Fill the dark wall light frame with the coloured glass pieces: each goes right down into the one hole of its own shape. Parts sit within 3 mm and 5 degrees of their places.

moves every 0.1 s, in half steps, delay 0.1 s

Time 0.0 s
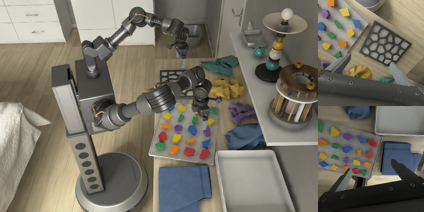C544 R544780510500600500528500404110e496703470 L524781642500600500472500596110e461707654

hold
R500496500 L500496500
R500484500e500484500 L500484500e500484500
R500466500e500466500 L500466500e500466500
R499450502e500452500 L498450499e500452500
R497440500e498448503 L497440500e498448496
R498446499e498450503 L499446502e498450496
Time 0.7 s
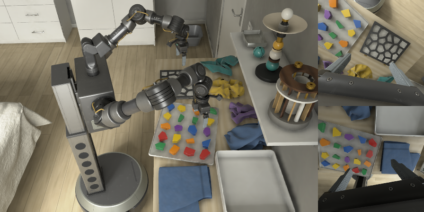C544 R544774510500600500528500404110e496697470 L524775642500600500472500596110e461701653

R500450500e499452502 L500450500e500452497
R500454500e500454500 L500454500e500454500
R500456500e501454498 L500456500e502454501
R500454500e500454500 L500454500e500454500
R500454500e500454500 L500454500e500454500
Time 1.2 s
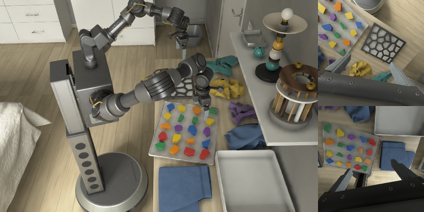C544 R544762510500600500528500404110e496685470 L524763642500600500472500596110e461689653

R500460500e501458498 L500460500e500458503
R500474500e504466495 L500474500e502466507
hold
R500498500 L500498500
hold
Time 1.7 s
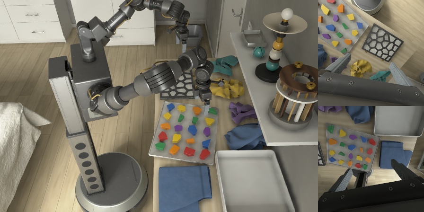C544 R544754510500600500528500404110e496676470 L524755642500600500472500596110e461680654

hold
hold
hold
B500500496
B500500487
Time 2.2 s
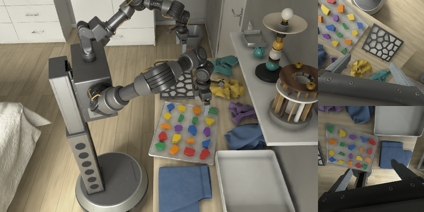C544 R544754510500600500528500404110e496676470 L524755642500600500472500596110e461680654

B500500476
L501498496 B500500465
R499500494 B500500455
B500500446
R498500496 L500500497 B500500438
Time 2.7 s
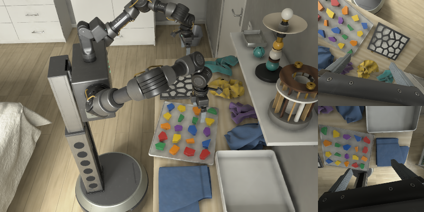C544 R538754493500600500517500401110e484676456 L533755626500600500483500599110e474680643

B500500431
R497498498 L500498497 B500500425
L500498497 B500500421
B500500419
R498500499 B500500417
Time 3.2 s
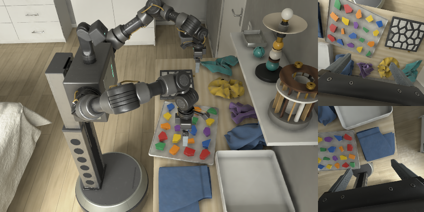C544 R516754456500600500490500400110e453676435 L547755587500600500510500600110e495680617

B500500418
B500500419
B500500423
B500500428
B500500435
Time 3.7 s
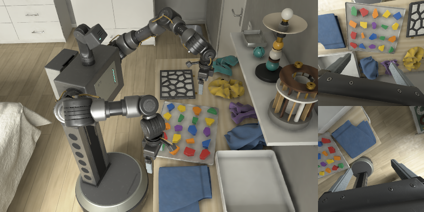C544 R486754427500600500464500407110e423676424 L550755544500600500536500593110e507680591

B500500441
R502498504 B500500450
B500500460
L502500504 B500500470
B500500480
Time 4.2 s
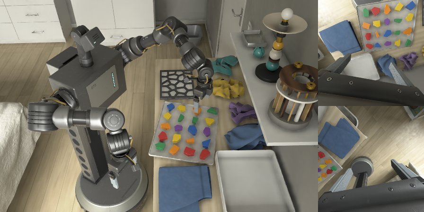C544 R457754410500600500445500416110e394676420 L544755511500600500555500584110e512680565

R503500502 L502500504
L501500506
hold
hold
hold
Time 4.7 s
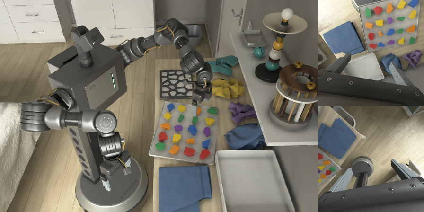C544 R454754409500600500443500418110e392676420 L543755508500600500557500582110e513680564

hold
L501522498500504500471
L506550499500508500500
L513584500500510500500
L517600498500512500500
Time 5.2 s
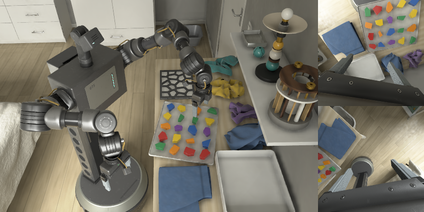C544 R454754409500600500443500418110e392676420 L544761508500600500559500580084e516685564

L517612498500512500500
L515610496500510500500
L514612495498510499500
L515612496498510499500
L517612498500512500500e527584488
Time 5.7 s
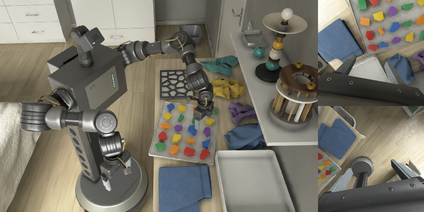C544 R454754409500600500443500418110e392676420 L548785507500600500566500575081e523698563

L517612498500512500500e524590488
L515612496500510500500
L514612498498510499500
L515612496498512499500
L514610498498512499500
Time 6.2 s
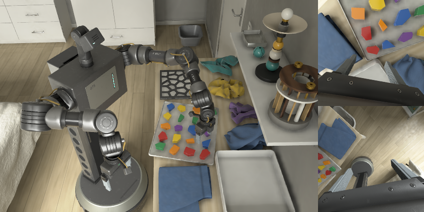C544 R454754409500600500443500418110e392676420 L552813506500600500573500569081e528719559

L514604498500510500500
L512594497500510500500e494586478
L510574497500510500500e491570483
L506552499498510499500e496550489
L506524499e498522496
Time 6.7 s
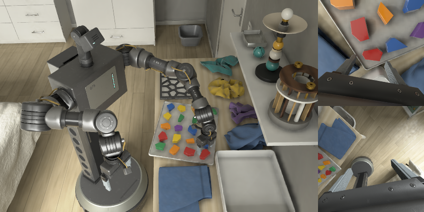C544 R454754409500600500443500418110e392676420 L555837506499600500579500562081e527739554

hold
L500502500
hold
hold
L500512500
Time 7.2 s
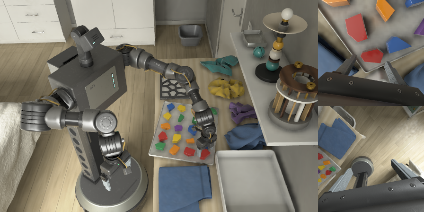C544 R454754409500600500443500418110e392676420 L555841506500600500580500560081e527742553

L499524502
L499530502
L500524500501502498500
L500520500
L500514500
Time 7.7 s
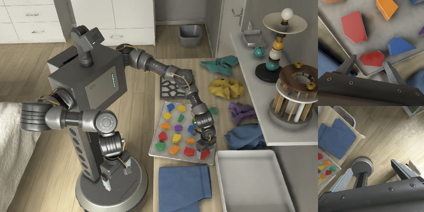C544 R454754409500600500443500418110e392676420 L555847506500600500581500559081e525746552

L500508500
hold
hold
L502500501500500500475
hold
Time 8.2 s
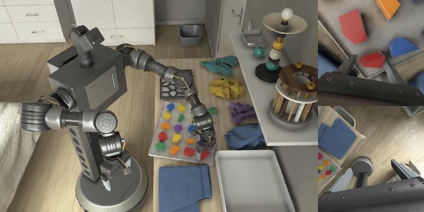C544 R454754409500600500443500418110e392676420 L555848506501600500581499559075e525747551

hold
hold
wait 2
L498472499
L498448503
L495442524500504500500
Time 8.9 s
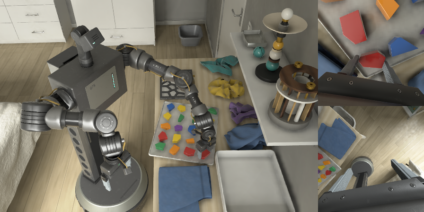C544 R454754409500600500443500418110e392676420 L555843506501600500581499559067e526744553

L486456552500512503500
L480472585499514502500
Re500500500 L476480607499516502500e543458615
Re500500500 L472492619500516500500e535466619
L470496618502516501500e525474612
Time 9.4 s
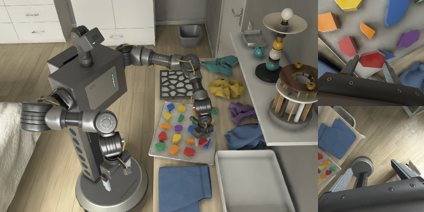C544 R454754409500600500443500418110e392676420 L551836526501600500587500549067e536734576

L469498617502514501500e518484615
L470498618502514501500e511486614
L470500618502516501500e504498616
L472500619500516500500e496506620
L472500619500516500500e488514624
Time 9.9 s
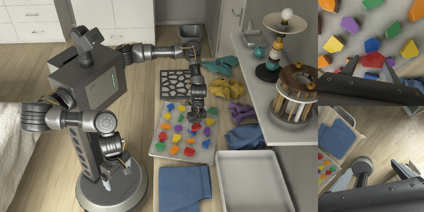C544 R454754409500600500443500418110e392676420 L543836555500600500593500538067e538732605

L472498617500514500500e482514627
L470500618502514501500e472518622
L472498617502516501500e466510620
L472502617502516501500e457506616
L473500615500516500500e444510616
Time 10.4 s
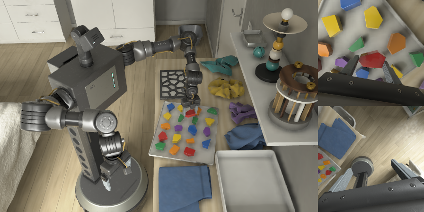C544 R454754409500600500443500418110e392676420 L537836584500600500597500525067e531735635

L470500618500514500500e435514622
L469498620500514500500e426512617
L470498618500514500500
L470498618500516500500
L470500618502516501500
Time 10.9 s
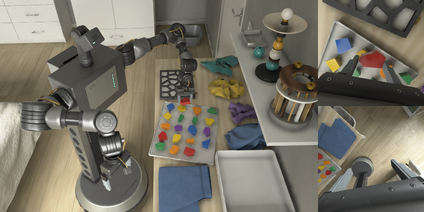C544 R454754409500600500443500418110e392676420 L530836610500600500599500514067e517737658

L472500617502516501500
L473500615500514500500
L472498619501514498500
L472498619501516498500e390516562
L470498618501516498500
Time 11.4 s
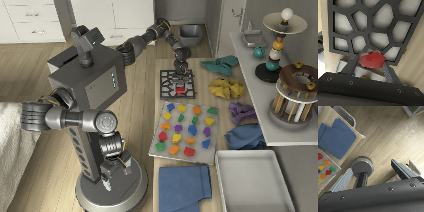C544 R454754409500600500443500418110e392676420 L524836639500600500600500501067e492739679

L470500615500516500500
L472500617502516501500
L473500618502516501500
L472500617500516500500e424498520
L473502612501516498500e438498516
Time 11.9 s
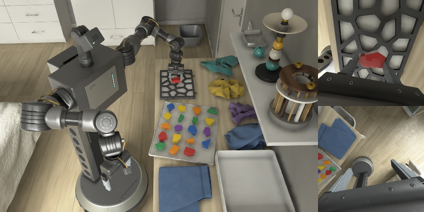C544 R454754409500600500443500418110e392676420 L516836670500600500599500486067e466740690

L475504602501516498500e450498510
L482508579503516500500
L488512552500514500500
L493512525
L498504509
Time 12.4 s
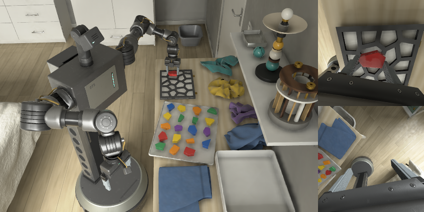C544 R454754409500600500443500418110e392676420 L512839688500600500597500475067e459740692

hold
hold
L497512500
L497524500
L497528500
L500522500500502500500
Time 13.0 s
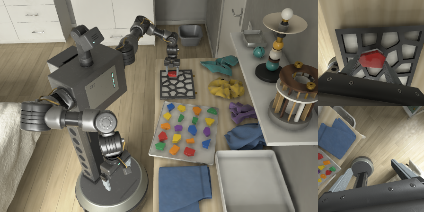C544 R454754409500600500443500418110e392676420 L511842688500600500597500475067e460741691

L500518500
L500516500
hold
hold
hold
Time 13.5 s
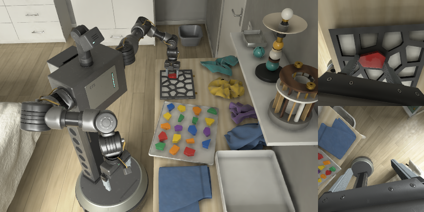C544 R454754409500600500443500418110e392676420 L511846688500600500597500474067e461742691

L498502499500500500510
L498502499500500500505
hold
L500500500
L502488501
L500466500
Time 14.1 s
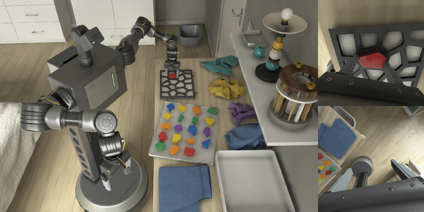C544 R454754409500600500443500418110e392676420 L511846688500600500597500474072e461742691

L498458486500496500500e482490504
L502464461500492500500
L506478429500490500494
L508488400502490501500
L508494383502488501500
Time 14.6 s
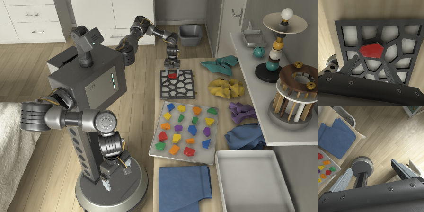C544 R454754409500600500443500418110e392676420 L512838679500600500598500479066e461741691

L507496375500488500500e552512487
L507498375500488500500e562512484
L509500376498488499500e579506475
L508500378499488502500e602486465
L508500378499488502500e612480455
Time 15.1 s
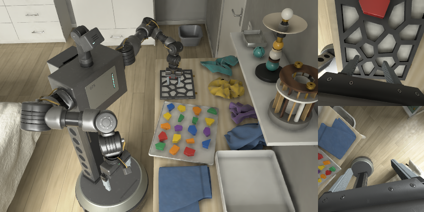C544 R454754409500600500443500418110e392676420 L514838649501600501599499489066e478741686

L507502375499488502500
L507500375498488499500
L506498376498488499500
L506498376499488502500
L508500378499488502500
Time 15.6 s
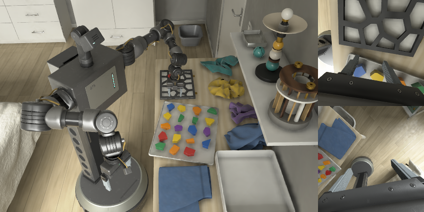C544 R454754409500600500443500418110e392676420 L515838619501600500600499499066e508739668

L509500379500488500500e606496384
L509500376500488500500e598494371
L509498376500488500500
L506500376500488500500
L506498376498488499500
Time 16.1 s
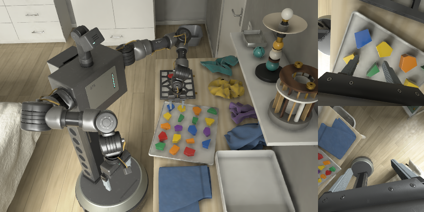C544 R454754409500600500443500418110e392676420 L517838592500600501600500508066e527739643

L508502380499488502500
L507504388499488502500
L506508406500488500500e522502401
L503512430498488499500e512502424
L501512458498492499500e505506456
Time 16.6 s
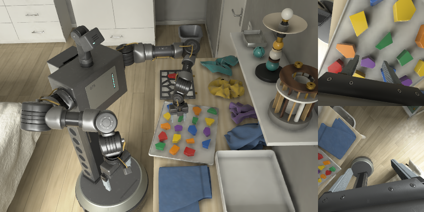C544 R454754409500600500443500418110e392676420 L519839563500600501598500518066e537740613

L501508483
L500502497500498500500
hold
hold
L502512501
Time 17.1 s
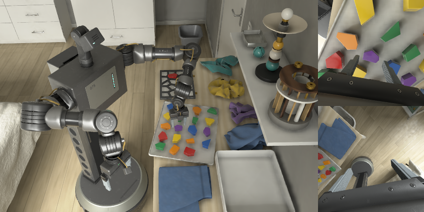C544 R454754409500600500443500418110e392676420 L519841558500600500597500522066e538741607

L502526501
L500530503
L502526501
L499520502
L500514500
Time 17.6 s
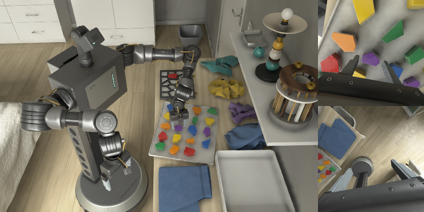C544 R454754409500600500443500418110e392676420 L519846558500600500598500522066e537745607

hold
L500502500
hold
L500500500500500500475
L500500500
hold
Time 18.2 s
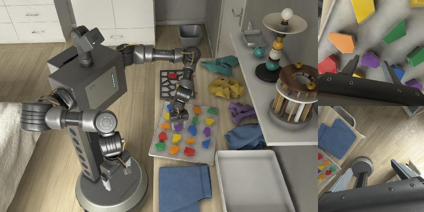C544 R454754409500600500443500418110e392676420 L519848558500600500598500522062e537746607

hold
hold
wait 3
L500474500
L499450504
L497444523500512500500
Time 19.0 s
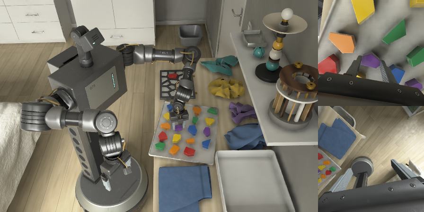C544 R454754409500600500443500418110e392676420 L519846559500600500598500522051e537745607

L494458551500524500500
L493472582500530500500e486476588
L490484606500530500500e477482610
L490492616500530500500e465488622
L488498619500532500500
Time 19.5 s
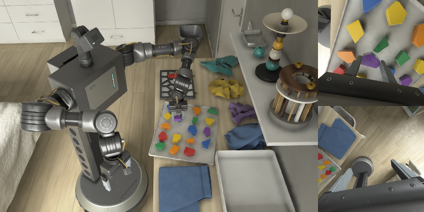C544 R454754409500600500443500418110e392676420 L518837575500600500600500502051e533738629

L489498617500532500500
L489500617502532501500
L489500617502532501500
L489500617500532500500
L489500617501532498500
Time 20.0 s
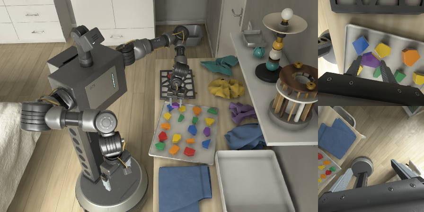C544 R454754409500600500443500418110e392676420 L515836604500600500597500475051e515739661

L489500617501530498500
L489500617501532498500
L490498616500532500500
L489498617500532500500e378508568
L490500616500532500500e386510554
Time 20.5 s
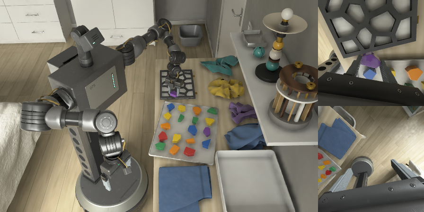C544 R454754409500600500443500418110e392676420 L513836633500600500587500451051e486740683

L489504610501532498500e400510539
L492506600501532498500e419506527
L494510578501532498500
L494514554500530500500
L497510528502520501500
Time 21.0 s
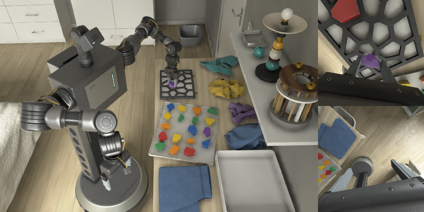C544 R454754409500600500443500418110e392676420 L511838657501600499571499429051e467741690

hold
hold
hold
hold
hold
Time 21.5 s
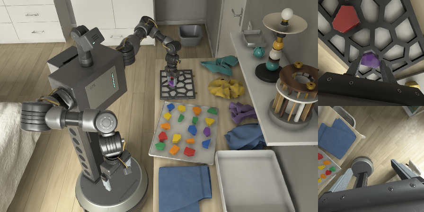C544 R454754409500600500443500418110e392676420 L510839659500600500566500425051e467741690

L500512497
L500524497
L501526498
L500522500
L499518502
L499516502
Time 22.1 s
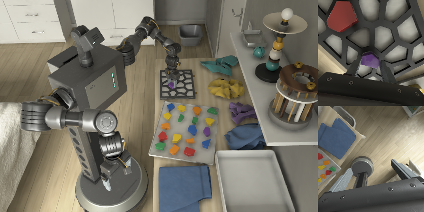C544 R454754409500600500443500418110e392676420 L510844659500600500566500425051e470741689

L500510500
hold
hold
L500500500500500500510
L500500500500500500504
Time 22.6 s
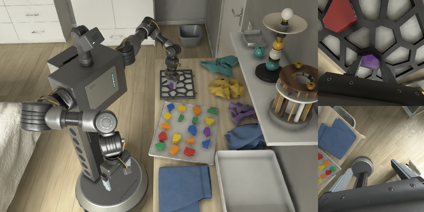C544 R454754409500600500443500418110e392676420 L510846659500600500566500425051e471742689

hold
hold
L500496500
L500478500e484504505
L501460496e484498505
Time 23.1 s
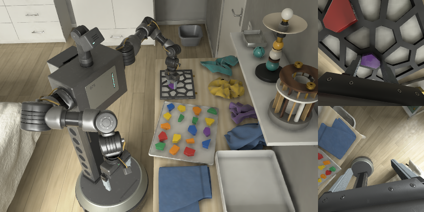C544 R454754409500600500443500418110e392676420 L511845659500600500566500425055e470742689

L505460476500496500500
L513472452500492500517
L524486423500490500500
L531492403500488500500
L532496391500488500500
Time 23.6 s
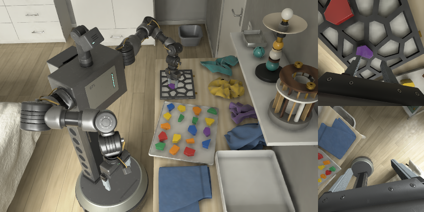C544 R454754409500600500443500418110e392676420 L514838648500600500570500429069e480740686

L532498391500488500500
L531500393500488500500
L532500391499488502500
L532500391499488502500
L532500391500488500500
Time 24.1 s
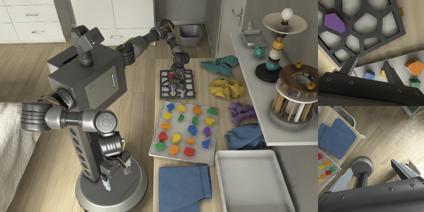C544 R454754409500600500443500418110e392676420 L522838621500600500577500436072e507739669

L532498391500488500500e593490405
L533498390498488499500e585488399
L535498391498488499500
L532500391500488500500
L532500391500488500500
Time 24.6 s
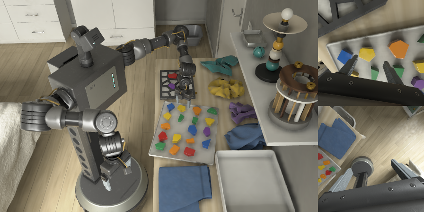C544 R454754409500600500443500418110e392676420 L529838597500600500583500444072e524737649

L531500393500488500500
L533498394500488500500
L531498393500488500500
L530502397498488499500e525502401
L529506406498488499500e518502411
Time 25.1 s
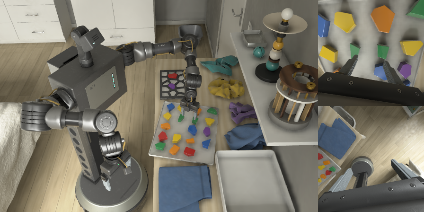C544 R454754409500600500443500418110e392676420 L538838568500600501589500454072e536738618

L523510427498488499500e512506428
L513516452500488500500e506512449
L507512478
hold
L500500500
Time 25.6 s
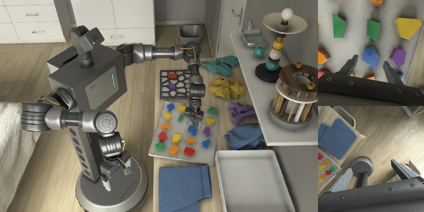C544 R454754409500600500443500418110e392676420 L542841555500600500592500461072e538739606

hold
hold
hold
L500512500
L500526500500502500500
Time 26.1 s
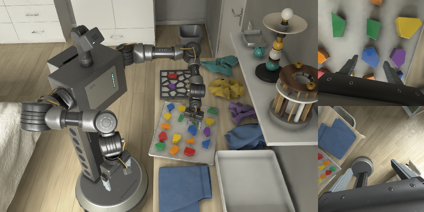C544 R454754409500600500443500418110e392676420 L542841555500600500592500461072e538739606

L498532499
L498528499
L500520500
L500514500
L500508500
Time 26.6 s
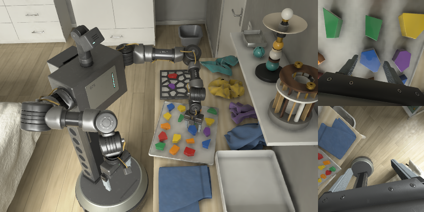C544 R454754409500600500443500418110e392676420 L542847555500600500592500460072e538743605

hold
hold
L500498500500500500475
hold
hold
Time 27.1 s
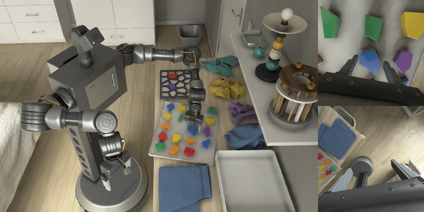C544 R454754409500600500443500418110e392676420 L542848554500600500592500460071e538744605

hold
hold
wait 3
L500474500500516500500
L499450504500532500500
L498442516500542500500
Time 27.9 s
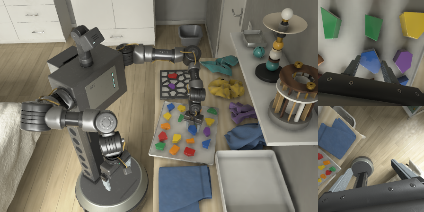C544 R454754409500600500443500418110e392676420 L542845555500600500589500455058e538741606

L495456534500542500500
L490472553500542500500e496470552
L489484567500540500500
L489492574500540500500
L489496577500540500500
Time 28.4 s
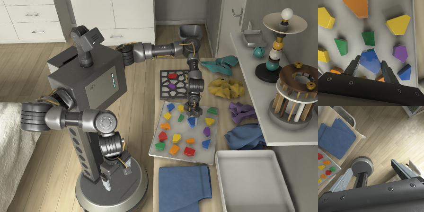C544 R454754409500600500443500418110e392676420 L540837565501600500568500427058e536734619

L489500577500542500500
L488500576500542500500
L488500576502540501500e474510578
L488498576502540501500
L489498577502540501500
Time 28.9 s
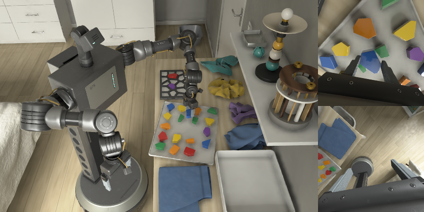C544 R454754409500600500443500418110e392677420 L537837584500600500539500408058e530736638

L489498574500542500500
L488500576500542500500
L488500576500540500500
L489500574500540500500
L489498574500540500500
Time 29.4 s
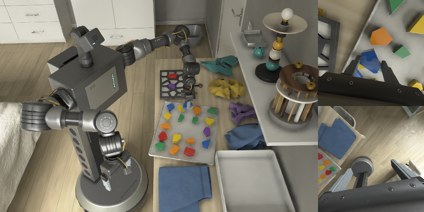C544 R454754409500600500443500418110e392677420 L534837603500600500505500400058e520737655

L488498576500542500500
L489498577500542500500
L489500577501542498500
L489500574501540498500
L489500574500540500500
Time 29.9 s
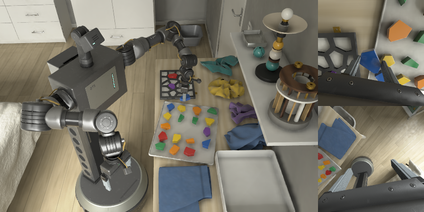C544 R454754409500600500443500418110e392677420 L532837622500600500470500405058e505739670

L489498574500540500500
L488498576500542500500e440504542
L488500576500542500500e444500538
L490502570500540500500
L490506566501540498500
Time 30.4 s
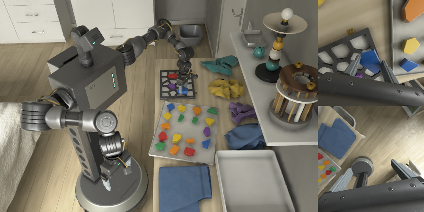C544 R454754409500600500443500418110e392676420 L529837638500600500442500419058e494740679

L492510550501542498500
L493512535502540501500
L498508516500526500500
hold
L500500500500502500500
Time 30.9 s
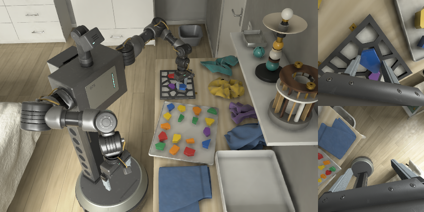C544 R454754409500600500443500418110e392676420 L528839649500600500419500441058e486740683

hold
hold
L498512499
L498522499
L497526500
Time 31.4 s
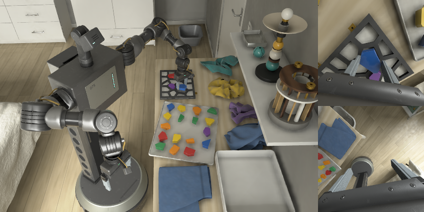C544 R454754409500600500443500418110e392676420 L528841649500600500419500441058e487739682

L500522500
L500520500
L500516500
hold
L500502500
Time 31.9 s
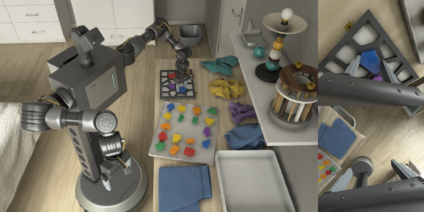C544 R454754409500600500443500418110e392676420 L527846649500600500419500441058e490740681

hold
hold
L500500500500500500510
L500500500500500500505
hold
hold
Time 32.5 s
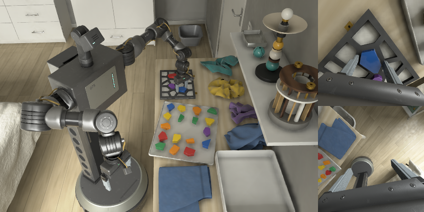C544 R454754409500600500443500418110e392676420 L527846649500600500419500441063e490740681

hold
hold
L500490500
L500468500
L499458484500494500500e484504508
L496464462500482500500
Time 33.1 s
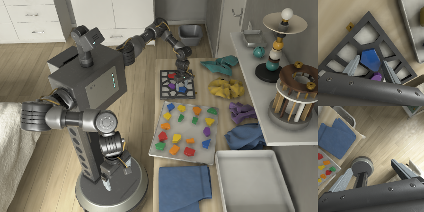C544 R454754409500600500443500418110e392676420 L527841649500600500420500440063e488740682

L495480431500472500509
L494490402500468500500
L493494384500468500500
L491498380500468500500
L491498380499466502500
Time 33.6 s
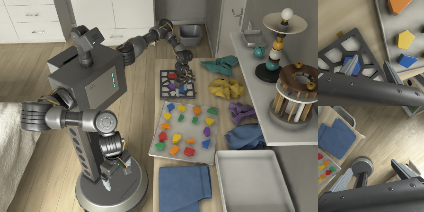C544 R454754409500600500443500418110e392676420 L526838629501600500435501424072e497739676

L491500380499466502500
L492500378499466502500
L492500378500466500500e591494391
L492500381500466500500
L493502390500466500500
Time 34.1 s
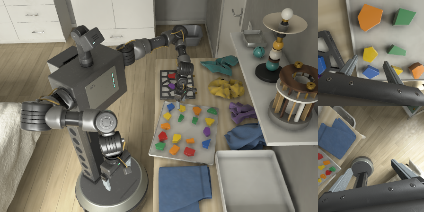C544 R454754409500600500443500418110e392676420 L524838596500600500462500408072e524738648

L492508408500468500500
L494514432500468500500
L496514459498474499500
L498508483497484500500
hold
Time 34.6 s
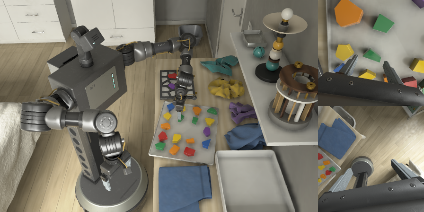C544 R454754409500600500443500418110e392676420 L523841581500600500483500401072e532740633

L502498501500500500500
hold
L500500500
L500502500
L500514500
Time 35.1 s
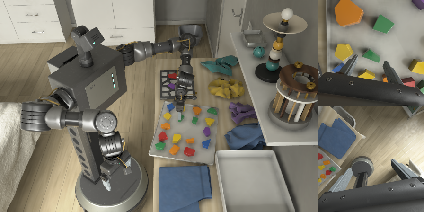C544 R454754409500600500443500418110e392676420 L523841581500600500484500401072e532740633

L502524501500502500500
L502530501
L503526500
L500520500
L500514500
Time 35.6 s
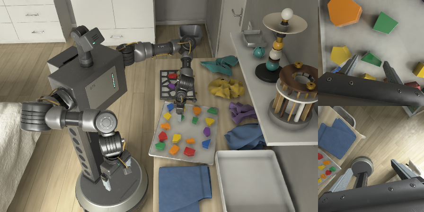C544 R454754409500600500443500418110e392676420 L523847581500600500483500401072e532744631

hold
hold
hold
L500500500500500500475
hold
hold
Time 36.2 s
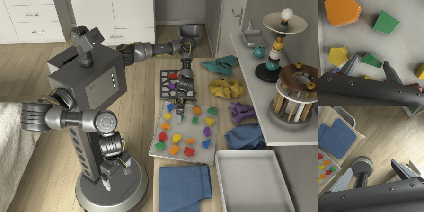C544 R454754409500600500443500418110e392676420 L523848581500600500483500401068e532744631

hold
hold
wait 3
L500474500500484500500
L499450502500468500500e499468512
L498444509500460500500
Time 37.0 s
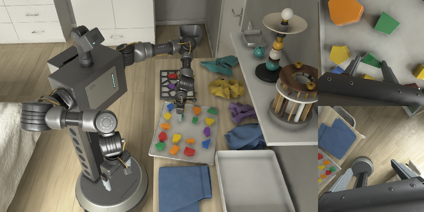C544 R454754409500600500443500418110e392676420 L523843581500600500493500400058e532742633

L498456519500460500500
L500472533500460500500
L503484542500460500500
L501494548500460500500
L501498548500460500500
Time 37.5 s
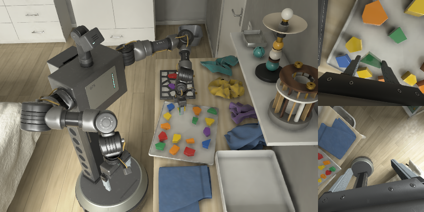C544 R454754409500600500443500418110e392676420 L523837589500600500527500404058e527738642

L501498548500460500500
L502500547500460500500
L502500547500460500500
L502500547500460500500
L501500548500460500500
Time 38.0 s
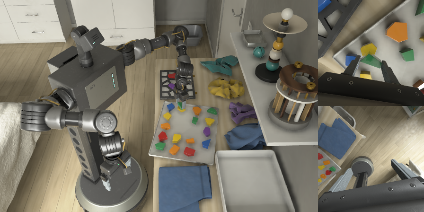C544 R454754409500600500443500418110e392676420 L524837601500600500558500418058e520739654

L499500547500460500500
L499500547500460500500
L502498547502460501500
L502498547500460500500
L502500547500462500500
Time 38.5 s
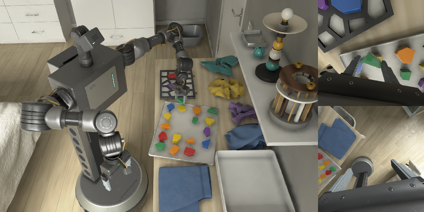C544 R454754409500600500443500418110e392676420 L524836612500600500582500443058e511739664

L499500547500460500500
L501500548500460500500
L499498547500460500500
L502500547500460500500
L502500547501460498500
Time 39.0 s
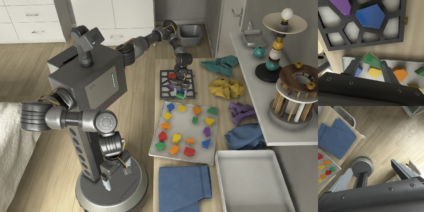C544 R454754409500600500443500418110e392676420 L524837623500600500595500470058e504739671

L502500547501460498500
L502502544500460500500
L500506540500462500500
L500510530500462500500e479506511
L499514522500464500500e484508508
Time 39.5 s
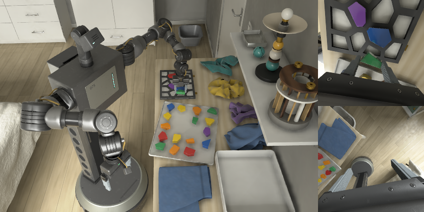C544 R454754409500600500443500418110e392676420 L525838634500600500600500507058e495739678

L502510511500474500500
hold
hold
hold
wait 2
L500512500
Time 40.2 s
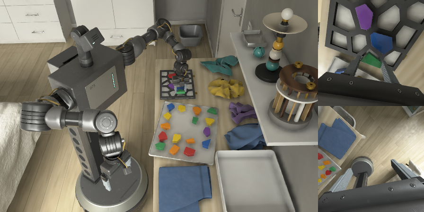C544 R454754409500600500443500418110e392676420 L525839636500600500598500518058e494740679

L500522500
L500526500
L500522500
L500520500
L499516502
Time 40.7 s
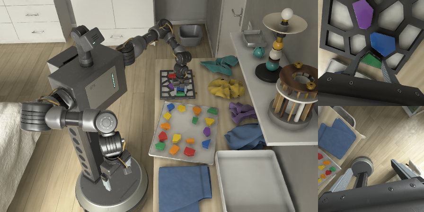C544 R454754409500600500443500418110e392676420 L525844636500600500598500518058e496740677

L499516502
hold
hold
hold
hold
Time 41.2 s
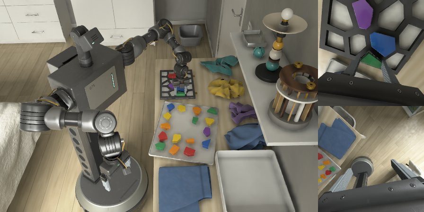C544 R453754409500600500443500418110e392676420 L525844636500600500598500518058e496740677

L499502502
L499490502
L500486500
hold
hold
L498498499
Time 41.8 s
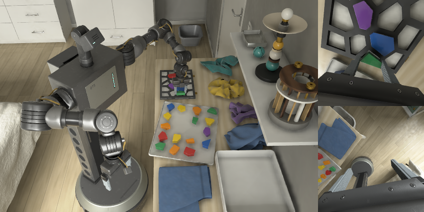C544 R454754409500600500443500418110e392676420 L525842636500600500598500518058e495740678

hold
L500502500
L500504500
L498506499
L498510499
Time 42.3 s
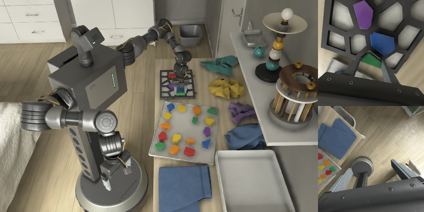C544 R454754409500600500443500418110e392676420 L525843636500600500598500518058e495739677

L500514500
L500514500
L500514500
hold
hold
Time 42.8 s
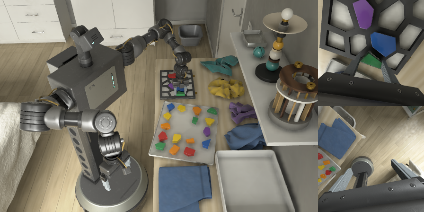C544 R453754409500600500443500418110e392676420 L525844636500600500598500518058e497739677

L500500500
L499488502
L502486501
L499488502
hold
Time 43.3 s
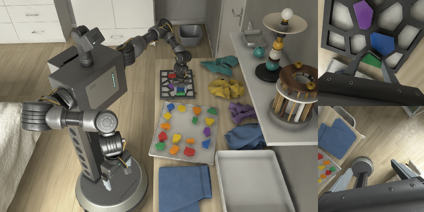C544 R454754409500600500443500418110e392676420 L525842636500600500598500518058e495739678

L498498499
hold
hold
L502502501
L502504501
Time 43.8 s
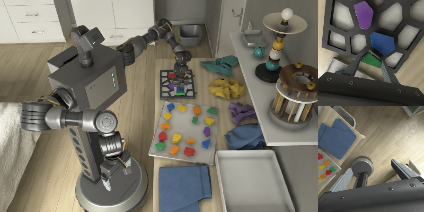C544 R454754409500600500443500418110e392676420 L525842636500600500598500518058e495739678

L502506501
L500506500
L499504502
L499502502
hold
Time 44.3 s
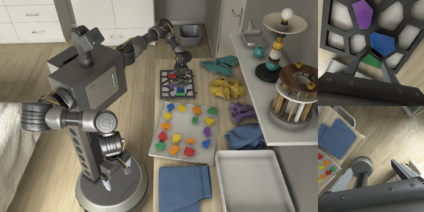C544 R454754409500600500443500418110e392676420 L525844636500600500598500518058e496739677

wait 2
L500502500
L500504500
L500506500
L500508500
L500510500
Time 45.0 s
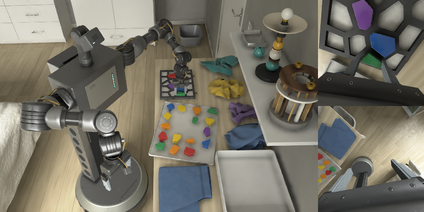C544 R454754409500600500443500418110e392676420 L525844636500600500598500518058e496739677

L500510500
hold
hold
hold
L500504500499500502510
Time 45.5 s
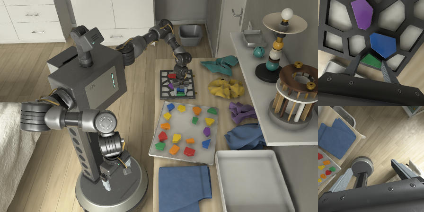C544 R454754409500600500443500418110e392676420 L525846636500600501598500518058e497739676

L500504500499500502505
hold
hold
L498496499
L497478500
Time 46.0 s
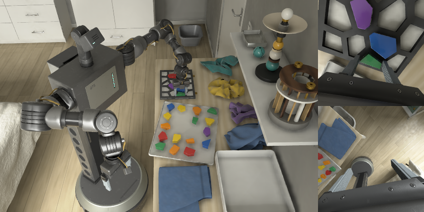C544 R454754409500600500443500418110e392676420 L525846636499600500598500518063e498740676

L501460496501504498500
L513460480500516500500
L530472457500530500511
L548484431500538500500
L562490412500540500500
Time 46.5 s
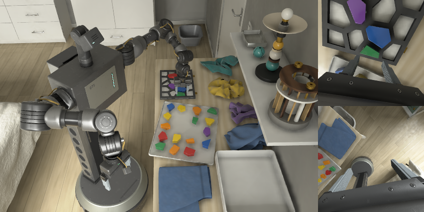C544 R454754409500600500443500418110e392676420 L530839629500600500600500501069e502739673

L568496401500540500500
L568500401500540500500
L567502402500538500500
L564504406500538500500
L548510426500540500500
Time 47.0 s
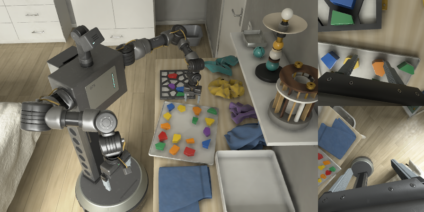C544 R454754409500600500443500418110e392676420 L546839605499600500595501469074e522739652

L533514450498538499500e535502444
L515512476498524499500
L506504492
hold
hold
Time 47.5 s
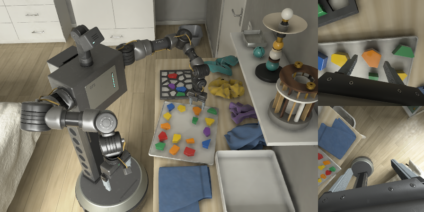C544 R454754409500600500443500418110e392676420 L551841598500600500588500452074e526739644

L500500500500500500500
L500506500
L499518502
L499528502
L499528502500502500500
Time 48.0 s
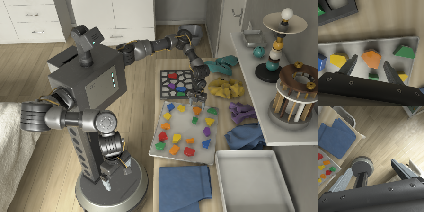C544 R454754409500600500443500418110e392676420 L551844599500600500588500452074e527741644

L500524500
L500516500
L500510500
L500504500
hold
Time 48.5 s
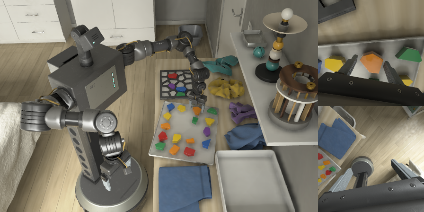C544 R454754409500600500443500418110e392676420 L551848599500600500587500451074e527743642

L500500500
L500500500500500500474
hold
hold
hold
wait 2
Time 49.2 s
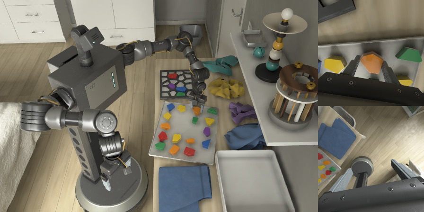C544 R454754409500600500443500418110e392676420 L551848599500600500587500451060e527743642

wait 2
L500474500
L498450503
L493442520500512500500
L482456544500524500500
L473472572500532500500
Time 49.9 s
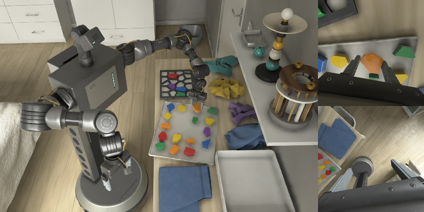C544 R454754409500600500443500418110e392676420 L550840601500600500585500447060e524739648

L467484593500534500500
L464492603500534500500
L461496604500534500500
L463498602500532500500
L463500602500532500500
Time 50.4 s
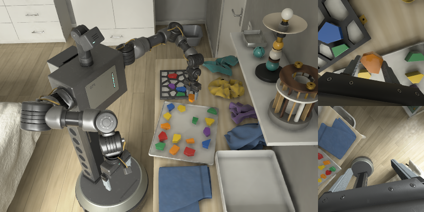C544 R454754409500600500443500418110e392676420 L542836624500600500567500425060e508738668

L463500602500532500500e416506564
L463500602501534498500e415512559
L463500602501534498500e417512553
L464498601500534500500e421508545
L465502596502534501500
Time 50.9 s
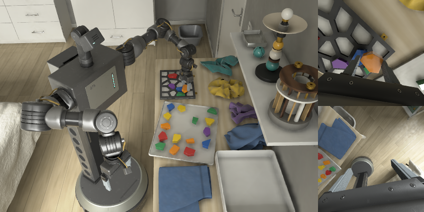C544 R454754409500600500443500418110e392676420 L533837649500600500543500410060e487740682

L466504587502534501500
L476510567501534498500
L484512548500530500500
L492510524500520500500
hold
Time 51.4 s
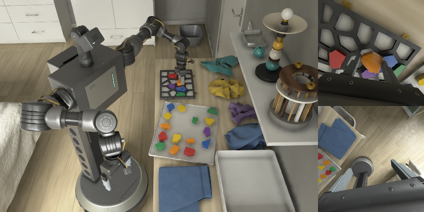C544 R454754409500600500443500418110e392676420 L526839666500600500518500402060e478739687

L500500500
hold
hold
L498512499
L498522499
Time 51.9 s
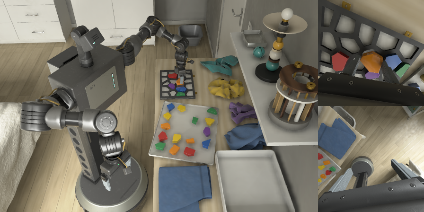C544 R454754409500600500443500418110e392676420 L526839667500600500516500401060e478739687

L498526499
L500522500e508508496
L500520500e508510496
L500516500
L500510500
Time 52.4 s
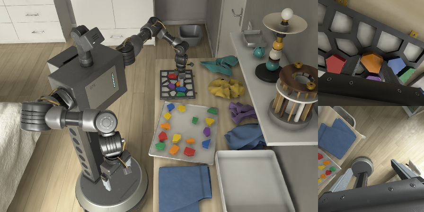C544 R454754409500600500443500418110e392676420 L526845667500600500516500401060e480740686

hold
hold
hold
hold
L498506499500500497510
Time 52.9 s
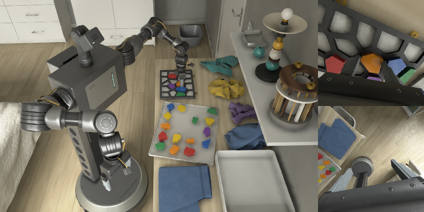C544 R454754409500600500443500418110e392676420 L526845667499600500516500401060e481740685

L498506499498500499505
hold
L502500501500500500500
L500498500
hold
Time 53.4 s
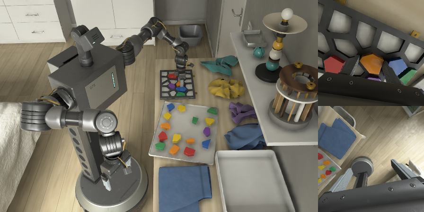C544 R454754409500600500443500418110e392676420 L526846667500600500516500401065e481740685

L498488499
L500468500
L497458488500504500500
L491464463500512500500
L482478431500518500495
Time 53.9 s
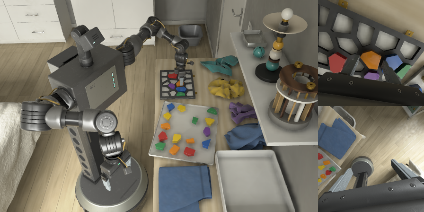C544 R454754409500600500443500418110e392676420 L525840664500600500513500401065e478739686

L477488402500520500500e526502489
L473494384500520500500e542506481
L472498378500518500500
L471498380500518500500
L469500379499520502500
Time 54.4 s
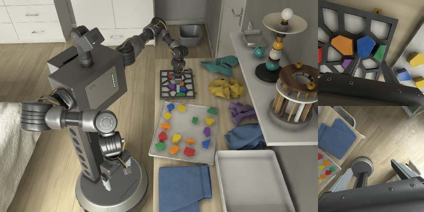C544 R454754409500600500443500418110e392676420 L519838637501600500496500400060e489739681

L468500380499520502500
L468500380499520502500
L468500380500520500500
L468500380500520500500e612502386
L468500380499518502500
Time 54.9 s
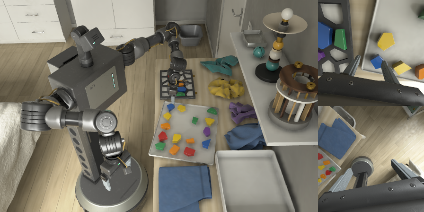C544 R454754409500600500443500418110e392676420 L511838608501600500479501402060e515740661

L469498379499518502500
L466500379499520502500
L467500382500520500500
L467500385500520500500e557508335
L468504390500520500500e543506341
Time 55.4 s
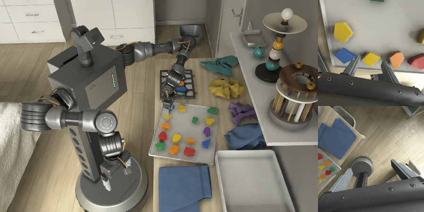C544 R454754409500600500443500418110e392676420 L503838579500600500464500407060e535742623

L473508409500518500500e524510373
L478514433499518502500e507514408
L487512460499514502500
L495508484
L500502497498504499500
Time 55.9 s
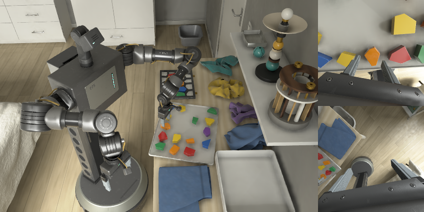C544 R454754409500600500443500418110e392676420 L499841564500600500452500412060e538744603

hold
hold
L502512501
L503526502
L503532502
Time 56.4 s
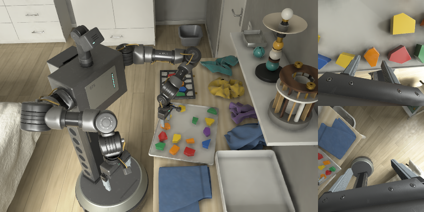C544 R454754409500600500443500418110e392676420 L499843564500600500451500413060e538746603

L502526501
L500520500
L497514500
hold
L500502500
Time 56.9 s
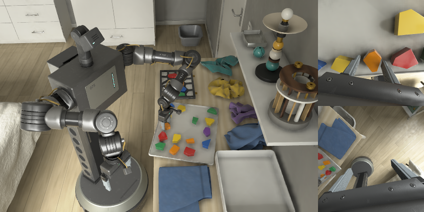C544 R454754409500600500443500418110e392676420 L499848564500600500452500413060e537750603

hold
L500500500500500500475
hold
hold
hold
hold
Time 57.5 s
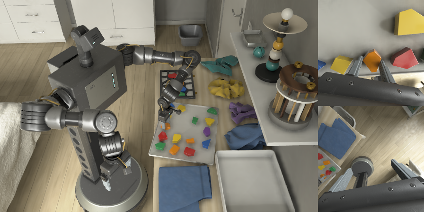C544 R454754409500600500443500418110e392676420 L499848564500600500451500413045e537750603

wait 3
L500474500500484500500
L500450503500468500500
L505444516500460500500
L507456533502460501500
L512472557502460501500
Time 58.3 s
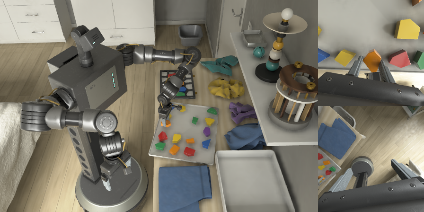C544 R454754409500600500443500418110e392676420 L500841565500600500467500406045e538745605

L517484571500460500500
L518494582500458500500
L518498582500460500500e471488611
L515498582500460500500
L515498579500460500500
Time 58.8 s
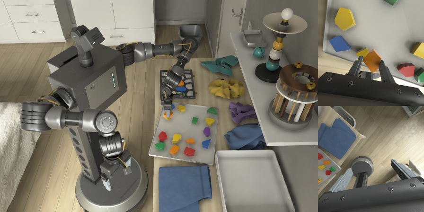C544 R454754409500600500443500418110e392676420 L504837584500600500504500400045e532740633

L514498581501460498500
L514500581501460498500
L513500582500460500500
L511500581500460500500
L511500581500460500500
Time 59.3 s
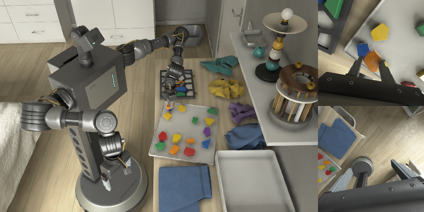C544 R454754409500600500443500418110e392676420 L507837603500600500538500407045e516740659

L508500582500460500500
L508498582500460500500
L508498582501460498500
L507500580501460498500
L504500581502460501500
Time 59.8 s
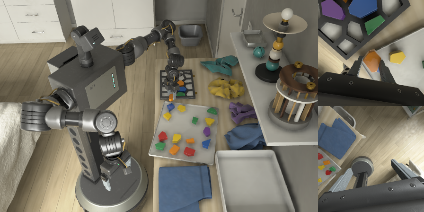C544 R454754409500600500443500418110e392676420 L510836624500600500567499425045e495739678

L505502576502460501500e425506543
L504506571500460500500
L502512554501460498500
L501514538501464498500
L501510518500476500500
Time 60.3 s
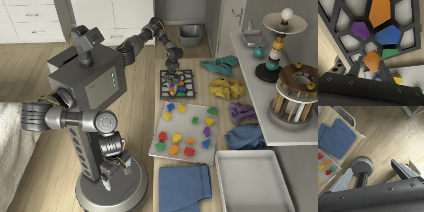C544 R454754409500600500443500418110e392676420 L510838640500600500588500452045e481740685

L501504506500490500500
hold
hold
L500498500
L500504500
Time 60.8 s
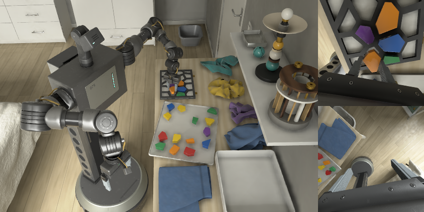C544 R454754409500600500443500418110e392676420 L511839642500600500591500459045e481740685

L500516500
L500524500
L503524500
L502522501
L500518500
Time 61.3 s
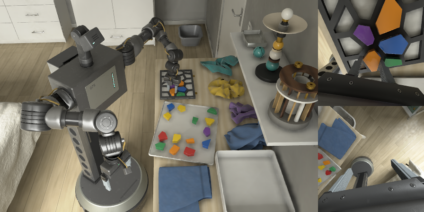C544 R454754409500600500443500418110e392676420 L511844642500600500591500459045e483740684

L500512500e514492495
L500506500
hold
hold
hold
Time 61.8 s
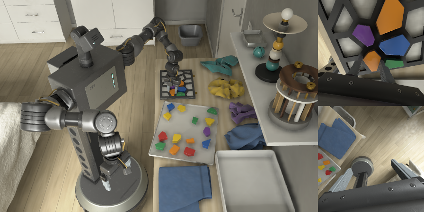C544 R454754409500600500443500418110e392676420 L511845642500600501591500459045e485739684

L500508500499500502510
L500508500499500502505
hold
L500506500
hold
hold
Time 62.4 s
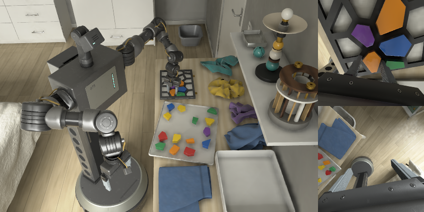C544 R454754409500600500443500418110e392677420 L511846642500600500591500459050e485739683

L498494499
L498478499
L500462497
L496460479500502500500
L491472456500504500512
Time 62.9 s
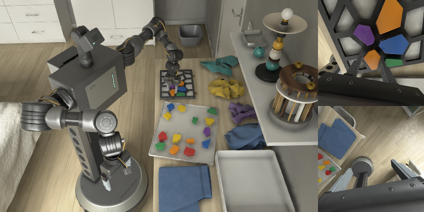C544 R454754409500600500443500418110e392676420 L511841641500600500591500459050e483739684

L488484426500506500500
L487492408
L485496398500504500500
L483498397500504500500
L480500397500506500500e611506411
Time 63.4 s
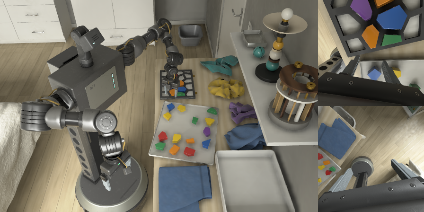C544 R454754409500600500443500418110e392676420 L508838622500600500589500455062e502740672

L480500397
L483500397500504500500
L482500398500504500500
L484502402500506500500
L485506411e566510377
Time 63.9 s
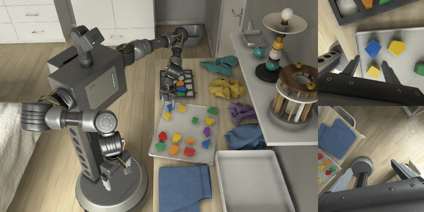C544 R454754409500600500443500418110e392676420 L503838596500600500588500452062e527742643

L489512432499504502500e543508404
L491514453499504502500
L494510478
hold
hold
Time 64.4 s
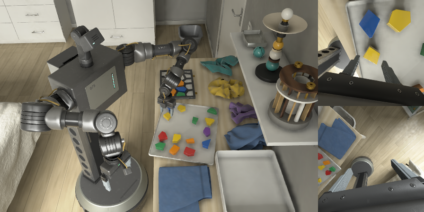C544 R454754409500600500443500418110e392676420 L501841583500600500586500449062e533744628

hold
L500500500
L500508500
L500520503
L500528503500498500500
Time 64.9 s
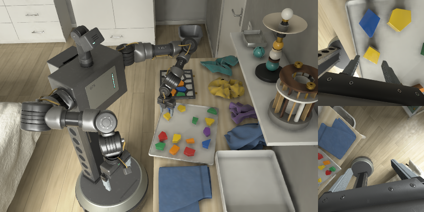C544 R454754409500600500443500418110e392676420 L501842583500600500586500449062e533746628

L500528503
L500522500
L500516500
L498510499
hold
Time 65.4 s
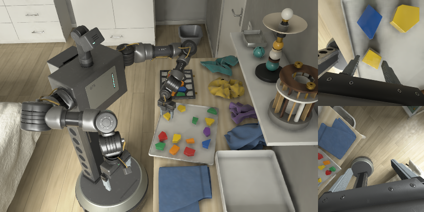C544 R454754409500600500443500418110e392676420 L501847584500600500586500450062e532749628

hold
hold
L500500500500500500475
hold
hold
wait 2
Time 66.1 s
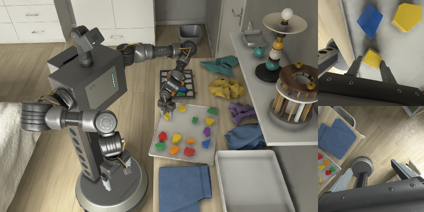C544 R454754409500600500443500418110e392676420 L501848584500600500586500450049e532749628

hold
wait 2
L500474500
L500450503500498500500
L500444520500486500500
L500458540501472498500
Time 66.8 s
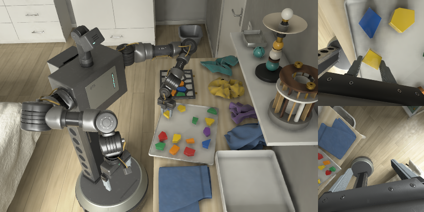C544 R454754409500600500443500418110e392676420 L501840585500600500588500452048e532745630

L498472566500464500500
L498484582500464500500
L497492593500464500500
L496498595500464500500
L494500594500462500500
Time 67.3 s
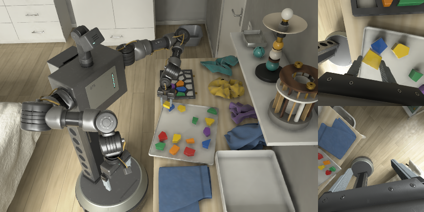C544 R454754409500600500443500418110e392676420 L500836602500600500598500478048e523741650

L493500592501464498500
L493498592501464498500
L494500591500464500500
L493502588500462500500e383496574
L494506581500462500500e395500556
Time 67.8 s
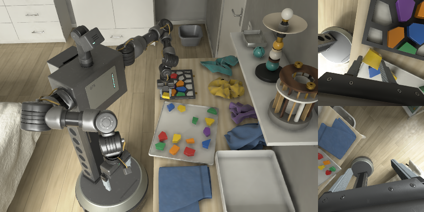C544 R454754409500600500443500418110e392676420 L499837627500600500599500513048e491739680

L494510561500464500500e423500539
L496514542503466500500e456502522
L497510520503478500500e482502511
L501504506500490500500e492502504
Le497500500
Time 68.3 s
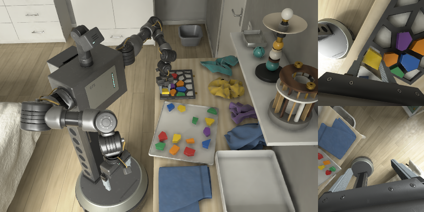C544 R454754409500600500443500418110e392676420 L498839636500600500594500535048e480740686

L500498500
hold
hold
L500512500
L500522500
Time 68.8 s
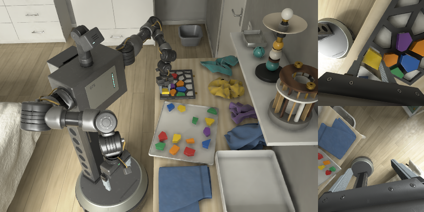C544 R454754409500600500443500418110e392676420 L498840636500600500594500535048e480740686

L499526502e519494492
L499522502e520488493
L500520500
L500516500
L500510500
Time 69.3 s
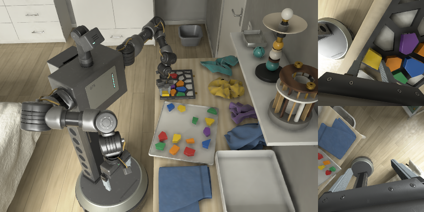C544 R454754409500600500443500418110e392676420 L498845636500600500594500535048e484738684

hold
hold
L500502500500500500510
L500502500500500500505
hold
hold
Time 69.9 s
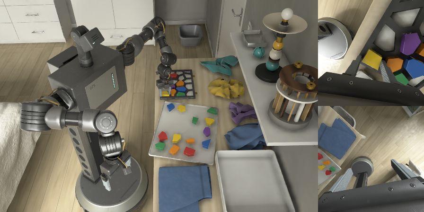C544 R454754409500600500443500418110e392676420 L498846636500600500594500535057e484738684

L500496500
L498478499
L501460496500502500500
L507460478500510500500
L515472454500520500515
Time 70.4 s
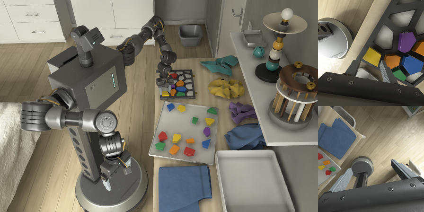C544 R454754409500600500443500418110e392676420 L498840635500600500595500533053e483738685

L524484423500526500500
L528492403502528501500
L526496389502528501500
L520498387500526500500
L515500388500526500500
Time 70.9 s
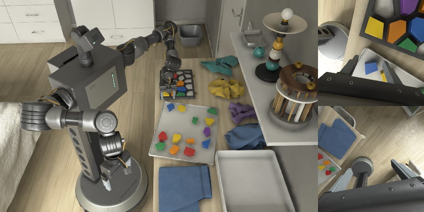C544 R454754409500600500443500418110e392676420 L504838612500600500599500511068e509741666

L512500388500526500500e604514370
L507500385500528500500e596508360
L504498385500526500500
L497498385500526500500
L492500388500526500500
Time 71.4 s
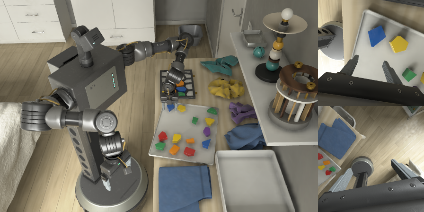C544 R454754409500600500443500418110e392676420 L506838584500600500599500488068e531743633

L486500389498528499500
L482500388498528499500
L478500390500526500500e519498359
L473500389500526500500
L471502395500526500500
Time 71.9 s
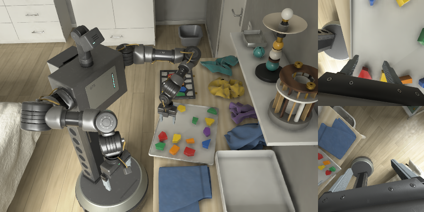C544 R454754409500600500443500418110e392676420 L502838560500600500595500468068e538745605

L469506409499526502500e492490386
L475510431499526502500e489486409
L485512454500526500500e490498440
L491510476500518500500e493508470
hold
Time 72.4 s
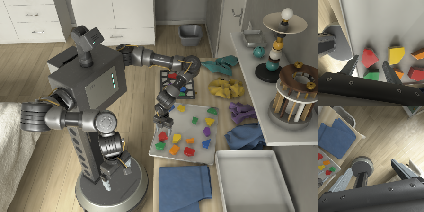C544 R454754409500600500443500418110e392676420 L496840541500600501585500447068e536744578

hold
hold
hold
L502514501
L502526501500498500500
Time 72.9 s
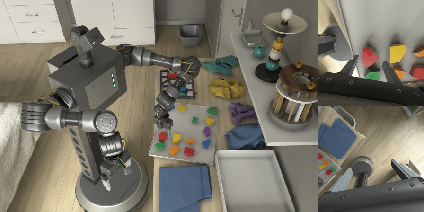C544 R454754409500600500443500418110e392676420 L496841541500600500585500447068e536745578

L502530501
L499526502
L499520502
L500514500
L500508500
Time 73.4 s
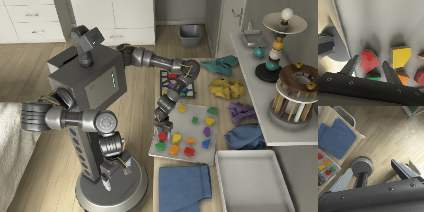C544 R454754409500600500443500418110e392676420 L496847541500600500585500447068e535750578

hold
hold
L500500500498500499475
hold
L500500500500500500500
hold
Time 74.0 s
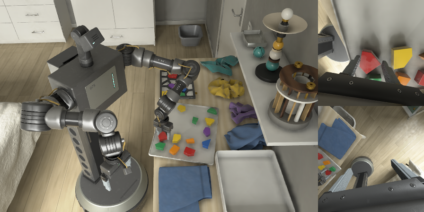C544 R454754409500600500443500418110e392676420 L496848541500600500585500447055e535750578

hold
hold
L500472500500516500500
L500448503500532500500
L505444519500542500500
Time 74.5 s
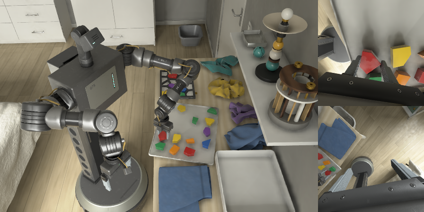C544 R454754409500600500443500418110e392676420 L496843541500600500579500439055e536747578

L511458541500542500500
L520472566500540500500e514472574
L526484585500540500500e511478594
L526494595500540500500
L522498597500540500500
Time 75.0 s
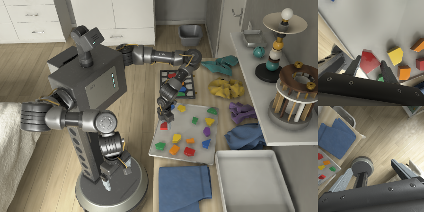C544 R454754409500600500443500418110e392676420 L501837557500600500554500416055e538740596

L519498597500540500500
L516498595502540501500
L513500595502540501500
L512500597500540500500
L508500599500540500500
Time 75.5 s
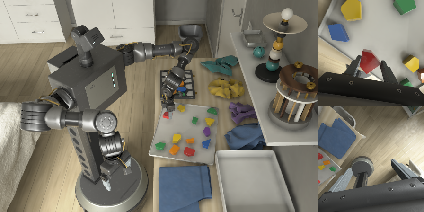C544 R454754409500600500443500418110e392676420 L505837581500600500523500403055e534741628

L506500598501540498500
L503500598501540498500
L502498597500540500500
L499498597500542500500
L496498598500542500500
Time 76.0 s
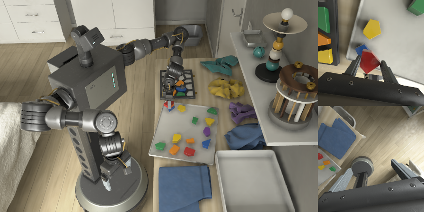C544 R454754409500600500443500418110e392676420 L506837605500600500489500401055e517740658

L492500597501542498500
L489500597500540500500
L487500596500540500500e382500586
L485498596500540500500
L481500594501540498500
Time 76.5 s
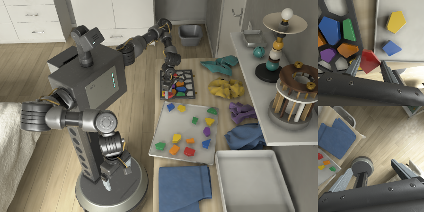C544 R454754409500600500443500418110e392676420 L503837629500600500456499410055e489740681

L480500593501540498500
L479502590500542500500
L480504580500542500500e403502529
L483510562500542500500
L489514542501538498500
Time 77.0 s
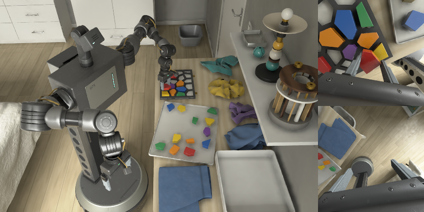C544 R454754409500600500443500418110e392676420 L498838649500600499428500430055e464740691

L493512522503526500500
hold
L502500501500502500500
L501498498
hold
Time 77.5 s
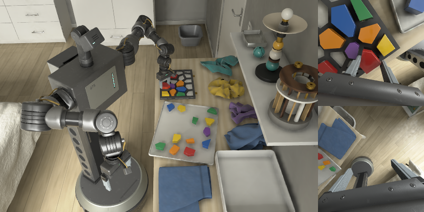C544 R454754409500600500443500418110e392676420 L497839652500600500421500439055e462739691

L500504500
L500516500
L501524498
L501526498
L500522500
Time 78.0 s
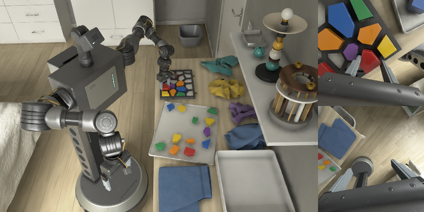C544 R454754409500600500443500418110e392676420 L498843652500600500421500439055e464741691

L500518500
L500512500
hold
hold
L500500500500500500510
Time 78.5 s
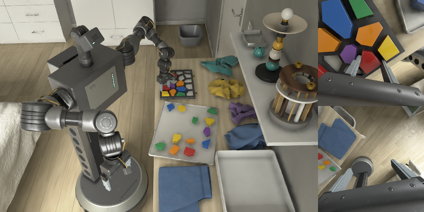C544 R454754409500600500443500418110e392676420 L498846652500600500421500439055e465741690

L500500500500500500505
hold
hold
hold
hold
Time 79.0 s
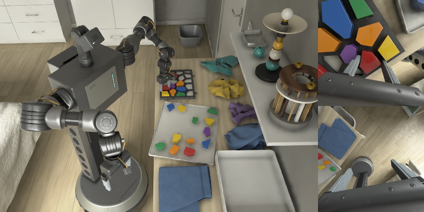C544 R454754409500600500443500418110e392676420 L498846652500600500421500439060e465741690

L500498500
L500480500e486498505
L501460496e488490503
L513458477500496500500e512494497
L527470455500492500497
L550484428500490500500
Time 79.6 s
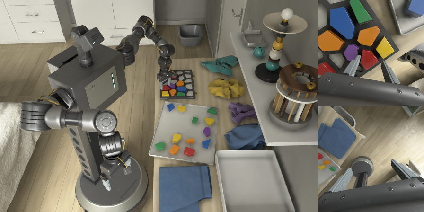C544 R453754409500600500443500418110e392676420 L500839648500600500422500437060e467740690

L562492409500492500500
L569498399500492500500
L567498398500490500500
L566498397500490500500
L565498398500490500500
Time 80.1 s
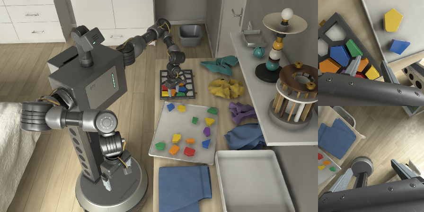C544 R454754409500600500443500418110e392676420 L514838627500600500427500431057e493739679

L566500397500492500500
L567500398500490500500e598490404
L567500398500490500500e587490398
L567498398500490500500e577488398
L566498397500492500500e567492395
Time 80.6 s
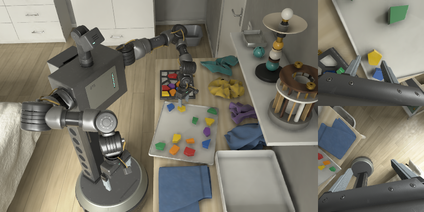C544 R454754409500600500443500418110e392676420 L532838599500600500434500425057e523738650

L566498400498492499500
L564502403498492499500
L555508414500490500500
L544512433500490500500
L531514453500490500500
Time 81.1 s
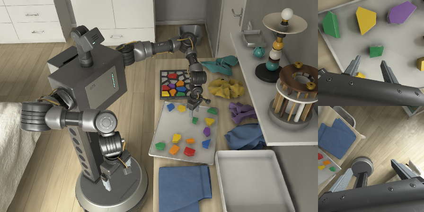C544 R454754409500600500443500418110e392676420 L546839577500600500440500420057e534738627

L515510476
hold
hold
hold
hold
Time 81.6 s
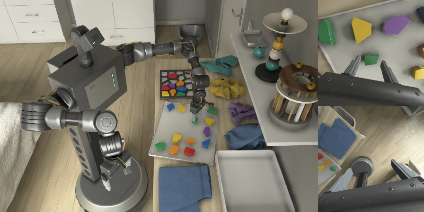C544 R454754409500600500443500418110e392676420 L548841574500600500442500419057e535739624

L500512500
L500524500
L500530500
L500526500
L500520500
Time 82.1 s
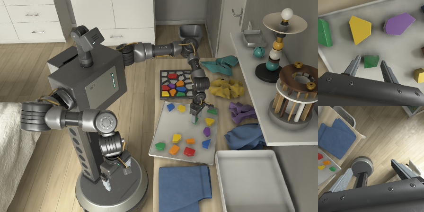C544 R454754409500600500443500418110e392676420 L549846574500600500442500419057e535742622

L498514499
L499508502
hold
hold
L500500500498500499475
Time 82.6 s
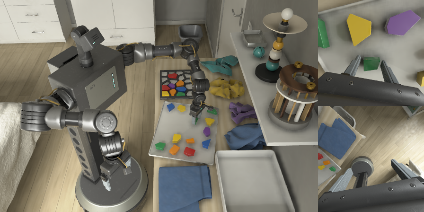C544 R454754409500600500443500418110e392676420 L548848574500600500442500419057e535743622

hold
hold
hold
hold
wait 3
L500474500500484500500
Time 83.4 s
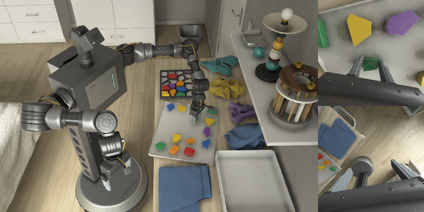C544 R454754409500600500443500418110e392676420 L548848574500600500442500419043e535743623

L498450503500468500500e500470510
L493442522500458500500
L484456548502458501500
L475472582502458501500
L470484603500458500500
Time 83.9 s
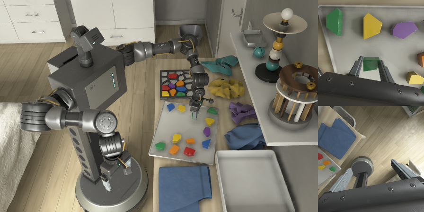C544 R454754408500600500443500418110e392676420 L547838580500600500466500406043e532738633

L468494614500458500500
L466498615500458500500
L466500615502458501500
L465498612500458500500
L467498610500458500500
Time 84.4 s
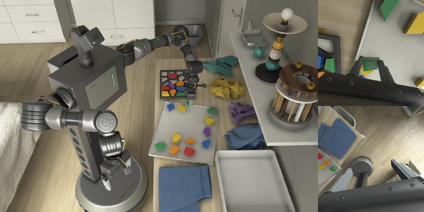C544 R454754409500600500443500418110e392676420 L539837607500600500502500400043e516738659

L467500613500458500500
L467500613500458500500
L466500615500458500500
L466500615502458501500e406504564
L467500613502460501500e406508557
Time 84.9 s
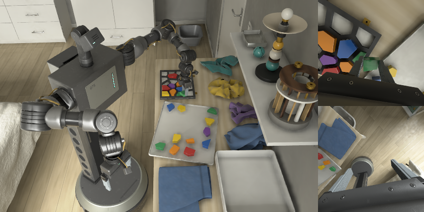C544 R454754409500600500443500418110e392676420 L531836632500600500533499406043e499738675

L467500610500460500500
L465500612500458500500
L467500613500458500500
L467498613502458501500e421502528
L467498613502458501500e427504523
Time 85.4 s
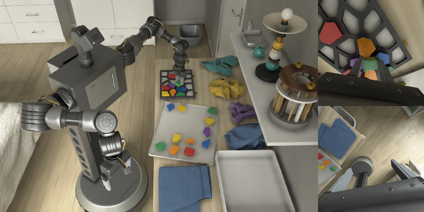C544 R454754409500600500443500418110e392676420 L523837663500600499567499426043e473740688

L468500611500458500500
L467500613501458498500
L468500611501458498500
L469502607502458501500e468502506
L472506597502458501500e478508503
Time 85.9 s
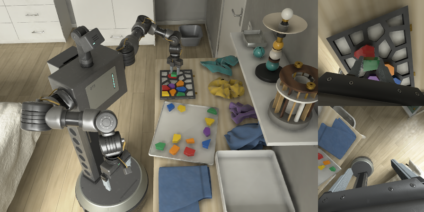C544 R454754409500600500443500418110e392677420 L515837688500600500587499451043e461739691

L477512573500458500500e482512501
L484514551501462498500e489512502
L492510527500476500500
L498502509502490501500
hold
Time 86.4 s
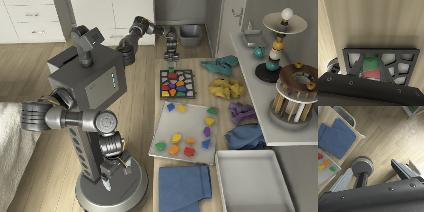C544 R454754409500600500443500418110e392676420 L510839704500600500598500481043e457742692

hold
hold
L500512500
L500524500
L501528498
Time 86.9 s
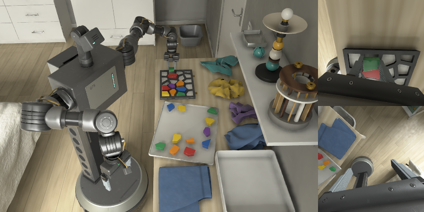C544 R454754409500600500443500418110e392676420 L510841704500600500598500481043e459743692

L501524498
L501518498
L500514500
L500508500
L500504500
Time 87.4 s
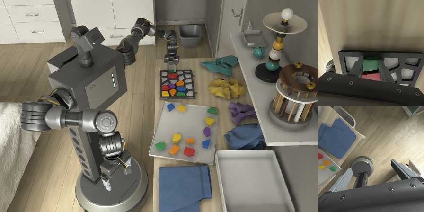C544 R454754409500600500443500418110e392676420 L510846704500600500598500481043e460745691

hold
hold
L500502500500500500510
L500502500500500500505
hold
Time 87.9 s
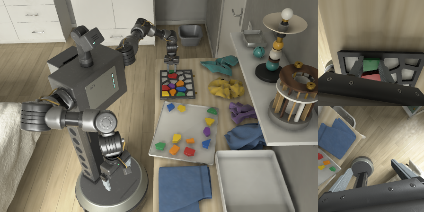C544 R454754409500600500443500418110e392676420 L510846704500600500598500481052e460745691

L500500500
hold
hold
L497488500
L497468500
L502458487500492500500
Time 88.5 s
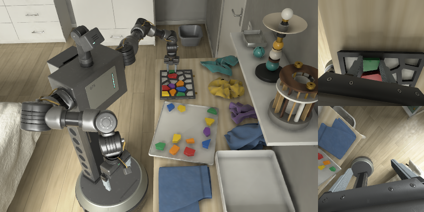C544 R454754409500600500443500418110e392676420 L510846704500600500598500481048e460744691

L506464462500478500500e486496502
L512478431500466500513e490512500
L515488404500462500500e506506499
L519494386500462500500e520498497
L519496379500462500500e534496495
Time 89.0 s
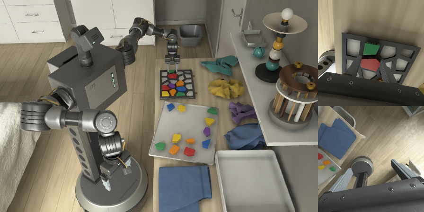C544 R454754409500600500443500418110e392676420 L513838690500600501600500503061e459743692

L518498381498460499500e550490490
L518500381497460500500
L518500381497460500500
L519502379499460502500
L521500380500462500500
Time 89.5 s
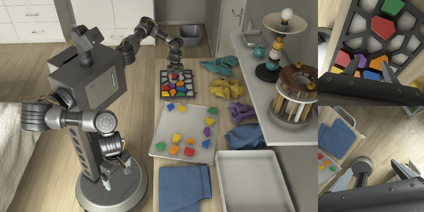C544 R454754409500600500443500418110e392676420 L517838661500600500593500536061e473742688

L520498382500462500500
L518500381497462500500
L516500379497460500500
L518500381499460502500
L518498381500460500500
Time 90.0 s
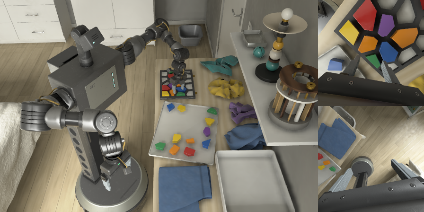C544 R454754409500600500443500418110e392676420 L522838631500600500577500564061e499739675

L518500383500462500500
L518504391498460499500
L513508410497460500500
L510512434499462502500
L506512459500470500500
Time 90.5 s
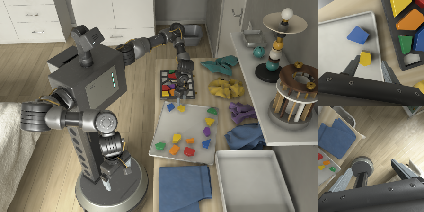C544 R454754409500600500443500418110e392676420 L526839605500600500552500585061e519738655

L503508482500482500500
hold
hold
hold
hold
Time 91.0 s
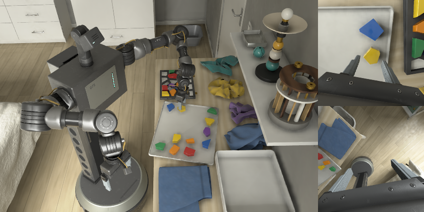C544 R454754409500600500443500418110e392676420 L526841602500600500542500591061e521738653

L500512500
L500524500
L499530502
L499526502
L500520500
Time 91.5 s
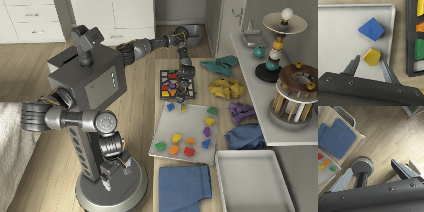C544 R454754409500600500443500418110e392676420 L526845602500600500542500591061e522740651

L500514500
L500508500
hold
hold
L500500500500500500475
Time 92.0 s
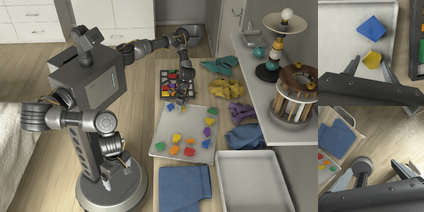C544 R454754409500600500443500418110e392676420 L526848602500600500542500591061e522741651

hold
hold
hold
hold
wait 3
L500474500500516500500
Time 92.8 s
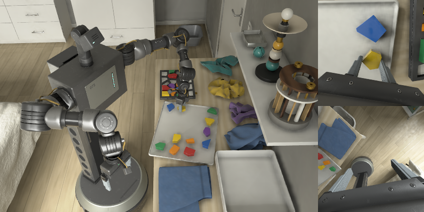C544 R454754409500600500443500418110e392676420 L526848602500600500542500591047e522741651

L500450503500532500500
L499442514500542500500
L496456532500540500500
L496472552500540500500
L499484567500540500500
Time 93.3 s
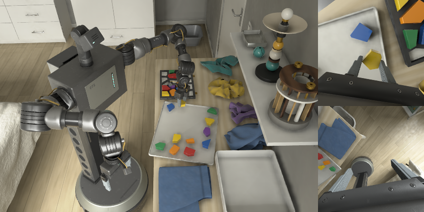C544 R454754409500600500443500418110e392676420 L526837607500600500568500573047e516737659

L500494573500540500500
L499498574500540500500
L497500573501540498500
L497498573501540498500
L497500573500540500500
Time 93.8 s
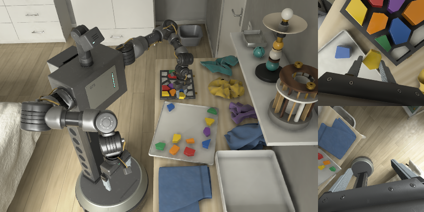C544 R454754409500600500443500418110e392676420 L526836624500600500587500549047e505738671

L497500573500540500500e440512540
L497500573500542500500e441512538
L497498573501542498500e442512534
L497498573501540498500
L498500572500540500500
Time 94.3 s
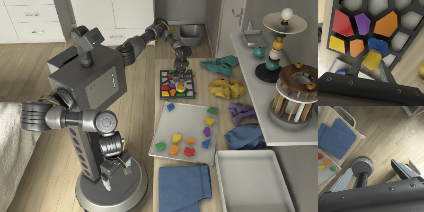C544 R454754409500600500443500418110e392676420 L525836643500600500599500513047e487740682

L497500573502540501500
L499500574500542500500
L497498573501540498500
L499498574501540498500e461500515
L498498572501540498500e469504511
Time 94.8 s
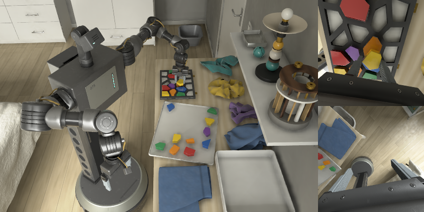C544 R454754409500600500443500418110e392676420 L525836660500600500598500483047e479740686

L497500573500542500500
L497500573500542500500
L499500574500540500500
L499498574501540498500
L498498576501540498500
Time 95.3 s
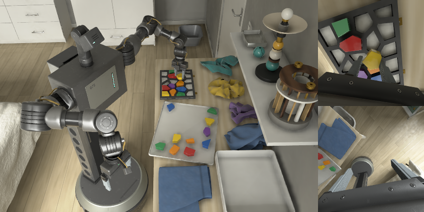C544 R454754409500600500443500418110e392676420 L524837678500600499587500450047e472739689

L497498573501542498500
L498500572502542501500e503494500
L498502569502540501500
L498506562500540500500
L498510549501540498500
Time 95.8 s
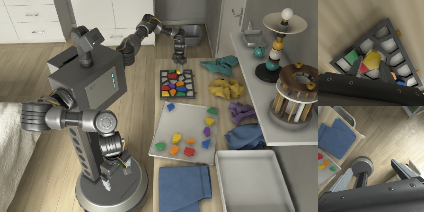C544 R454754409500600500443500418110e392677420 L524837697500600499562500422047e472736689

L497514533501538498500
L499508517501526498500
hold
hold
hold
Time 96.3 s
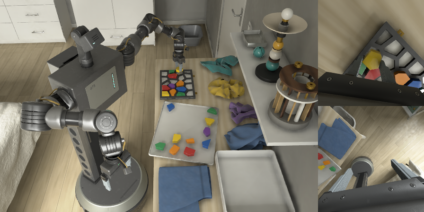C544 R454754409500600500443500418110e392676420 L524839701500600500547500412047e473735688

hold
L500512500
L500524500
L501528498
L501524498
L498518499
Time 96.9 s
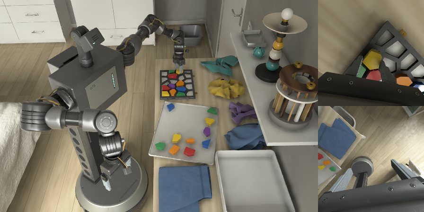C544 R454754409500600500443500418110e392677420 L524843701500600500547500412047e475737688

L497514500
L500510500
hold
L500500500
hold
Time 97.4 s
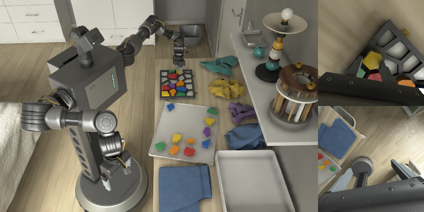C544 R454754409500600500443500418110e392676420 L524846701500600500547500412047e477738687

hold
L500500500500498500510
L500500500500498500505
hold
hold
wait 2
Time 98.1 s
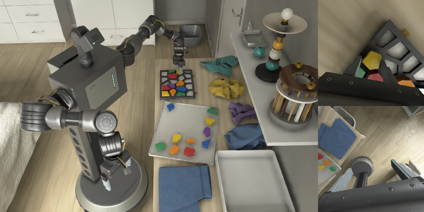C544 R454754409500600500443500418110e392677420 L524846701500600500548500412052e477738687

L500488500
L500468500e482496507
L498458486500498500500
L496466462500492500500
L495480431499486502508
L495488404499482502500
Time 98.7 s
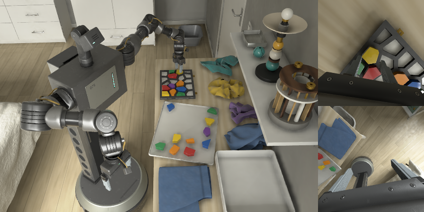C544 R454754409500600500443500418110e392676420 L524840698501600500549500413052e473736688

L497494385500482500500
L494496380500482500500e506512499
L495498378500484500500e519514495
L495500378499482502500e531512489
L495500378499482502500e545508484
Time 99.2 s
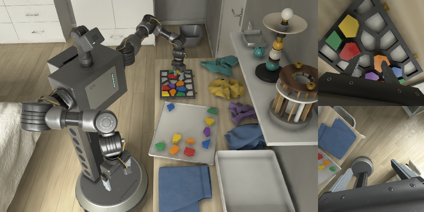C544 R454754409500600500443500418110e392677420 L522838669500600501563500422060e474738688

L496500379497482500500
L494500380500484500500
L494500380500482500500
L494500380499482502500
L494500380499482502500
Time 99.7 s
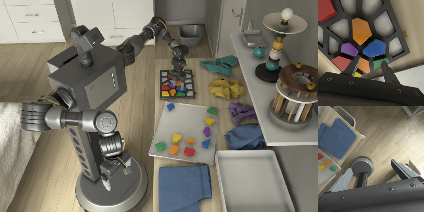C544 R454754409500600500443500418110e392676420 L521838642501600501572500431060e487739682

L494500380499482502500
L494500380500482500500
L495500381500482500500
L495498381498484499500e595502399
L495498381497482500500
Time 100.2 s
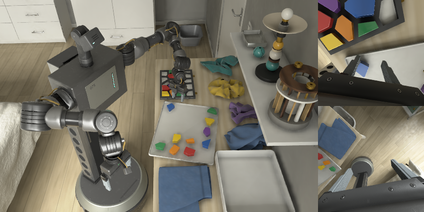C544 R454754409500600500443500418110e392676420 L520838610500600501583500444060e515740660

L496498379499482502500
L494500380499482502500
L494500380500482500500
L494500380500482500500
L494500380500482500500e544500363
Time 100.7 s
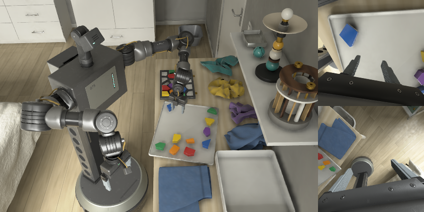C544 R454754409500600500443500418110e392676420 L518838581500600500590500457060e533741629

L495500381500484500500
L495498381498484499500
L494500382498482499500
L493504390500482500500
L495508408499482502500
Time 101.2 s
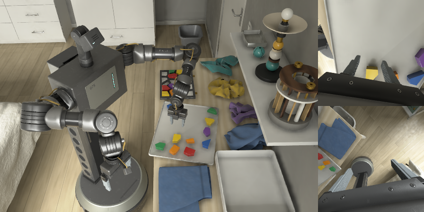C544 R454754409500600500443500418110e392676420 L517838551500600500596500471060e538742598

L498514433500484500500
L499512462498486499500
L499508484
L500502497
hold
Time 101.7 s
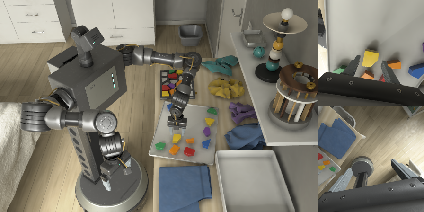C544 R454754409500600500443500418110e392676420 L516841539500600500598500481060e537744589

hold
L500512500e500502497
L502524501500498500500
L502530501
L502526501
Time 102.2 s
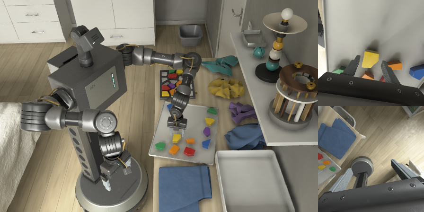C544 R454754409500600500443500418110e392676420 L516843539500600500598500482060e537746588

L500520500
L498514499
L498508499
L500504500
hold
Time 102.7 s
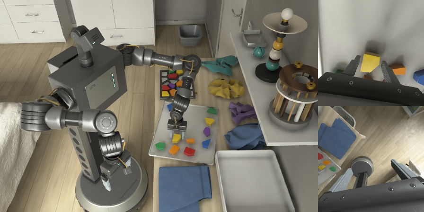C544 R454754409500600500443500418110e392676420 L516847539500600500598500482060e537749588

L502500501500500500475
hold
hold
hold
hold
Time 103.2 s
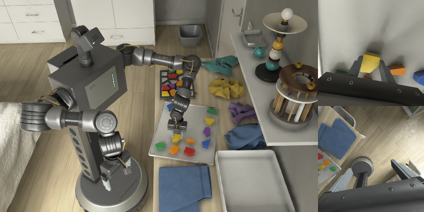C544 R454754409500600500443500418110e392676420 L517848539500600500598500482046e537749588

hold
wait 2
L498472499
L499448502500504500500
L503444510500516500500
L505458524500530500500
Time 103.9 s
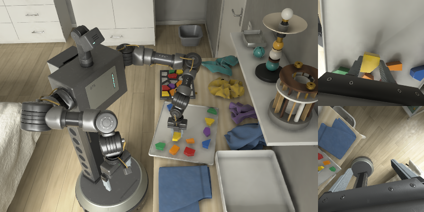C544 R454754409500600500443500418110e392676420 L517840540501600500598499478046e538744590

L508472536502538501500
L512482547500540500500e503474545
L514492551500542500500
L513496552500542500500
L511500551500540500500
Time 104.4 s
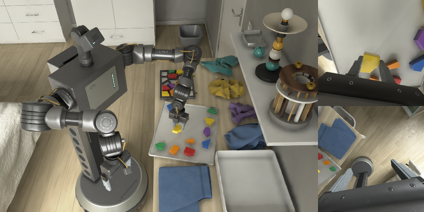C544 R454754409500600500443500418110e392676420 L519836550500600500585500447046e538739601

L513500552500540500500
L513500552500540500500
L513498552500542500500
L511498551500542500500
L512500550500540500500
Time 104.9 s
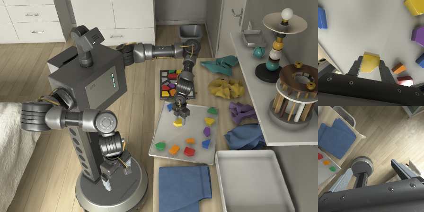C544 R454754409500600500443500418110e392676420 L523836563500600500561500421046e537738615

L511500551500540500500
L513500552500540500500
L513498552501542498500
L513498552501540498500
L512498550500540500500e482492549
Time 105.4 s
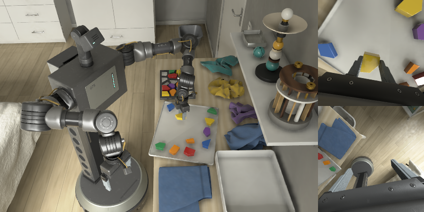C544 R454754409500600500443500418110e392676420 L526836576500600500531500405046e533738628

L512500550500540500500e482488549
L514500551500542500500e480490550
L513500552500542500500e476498552
L511498551500540500500
L511498551500540500500
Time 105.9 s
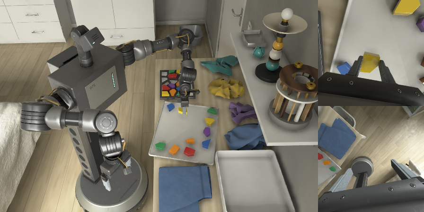C544 R454754409500600500443500418110e392676420 L529837588500600500496500400046e528736641

L512498550500540500500
L511500551501542498500
L511500551501542498500
L513500552500542500500
L514498551500540500500
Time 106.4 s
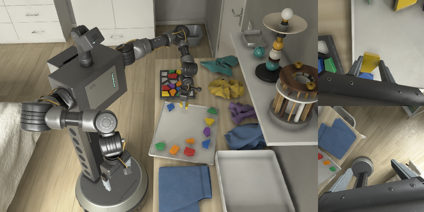C544 R454754409500600500443500418110e392676420 L532836601500600500462500408046e521736653

L511498551500540500500
L511498551500540500500
L512500550500540500500
L514500551501542498500
L514500551501542498500
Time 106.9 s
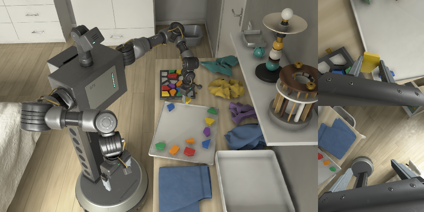C544 R454754409500600500443500418110e392676420 L535837614500600500433500426046e514737662

L513498552500542500500
L511498551500540500500
L511498551500540500500
L511500551502542501500
L513500552503542500500
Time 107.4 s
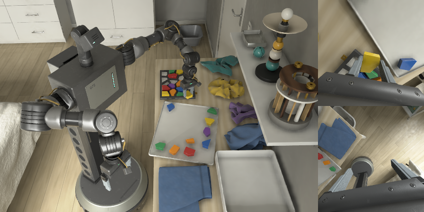C544 R454754409500600500443500418110e392676420 L538836626500600500411500453046e507738669

L512500550501542498500
L511502548500540500500
L510504543500540500500
L509510534500540500500
L506512522500540500500
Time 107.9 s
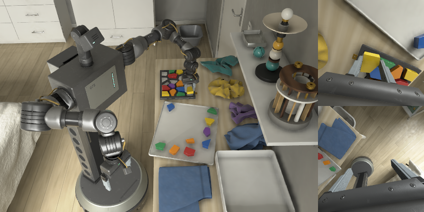C544 R454754409500600500443500418110e392676420 L541838637500600500401500486046e502738673

L503510512500526500500
hold
hold
hold
hold
L499510502
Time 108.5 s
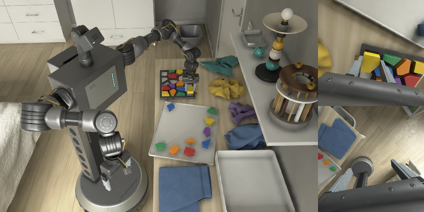C544 R454754409500600500443500418110e392676420 L541839639500600500400500498046e502738673

L499522502
L499528502
L498524499
L498520499
L500516500
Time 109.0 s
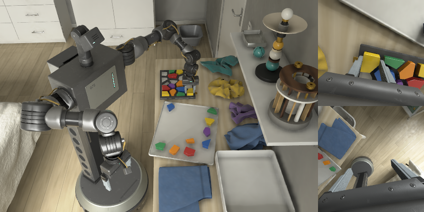C544 R454754409500600500443500418110e392676420 L541844639500600500400500498046e503739672

hold
L500502500
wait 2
L498500499500502500510
L498500499500502500505
L500500500500500500500
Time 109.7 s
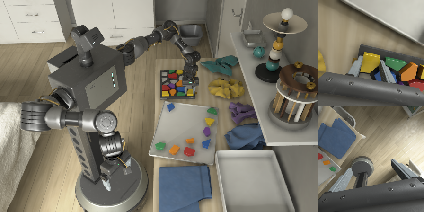C544 R454754409500600500443500418110e392676420 L541846639500600500400500498052e504739671

hold
hold
hold
L498488499
L498468499
L502458487
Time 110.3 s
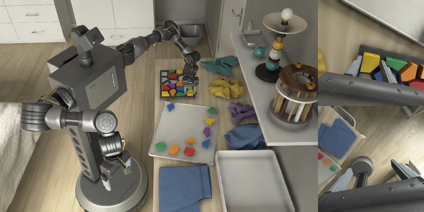C544 R454754409500600500443500418110e392676420 L541845639500600500400500498051e503739672

L509466464500502500500
L518478433500502500506
L526488407500502500500
L529494389500502500500
L528498383
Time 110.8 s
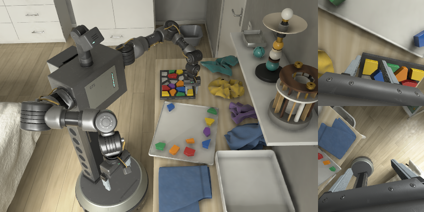C544 R454754409500600500443500418110e392676420 L544838628500600500400500499057e509738667

L528498383500502500500
L527498385500504500500e567496408
L527500385
L530500385500502500500
L528500383500502500500
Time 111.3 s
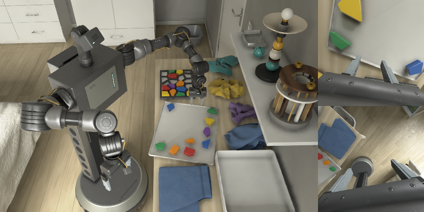C544 R454754409500600500443500418110e392676420 L552838597500600500400500502057e528738640

L527500385
L527498385500502500500
L527498385500502500500
L527500388498504499500
L527504395
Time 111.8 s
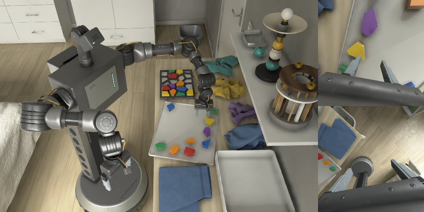C544 R454754409500600500443500418110e392676420 L559838568500600500400500503057e537740614

L523510414500502500500
L516514436500502500500e504508428
L509512462e501504456
L505506484
hold
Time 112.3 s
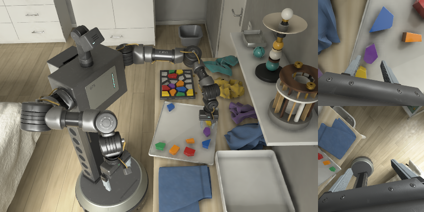C544 R454754409500600500443500418110e392676420 L563840551500600500400500505057e538741598

hold
hold
L499512502500502500500
L499526502500504500500
L499532502
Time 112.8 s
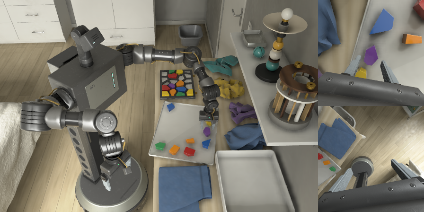C544 R454754409500600500443500418110e392676420 L563842551500600500400500506057e538743598

L499526502
L500520500
L499514502
L497508500
hold
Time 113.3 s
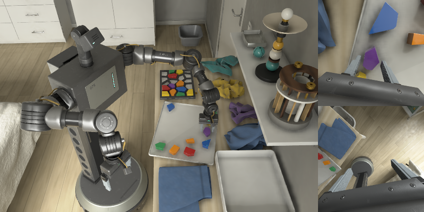C544 R454754409500600500443500418110e392676420 L563847552500600500400500507057e538746597

hold
L500500500500500500475
hold
hold
hold
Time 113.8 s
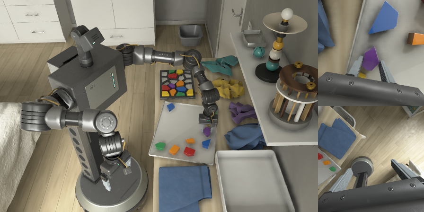C544 R454754409500600500443500418110e392676420 L563848552500600500400500507043e538746597

hold
hold
L500474500500484500500
L499450502500468500500
L498442513500458500500
L490456533500458500500
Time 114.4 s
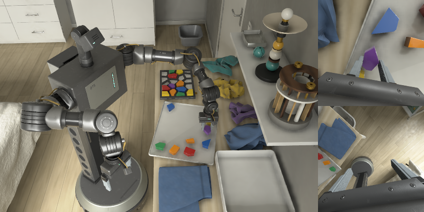C544 R454754409500600500443500418110e392676420 L563841552500600500401500490042e538742600

L486472552500458500500
L483482565500458500500
L483492572500458500500
L483496572500460500500
L481500571500460500500
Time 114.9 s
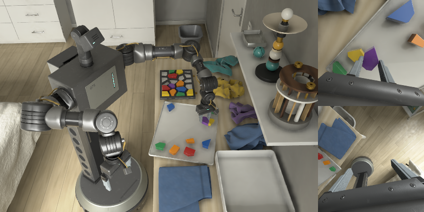C544 R454754409500600500443500418110e392676420 L559836567500600500410500456042e536741617

L480500573500460500500
L480500573500460500500
L480500573502458501500
L481498571500460503500
L481498571500460500500
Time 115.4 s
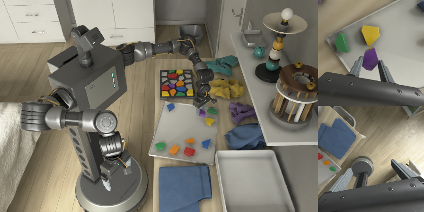C544 R454754409500600500443500418110e392676420 L554836585500600500431500428042e531741634

L481498571500460500500
L480500573500458500500
L480500573500458500500
L481500571500460500500
L482498569500460500500
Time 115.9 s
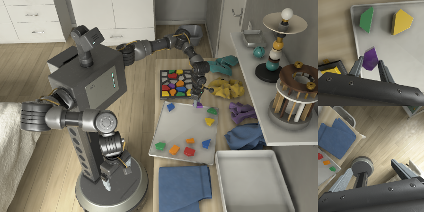C544 R454754409500600500443500418110e392676420 L550836601500600500457500410042e524741647

L483500572500460500500
L480500573500460500500
L480500573500460500500
L481498571500458500500
L481498571500458500500
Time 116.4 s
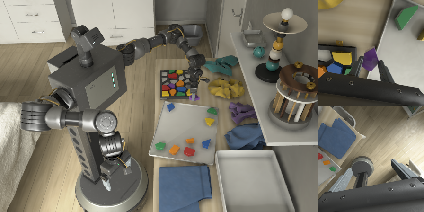C544 R454754409500600500443500418110e392676420 L545836621500600500494500400042e512740664

L481498571500460500500
L480500573502460501500
L480500573500460500500
L481500571500458500500
L481498571500458500500
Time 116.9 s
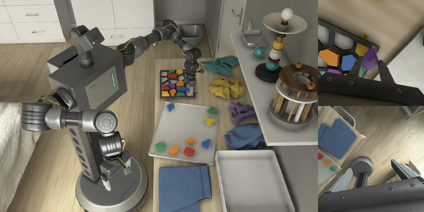C544 R454754409500600500443500418110e392676420 L540837638500600500528500404042e501738674

L481498571500460500500e454496531
L481498571500460500500e453500529
L483500572500460500500
L481498571500460500500
L481498571500460500500
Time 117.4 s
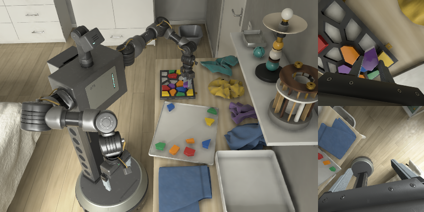C544 R454754409500600500443500418110e392676420 L536837656500600499559500420042e490737681

L481498571501458498500
L480500573503458500500
L480500573502460501500e465500516
L481500571500460500500e466502515
L484502568500460500500e469504511
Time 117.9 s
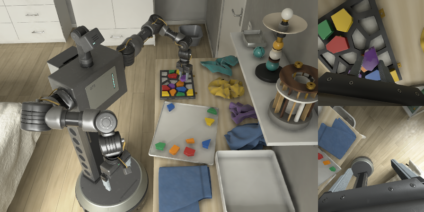C544 R454754409500600500443500418110e392677420 L531837673500600500583500445042e480736686

L484504561500460500500
L488510546500460500500
L491512531500462500500
L495510516501474498500
hold
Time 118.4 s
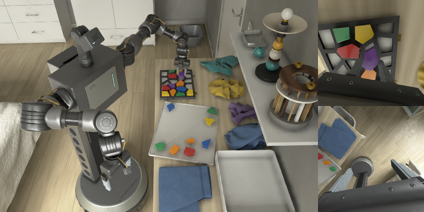C544 R454754409500600500443500418110e392676420 L529839684500600500596500473042e477737687

hold
hold
L500498500
L500500500
L500510500
L500522500
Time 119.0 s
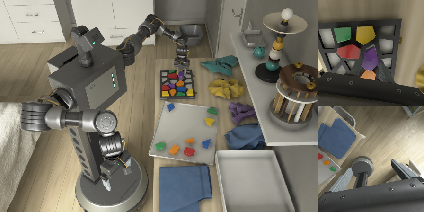C544 R454754409500600500443500418110e392676420 L529839684501600500597499474042e477737687

L502526501
L502522501
L500518500
L498516499
hold
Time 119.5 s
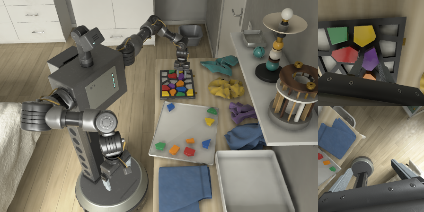C544 R454754409500600500443500418110e392676420 L529845684501600500597500474042e480737686

hold
hold
L500500500499500502510
L500500500499500502505
L500500500500500500500
hold
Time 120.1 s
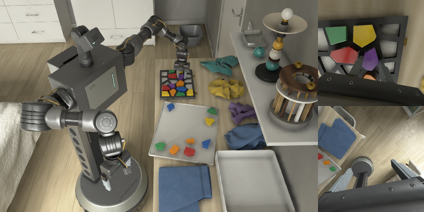C544 R454754409500600500443500418110e392676420 L529846684500600500597500474047e481738685

L500488500
L500468500
L495458486500496500500e473498509
L489466462500486500500
L482478431500480500515
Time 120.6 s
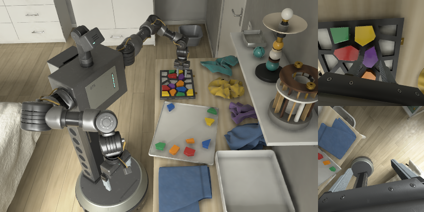C544 R454754409500600500443500418110e392676420 L528840683500600500597500476047e476737687

L476488406500478500500
L470494387499476502500
L470498381499476502500e522508491
L468500380499476502500e532510487
L470500381500478500500e543506483
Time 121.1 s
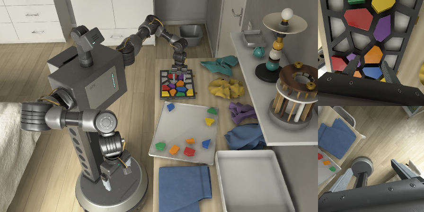C544 R454754409500600500443500418110e392676420 L522838658500600500600500495062e479738686

L470500381500478500500e558506474
L470500381499478502500
L470500381499476502500
L467500382499476502500
L470500384500476500500
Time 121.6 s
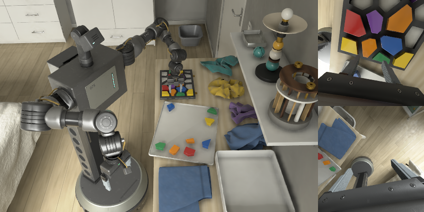C544 R454754409500600500443500418110e392676420 L514838629500600500599500514062e497739676

L469504391500476500500
L476510409499476502500
L482514434499476502500
L489512459497480500500
hold
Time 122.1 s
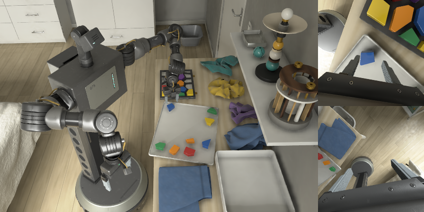C544 R454754409500600500443500418110e392676420 L509840607500600501594500534062e516742659

L498502496
L500500500500500500500
hold
hold
hold
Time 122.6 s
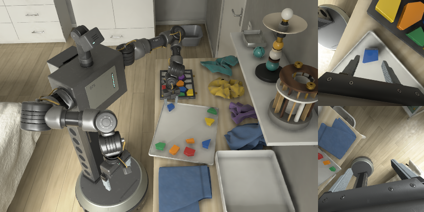C544 R454754409500600500443500418110e392676420 L508841606500600500593500536062e516742659

hold
L502512501
L503526500e508504489
L500532500
L501526498
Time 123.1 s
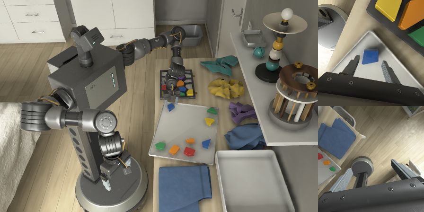C544 R454754409500600500443500418110e392676420 L508845606500600500593500536062e518743657

L500518500
L500514500
hold
hold
hold
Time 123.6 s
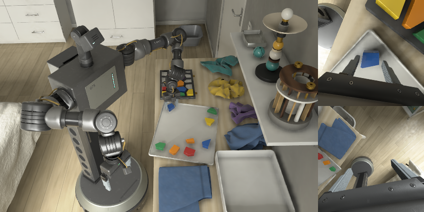C544 R454754409500600500443500418110e392676420 L509848606500600500593500536062e518744656

L500500500500500500474
hold
hold
hold
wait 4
L500474500500516500500
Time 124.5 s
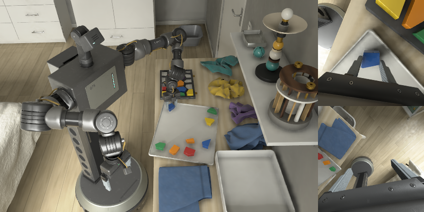C544 R454754409500600500443500418110e392676420 L509848606500600500593500536048e518744656

L500450503500532500500
L505444514500540500500
L508456529500542500500
L517472548500542500500
L521484561500542500500
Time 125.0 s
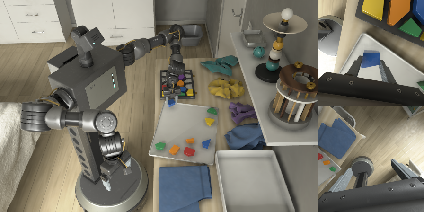C544 R454754409500600500443500418110e392676420 L510838609500600499600500509048e511740665

L525494569500540500500
L524498568501540498500
L524500568501542498500
L524498568501542498500
L525498569500542500500
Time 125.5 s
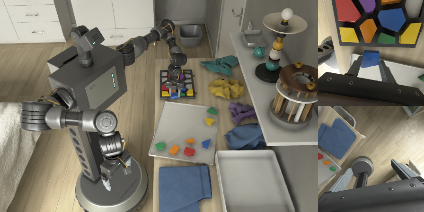C544 R454754409500600500443500418110e392676420 L515837624500600500598500478048e499739675

L525500569500542500500
L525500569500542500500e455506523
L525500567501542498500
L525498567501542498500
L524500568501542498500
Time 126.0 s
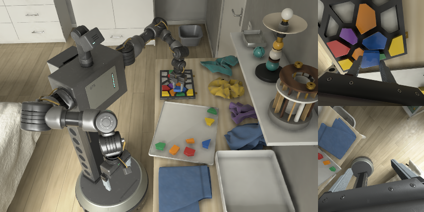C544 R454754409500600500443500418110e392676420 L522837642500600499582500442048e486739683

L524500568500540500500
L525498569500542500500
L524498568501542498500
L524498568501542498500
L525500567501542498500e490502503
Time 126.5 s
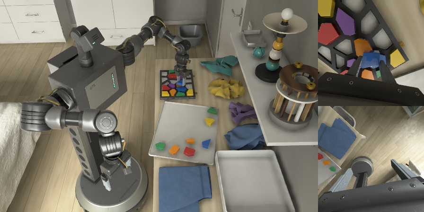C544 R454754409500600500443500418110e392676420 L528836659500600499557499418048e481738685

L525500569502542501500
L525500567500540500500
L525498569500542500500
L524498568501542498500
L525498567501542498500
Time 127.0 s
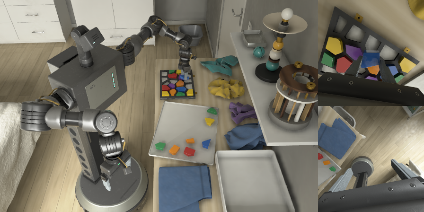C544 R454754409500600500443500418110e392676420 L534837676500600499525499403048e482737685

L523502563501542498500
L521506559500542500500
L516512545503542500500
L511514531503538500500
L505508516501526498500
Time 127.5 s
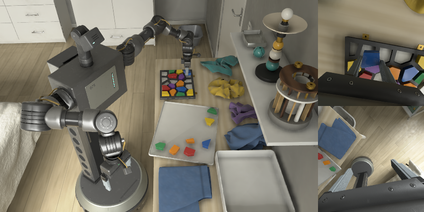C544 R454754409500600500443500418110e392676420 L539838690500600500490500401048e487736682

hold
hold
hold
hold
L500512500
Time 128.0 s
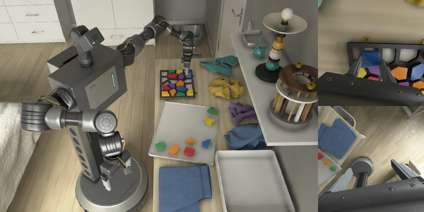C544 R454754409500600500443500418110e392676420 L539839691501600500482500402048e488736682

L498522499
L498528499
L500522500
L501518498
L501516498
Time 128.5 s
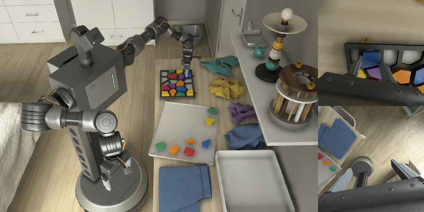C544 R454754409500600500443500418110e392676420 L539844691500600500482500402048e490737681

hold
hold
hold
L499500502500500500510
L499500502500500500504
hold
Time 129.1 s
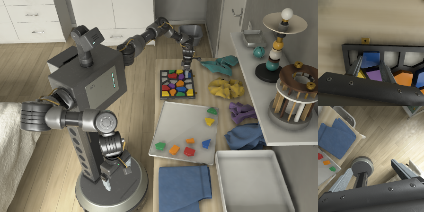C544 R454754409500600500443500418110e392676420 L540846691500600500482500402048e491738680

hold
L498488499e491502506
L498468499e480498513
L499458484500494500500e475498513
L497466460500486500500
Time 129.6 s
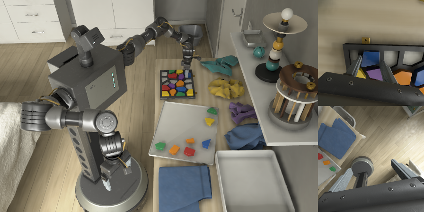C544 R454754409500600500443500418110e392676420 L540843691501600500482500402052e489738681

L500478427500478500522
L498488400499476502500
L497494382499474502500
L496498374500474500500
L496498374500476500500
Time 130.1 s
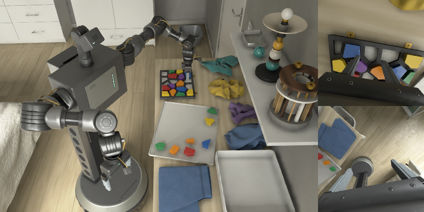C544 R454754409500600500443500418110e392676420 L539838670500600500501500400074e488737682

L496500374499476502500
L494500375499474502500
L496500376499474502500
L496500376500474500500
L497500375500474500500
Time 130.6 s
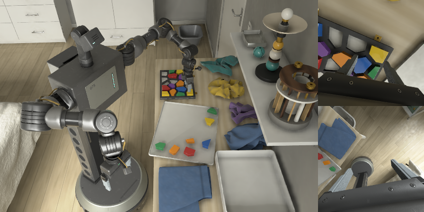C544 R454754409500600500443500418110e392676420 L538838639500600500522500402074e501738674

L496500374500476500500
Re500500500 L496500374499476502500e574502428
L496500374499474502500e576498420
L497498375500474500500
L496500376500474500500
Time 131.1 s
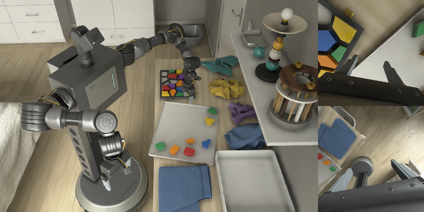C544 R454754409500600500443500418110e392676420 L537838608500600500542500409074e519739655

L494500375498476499500
L496500376500474500500
L496498376500474500500
L496498376499474502500e544506385
L496498374497476500500e538502378
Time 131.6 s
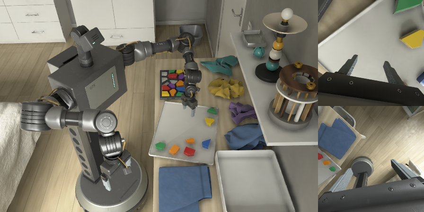C544 R454754409500600500443500418110e392676420 L536838578500600500561500421074e533742628

L494500375500476500500
L496500374500474500500
L494500375500474500500
L497498375498474499500
L496500376498476499500
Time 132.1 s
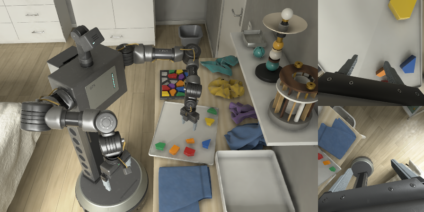C544 R454754409500600500443500418110e392676420 L535838547500600500576500435074e538744599

L494500375500476500500
L495502381500476500500
L497502385500476500500e477506385
L498508403498474499500e476506406
L498512430498474499500
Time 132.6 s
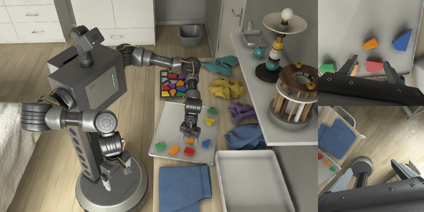C544 R454754409500600500443500418110e392676420 L534838520499600500587501451074e535746575

L497512460498480499500
L501508483
hold
L500500500500500500500
hold
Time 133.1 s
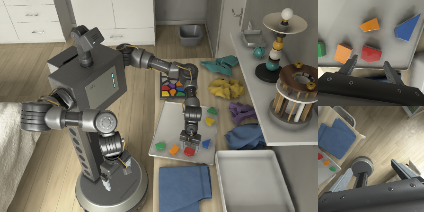C544 R454754409500600500443500418110e392676420 L534841510500600500593500463074e532748565

L500502500
L499512502
L498524503500502500500
L499530502
L500526500
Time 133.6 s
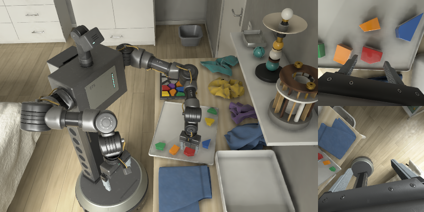C544 R454754409500600500443500418110e392676420 L533844510500600500593500462074e531750565

L500520500
L500514500
L500508500
hold
hold
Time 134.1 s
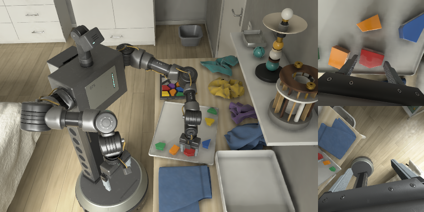C544 R454754409500600500443500418110e392676420 L533848510500600500593500462074e530752565

L500500500500500500475
hold
hold
hold
hold
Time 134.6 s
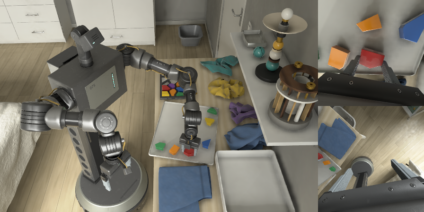C544 R454754409500600500443500418110e392676420 L533848510500600500593500462060e530752564

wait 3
L499472502
L501448506
L502442524500508500500
L500458553500516500500
L503472585500522500500
L506482608500524500500
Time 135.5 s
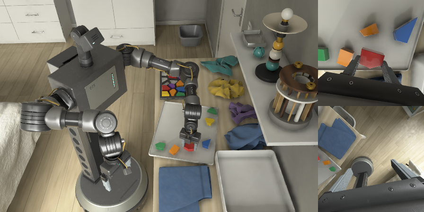C544 R454754408500600500443500418110e392676420 L533838516500600500590500456060e535746575

L506492618500524500500e521482614
L504498621500522500500e514486614
L502500620502522501500e507486613
L505498619502522501500
L505500619502524501500
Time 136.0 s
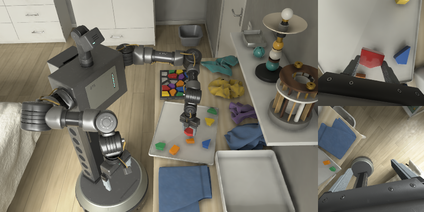C544 R454754409500600500443500418110e392676420 L535836545500600500579500439060e538742603

L505500619500522500500
L505500622500522500500
L505498619500522500500
L503498618500524500500
L503500618500524500500
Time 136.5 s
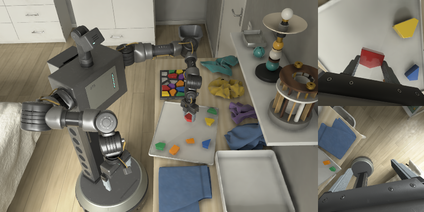C544 R454754409500600500443500418110e392676420 L536836574500600499566500425060e532741632

L505500619503522500500e453490602
L505500619503522500500e447490596
L505498619500522500500e440488595
L505498619500522500500
L505498619500522500500
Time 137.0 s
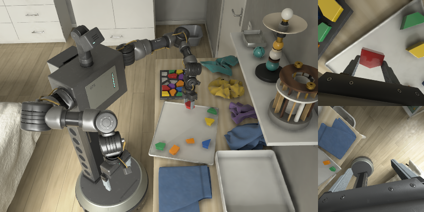C544 R454754409500600500443500418110e392676420 L537837604500600500550500414060e518739657

L505498619501524498500
L505500619501524498500
L505500619500524500500
L506500618500522500500
L504500616500522500500
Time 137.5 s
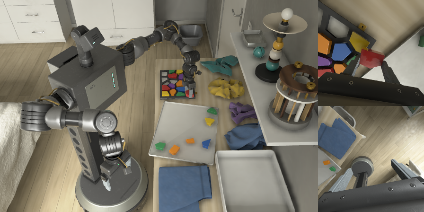C544 R454754409500600500443500418110e392676420 L539837633500600500532500405060e501738674

L504502611501522498500
L503504602503524500500
L502508580501524498500e469506517
L502512554500522500500
L502510527500514500500
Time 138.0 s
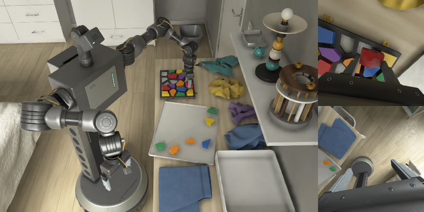C544 R454754409500600500443500418110e392676420 L539838656500600500515500401060e492738679

hold
hold
hold
hold
hold
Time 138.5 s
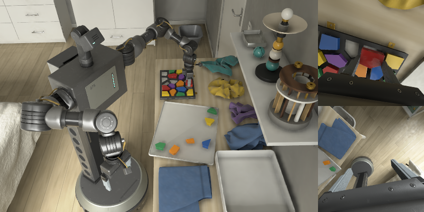C544 R454754409500600500443500418110e392676420 L540839659500600500509500400060e492738680

L500510497
L500522497
L500528500
L500524500
L500518500
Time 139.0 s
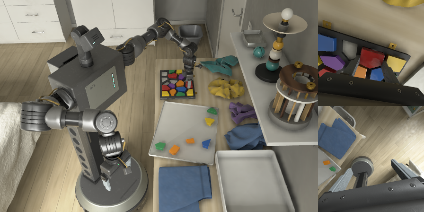C544 R454754409500600500443500418110e392676420 L540844659500600500509500400060e494739679

L500514500
L500508500
hold
hold
L500500500500500500510
L500500500500500500505
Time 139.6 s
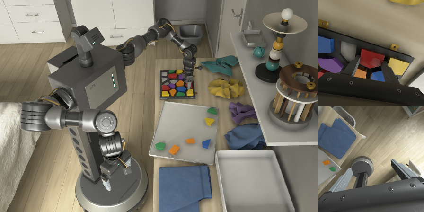C544 R454754409500600500443500418110e392676420 L540846659500600500509500400060e495739678

hold
hold
L498496499
L498478499
L501460496
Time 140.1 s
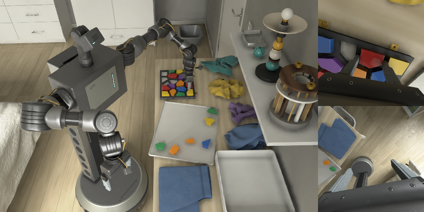C544 R454754409500600500443500418110e392676420 L540845659500600500509500400065e494739678

L507460478500492500500
L516472452500482500509
L528486421500476500500
L536492399500474500500
L537496388500476500500
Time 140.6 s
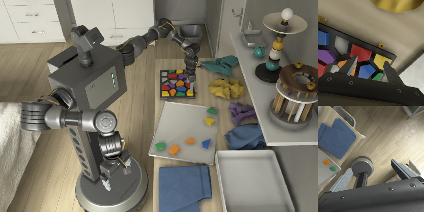C544 R454754409500600500443500418110e392676420 L544838646500600500523500403074e500738674

L537498388500476500500
L536498389500476500500
L536498389500474500500
L537500388500476500500e572498419
L537500388500476500500
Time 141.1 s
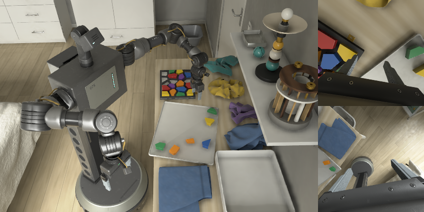C544 R454754409500600500443500418110e392676420 L553838618500600500543500410074e518740657

L540498387500476500500
L536498389500476500500
L537500388498476499500
L536500389498476499500
L536502397500474500500
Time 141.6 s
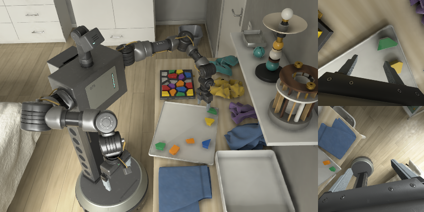C544 R454754409500600500443500418110e392676420 L562838594500600500559500419074e529740639

L533506404500474500500
L524512425500476500500
L516514449498478499500
L508510476498486499500
L503504492500494500500
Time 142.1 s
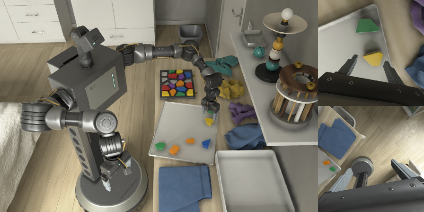C544 R454754409500600500443500418110e392676420 L568840574500600500575500433074e536744618

hold
hold
hold
L498514499
L500526497
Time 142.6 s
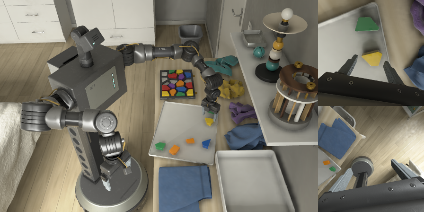C544 R454754409500600500443500418110e392676420 L568840574500600500575500434074e536744618

L498532499
L500526500
L500520500
L500514500
hold
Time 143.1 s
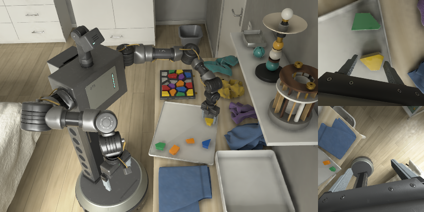C544 R454754409500600500443500418110e392676420 L568847574500600500575500434074e536748616

hold
hold
L500500500500498500475
hold
hold
hold
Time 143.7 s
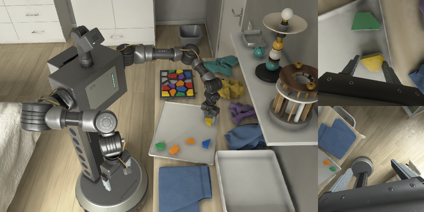C544 R454754409500600500443500418110e392676420 L568848574500600500575500434061e536748616

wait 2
L500474500
L498450503e501468516
L489442522e494458538
L472456547500498500500
L458472576
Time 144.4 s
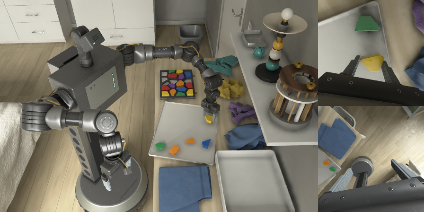C544 R454754409500600500443500418110e392676420 L567839576500600500575500434060e535742622

L447484596500498500500
L443492608500498500500
L441496608499496502500
L439500607
L439498607
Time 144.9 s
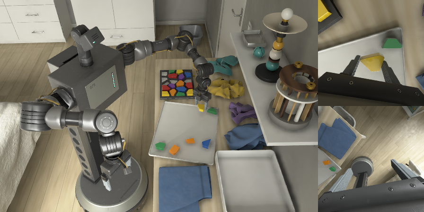C544 R454754409500600500443500418110e392676420 L554836600500600500577500436060e524740649

L439498607500498500500
L441498608500496500500
L441500608
L442500606
L443500605500498500500e413494572
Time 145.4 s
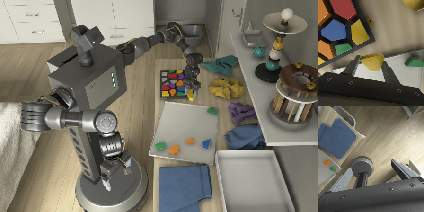C544 R454754409500600500443500418110e392676420 L541836624500600500578500438060e509739667

L440500605502496501500e404496567
L439500607e401496561
L440498605500498500500e400492552
L442498606500498500500e399488547
L442500606500496500500e406486541
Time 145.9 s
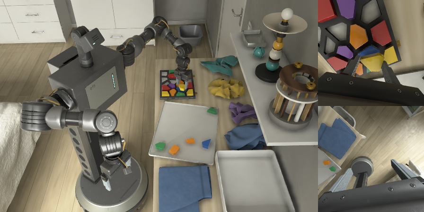C544 R454754409500600500443500418110e392676420 L525836652500600500579500439060e481736685

L445502599e415488533
L448506591e423492525
L461510571501498498500e446492514
L472512549501496498500e467494507
L486508525e486498502
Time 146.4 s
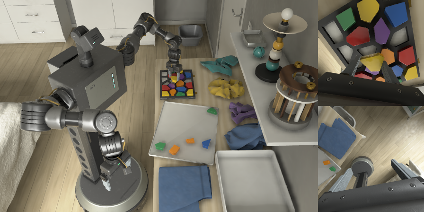C544 R454754409500600500443500418110e392676420 L513838674500600500581500441060e465734691

L496504509e494502501
hold
hold
hold
L501512498
L503522500
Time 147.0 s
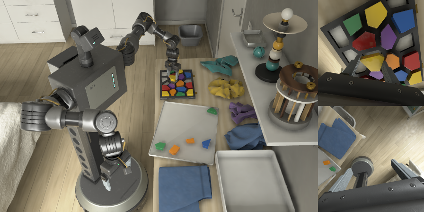C544 R454754409500600500443500418110e392676420 L512839676501600500581500442060e464734691

L503526500
L501524498
L500520500
L497516500
hold
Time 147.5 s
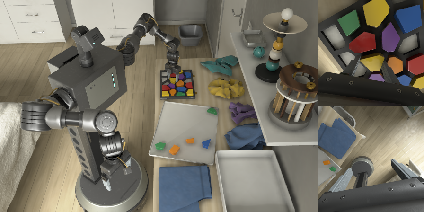C544 R454754409500600500443500418110e392676420 L512845676500600500581500442060e467736690

hold
hold
L501502498499500502510
L501502498499500502505
hold
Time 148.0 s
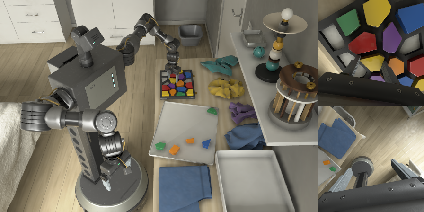C544 R454754409500600500443500418110e392676420 L512846676500600500581500442070e468736690

hold
hold
L499498502
L499488502
L500468500
L502458487500496500500e484492505
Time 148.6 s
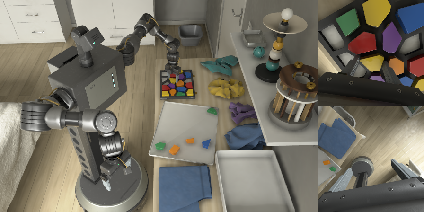C544 R454754409500600500443500418110e392676420 L512845676500600500581500442065e467735690

L505464464500486500500e495500504
L510478434500478500493
L517488408500476500500
L519494392500476500500
L520498385500476500500
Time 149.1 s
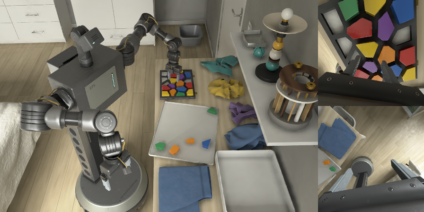C544 R454754409500600500443500418110e392676420 L515838662500600500589500454058e473736689

L518500383500476500500
L520500385500476500500
L519500386500476500500
L519500386499474502500
L519500386499474502500
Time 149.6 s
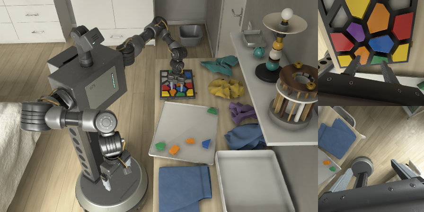C544 R454754409500600500443500418110e392676420 L519838634500600501596500473058e495738678

L520500385500476500500
L519498386500476500500
L520498385500476500500e594502406
L519500386499474502500e587498398
L519500386500476500500e580500395
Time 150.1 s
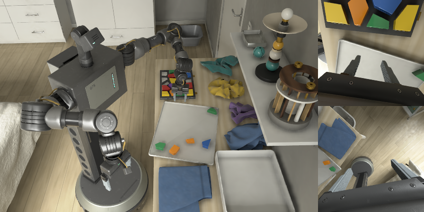C544 R454754409500600500443500418110e392676420 L524838609500600500600500491058e514740661

L519500386500476500500e570504395
L520498385498476499500
L517500388498474499500
L517498388500476500500
L517500388500476500500
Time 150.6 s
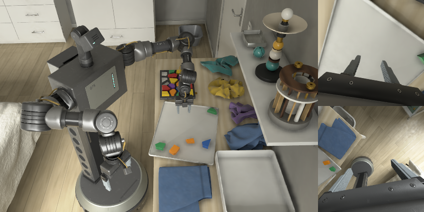C544 R454754409500600500443500418110e392676420 L529838578500600500599500514058e533741629

L519500386500476500500
L519500386500476500500
L519498386500476500500e515500391
L518500391498476499500e509498396
L519504396498476499500
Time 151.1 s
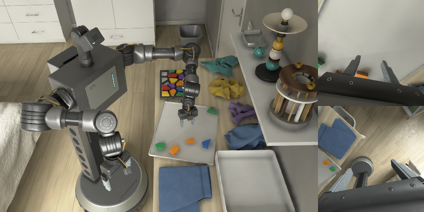C544 R454754409500600500443500418110e392676420 L533838550500600501594500534058e538742601

L515510414500476500500
L511512436500476500500
L506512462498480499500
hold
L500502497
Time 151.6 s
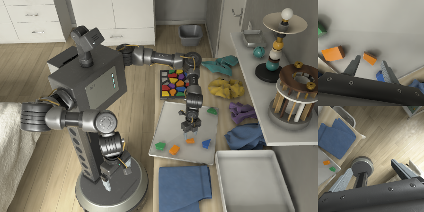C544 R454754408500600500443500418110e392676420 L536840533500600500586500551058e537745588

hold
L500500500
L500502500
L500514500
L500526500
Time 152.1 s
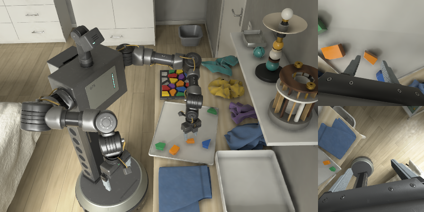C544 R454754409500600500443500418110e392676420 L536841533500600500586500552058e537746588

L500530500
L502526501
L500520500
L500514500
L500506500
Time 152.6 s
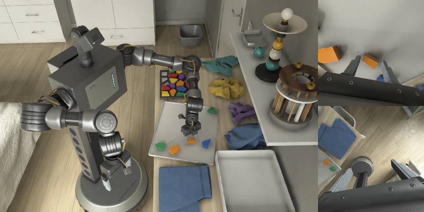C544 R454754409500600500443500418110e392676420 L536847533500600500586500551058e537749587

hold
hold
L500500500500500500475
hold
hold
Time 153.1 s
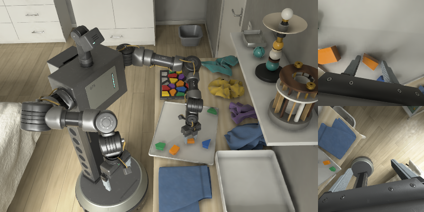C544 R454754409500600500443500418110e392676420 L536848533500600500586500551045e537750587

hold
hold
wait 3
L499474502
L499450504
L502444524500502500500
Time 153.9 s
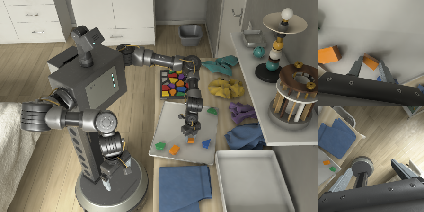C544 R454754409500600500443500418110e392676420 L536845533500600500586500551044e537749587

L500458550
L501472584500504500500e505472582
L503484605
L505492619502504501500
L502498620
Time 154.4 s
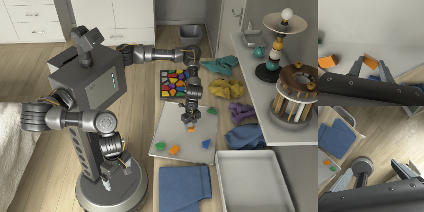C544 R454754409500600500443500418110e392676420 L537837553500600500587500549044e538742608

L502500620500504500500
L500500618500504500500
L502500620500504500500
L502500620e459490607
L503500618500504500500e454488601
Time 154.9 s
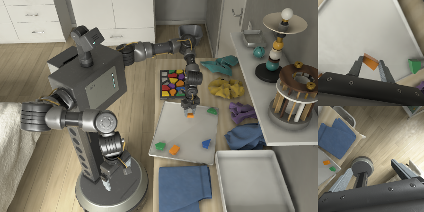C544 R454754409500600500443500418110e392676420 L538837583500600500589500547044e530741637

L503498618
L503498618500504500500
L503500618
L503500618502504501500
L503500618
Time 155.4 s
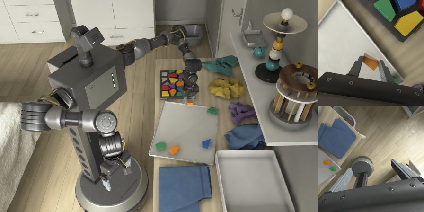C544 R454754409500600500443500418110e392676420 L538837612500600500590500544044e515739660

L503498618501504498500
L503500618501504498500
L502500620
L502500617500504500500
L503500618
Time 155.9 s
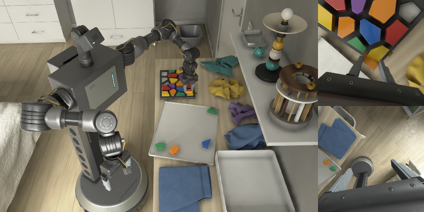C544 R454754409500600500443500418110e392676420 L539837638500600500591500541044e502738673

L503498618500504500500e447502533
L503498618e451504528
L503500618501504498500
L503500618
L502500620503504500500
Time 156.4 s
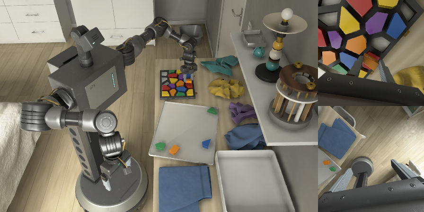C544 R454754409500600500443500418110e392676420 L540837670500600500592500538044e488738682

L503498618502504501500
L504500616500504500500
L504502611
L502506600501504498500
L502512577
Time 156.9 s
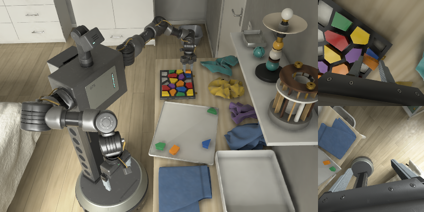C544 R454754409500600500443500418110e392676420 L541837697500600499594500535044e489737681

L502514554503504500500
L501510526
L500502510
hold
hold
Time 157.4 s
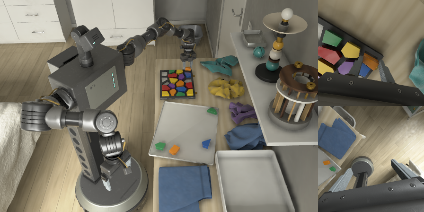C544 R454754409500600500443500418110e392676420 L541839705500600500594500534044e493738679

hold
L501512498
L500524500
L500528500
L499522502
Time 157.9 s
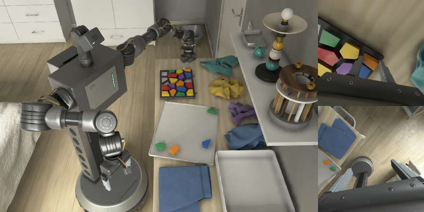C544 R454754409500600500443500418110e392676420 L541842705500600500594500534044e494739679

L501518498
L498516499
hold
hold
hold
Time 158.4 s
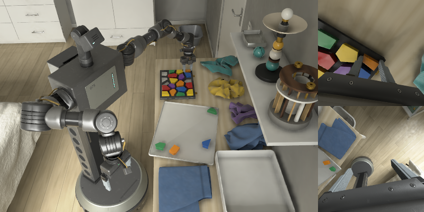C544 R454754409500600500443500418110e392676420 L541846705500600501594500534044e496740677

L500500500498500499510
L500500500500500500505
hold
hold
L500500500
hold
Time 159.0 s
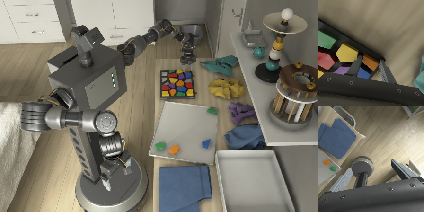C544 R454754409500600500443500418110e392676420 L541846705500600500594500534049e496740677

L500496500
L500478500
L501462496
L502460474498494499500
L506472446498490499531
L510484414500486500500
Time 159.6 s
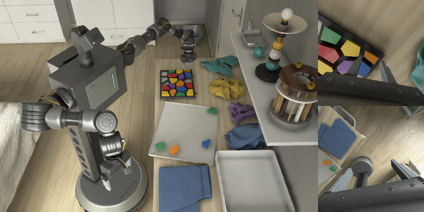C544 R454754409500600500443500418110e392676420 L541839700501600500593499537049e491738680

L514490392499486502500
L516496379499486502500
L516498376500486500500
L516500376500486500500
L515500378500486500500
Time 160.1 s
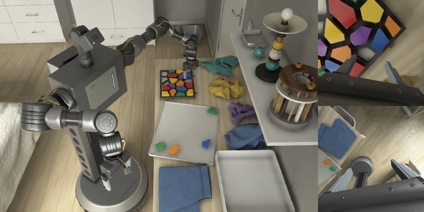C544 R454754409500600500443500418110e392676420 L545838675500600501588499547080e492737680

L516500376499486502500
L515500378499486502500
L515500378499484502500
L515500378500484500500
L514500375498486499500
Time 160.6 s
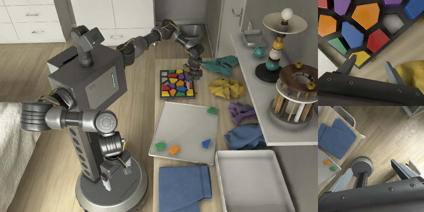C544 R454754409500600500443500418110e392676420 L549838642500600501581500559080e505739671

L514500375498486499500e564504443
L515498378499486502500e562502434
L518498378500486500500e568498424
L515500378500486500500e565504418
L516500376500486500500
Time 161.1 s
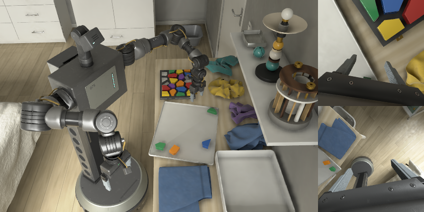C544 R454754409500600500443500418110e392676420 L552838615500600500574500567080e517739658

L515500378499486502500
L515500378500486500500
L515500378500486500500
L515498378498486499500
L515498378498486499500
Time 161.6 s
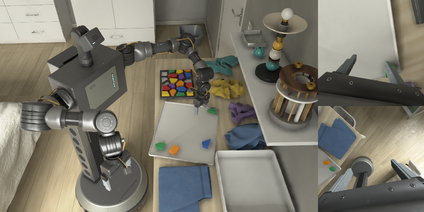C544 R454754409500600500443500418110e392676420 L556838582500600500565500576080e533742630

L515500378500486500500e530504387
L516500376500484500500
L516500376500484500500
L515500378500486500500
L515500378500486500500
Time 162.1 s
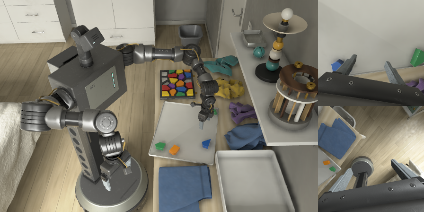C544 R454754409500600500443500418110e392676420 L560838551500600500554500584080e538744601

L513502387498486499500
L513504394498486499500
L510510420498486499500
L507514445500486500500
L504512475
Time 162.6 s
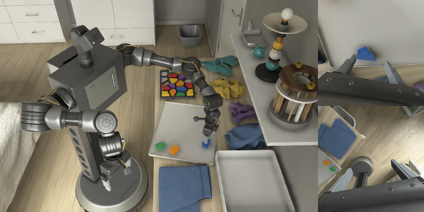C544 R454754408500600500443500418110e392676420 L563840529499600500544500590080e535748577

hold
L501500498
hold
hold
L499512502
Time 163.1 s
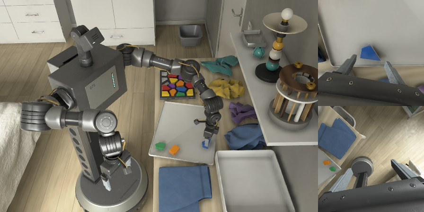C544 R454754409500600500443500418110e392676420 L563841527500600500542500591080e535748575

L500524503
L499530504
L500526503
L499522502
L498514499
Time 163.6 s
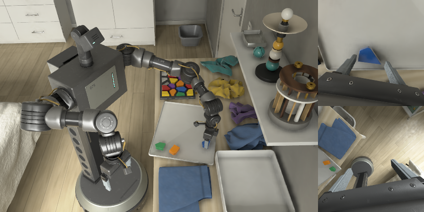C544 R454754409500600500443500418110e392676420 L563847528499600500542500591080e534752574

L498508499
hold
hold
L500500500500500500475
hold
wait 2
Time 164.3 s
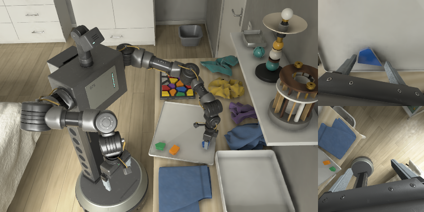C544 R454754409500600500443500418110e392676420 L563848528500600500542500591073e533753574

hold
hold
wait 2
L500472500500516500500e506472505
L499448504500532500500
L493440520498542499500
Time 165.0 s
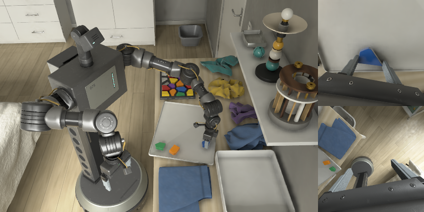C544 R454754409500600500443500418110e392676420 L563845528500600500548500588066e535749575

L480456543500542500500
L469472567500542500500
L463484582500542500500
L458494591500542500500
L457496593502544501500e503482595
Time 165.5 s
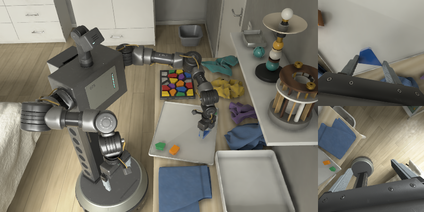C544 R454754409500600500443500418110e392676420 L557837541501600500576500565066e538742596

L457498593502544501500e497484593
L455498592500542503500e493488592
L455500592499542502500e487494596
L457500593500542500500e484492591
L459500594500542500500
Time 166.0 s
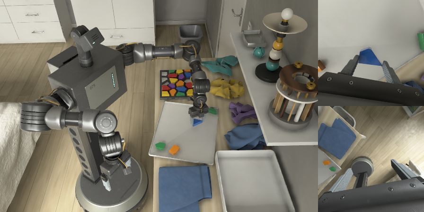C544 R454754409500600500443500418110e392676420 L547837562500600500593500537066e537740615

L457498593502542501500
L457500593502542501500
L457500590500542500500
L457500593500542500500
L457500593500542500500
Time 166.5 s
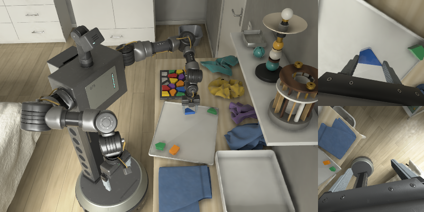C544 R454754409500600500443500418110e392676420 L537837584500600500600500501066e530739637

L457500593502542501500
L458500591502542501500
L458498591500542500500
L458498591500542500500
L456498595500542500500
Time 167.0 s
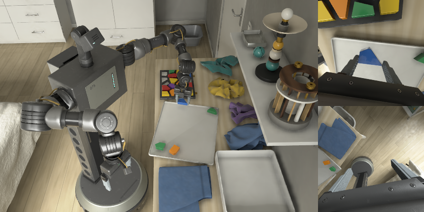C544 R454754409500600500443500418110e392676420 L527837607500600500594500466066e516739660

L457500593502542501500
L457500593502544501500
L457500593500544500500e399500567
L455500592500542500500e393504565
L457500590500542500500
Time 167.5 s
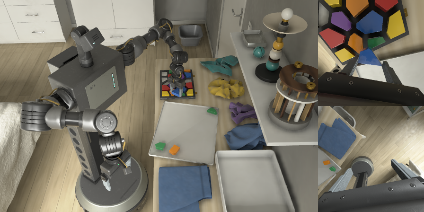C544 R454754409500600500443500418110e392676420 L516837630500600500575500434066e494739679

L457500593501544498500
L458498591501542498500
L457498593500542500500e396494531
L457498593500544500500e399494524
L457500593500544500500e407490517
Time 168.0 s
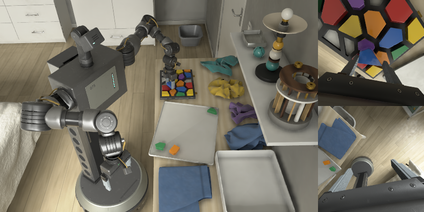C544 R454754409500600500443500418110e392677420 L505837655500600500545500411066e462738691

L458500591503542500500e415488513
L459502587502542501500
L465506576500544500500
L472510559500544500500
L480514543501540498500
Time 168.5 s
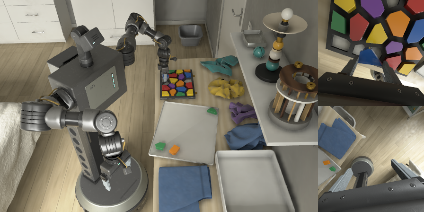C544 R454754409500600500443500418110e392676420 L495837676500600500510500400066e446735693

L490510523501526498500
hold
hold
hold
hold
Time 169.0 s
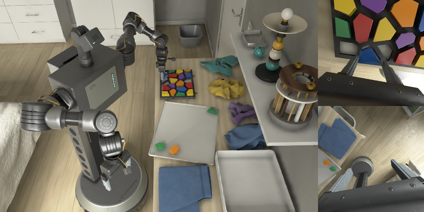C544 R454754409500600500443500418110e392676420 L493839680500600500494500400066e445734693

L501512498500502500500
Re500500500 L500522497e507518500
L500526497e506520499
L500524500e506516499
L500520500e503514500
L500516500500500500500
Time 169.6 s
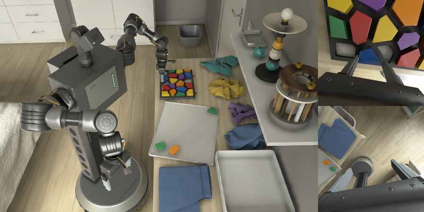C544 R454754409500600500443500418110e392676420 L493844680500600500494500400066e446737693

hold
hold
L500500500
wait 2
L500500500500500500510
L500500500500500500505
hold
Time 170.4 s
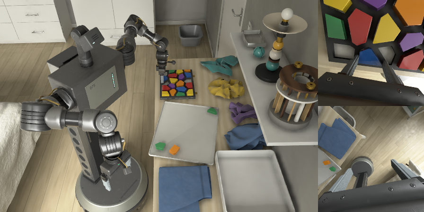C544 R454754409500600500443500418110e392676420 L493846680500600500494500400066e447739693

hold
L500490500
L500468500
L502458487500492500500
L511464463500480500500
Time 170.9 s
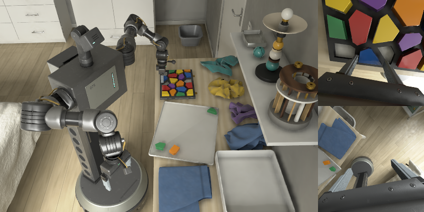C544 R454754409500600500443500418110e392676420 L493842680500600500494500400071e446736693

L520478435500468500505
L529488409500464500500e552514497
L531494393499462502500e574522491
L529498386499462502500
L527500385500462500500
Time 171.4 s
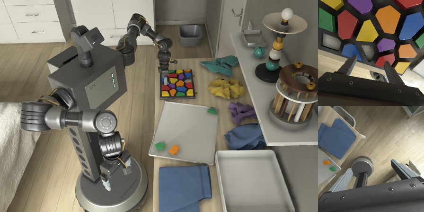C544 R454754409500600500443500418110e392676420 L499838660500600500521500402076e459738692

L524500383500462500500
L521500383500462500500
L518500383500462500500
L514500382499462502500
L511498383497462500500
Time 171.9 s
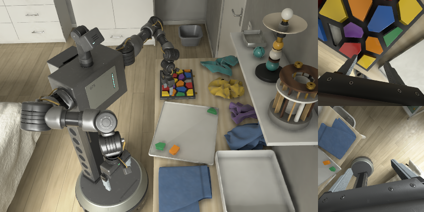C544 R454754409500600500443500418110e392676420 L504838632500600501550500414076e491739680

L508498380498462499500
L505500381500462500500
L504500380500462500500
L500500382499462502500
L497500382499460502500
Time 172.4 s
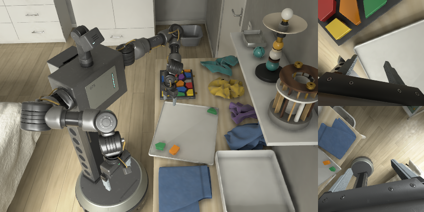C544 R454754409500600500443500418110e392676420 L506838603500600500575500434076e522741652

L494500382500462500500
L491498383500462500500e566502344
L488498383500462500500
L484498382500462500500
L481500383500462500500e525492348
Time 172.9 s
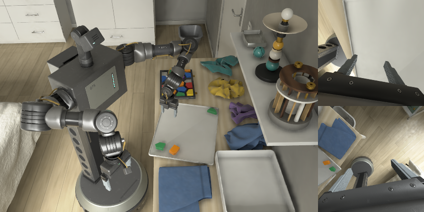C544 R454754409500600500443500418110e392676420 L504838574500600500592500461076e537743614

L478500383500462500500e514490352
L479500386498462499500e500496364
L474500385498462499500e491502373
L472498385499462502500e482498378
L469500389499462502500
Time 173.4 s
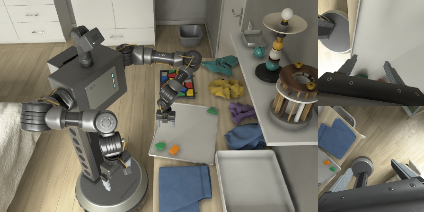C544 R454754409500600500443500418110e392676420 L498838545500600500600500492076e536742580

L469504396500462500500
L471508415500464500500
L479514439498464499500
L488512463498470499500
L494508485
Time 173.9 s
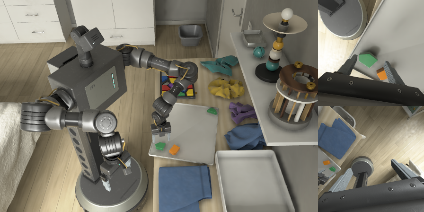C544 R454754408500600500443500418110e392676420 L492840524500600500597500523076e530745561

hold
hold
hold
L503512500500498500500
L504524501500496500500
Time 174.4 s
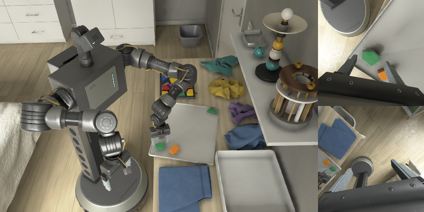C544 R454754409500600500443500418110e392676420 L491841523500600500596500527076e530746561

L503530502
L502526501
L500520500
L497514500
L498508499
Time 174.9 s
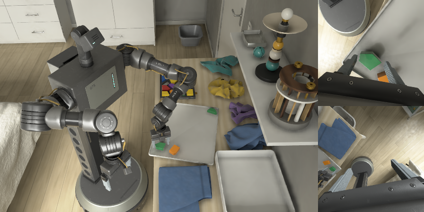C544 R454754409500600500443500418110e392676420 L492847523500600500596500529076e530751561

hold
hold
L500500500500500500475
hold
hold
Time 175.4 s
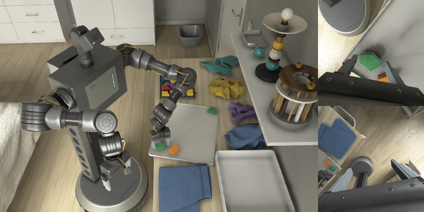C544 R454754409500600500443500418110e392676420 L492848523500600500596500529063e529751561

hold
hold
hold
L499474502
L501450506
L507442523500498500500e517450523
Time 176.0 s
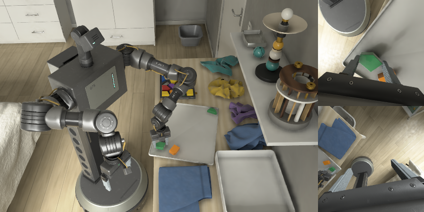C544 R454754409500600500443500418110e392676420 L492843523500600500596500529062e530748562

L517456551500494500500e522462547
L527472581500492500500e529472577
L533484603500492500500e533486605
L536494615502494501500e529490620
L536498615502494501500e522494627
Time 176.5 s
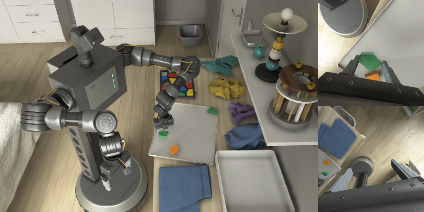C544 R454754409500600500443500418110e392676420 L498837543500600500594500534062e537742581

L535498612500492500500e511494631
L535500612500492500500e504494641
L536500615500492500500
L536500615500492500500
L536500615500492500500
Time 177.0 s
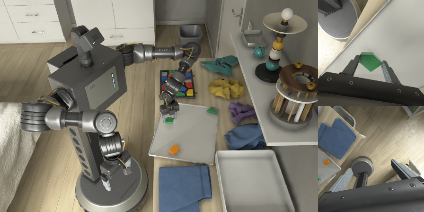C544 R454754409500600500443500418110e392676420 L506837568500600500592500539062e538741609

L536500615501494498500
L536500615503494500500
L535498612500492500500
L535498612500492500500
L537500613500492500500
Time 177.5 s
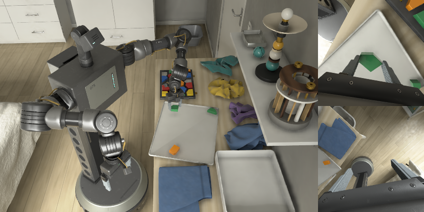C544 R454754409500600500443500418110e392676420 L516837598500600499589501545062e521739652

L537500613501494498500
L537498613501492498500
L535498612501492498500
L535500612500492500500
L535500612500494500500
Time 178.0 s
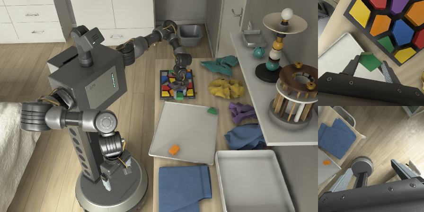C544 R454754409500600500443500418110e392676420 L524837624500600500586500550062e504739671

L537498613501494498500e436506542
L536498615501492498500e442510534
L535500612501492498500e455508526
L537500613500492500500e467502517
L535500612502494501500e480500510
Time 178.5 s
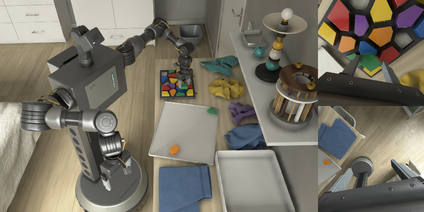C544 R454754409500600500443500418110e392676420 L533837651500600499583500556062e489740681

L535502607503494500500e492500504
L530506596503492500500
L524510574501492498500
L517514553501494498500
L509510527501496498500
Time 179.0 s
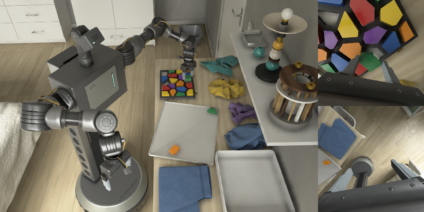C544 R454754409500600500443500418110e392676420 L540838674500600500580500561062e487739682

hold
hold
hold
hold
L498512499
L498522499
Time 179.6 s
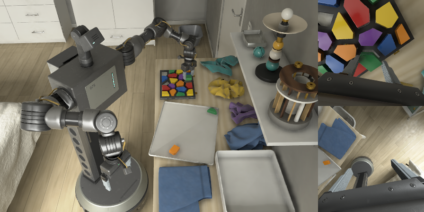C544 R454754409500600500443500418110e392676420 L541839677500600500579500562062e488739682

L500526500
L500522500
L500520500
L498516499
hold
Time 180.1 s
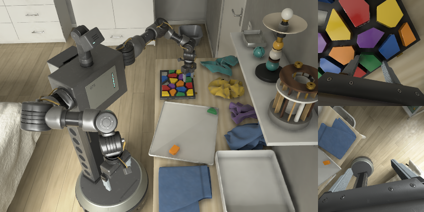C544 R454754409500600500443500418110e392676420 L541845677500600500579500562062e491740680

L500502500
hold
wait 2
L500502500500500500510
L500502500500500500505
hold
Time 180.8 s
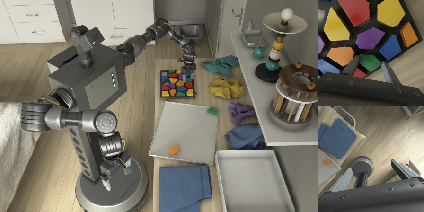C544 R454754409500600500443500418110e392676420 L541846676500600500579500562066e491740680

L500500500
hold
hold
L500488500
L500468500
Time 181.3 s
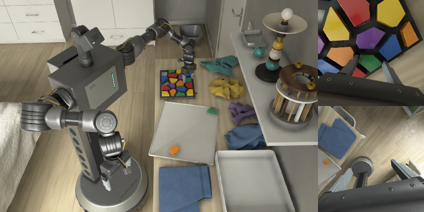C544 R454754409500600500443500418110e392676420 L541846676500600500579500562067e491740680

L504458488500498500500
L513464467500492500500
L527478438500488500477
L540488415500486500500
L546494399499486502500
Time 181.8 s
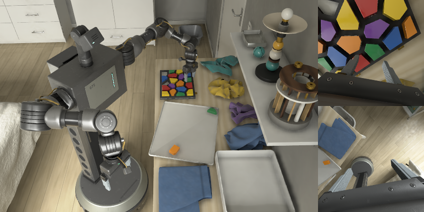C544 R454754409500600500443500418110e392676420 L545838666501600500574499567052e494739679

L548498393499486502500
L548498393500486500500
L547498395500484500500
L545500394500484500500
L547500395500486500500
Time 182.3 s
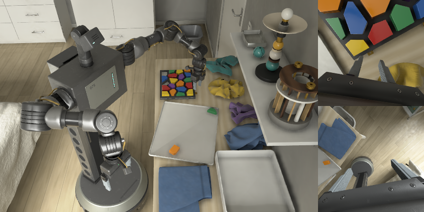C544 R454754409500600500443500418110e392676420 L557838640500600500565500576044e510738665

L547500395500486500500
L547498395500486500500e562496422
L546500397500486500500e559496416
L547498395500486500500
L543502400500486500500
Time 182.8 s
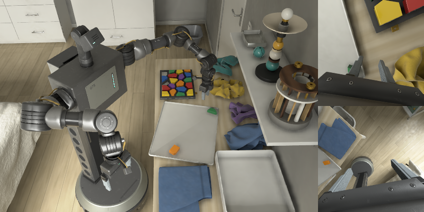C544 R454754409500600500443500418110e392676420 L568838615500600500556500583044e526739646

L543504404498486499500
L536508419498486499500
L526512439500486500500
L514514465500488500500
L506508485
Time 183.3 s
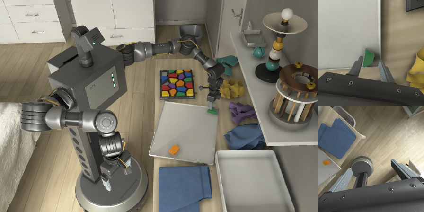C544 R454754409500600500443500418110e392676420 L576840597500600500545500589044e533742629

hold
hold
hold
L500512500
L500524500
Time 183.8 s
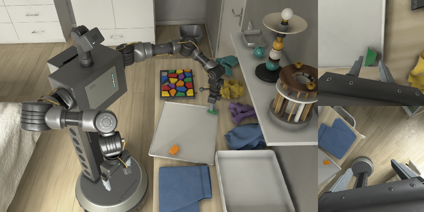C544 R454754409500600500443500418110e392676420 L576841597500600500545500590044e533742628

L499530502
L499526502
L499520502
L500514500
hold
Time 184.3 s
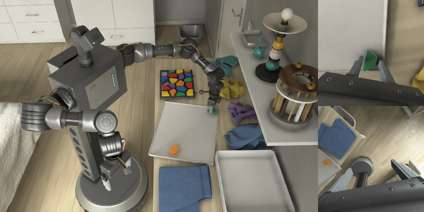C544 R454754409500600500443500418110e392676420 L576847597500600500545500589044e533745627

hold
L500500500
L500500500500500500475
hold
hold
hold
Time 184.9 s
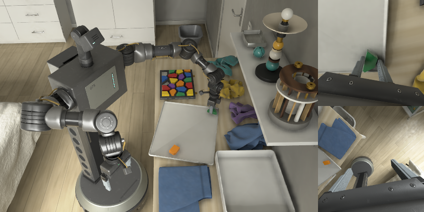C544 R454754409500600500443500418110e392676420 L576848597500600500545500589030e533746627

hold
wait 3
L500474500500516500500
L496450502500532500500e499460514
L486442512500542500500
L469456527500542500500
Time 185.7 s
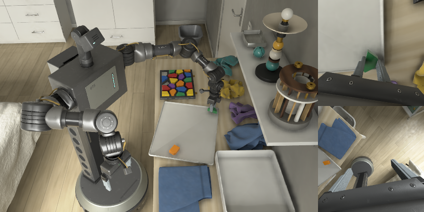C544 R454754409500600500443500418110e392676420 L576842597500600500556500583030e533740630

L452472544500540500500
L442484556500540500500
L434492563500540500500
L434496563500540500500
L433500562500540500500
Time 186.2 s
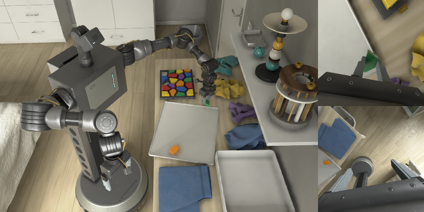C544 R454754409500600500443500418110e392676420 L563837609501600500581500558030e524737648

L434500560500540500500
L433500562502540501500
L434500563502538501500
L434500563500540500500
L433498562499540502500
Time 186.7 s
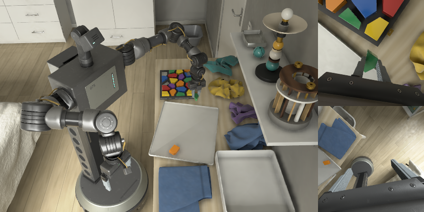C544 R454754409500600500443500418110e392676420 L547837624500600500596500528030e510738666

L433498562499540502500
L433500562500540500500
L433500562500540500500e420510555
L434500560500540500500e420514550
L436500562500540500500e418514545
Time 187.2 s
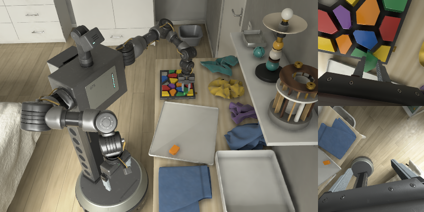C544 R454754409500600500443500418110e392676420 L531837640500600500600500494030e492740680

L434500563500540500500e412510543
L433500562502540501500
L433498562502540501500e416490534
L433498562500540500500e419484527
L436498562500540500500
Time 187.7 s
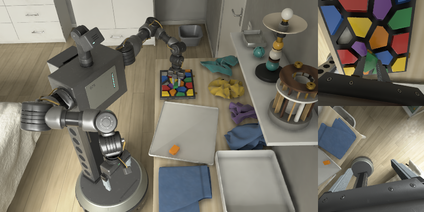C544 R454754409500600500443500418110e392676420 L515837655500600500592500461030e471739689

L438502558500540500500
L443506555500540500500
L456512542500540500500e446496509
L469514527500538500500
L485512514500526500500
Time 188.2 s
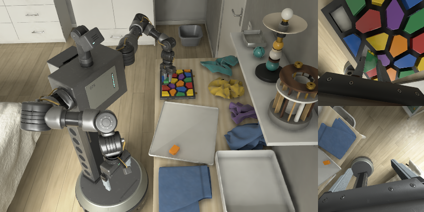C544 R454754409500600500443500418110e392676420 L501838668500600500574500432030e455737692

hold
hold
hold
L500510500
L500522500
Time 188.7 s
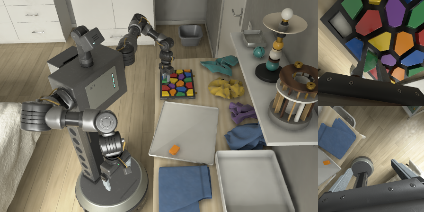C544 R454754409500600500443500418110e392676420 L500840669500600500568500427030e455737692

L500528500
L503524500
L500518500
L500514500
L500510500501502498500
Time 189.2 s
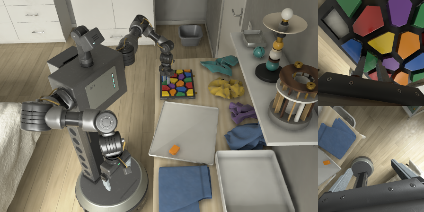C544 R454754409500600500443500418110e392676420 L500845669500600500568500427030e457739692

hold
L500502500500500500500
hold
hold
L500502500500500500510
L500502500500500500505
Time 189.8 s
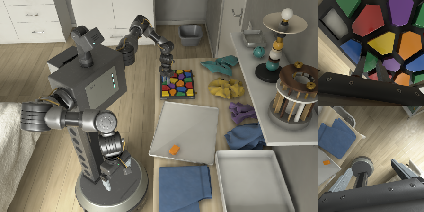C544 R454754409500600500443500418110e392676420 L500846669500600500568500426030e458739692

hold
hold
L500488500
L500466500e482490504
L501458486
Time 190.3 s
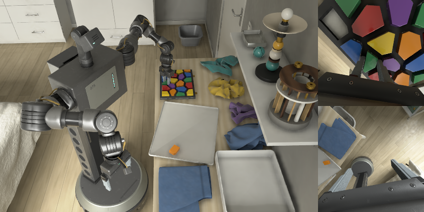C544 R454754409500600500443500418110e392676420 L501844669500600500568500426035e457739692

L502464461500498500500
L506478429500496500518
L509488402500494500500
L513494384e589512479
L512498378500496500500e607516468
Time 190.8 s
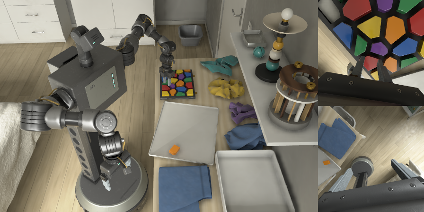C544 R454754409500600500443500418110e392676420 L502838651500600500570500428049e467738690

L512500378500496500500
L510500377499494502500
L510500377499494502500
L510500377499494502500
L512500378
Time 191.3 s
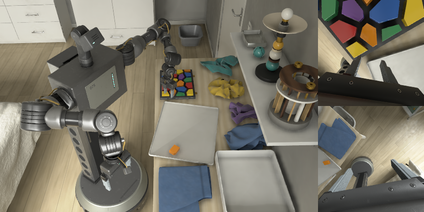C544 R454754409500600500443500418110e392676420 L505838621500600500573500431053e500740674

L512498376500496500500
L510498377500494500500
L508498378500494500500e604502356
L509500379498494499500e585498351
L510500377498496499500e571496350
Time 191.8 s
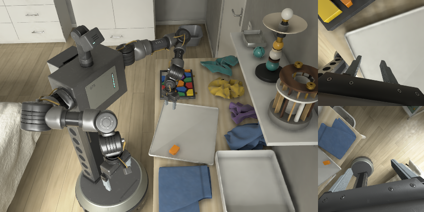C544 R454754409500600500443500418110e392676420 L507838591500600501576500434053e528740640

L510500377499496502500
L510498377499496502500
L509498379500494500500
L508500378
L508500378500496500500
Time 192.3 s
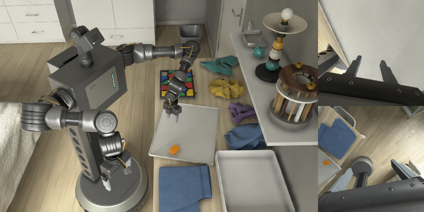C544 R454754409500600500443500418110e392676420 L510838561500600501578500437053e538740606

L508500380500494500500e503496387
L508500380e495496388
L509498376498496499500e487496388
L508500380498496499500e483502399
L507504388498494499500e479506406
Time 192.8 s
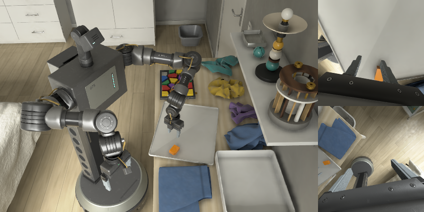C544 R454754409500600500443500418110e392676420 L512838531500600501580500441053e536740578

L506510409e480508427
L504514432500496500500
L502512461500496500500
L501506483
hold
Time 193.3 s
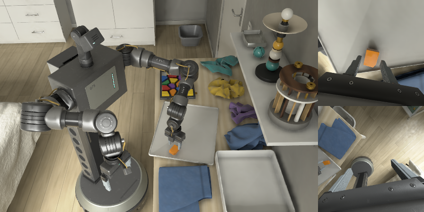C544 R454754409500600500443500418110e392676420 L513841516500600501582501443053e532742566

hold
hold
L502514501
L502526501
L500532500
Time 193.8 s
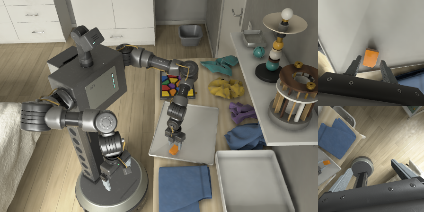C544 R454754409500600500443500418110e392676420 L513843516500600501583500444053e532744565

L500526500
L500518500
L499514502
hold
hold
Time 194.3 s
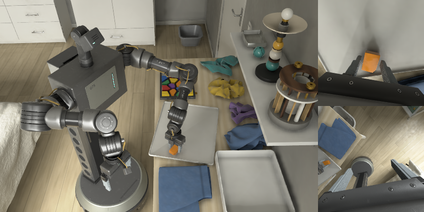C544 R454754409500600500443500418110e392676420 L513848516500600501582500443053e532747565

hold
L500500500498500499475
hold
L500500500
hold
hold
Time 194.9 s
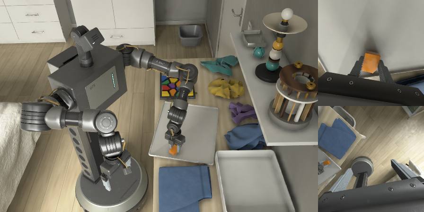C544 R454754409500600500443500418110e392676420 L513848516500600500582500443039e532748565

hold
L500474500
L499450504
L499442524500496500500
L496456552502492501500
L493472585502490501500e523476573
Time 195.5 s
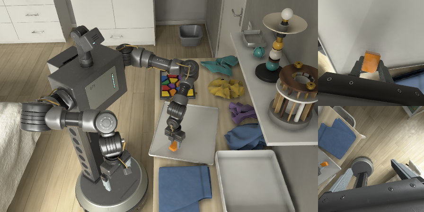C544 R454754408500600500443500418110e392676420 L512839521501600500584500445039e534742570

L492484607499488502500e522482590
L492494620500488500500
L491498621502490501500
L490498618502490501500
L489500620502490501500
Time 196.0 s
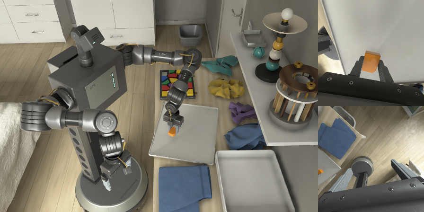C544 R454754409500600500443500418110e392676420 L510836548500600500588500453039e538740594

L489500620500490500500
L490500618500490500500
L489500620500488500500
L489500620500488500500e468496631
L488498619500490500500
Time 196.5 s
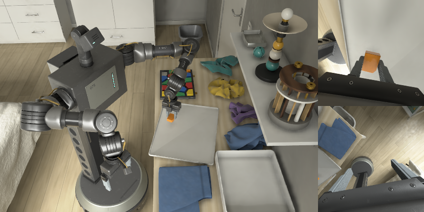C544 R454754409500600500443500418110e392676420 L508837575500600500592500461039e536741619

L489498617502490501500
L489500620502490501500
L489500620500490500500
L489500620501490498500
L489498620501488498500
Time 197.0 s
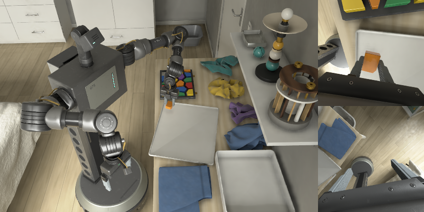C544 R454754409500600500443500418110e392676420 L506837604500600499595500469039e520740654

L489498617500488500500
L489498617500488500500
L488500619500490500500e355500588
L489500620501490498500e357504570
L489500620500490500500e361502558
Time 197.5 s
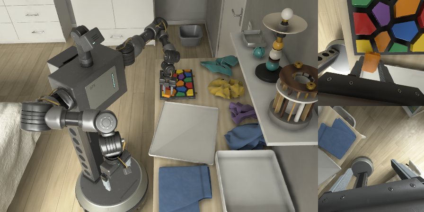C544 R454754409500600500443500418110e392676420 L503837633500600499598500478039e488739682

L489498617500490500500e378498538
L488500619502490501500e389496531
L488500619503488500500
L488500619501488498500
L488500619501490498500
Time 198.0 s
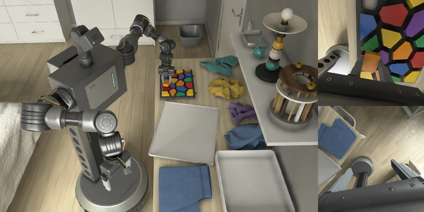C544 R454754409500600500443500418110e392676420 L500837665500600500599500488039e455738692

L488498619500490500500e444492505
L487498616502490501500e459496501
L489502610501488498500
L491506601501488498500
L492512580501490498500
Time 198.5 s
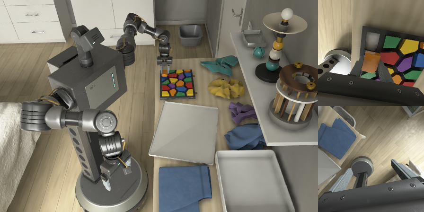C544 R454754409500600500443500418110e392676420 L497837690500600499600500496039e445737693

L494514554502490501500
L498510526
hold
hold
hold
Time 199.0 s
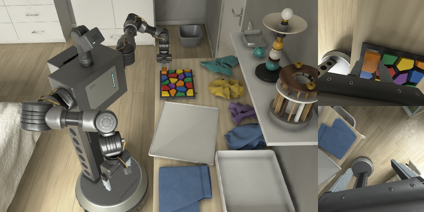C544 R454754409500600500443500418110e392676420 L496839700500600500600500502039e445737693

hold
L498510499
L498522499
L500526500
L500524500
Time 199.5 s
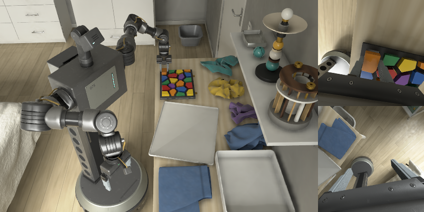C544 R454754409500600500443500418110e392676420 L496843700500600500600500502039e446739693

L500518500
L500516500
L500508500
hold
hold
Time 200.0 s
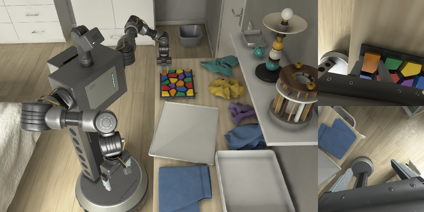C544 R454754409500600500443500418110e392676420 L496846700500600500600500502039e447740693

L500502500500500500510
L500502500500500500505
hold
hold
hold
L500498500
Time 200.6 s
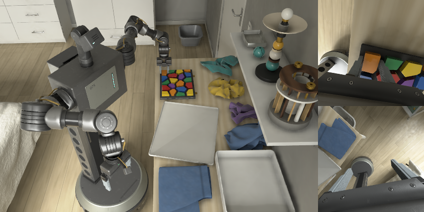C544 R454754409500600500443500418110e392676420 L496846700500600500600500502044e447741693

L500494500
L500476500
L501456498e484482501
L508452486e493482502
L519458472500500500540
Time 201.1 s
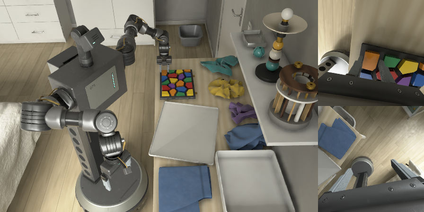C544 R454754409500600500443500418110e392676420 L497841700500600500600500502044e445738693

L534458455500500500540
L545450444500500500540
L548444436500500500540
L547444438500500500540e544464495
L535458451500500500531e539466495
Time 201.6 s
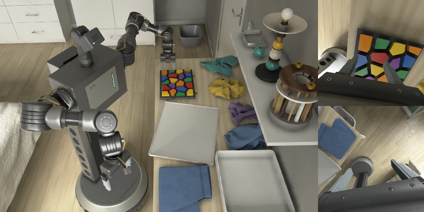C544 R454754409500600500443500418110e392676420 L506829688500600501600500502086e452732693

L523472467e529482495
L511488486
hold
L500500500
hold
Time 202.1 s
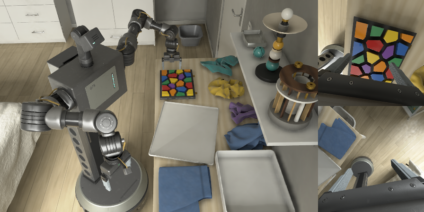C544 R454754409500600500443500418110e392676420 L510824682500600501600500502110e456729692

hold
hold
hold
hold
hold
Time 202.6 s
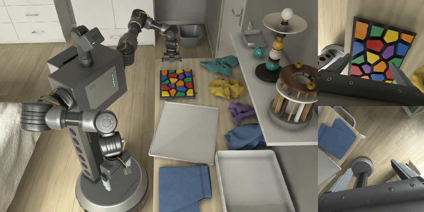C544 R454754409500600500443500418110e392676420 L510824682500600500600500502110e456729692

hold
hold
hold
hold
hold
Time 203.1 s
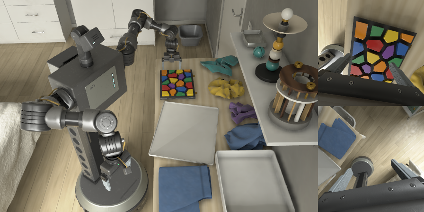C544 R454754409500600500443500418110e392676420 L510824682500600500600500502110e456729692

done
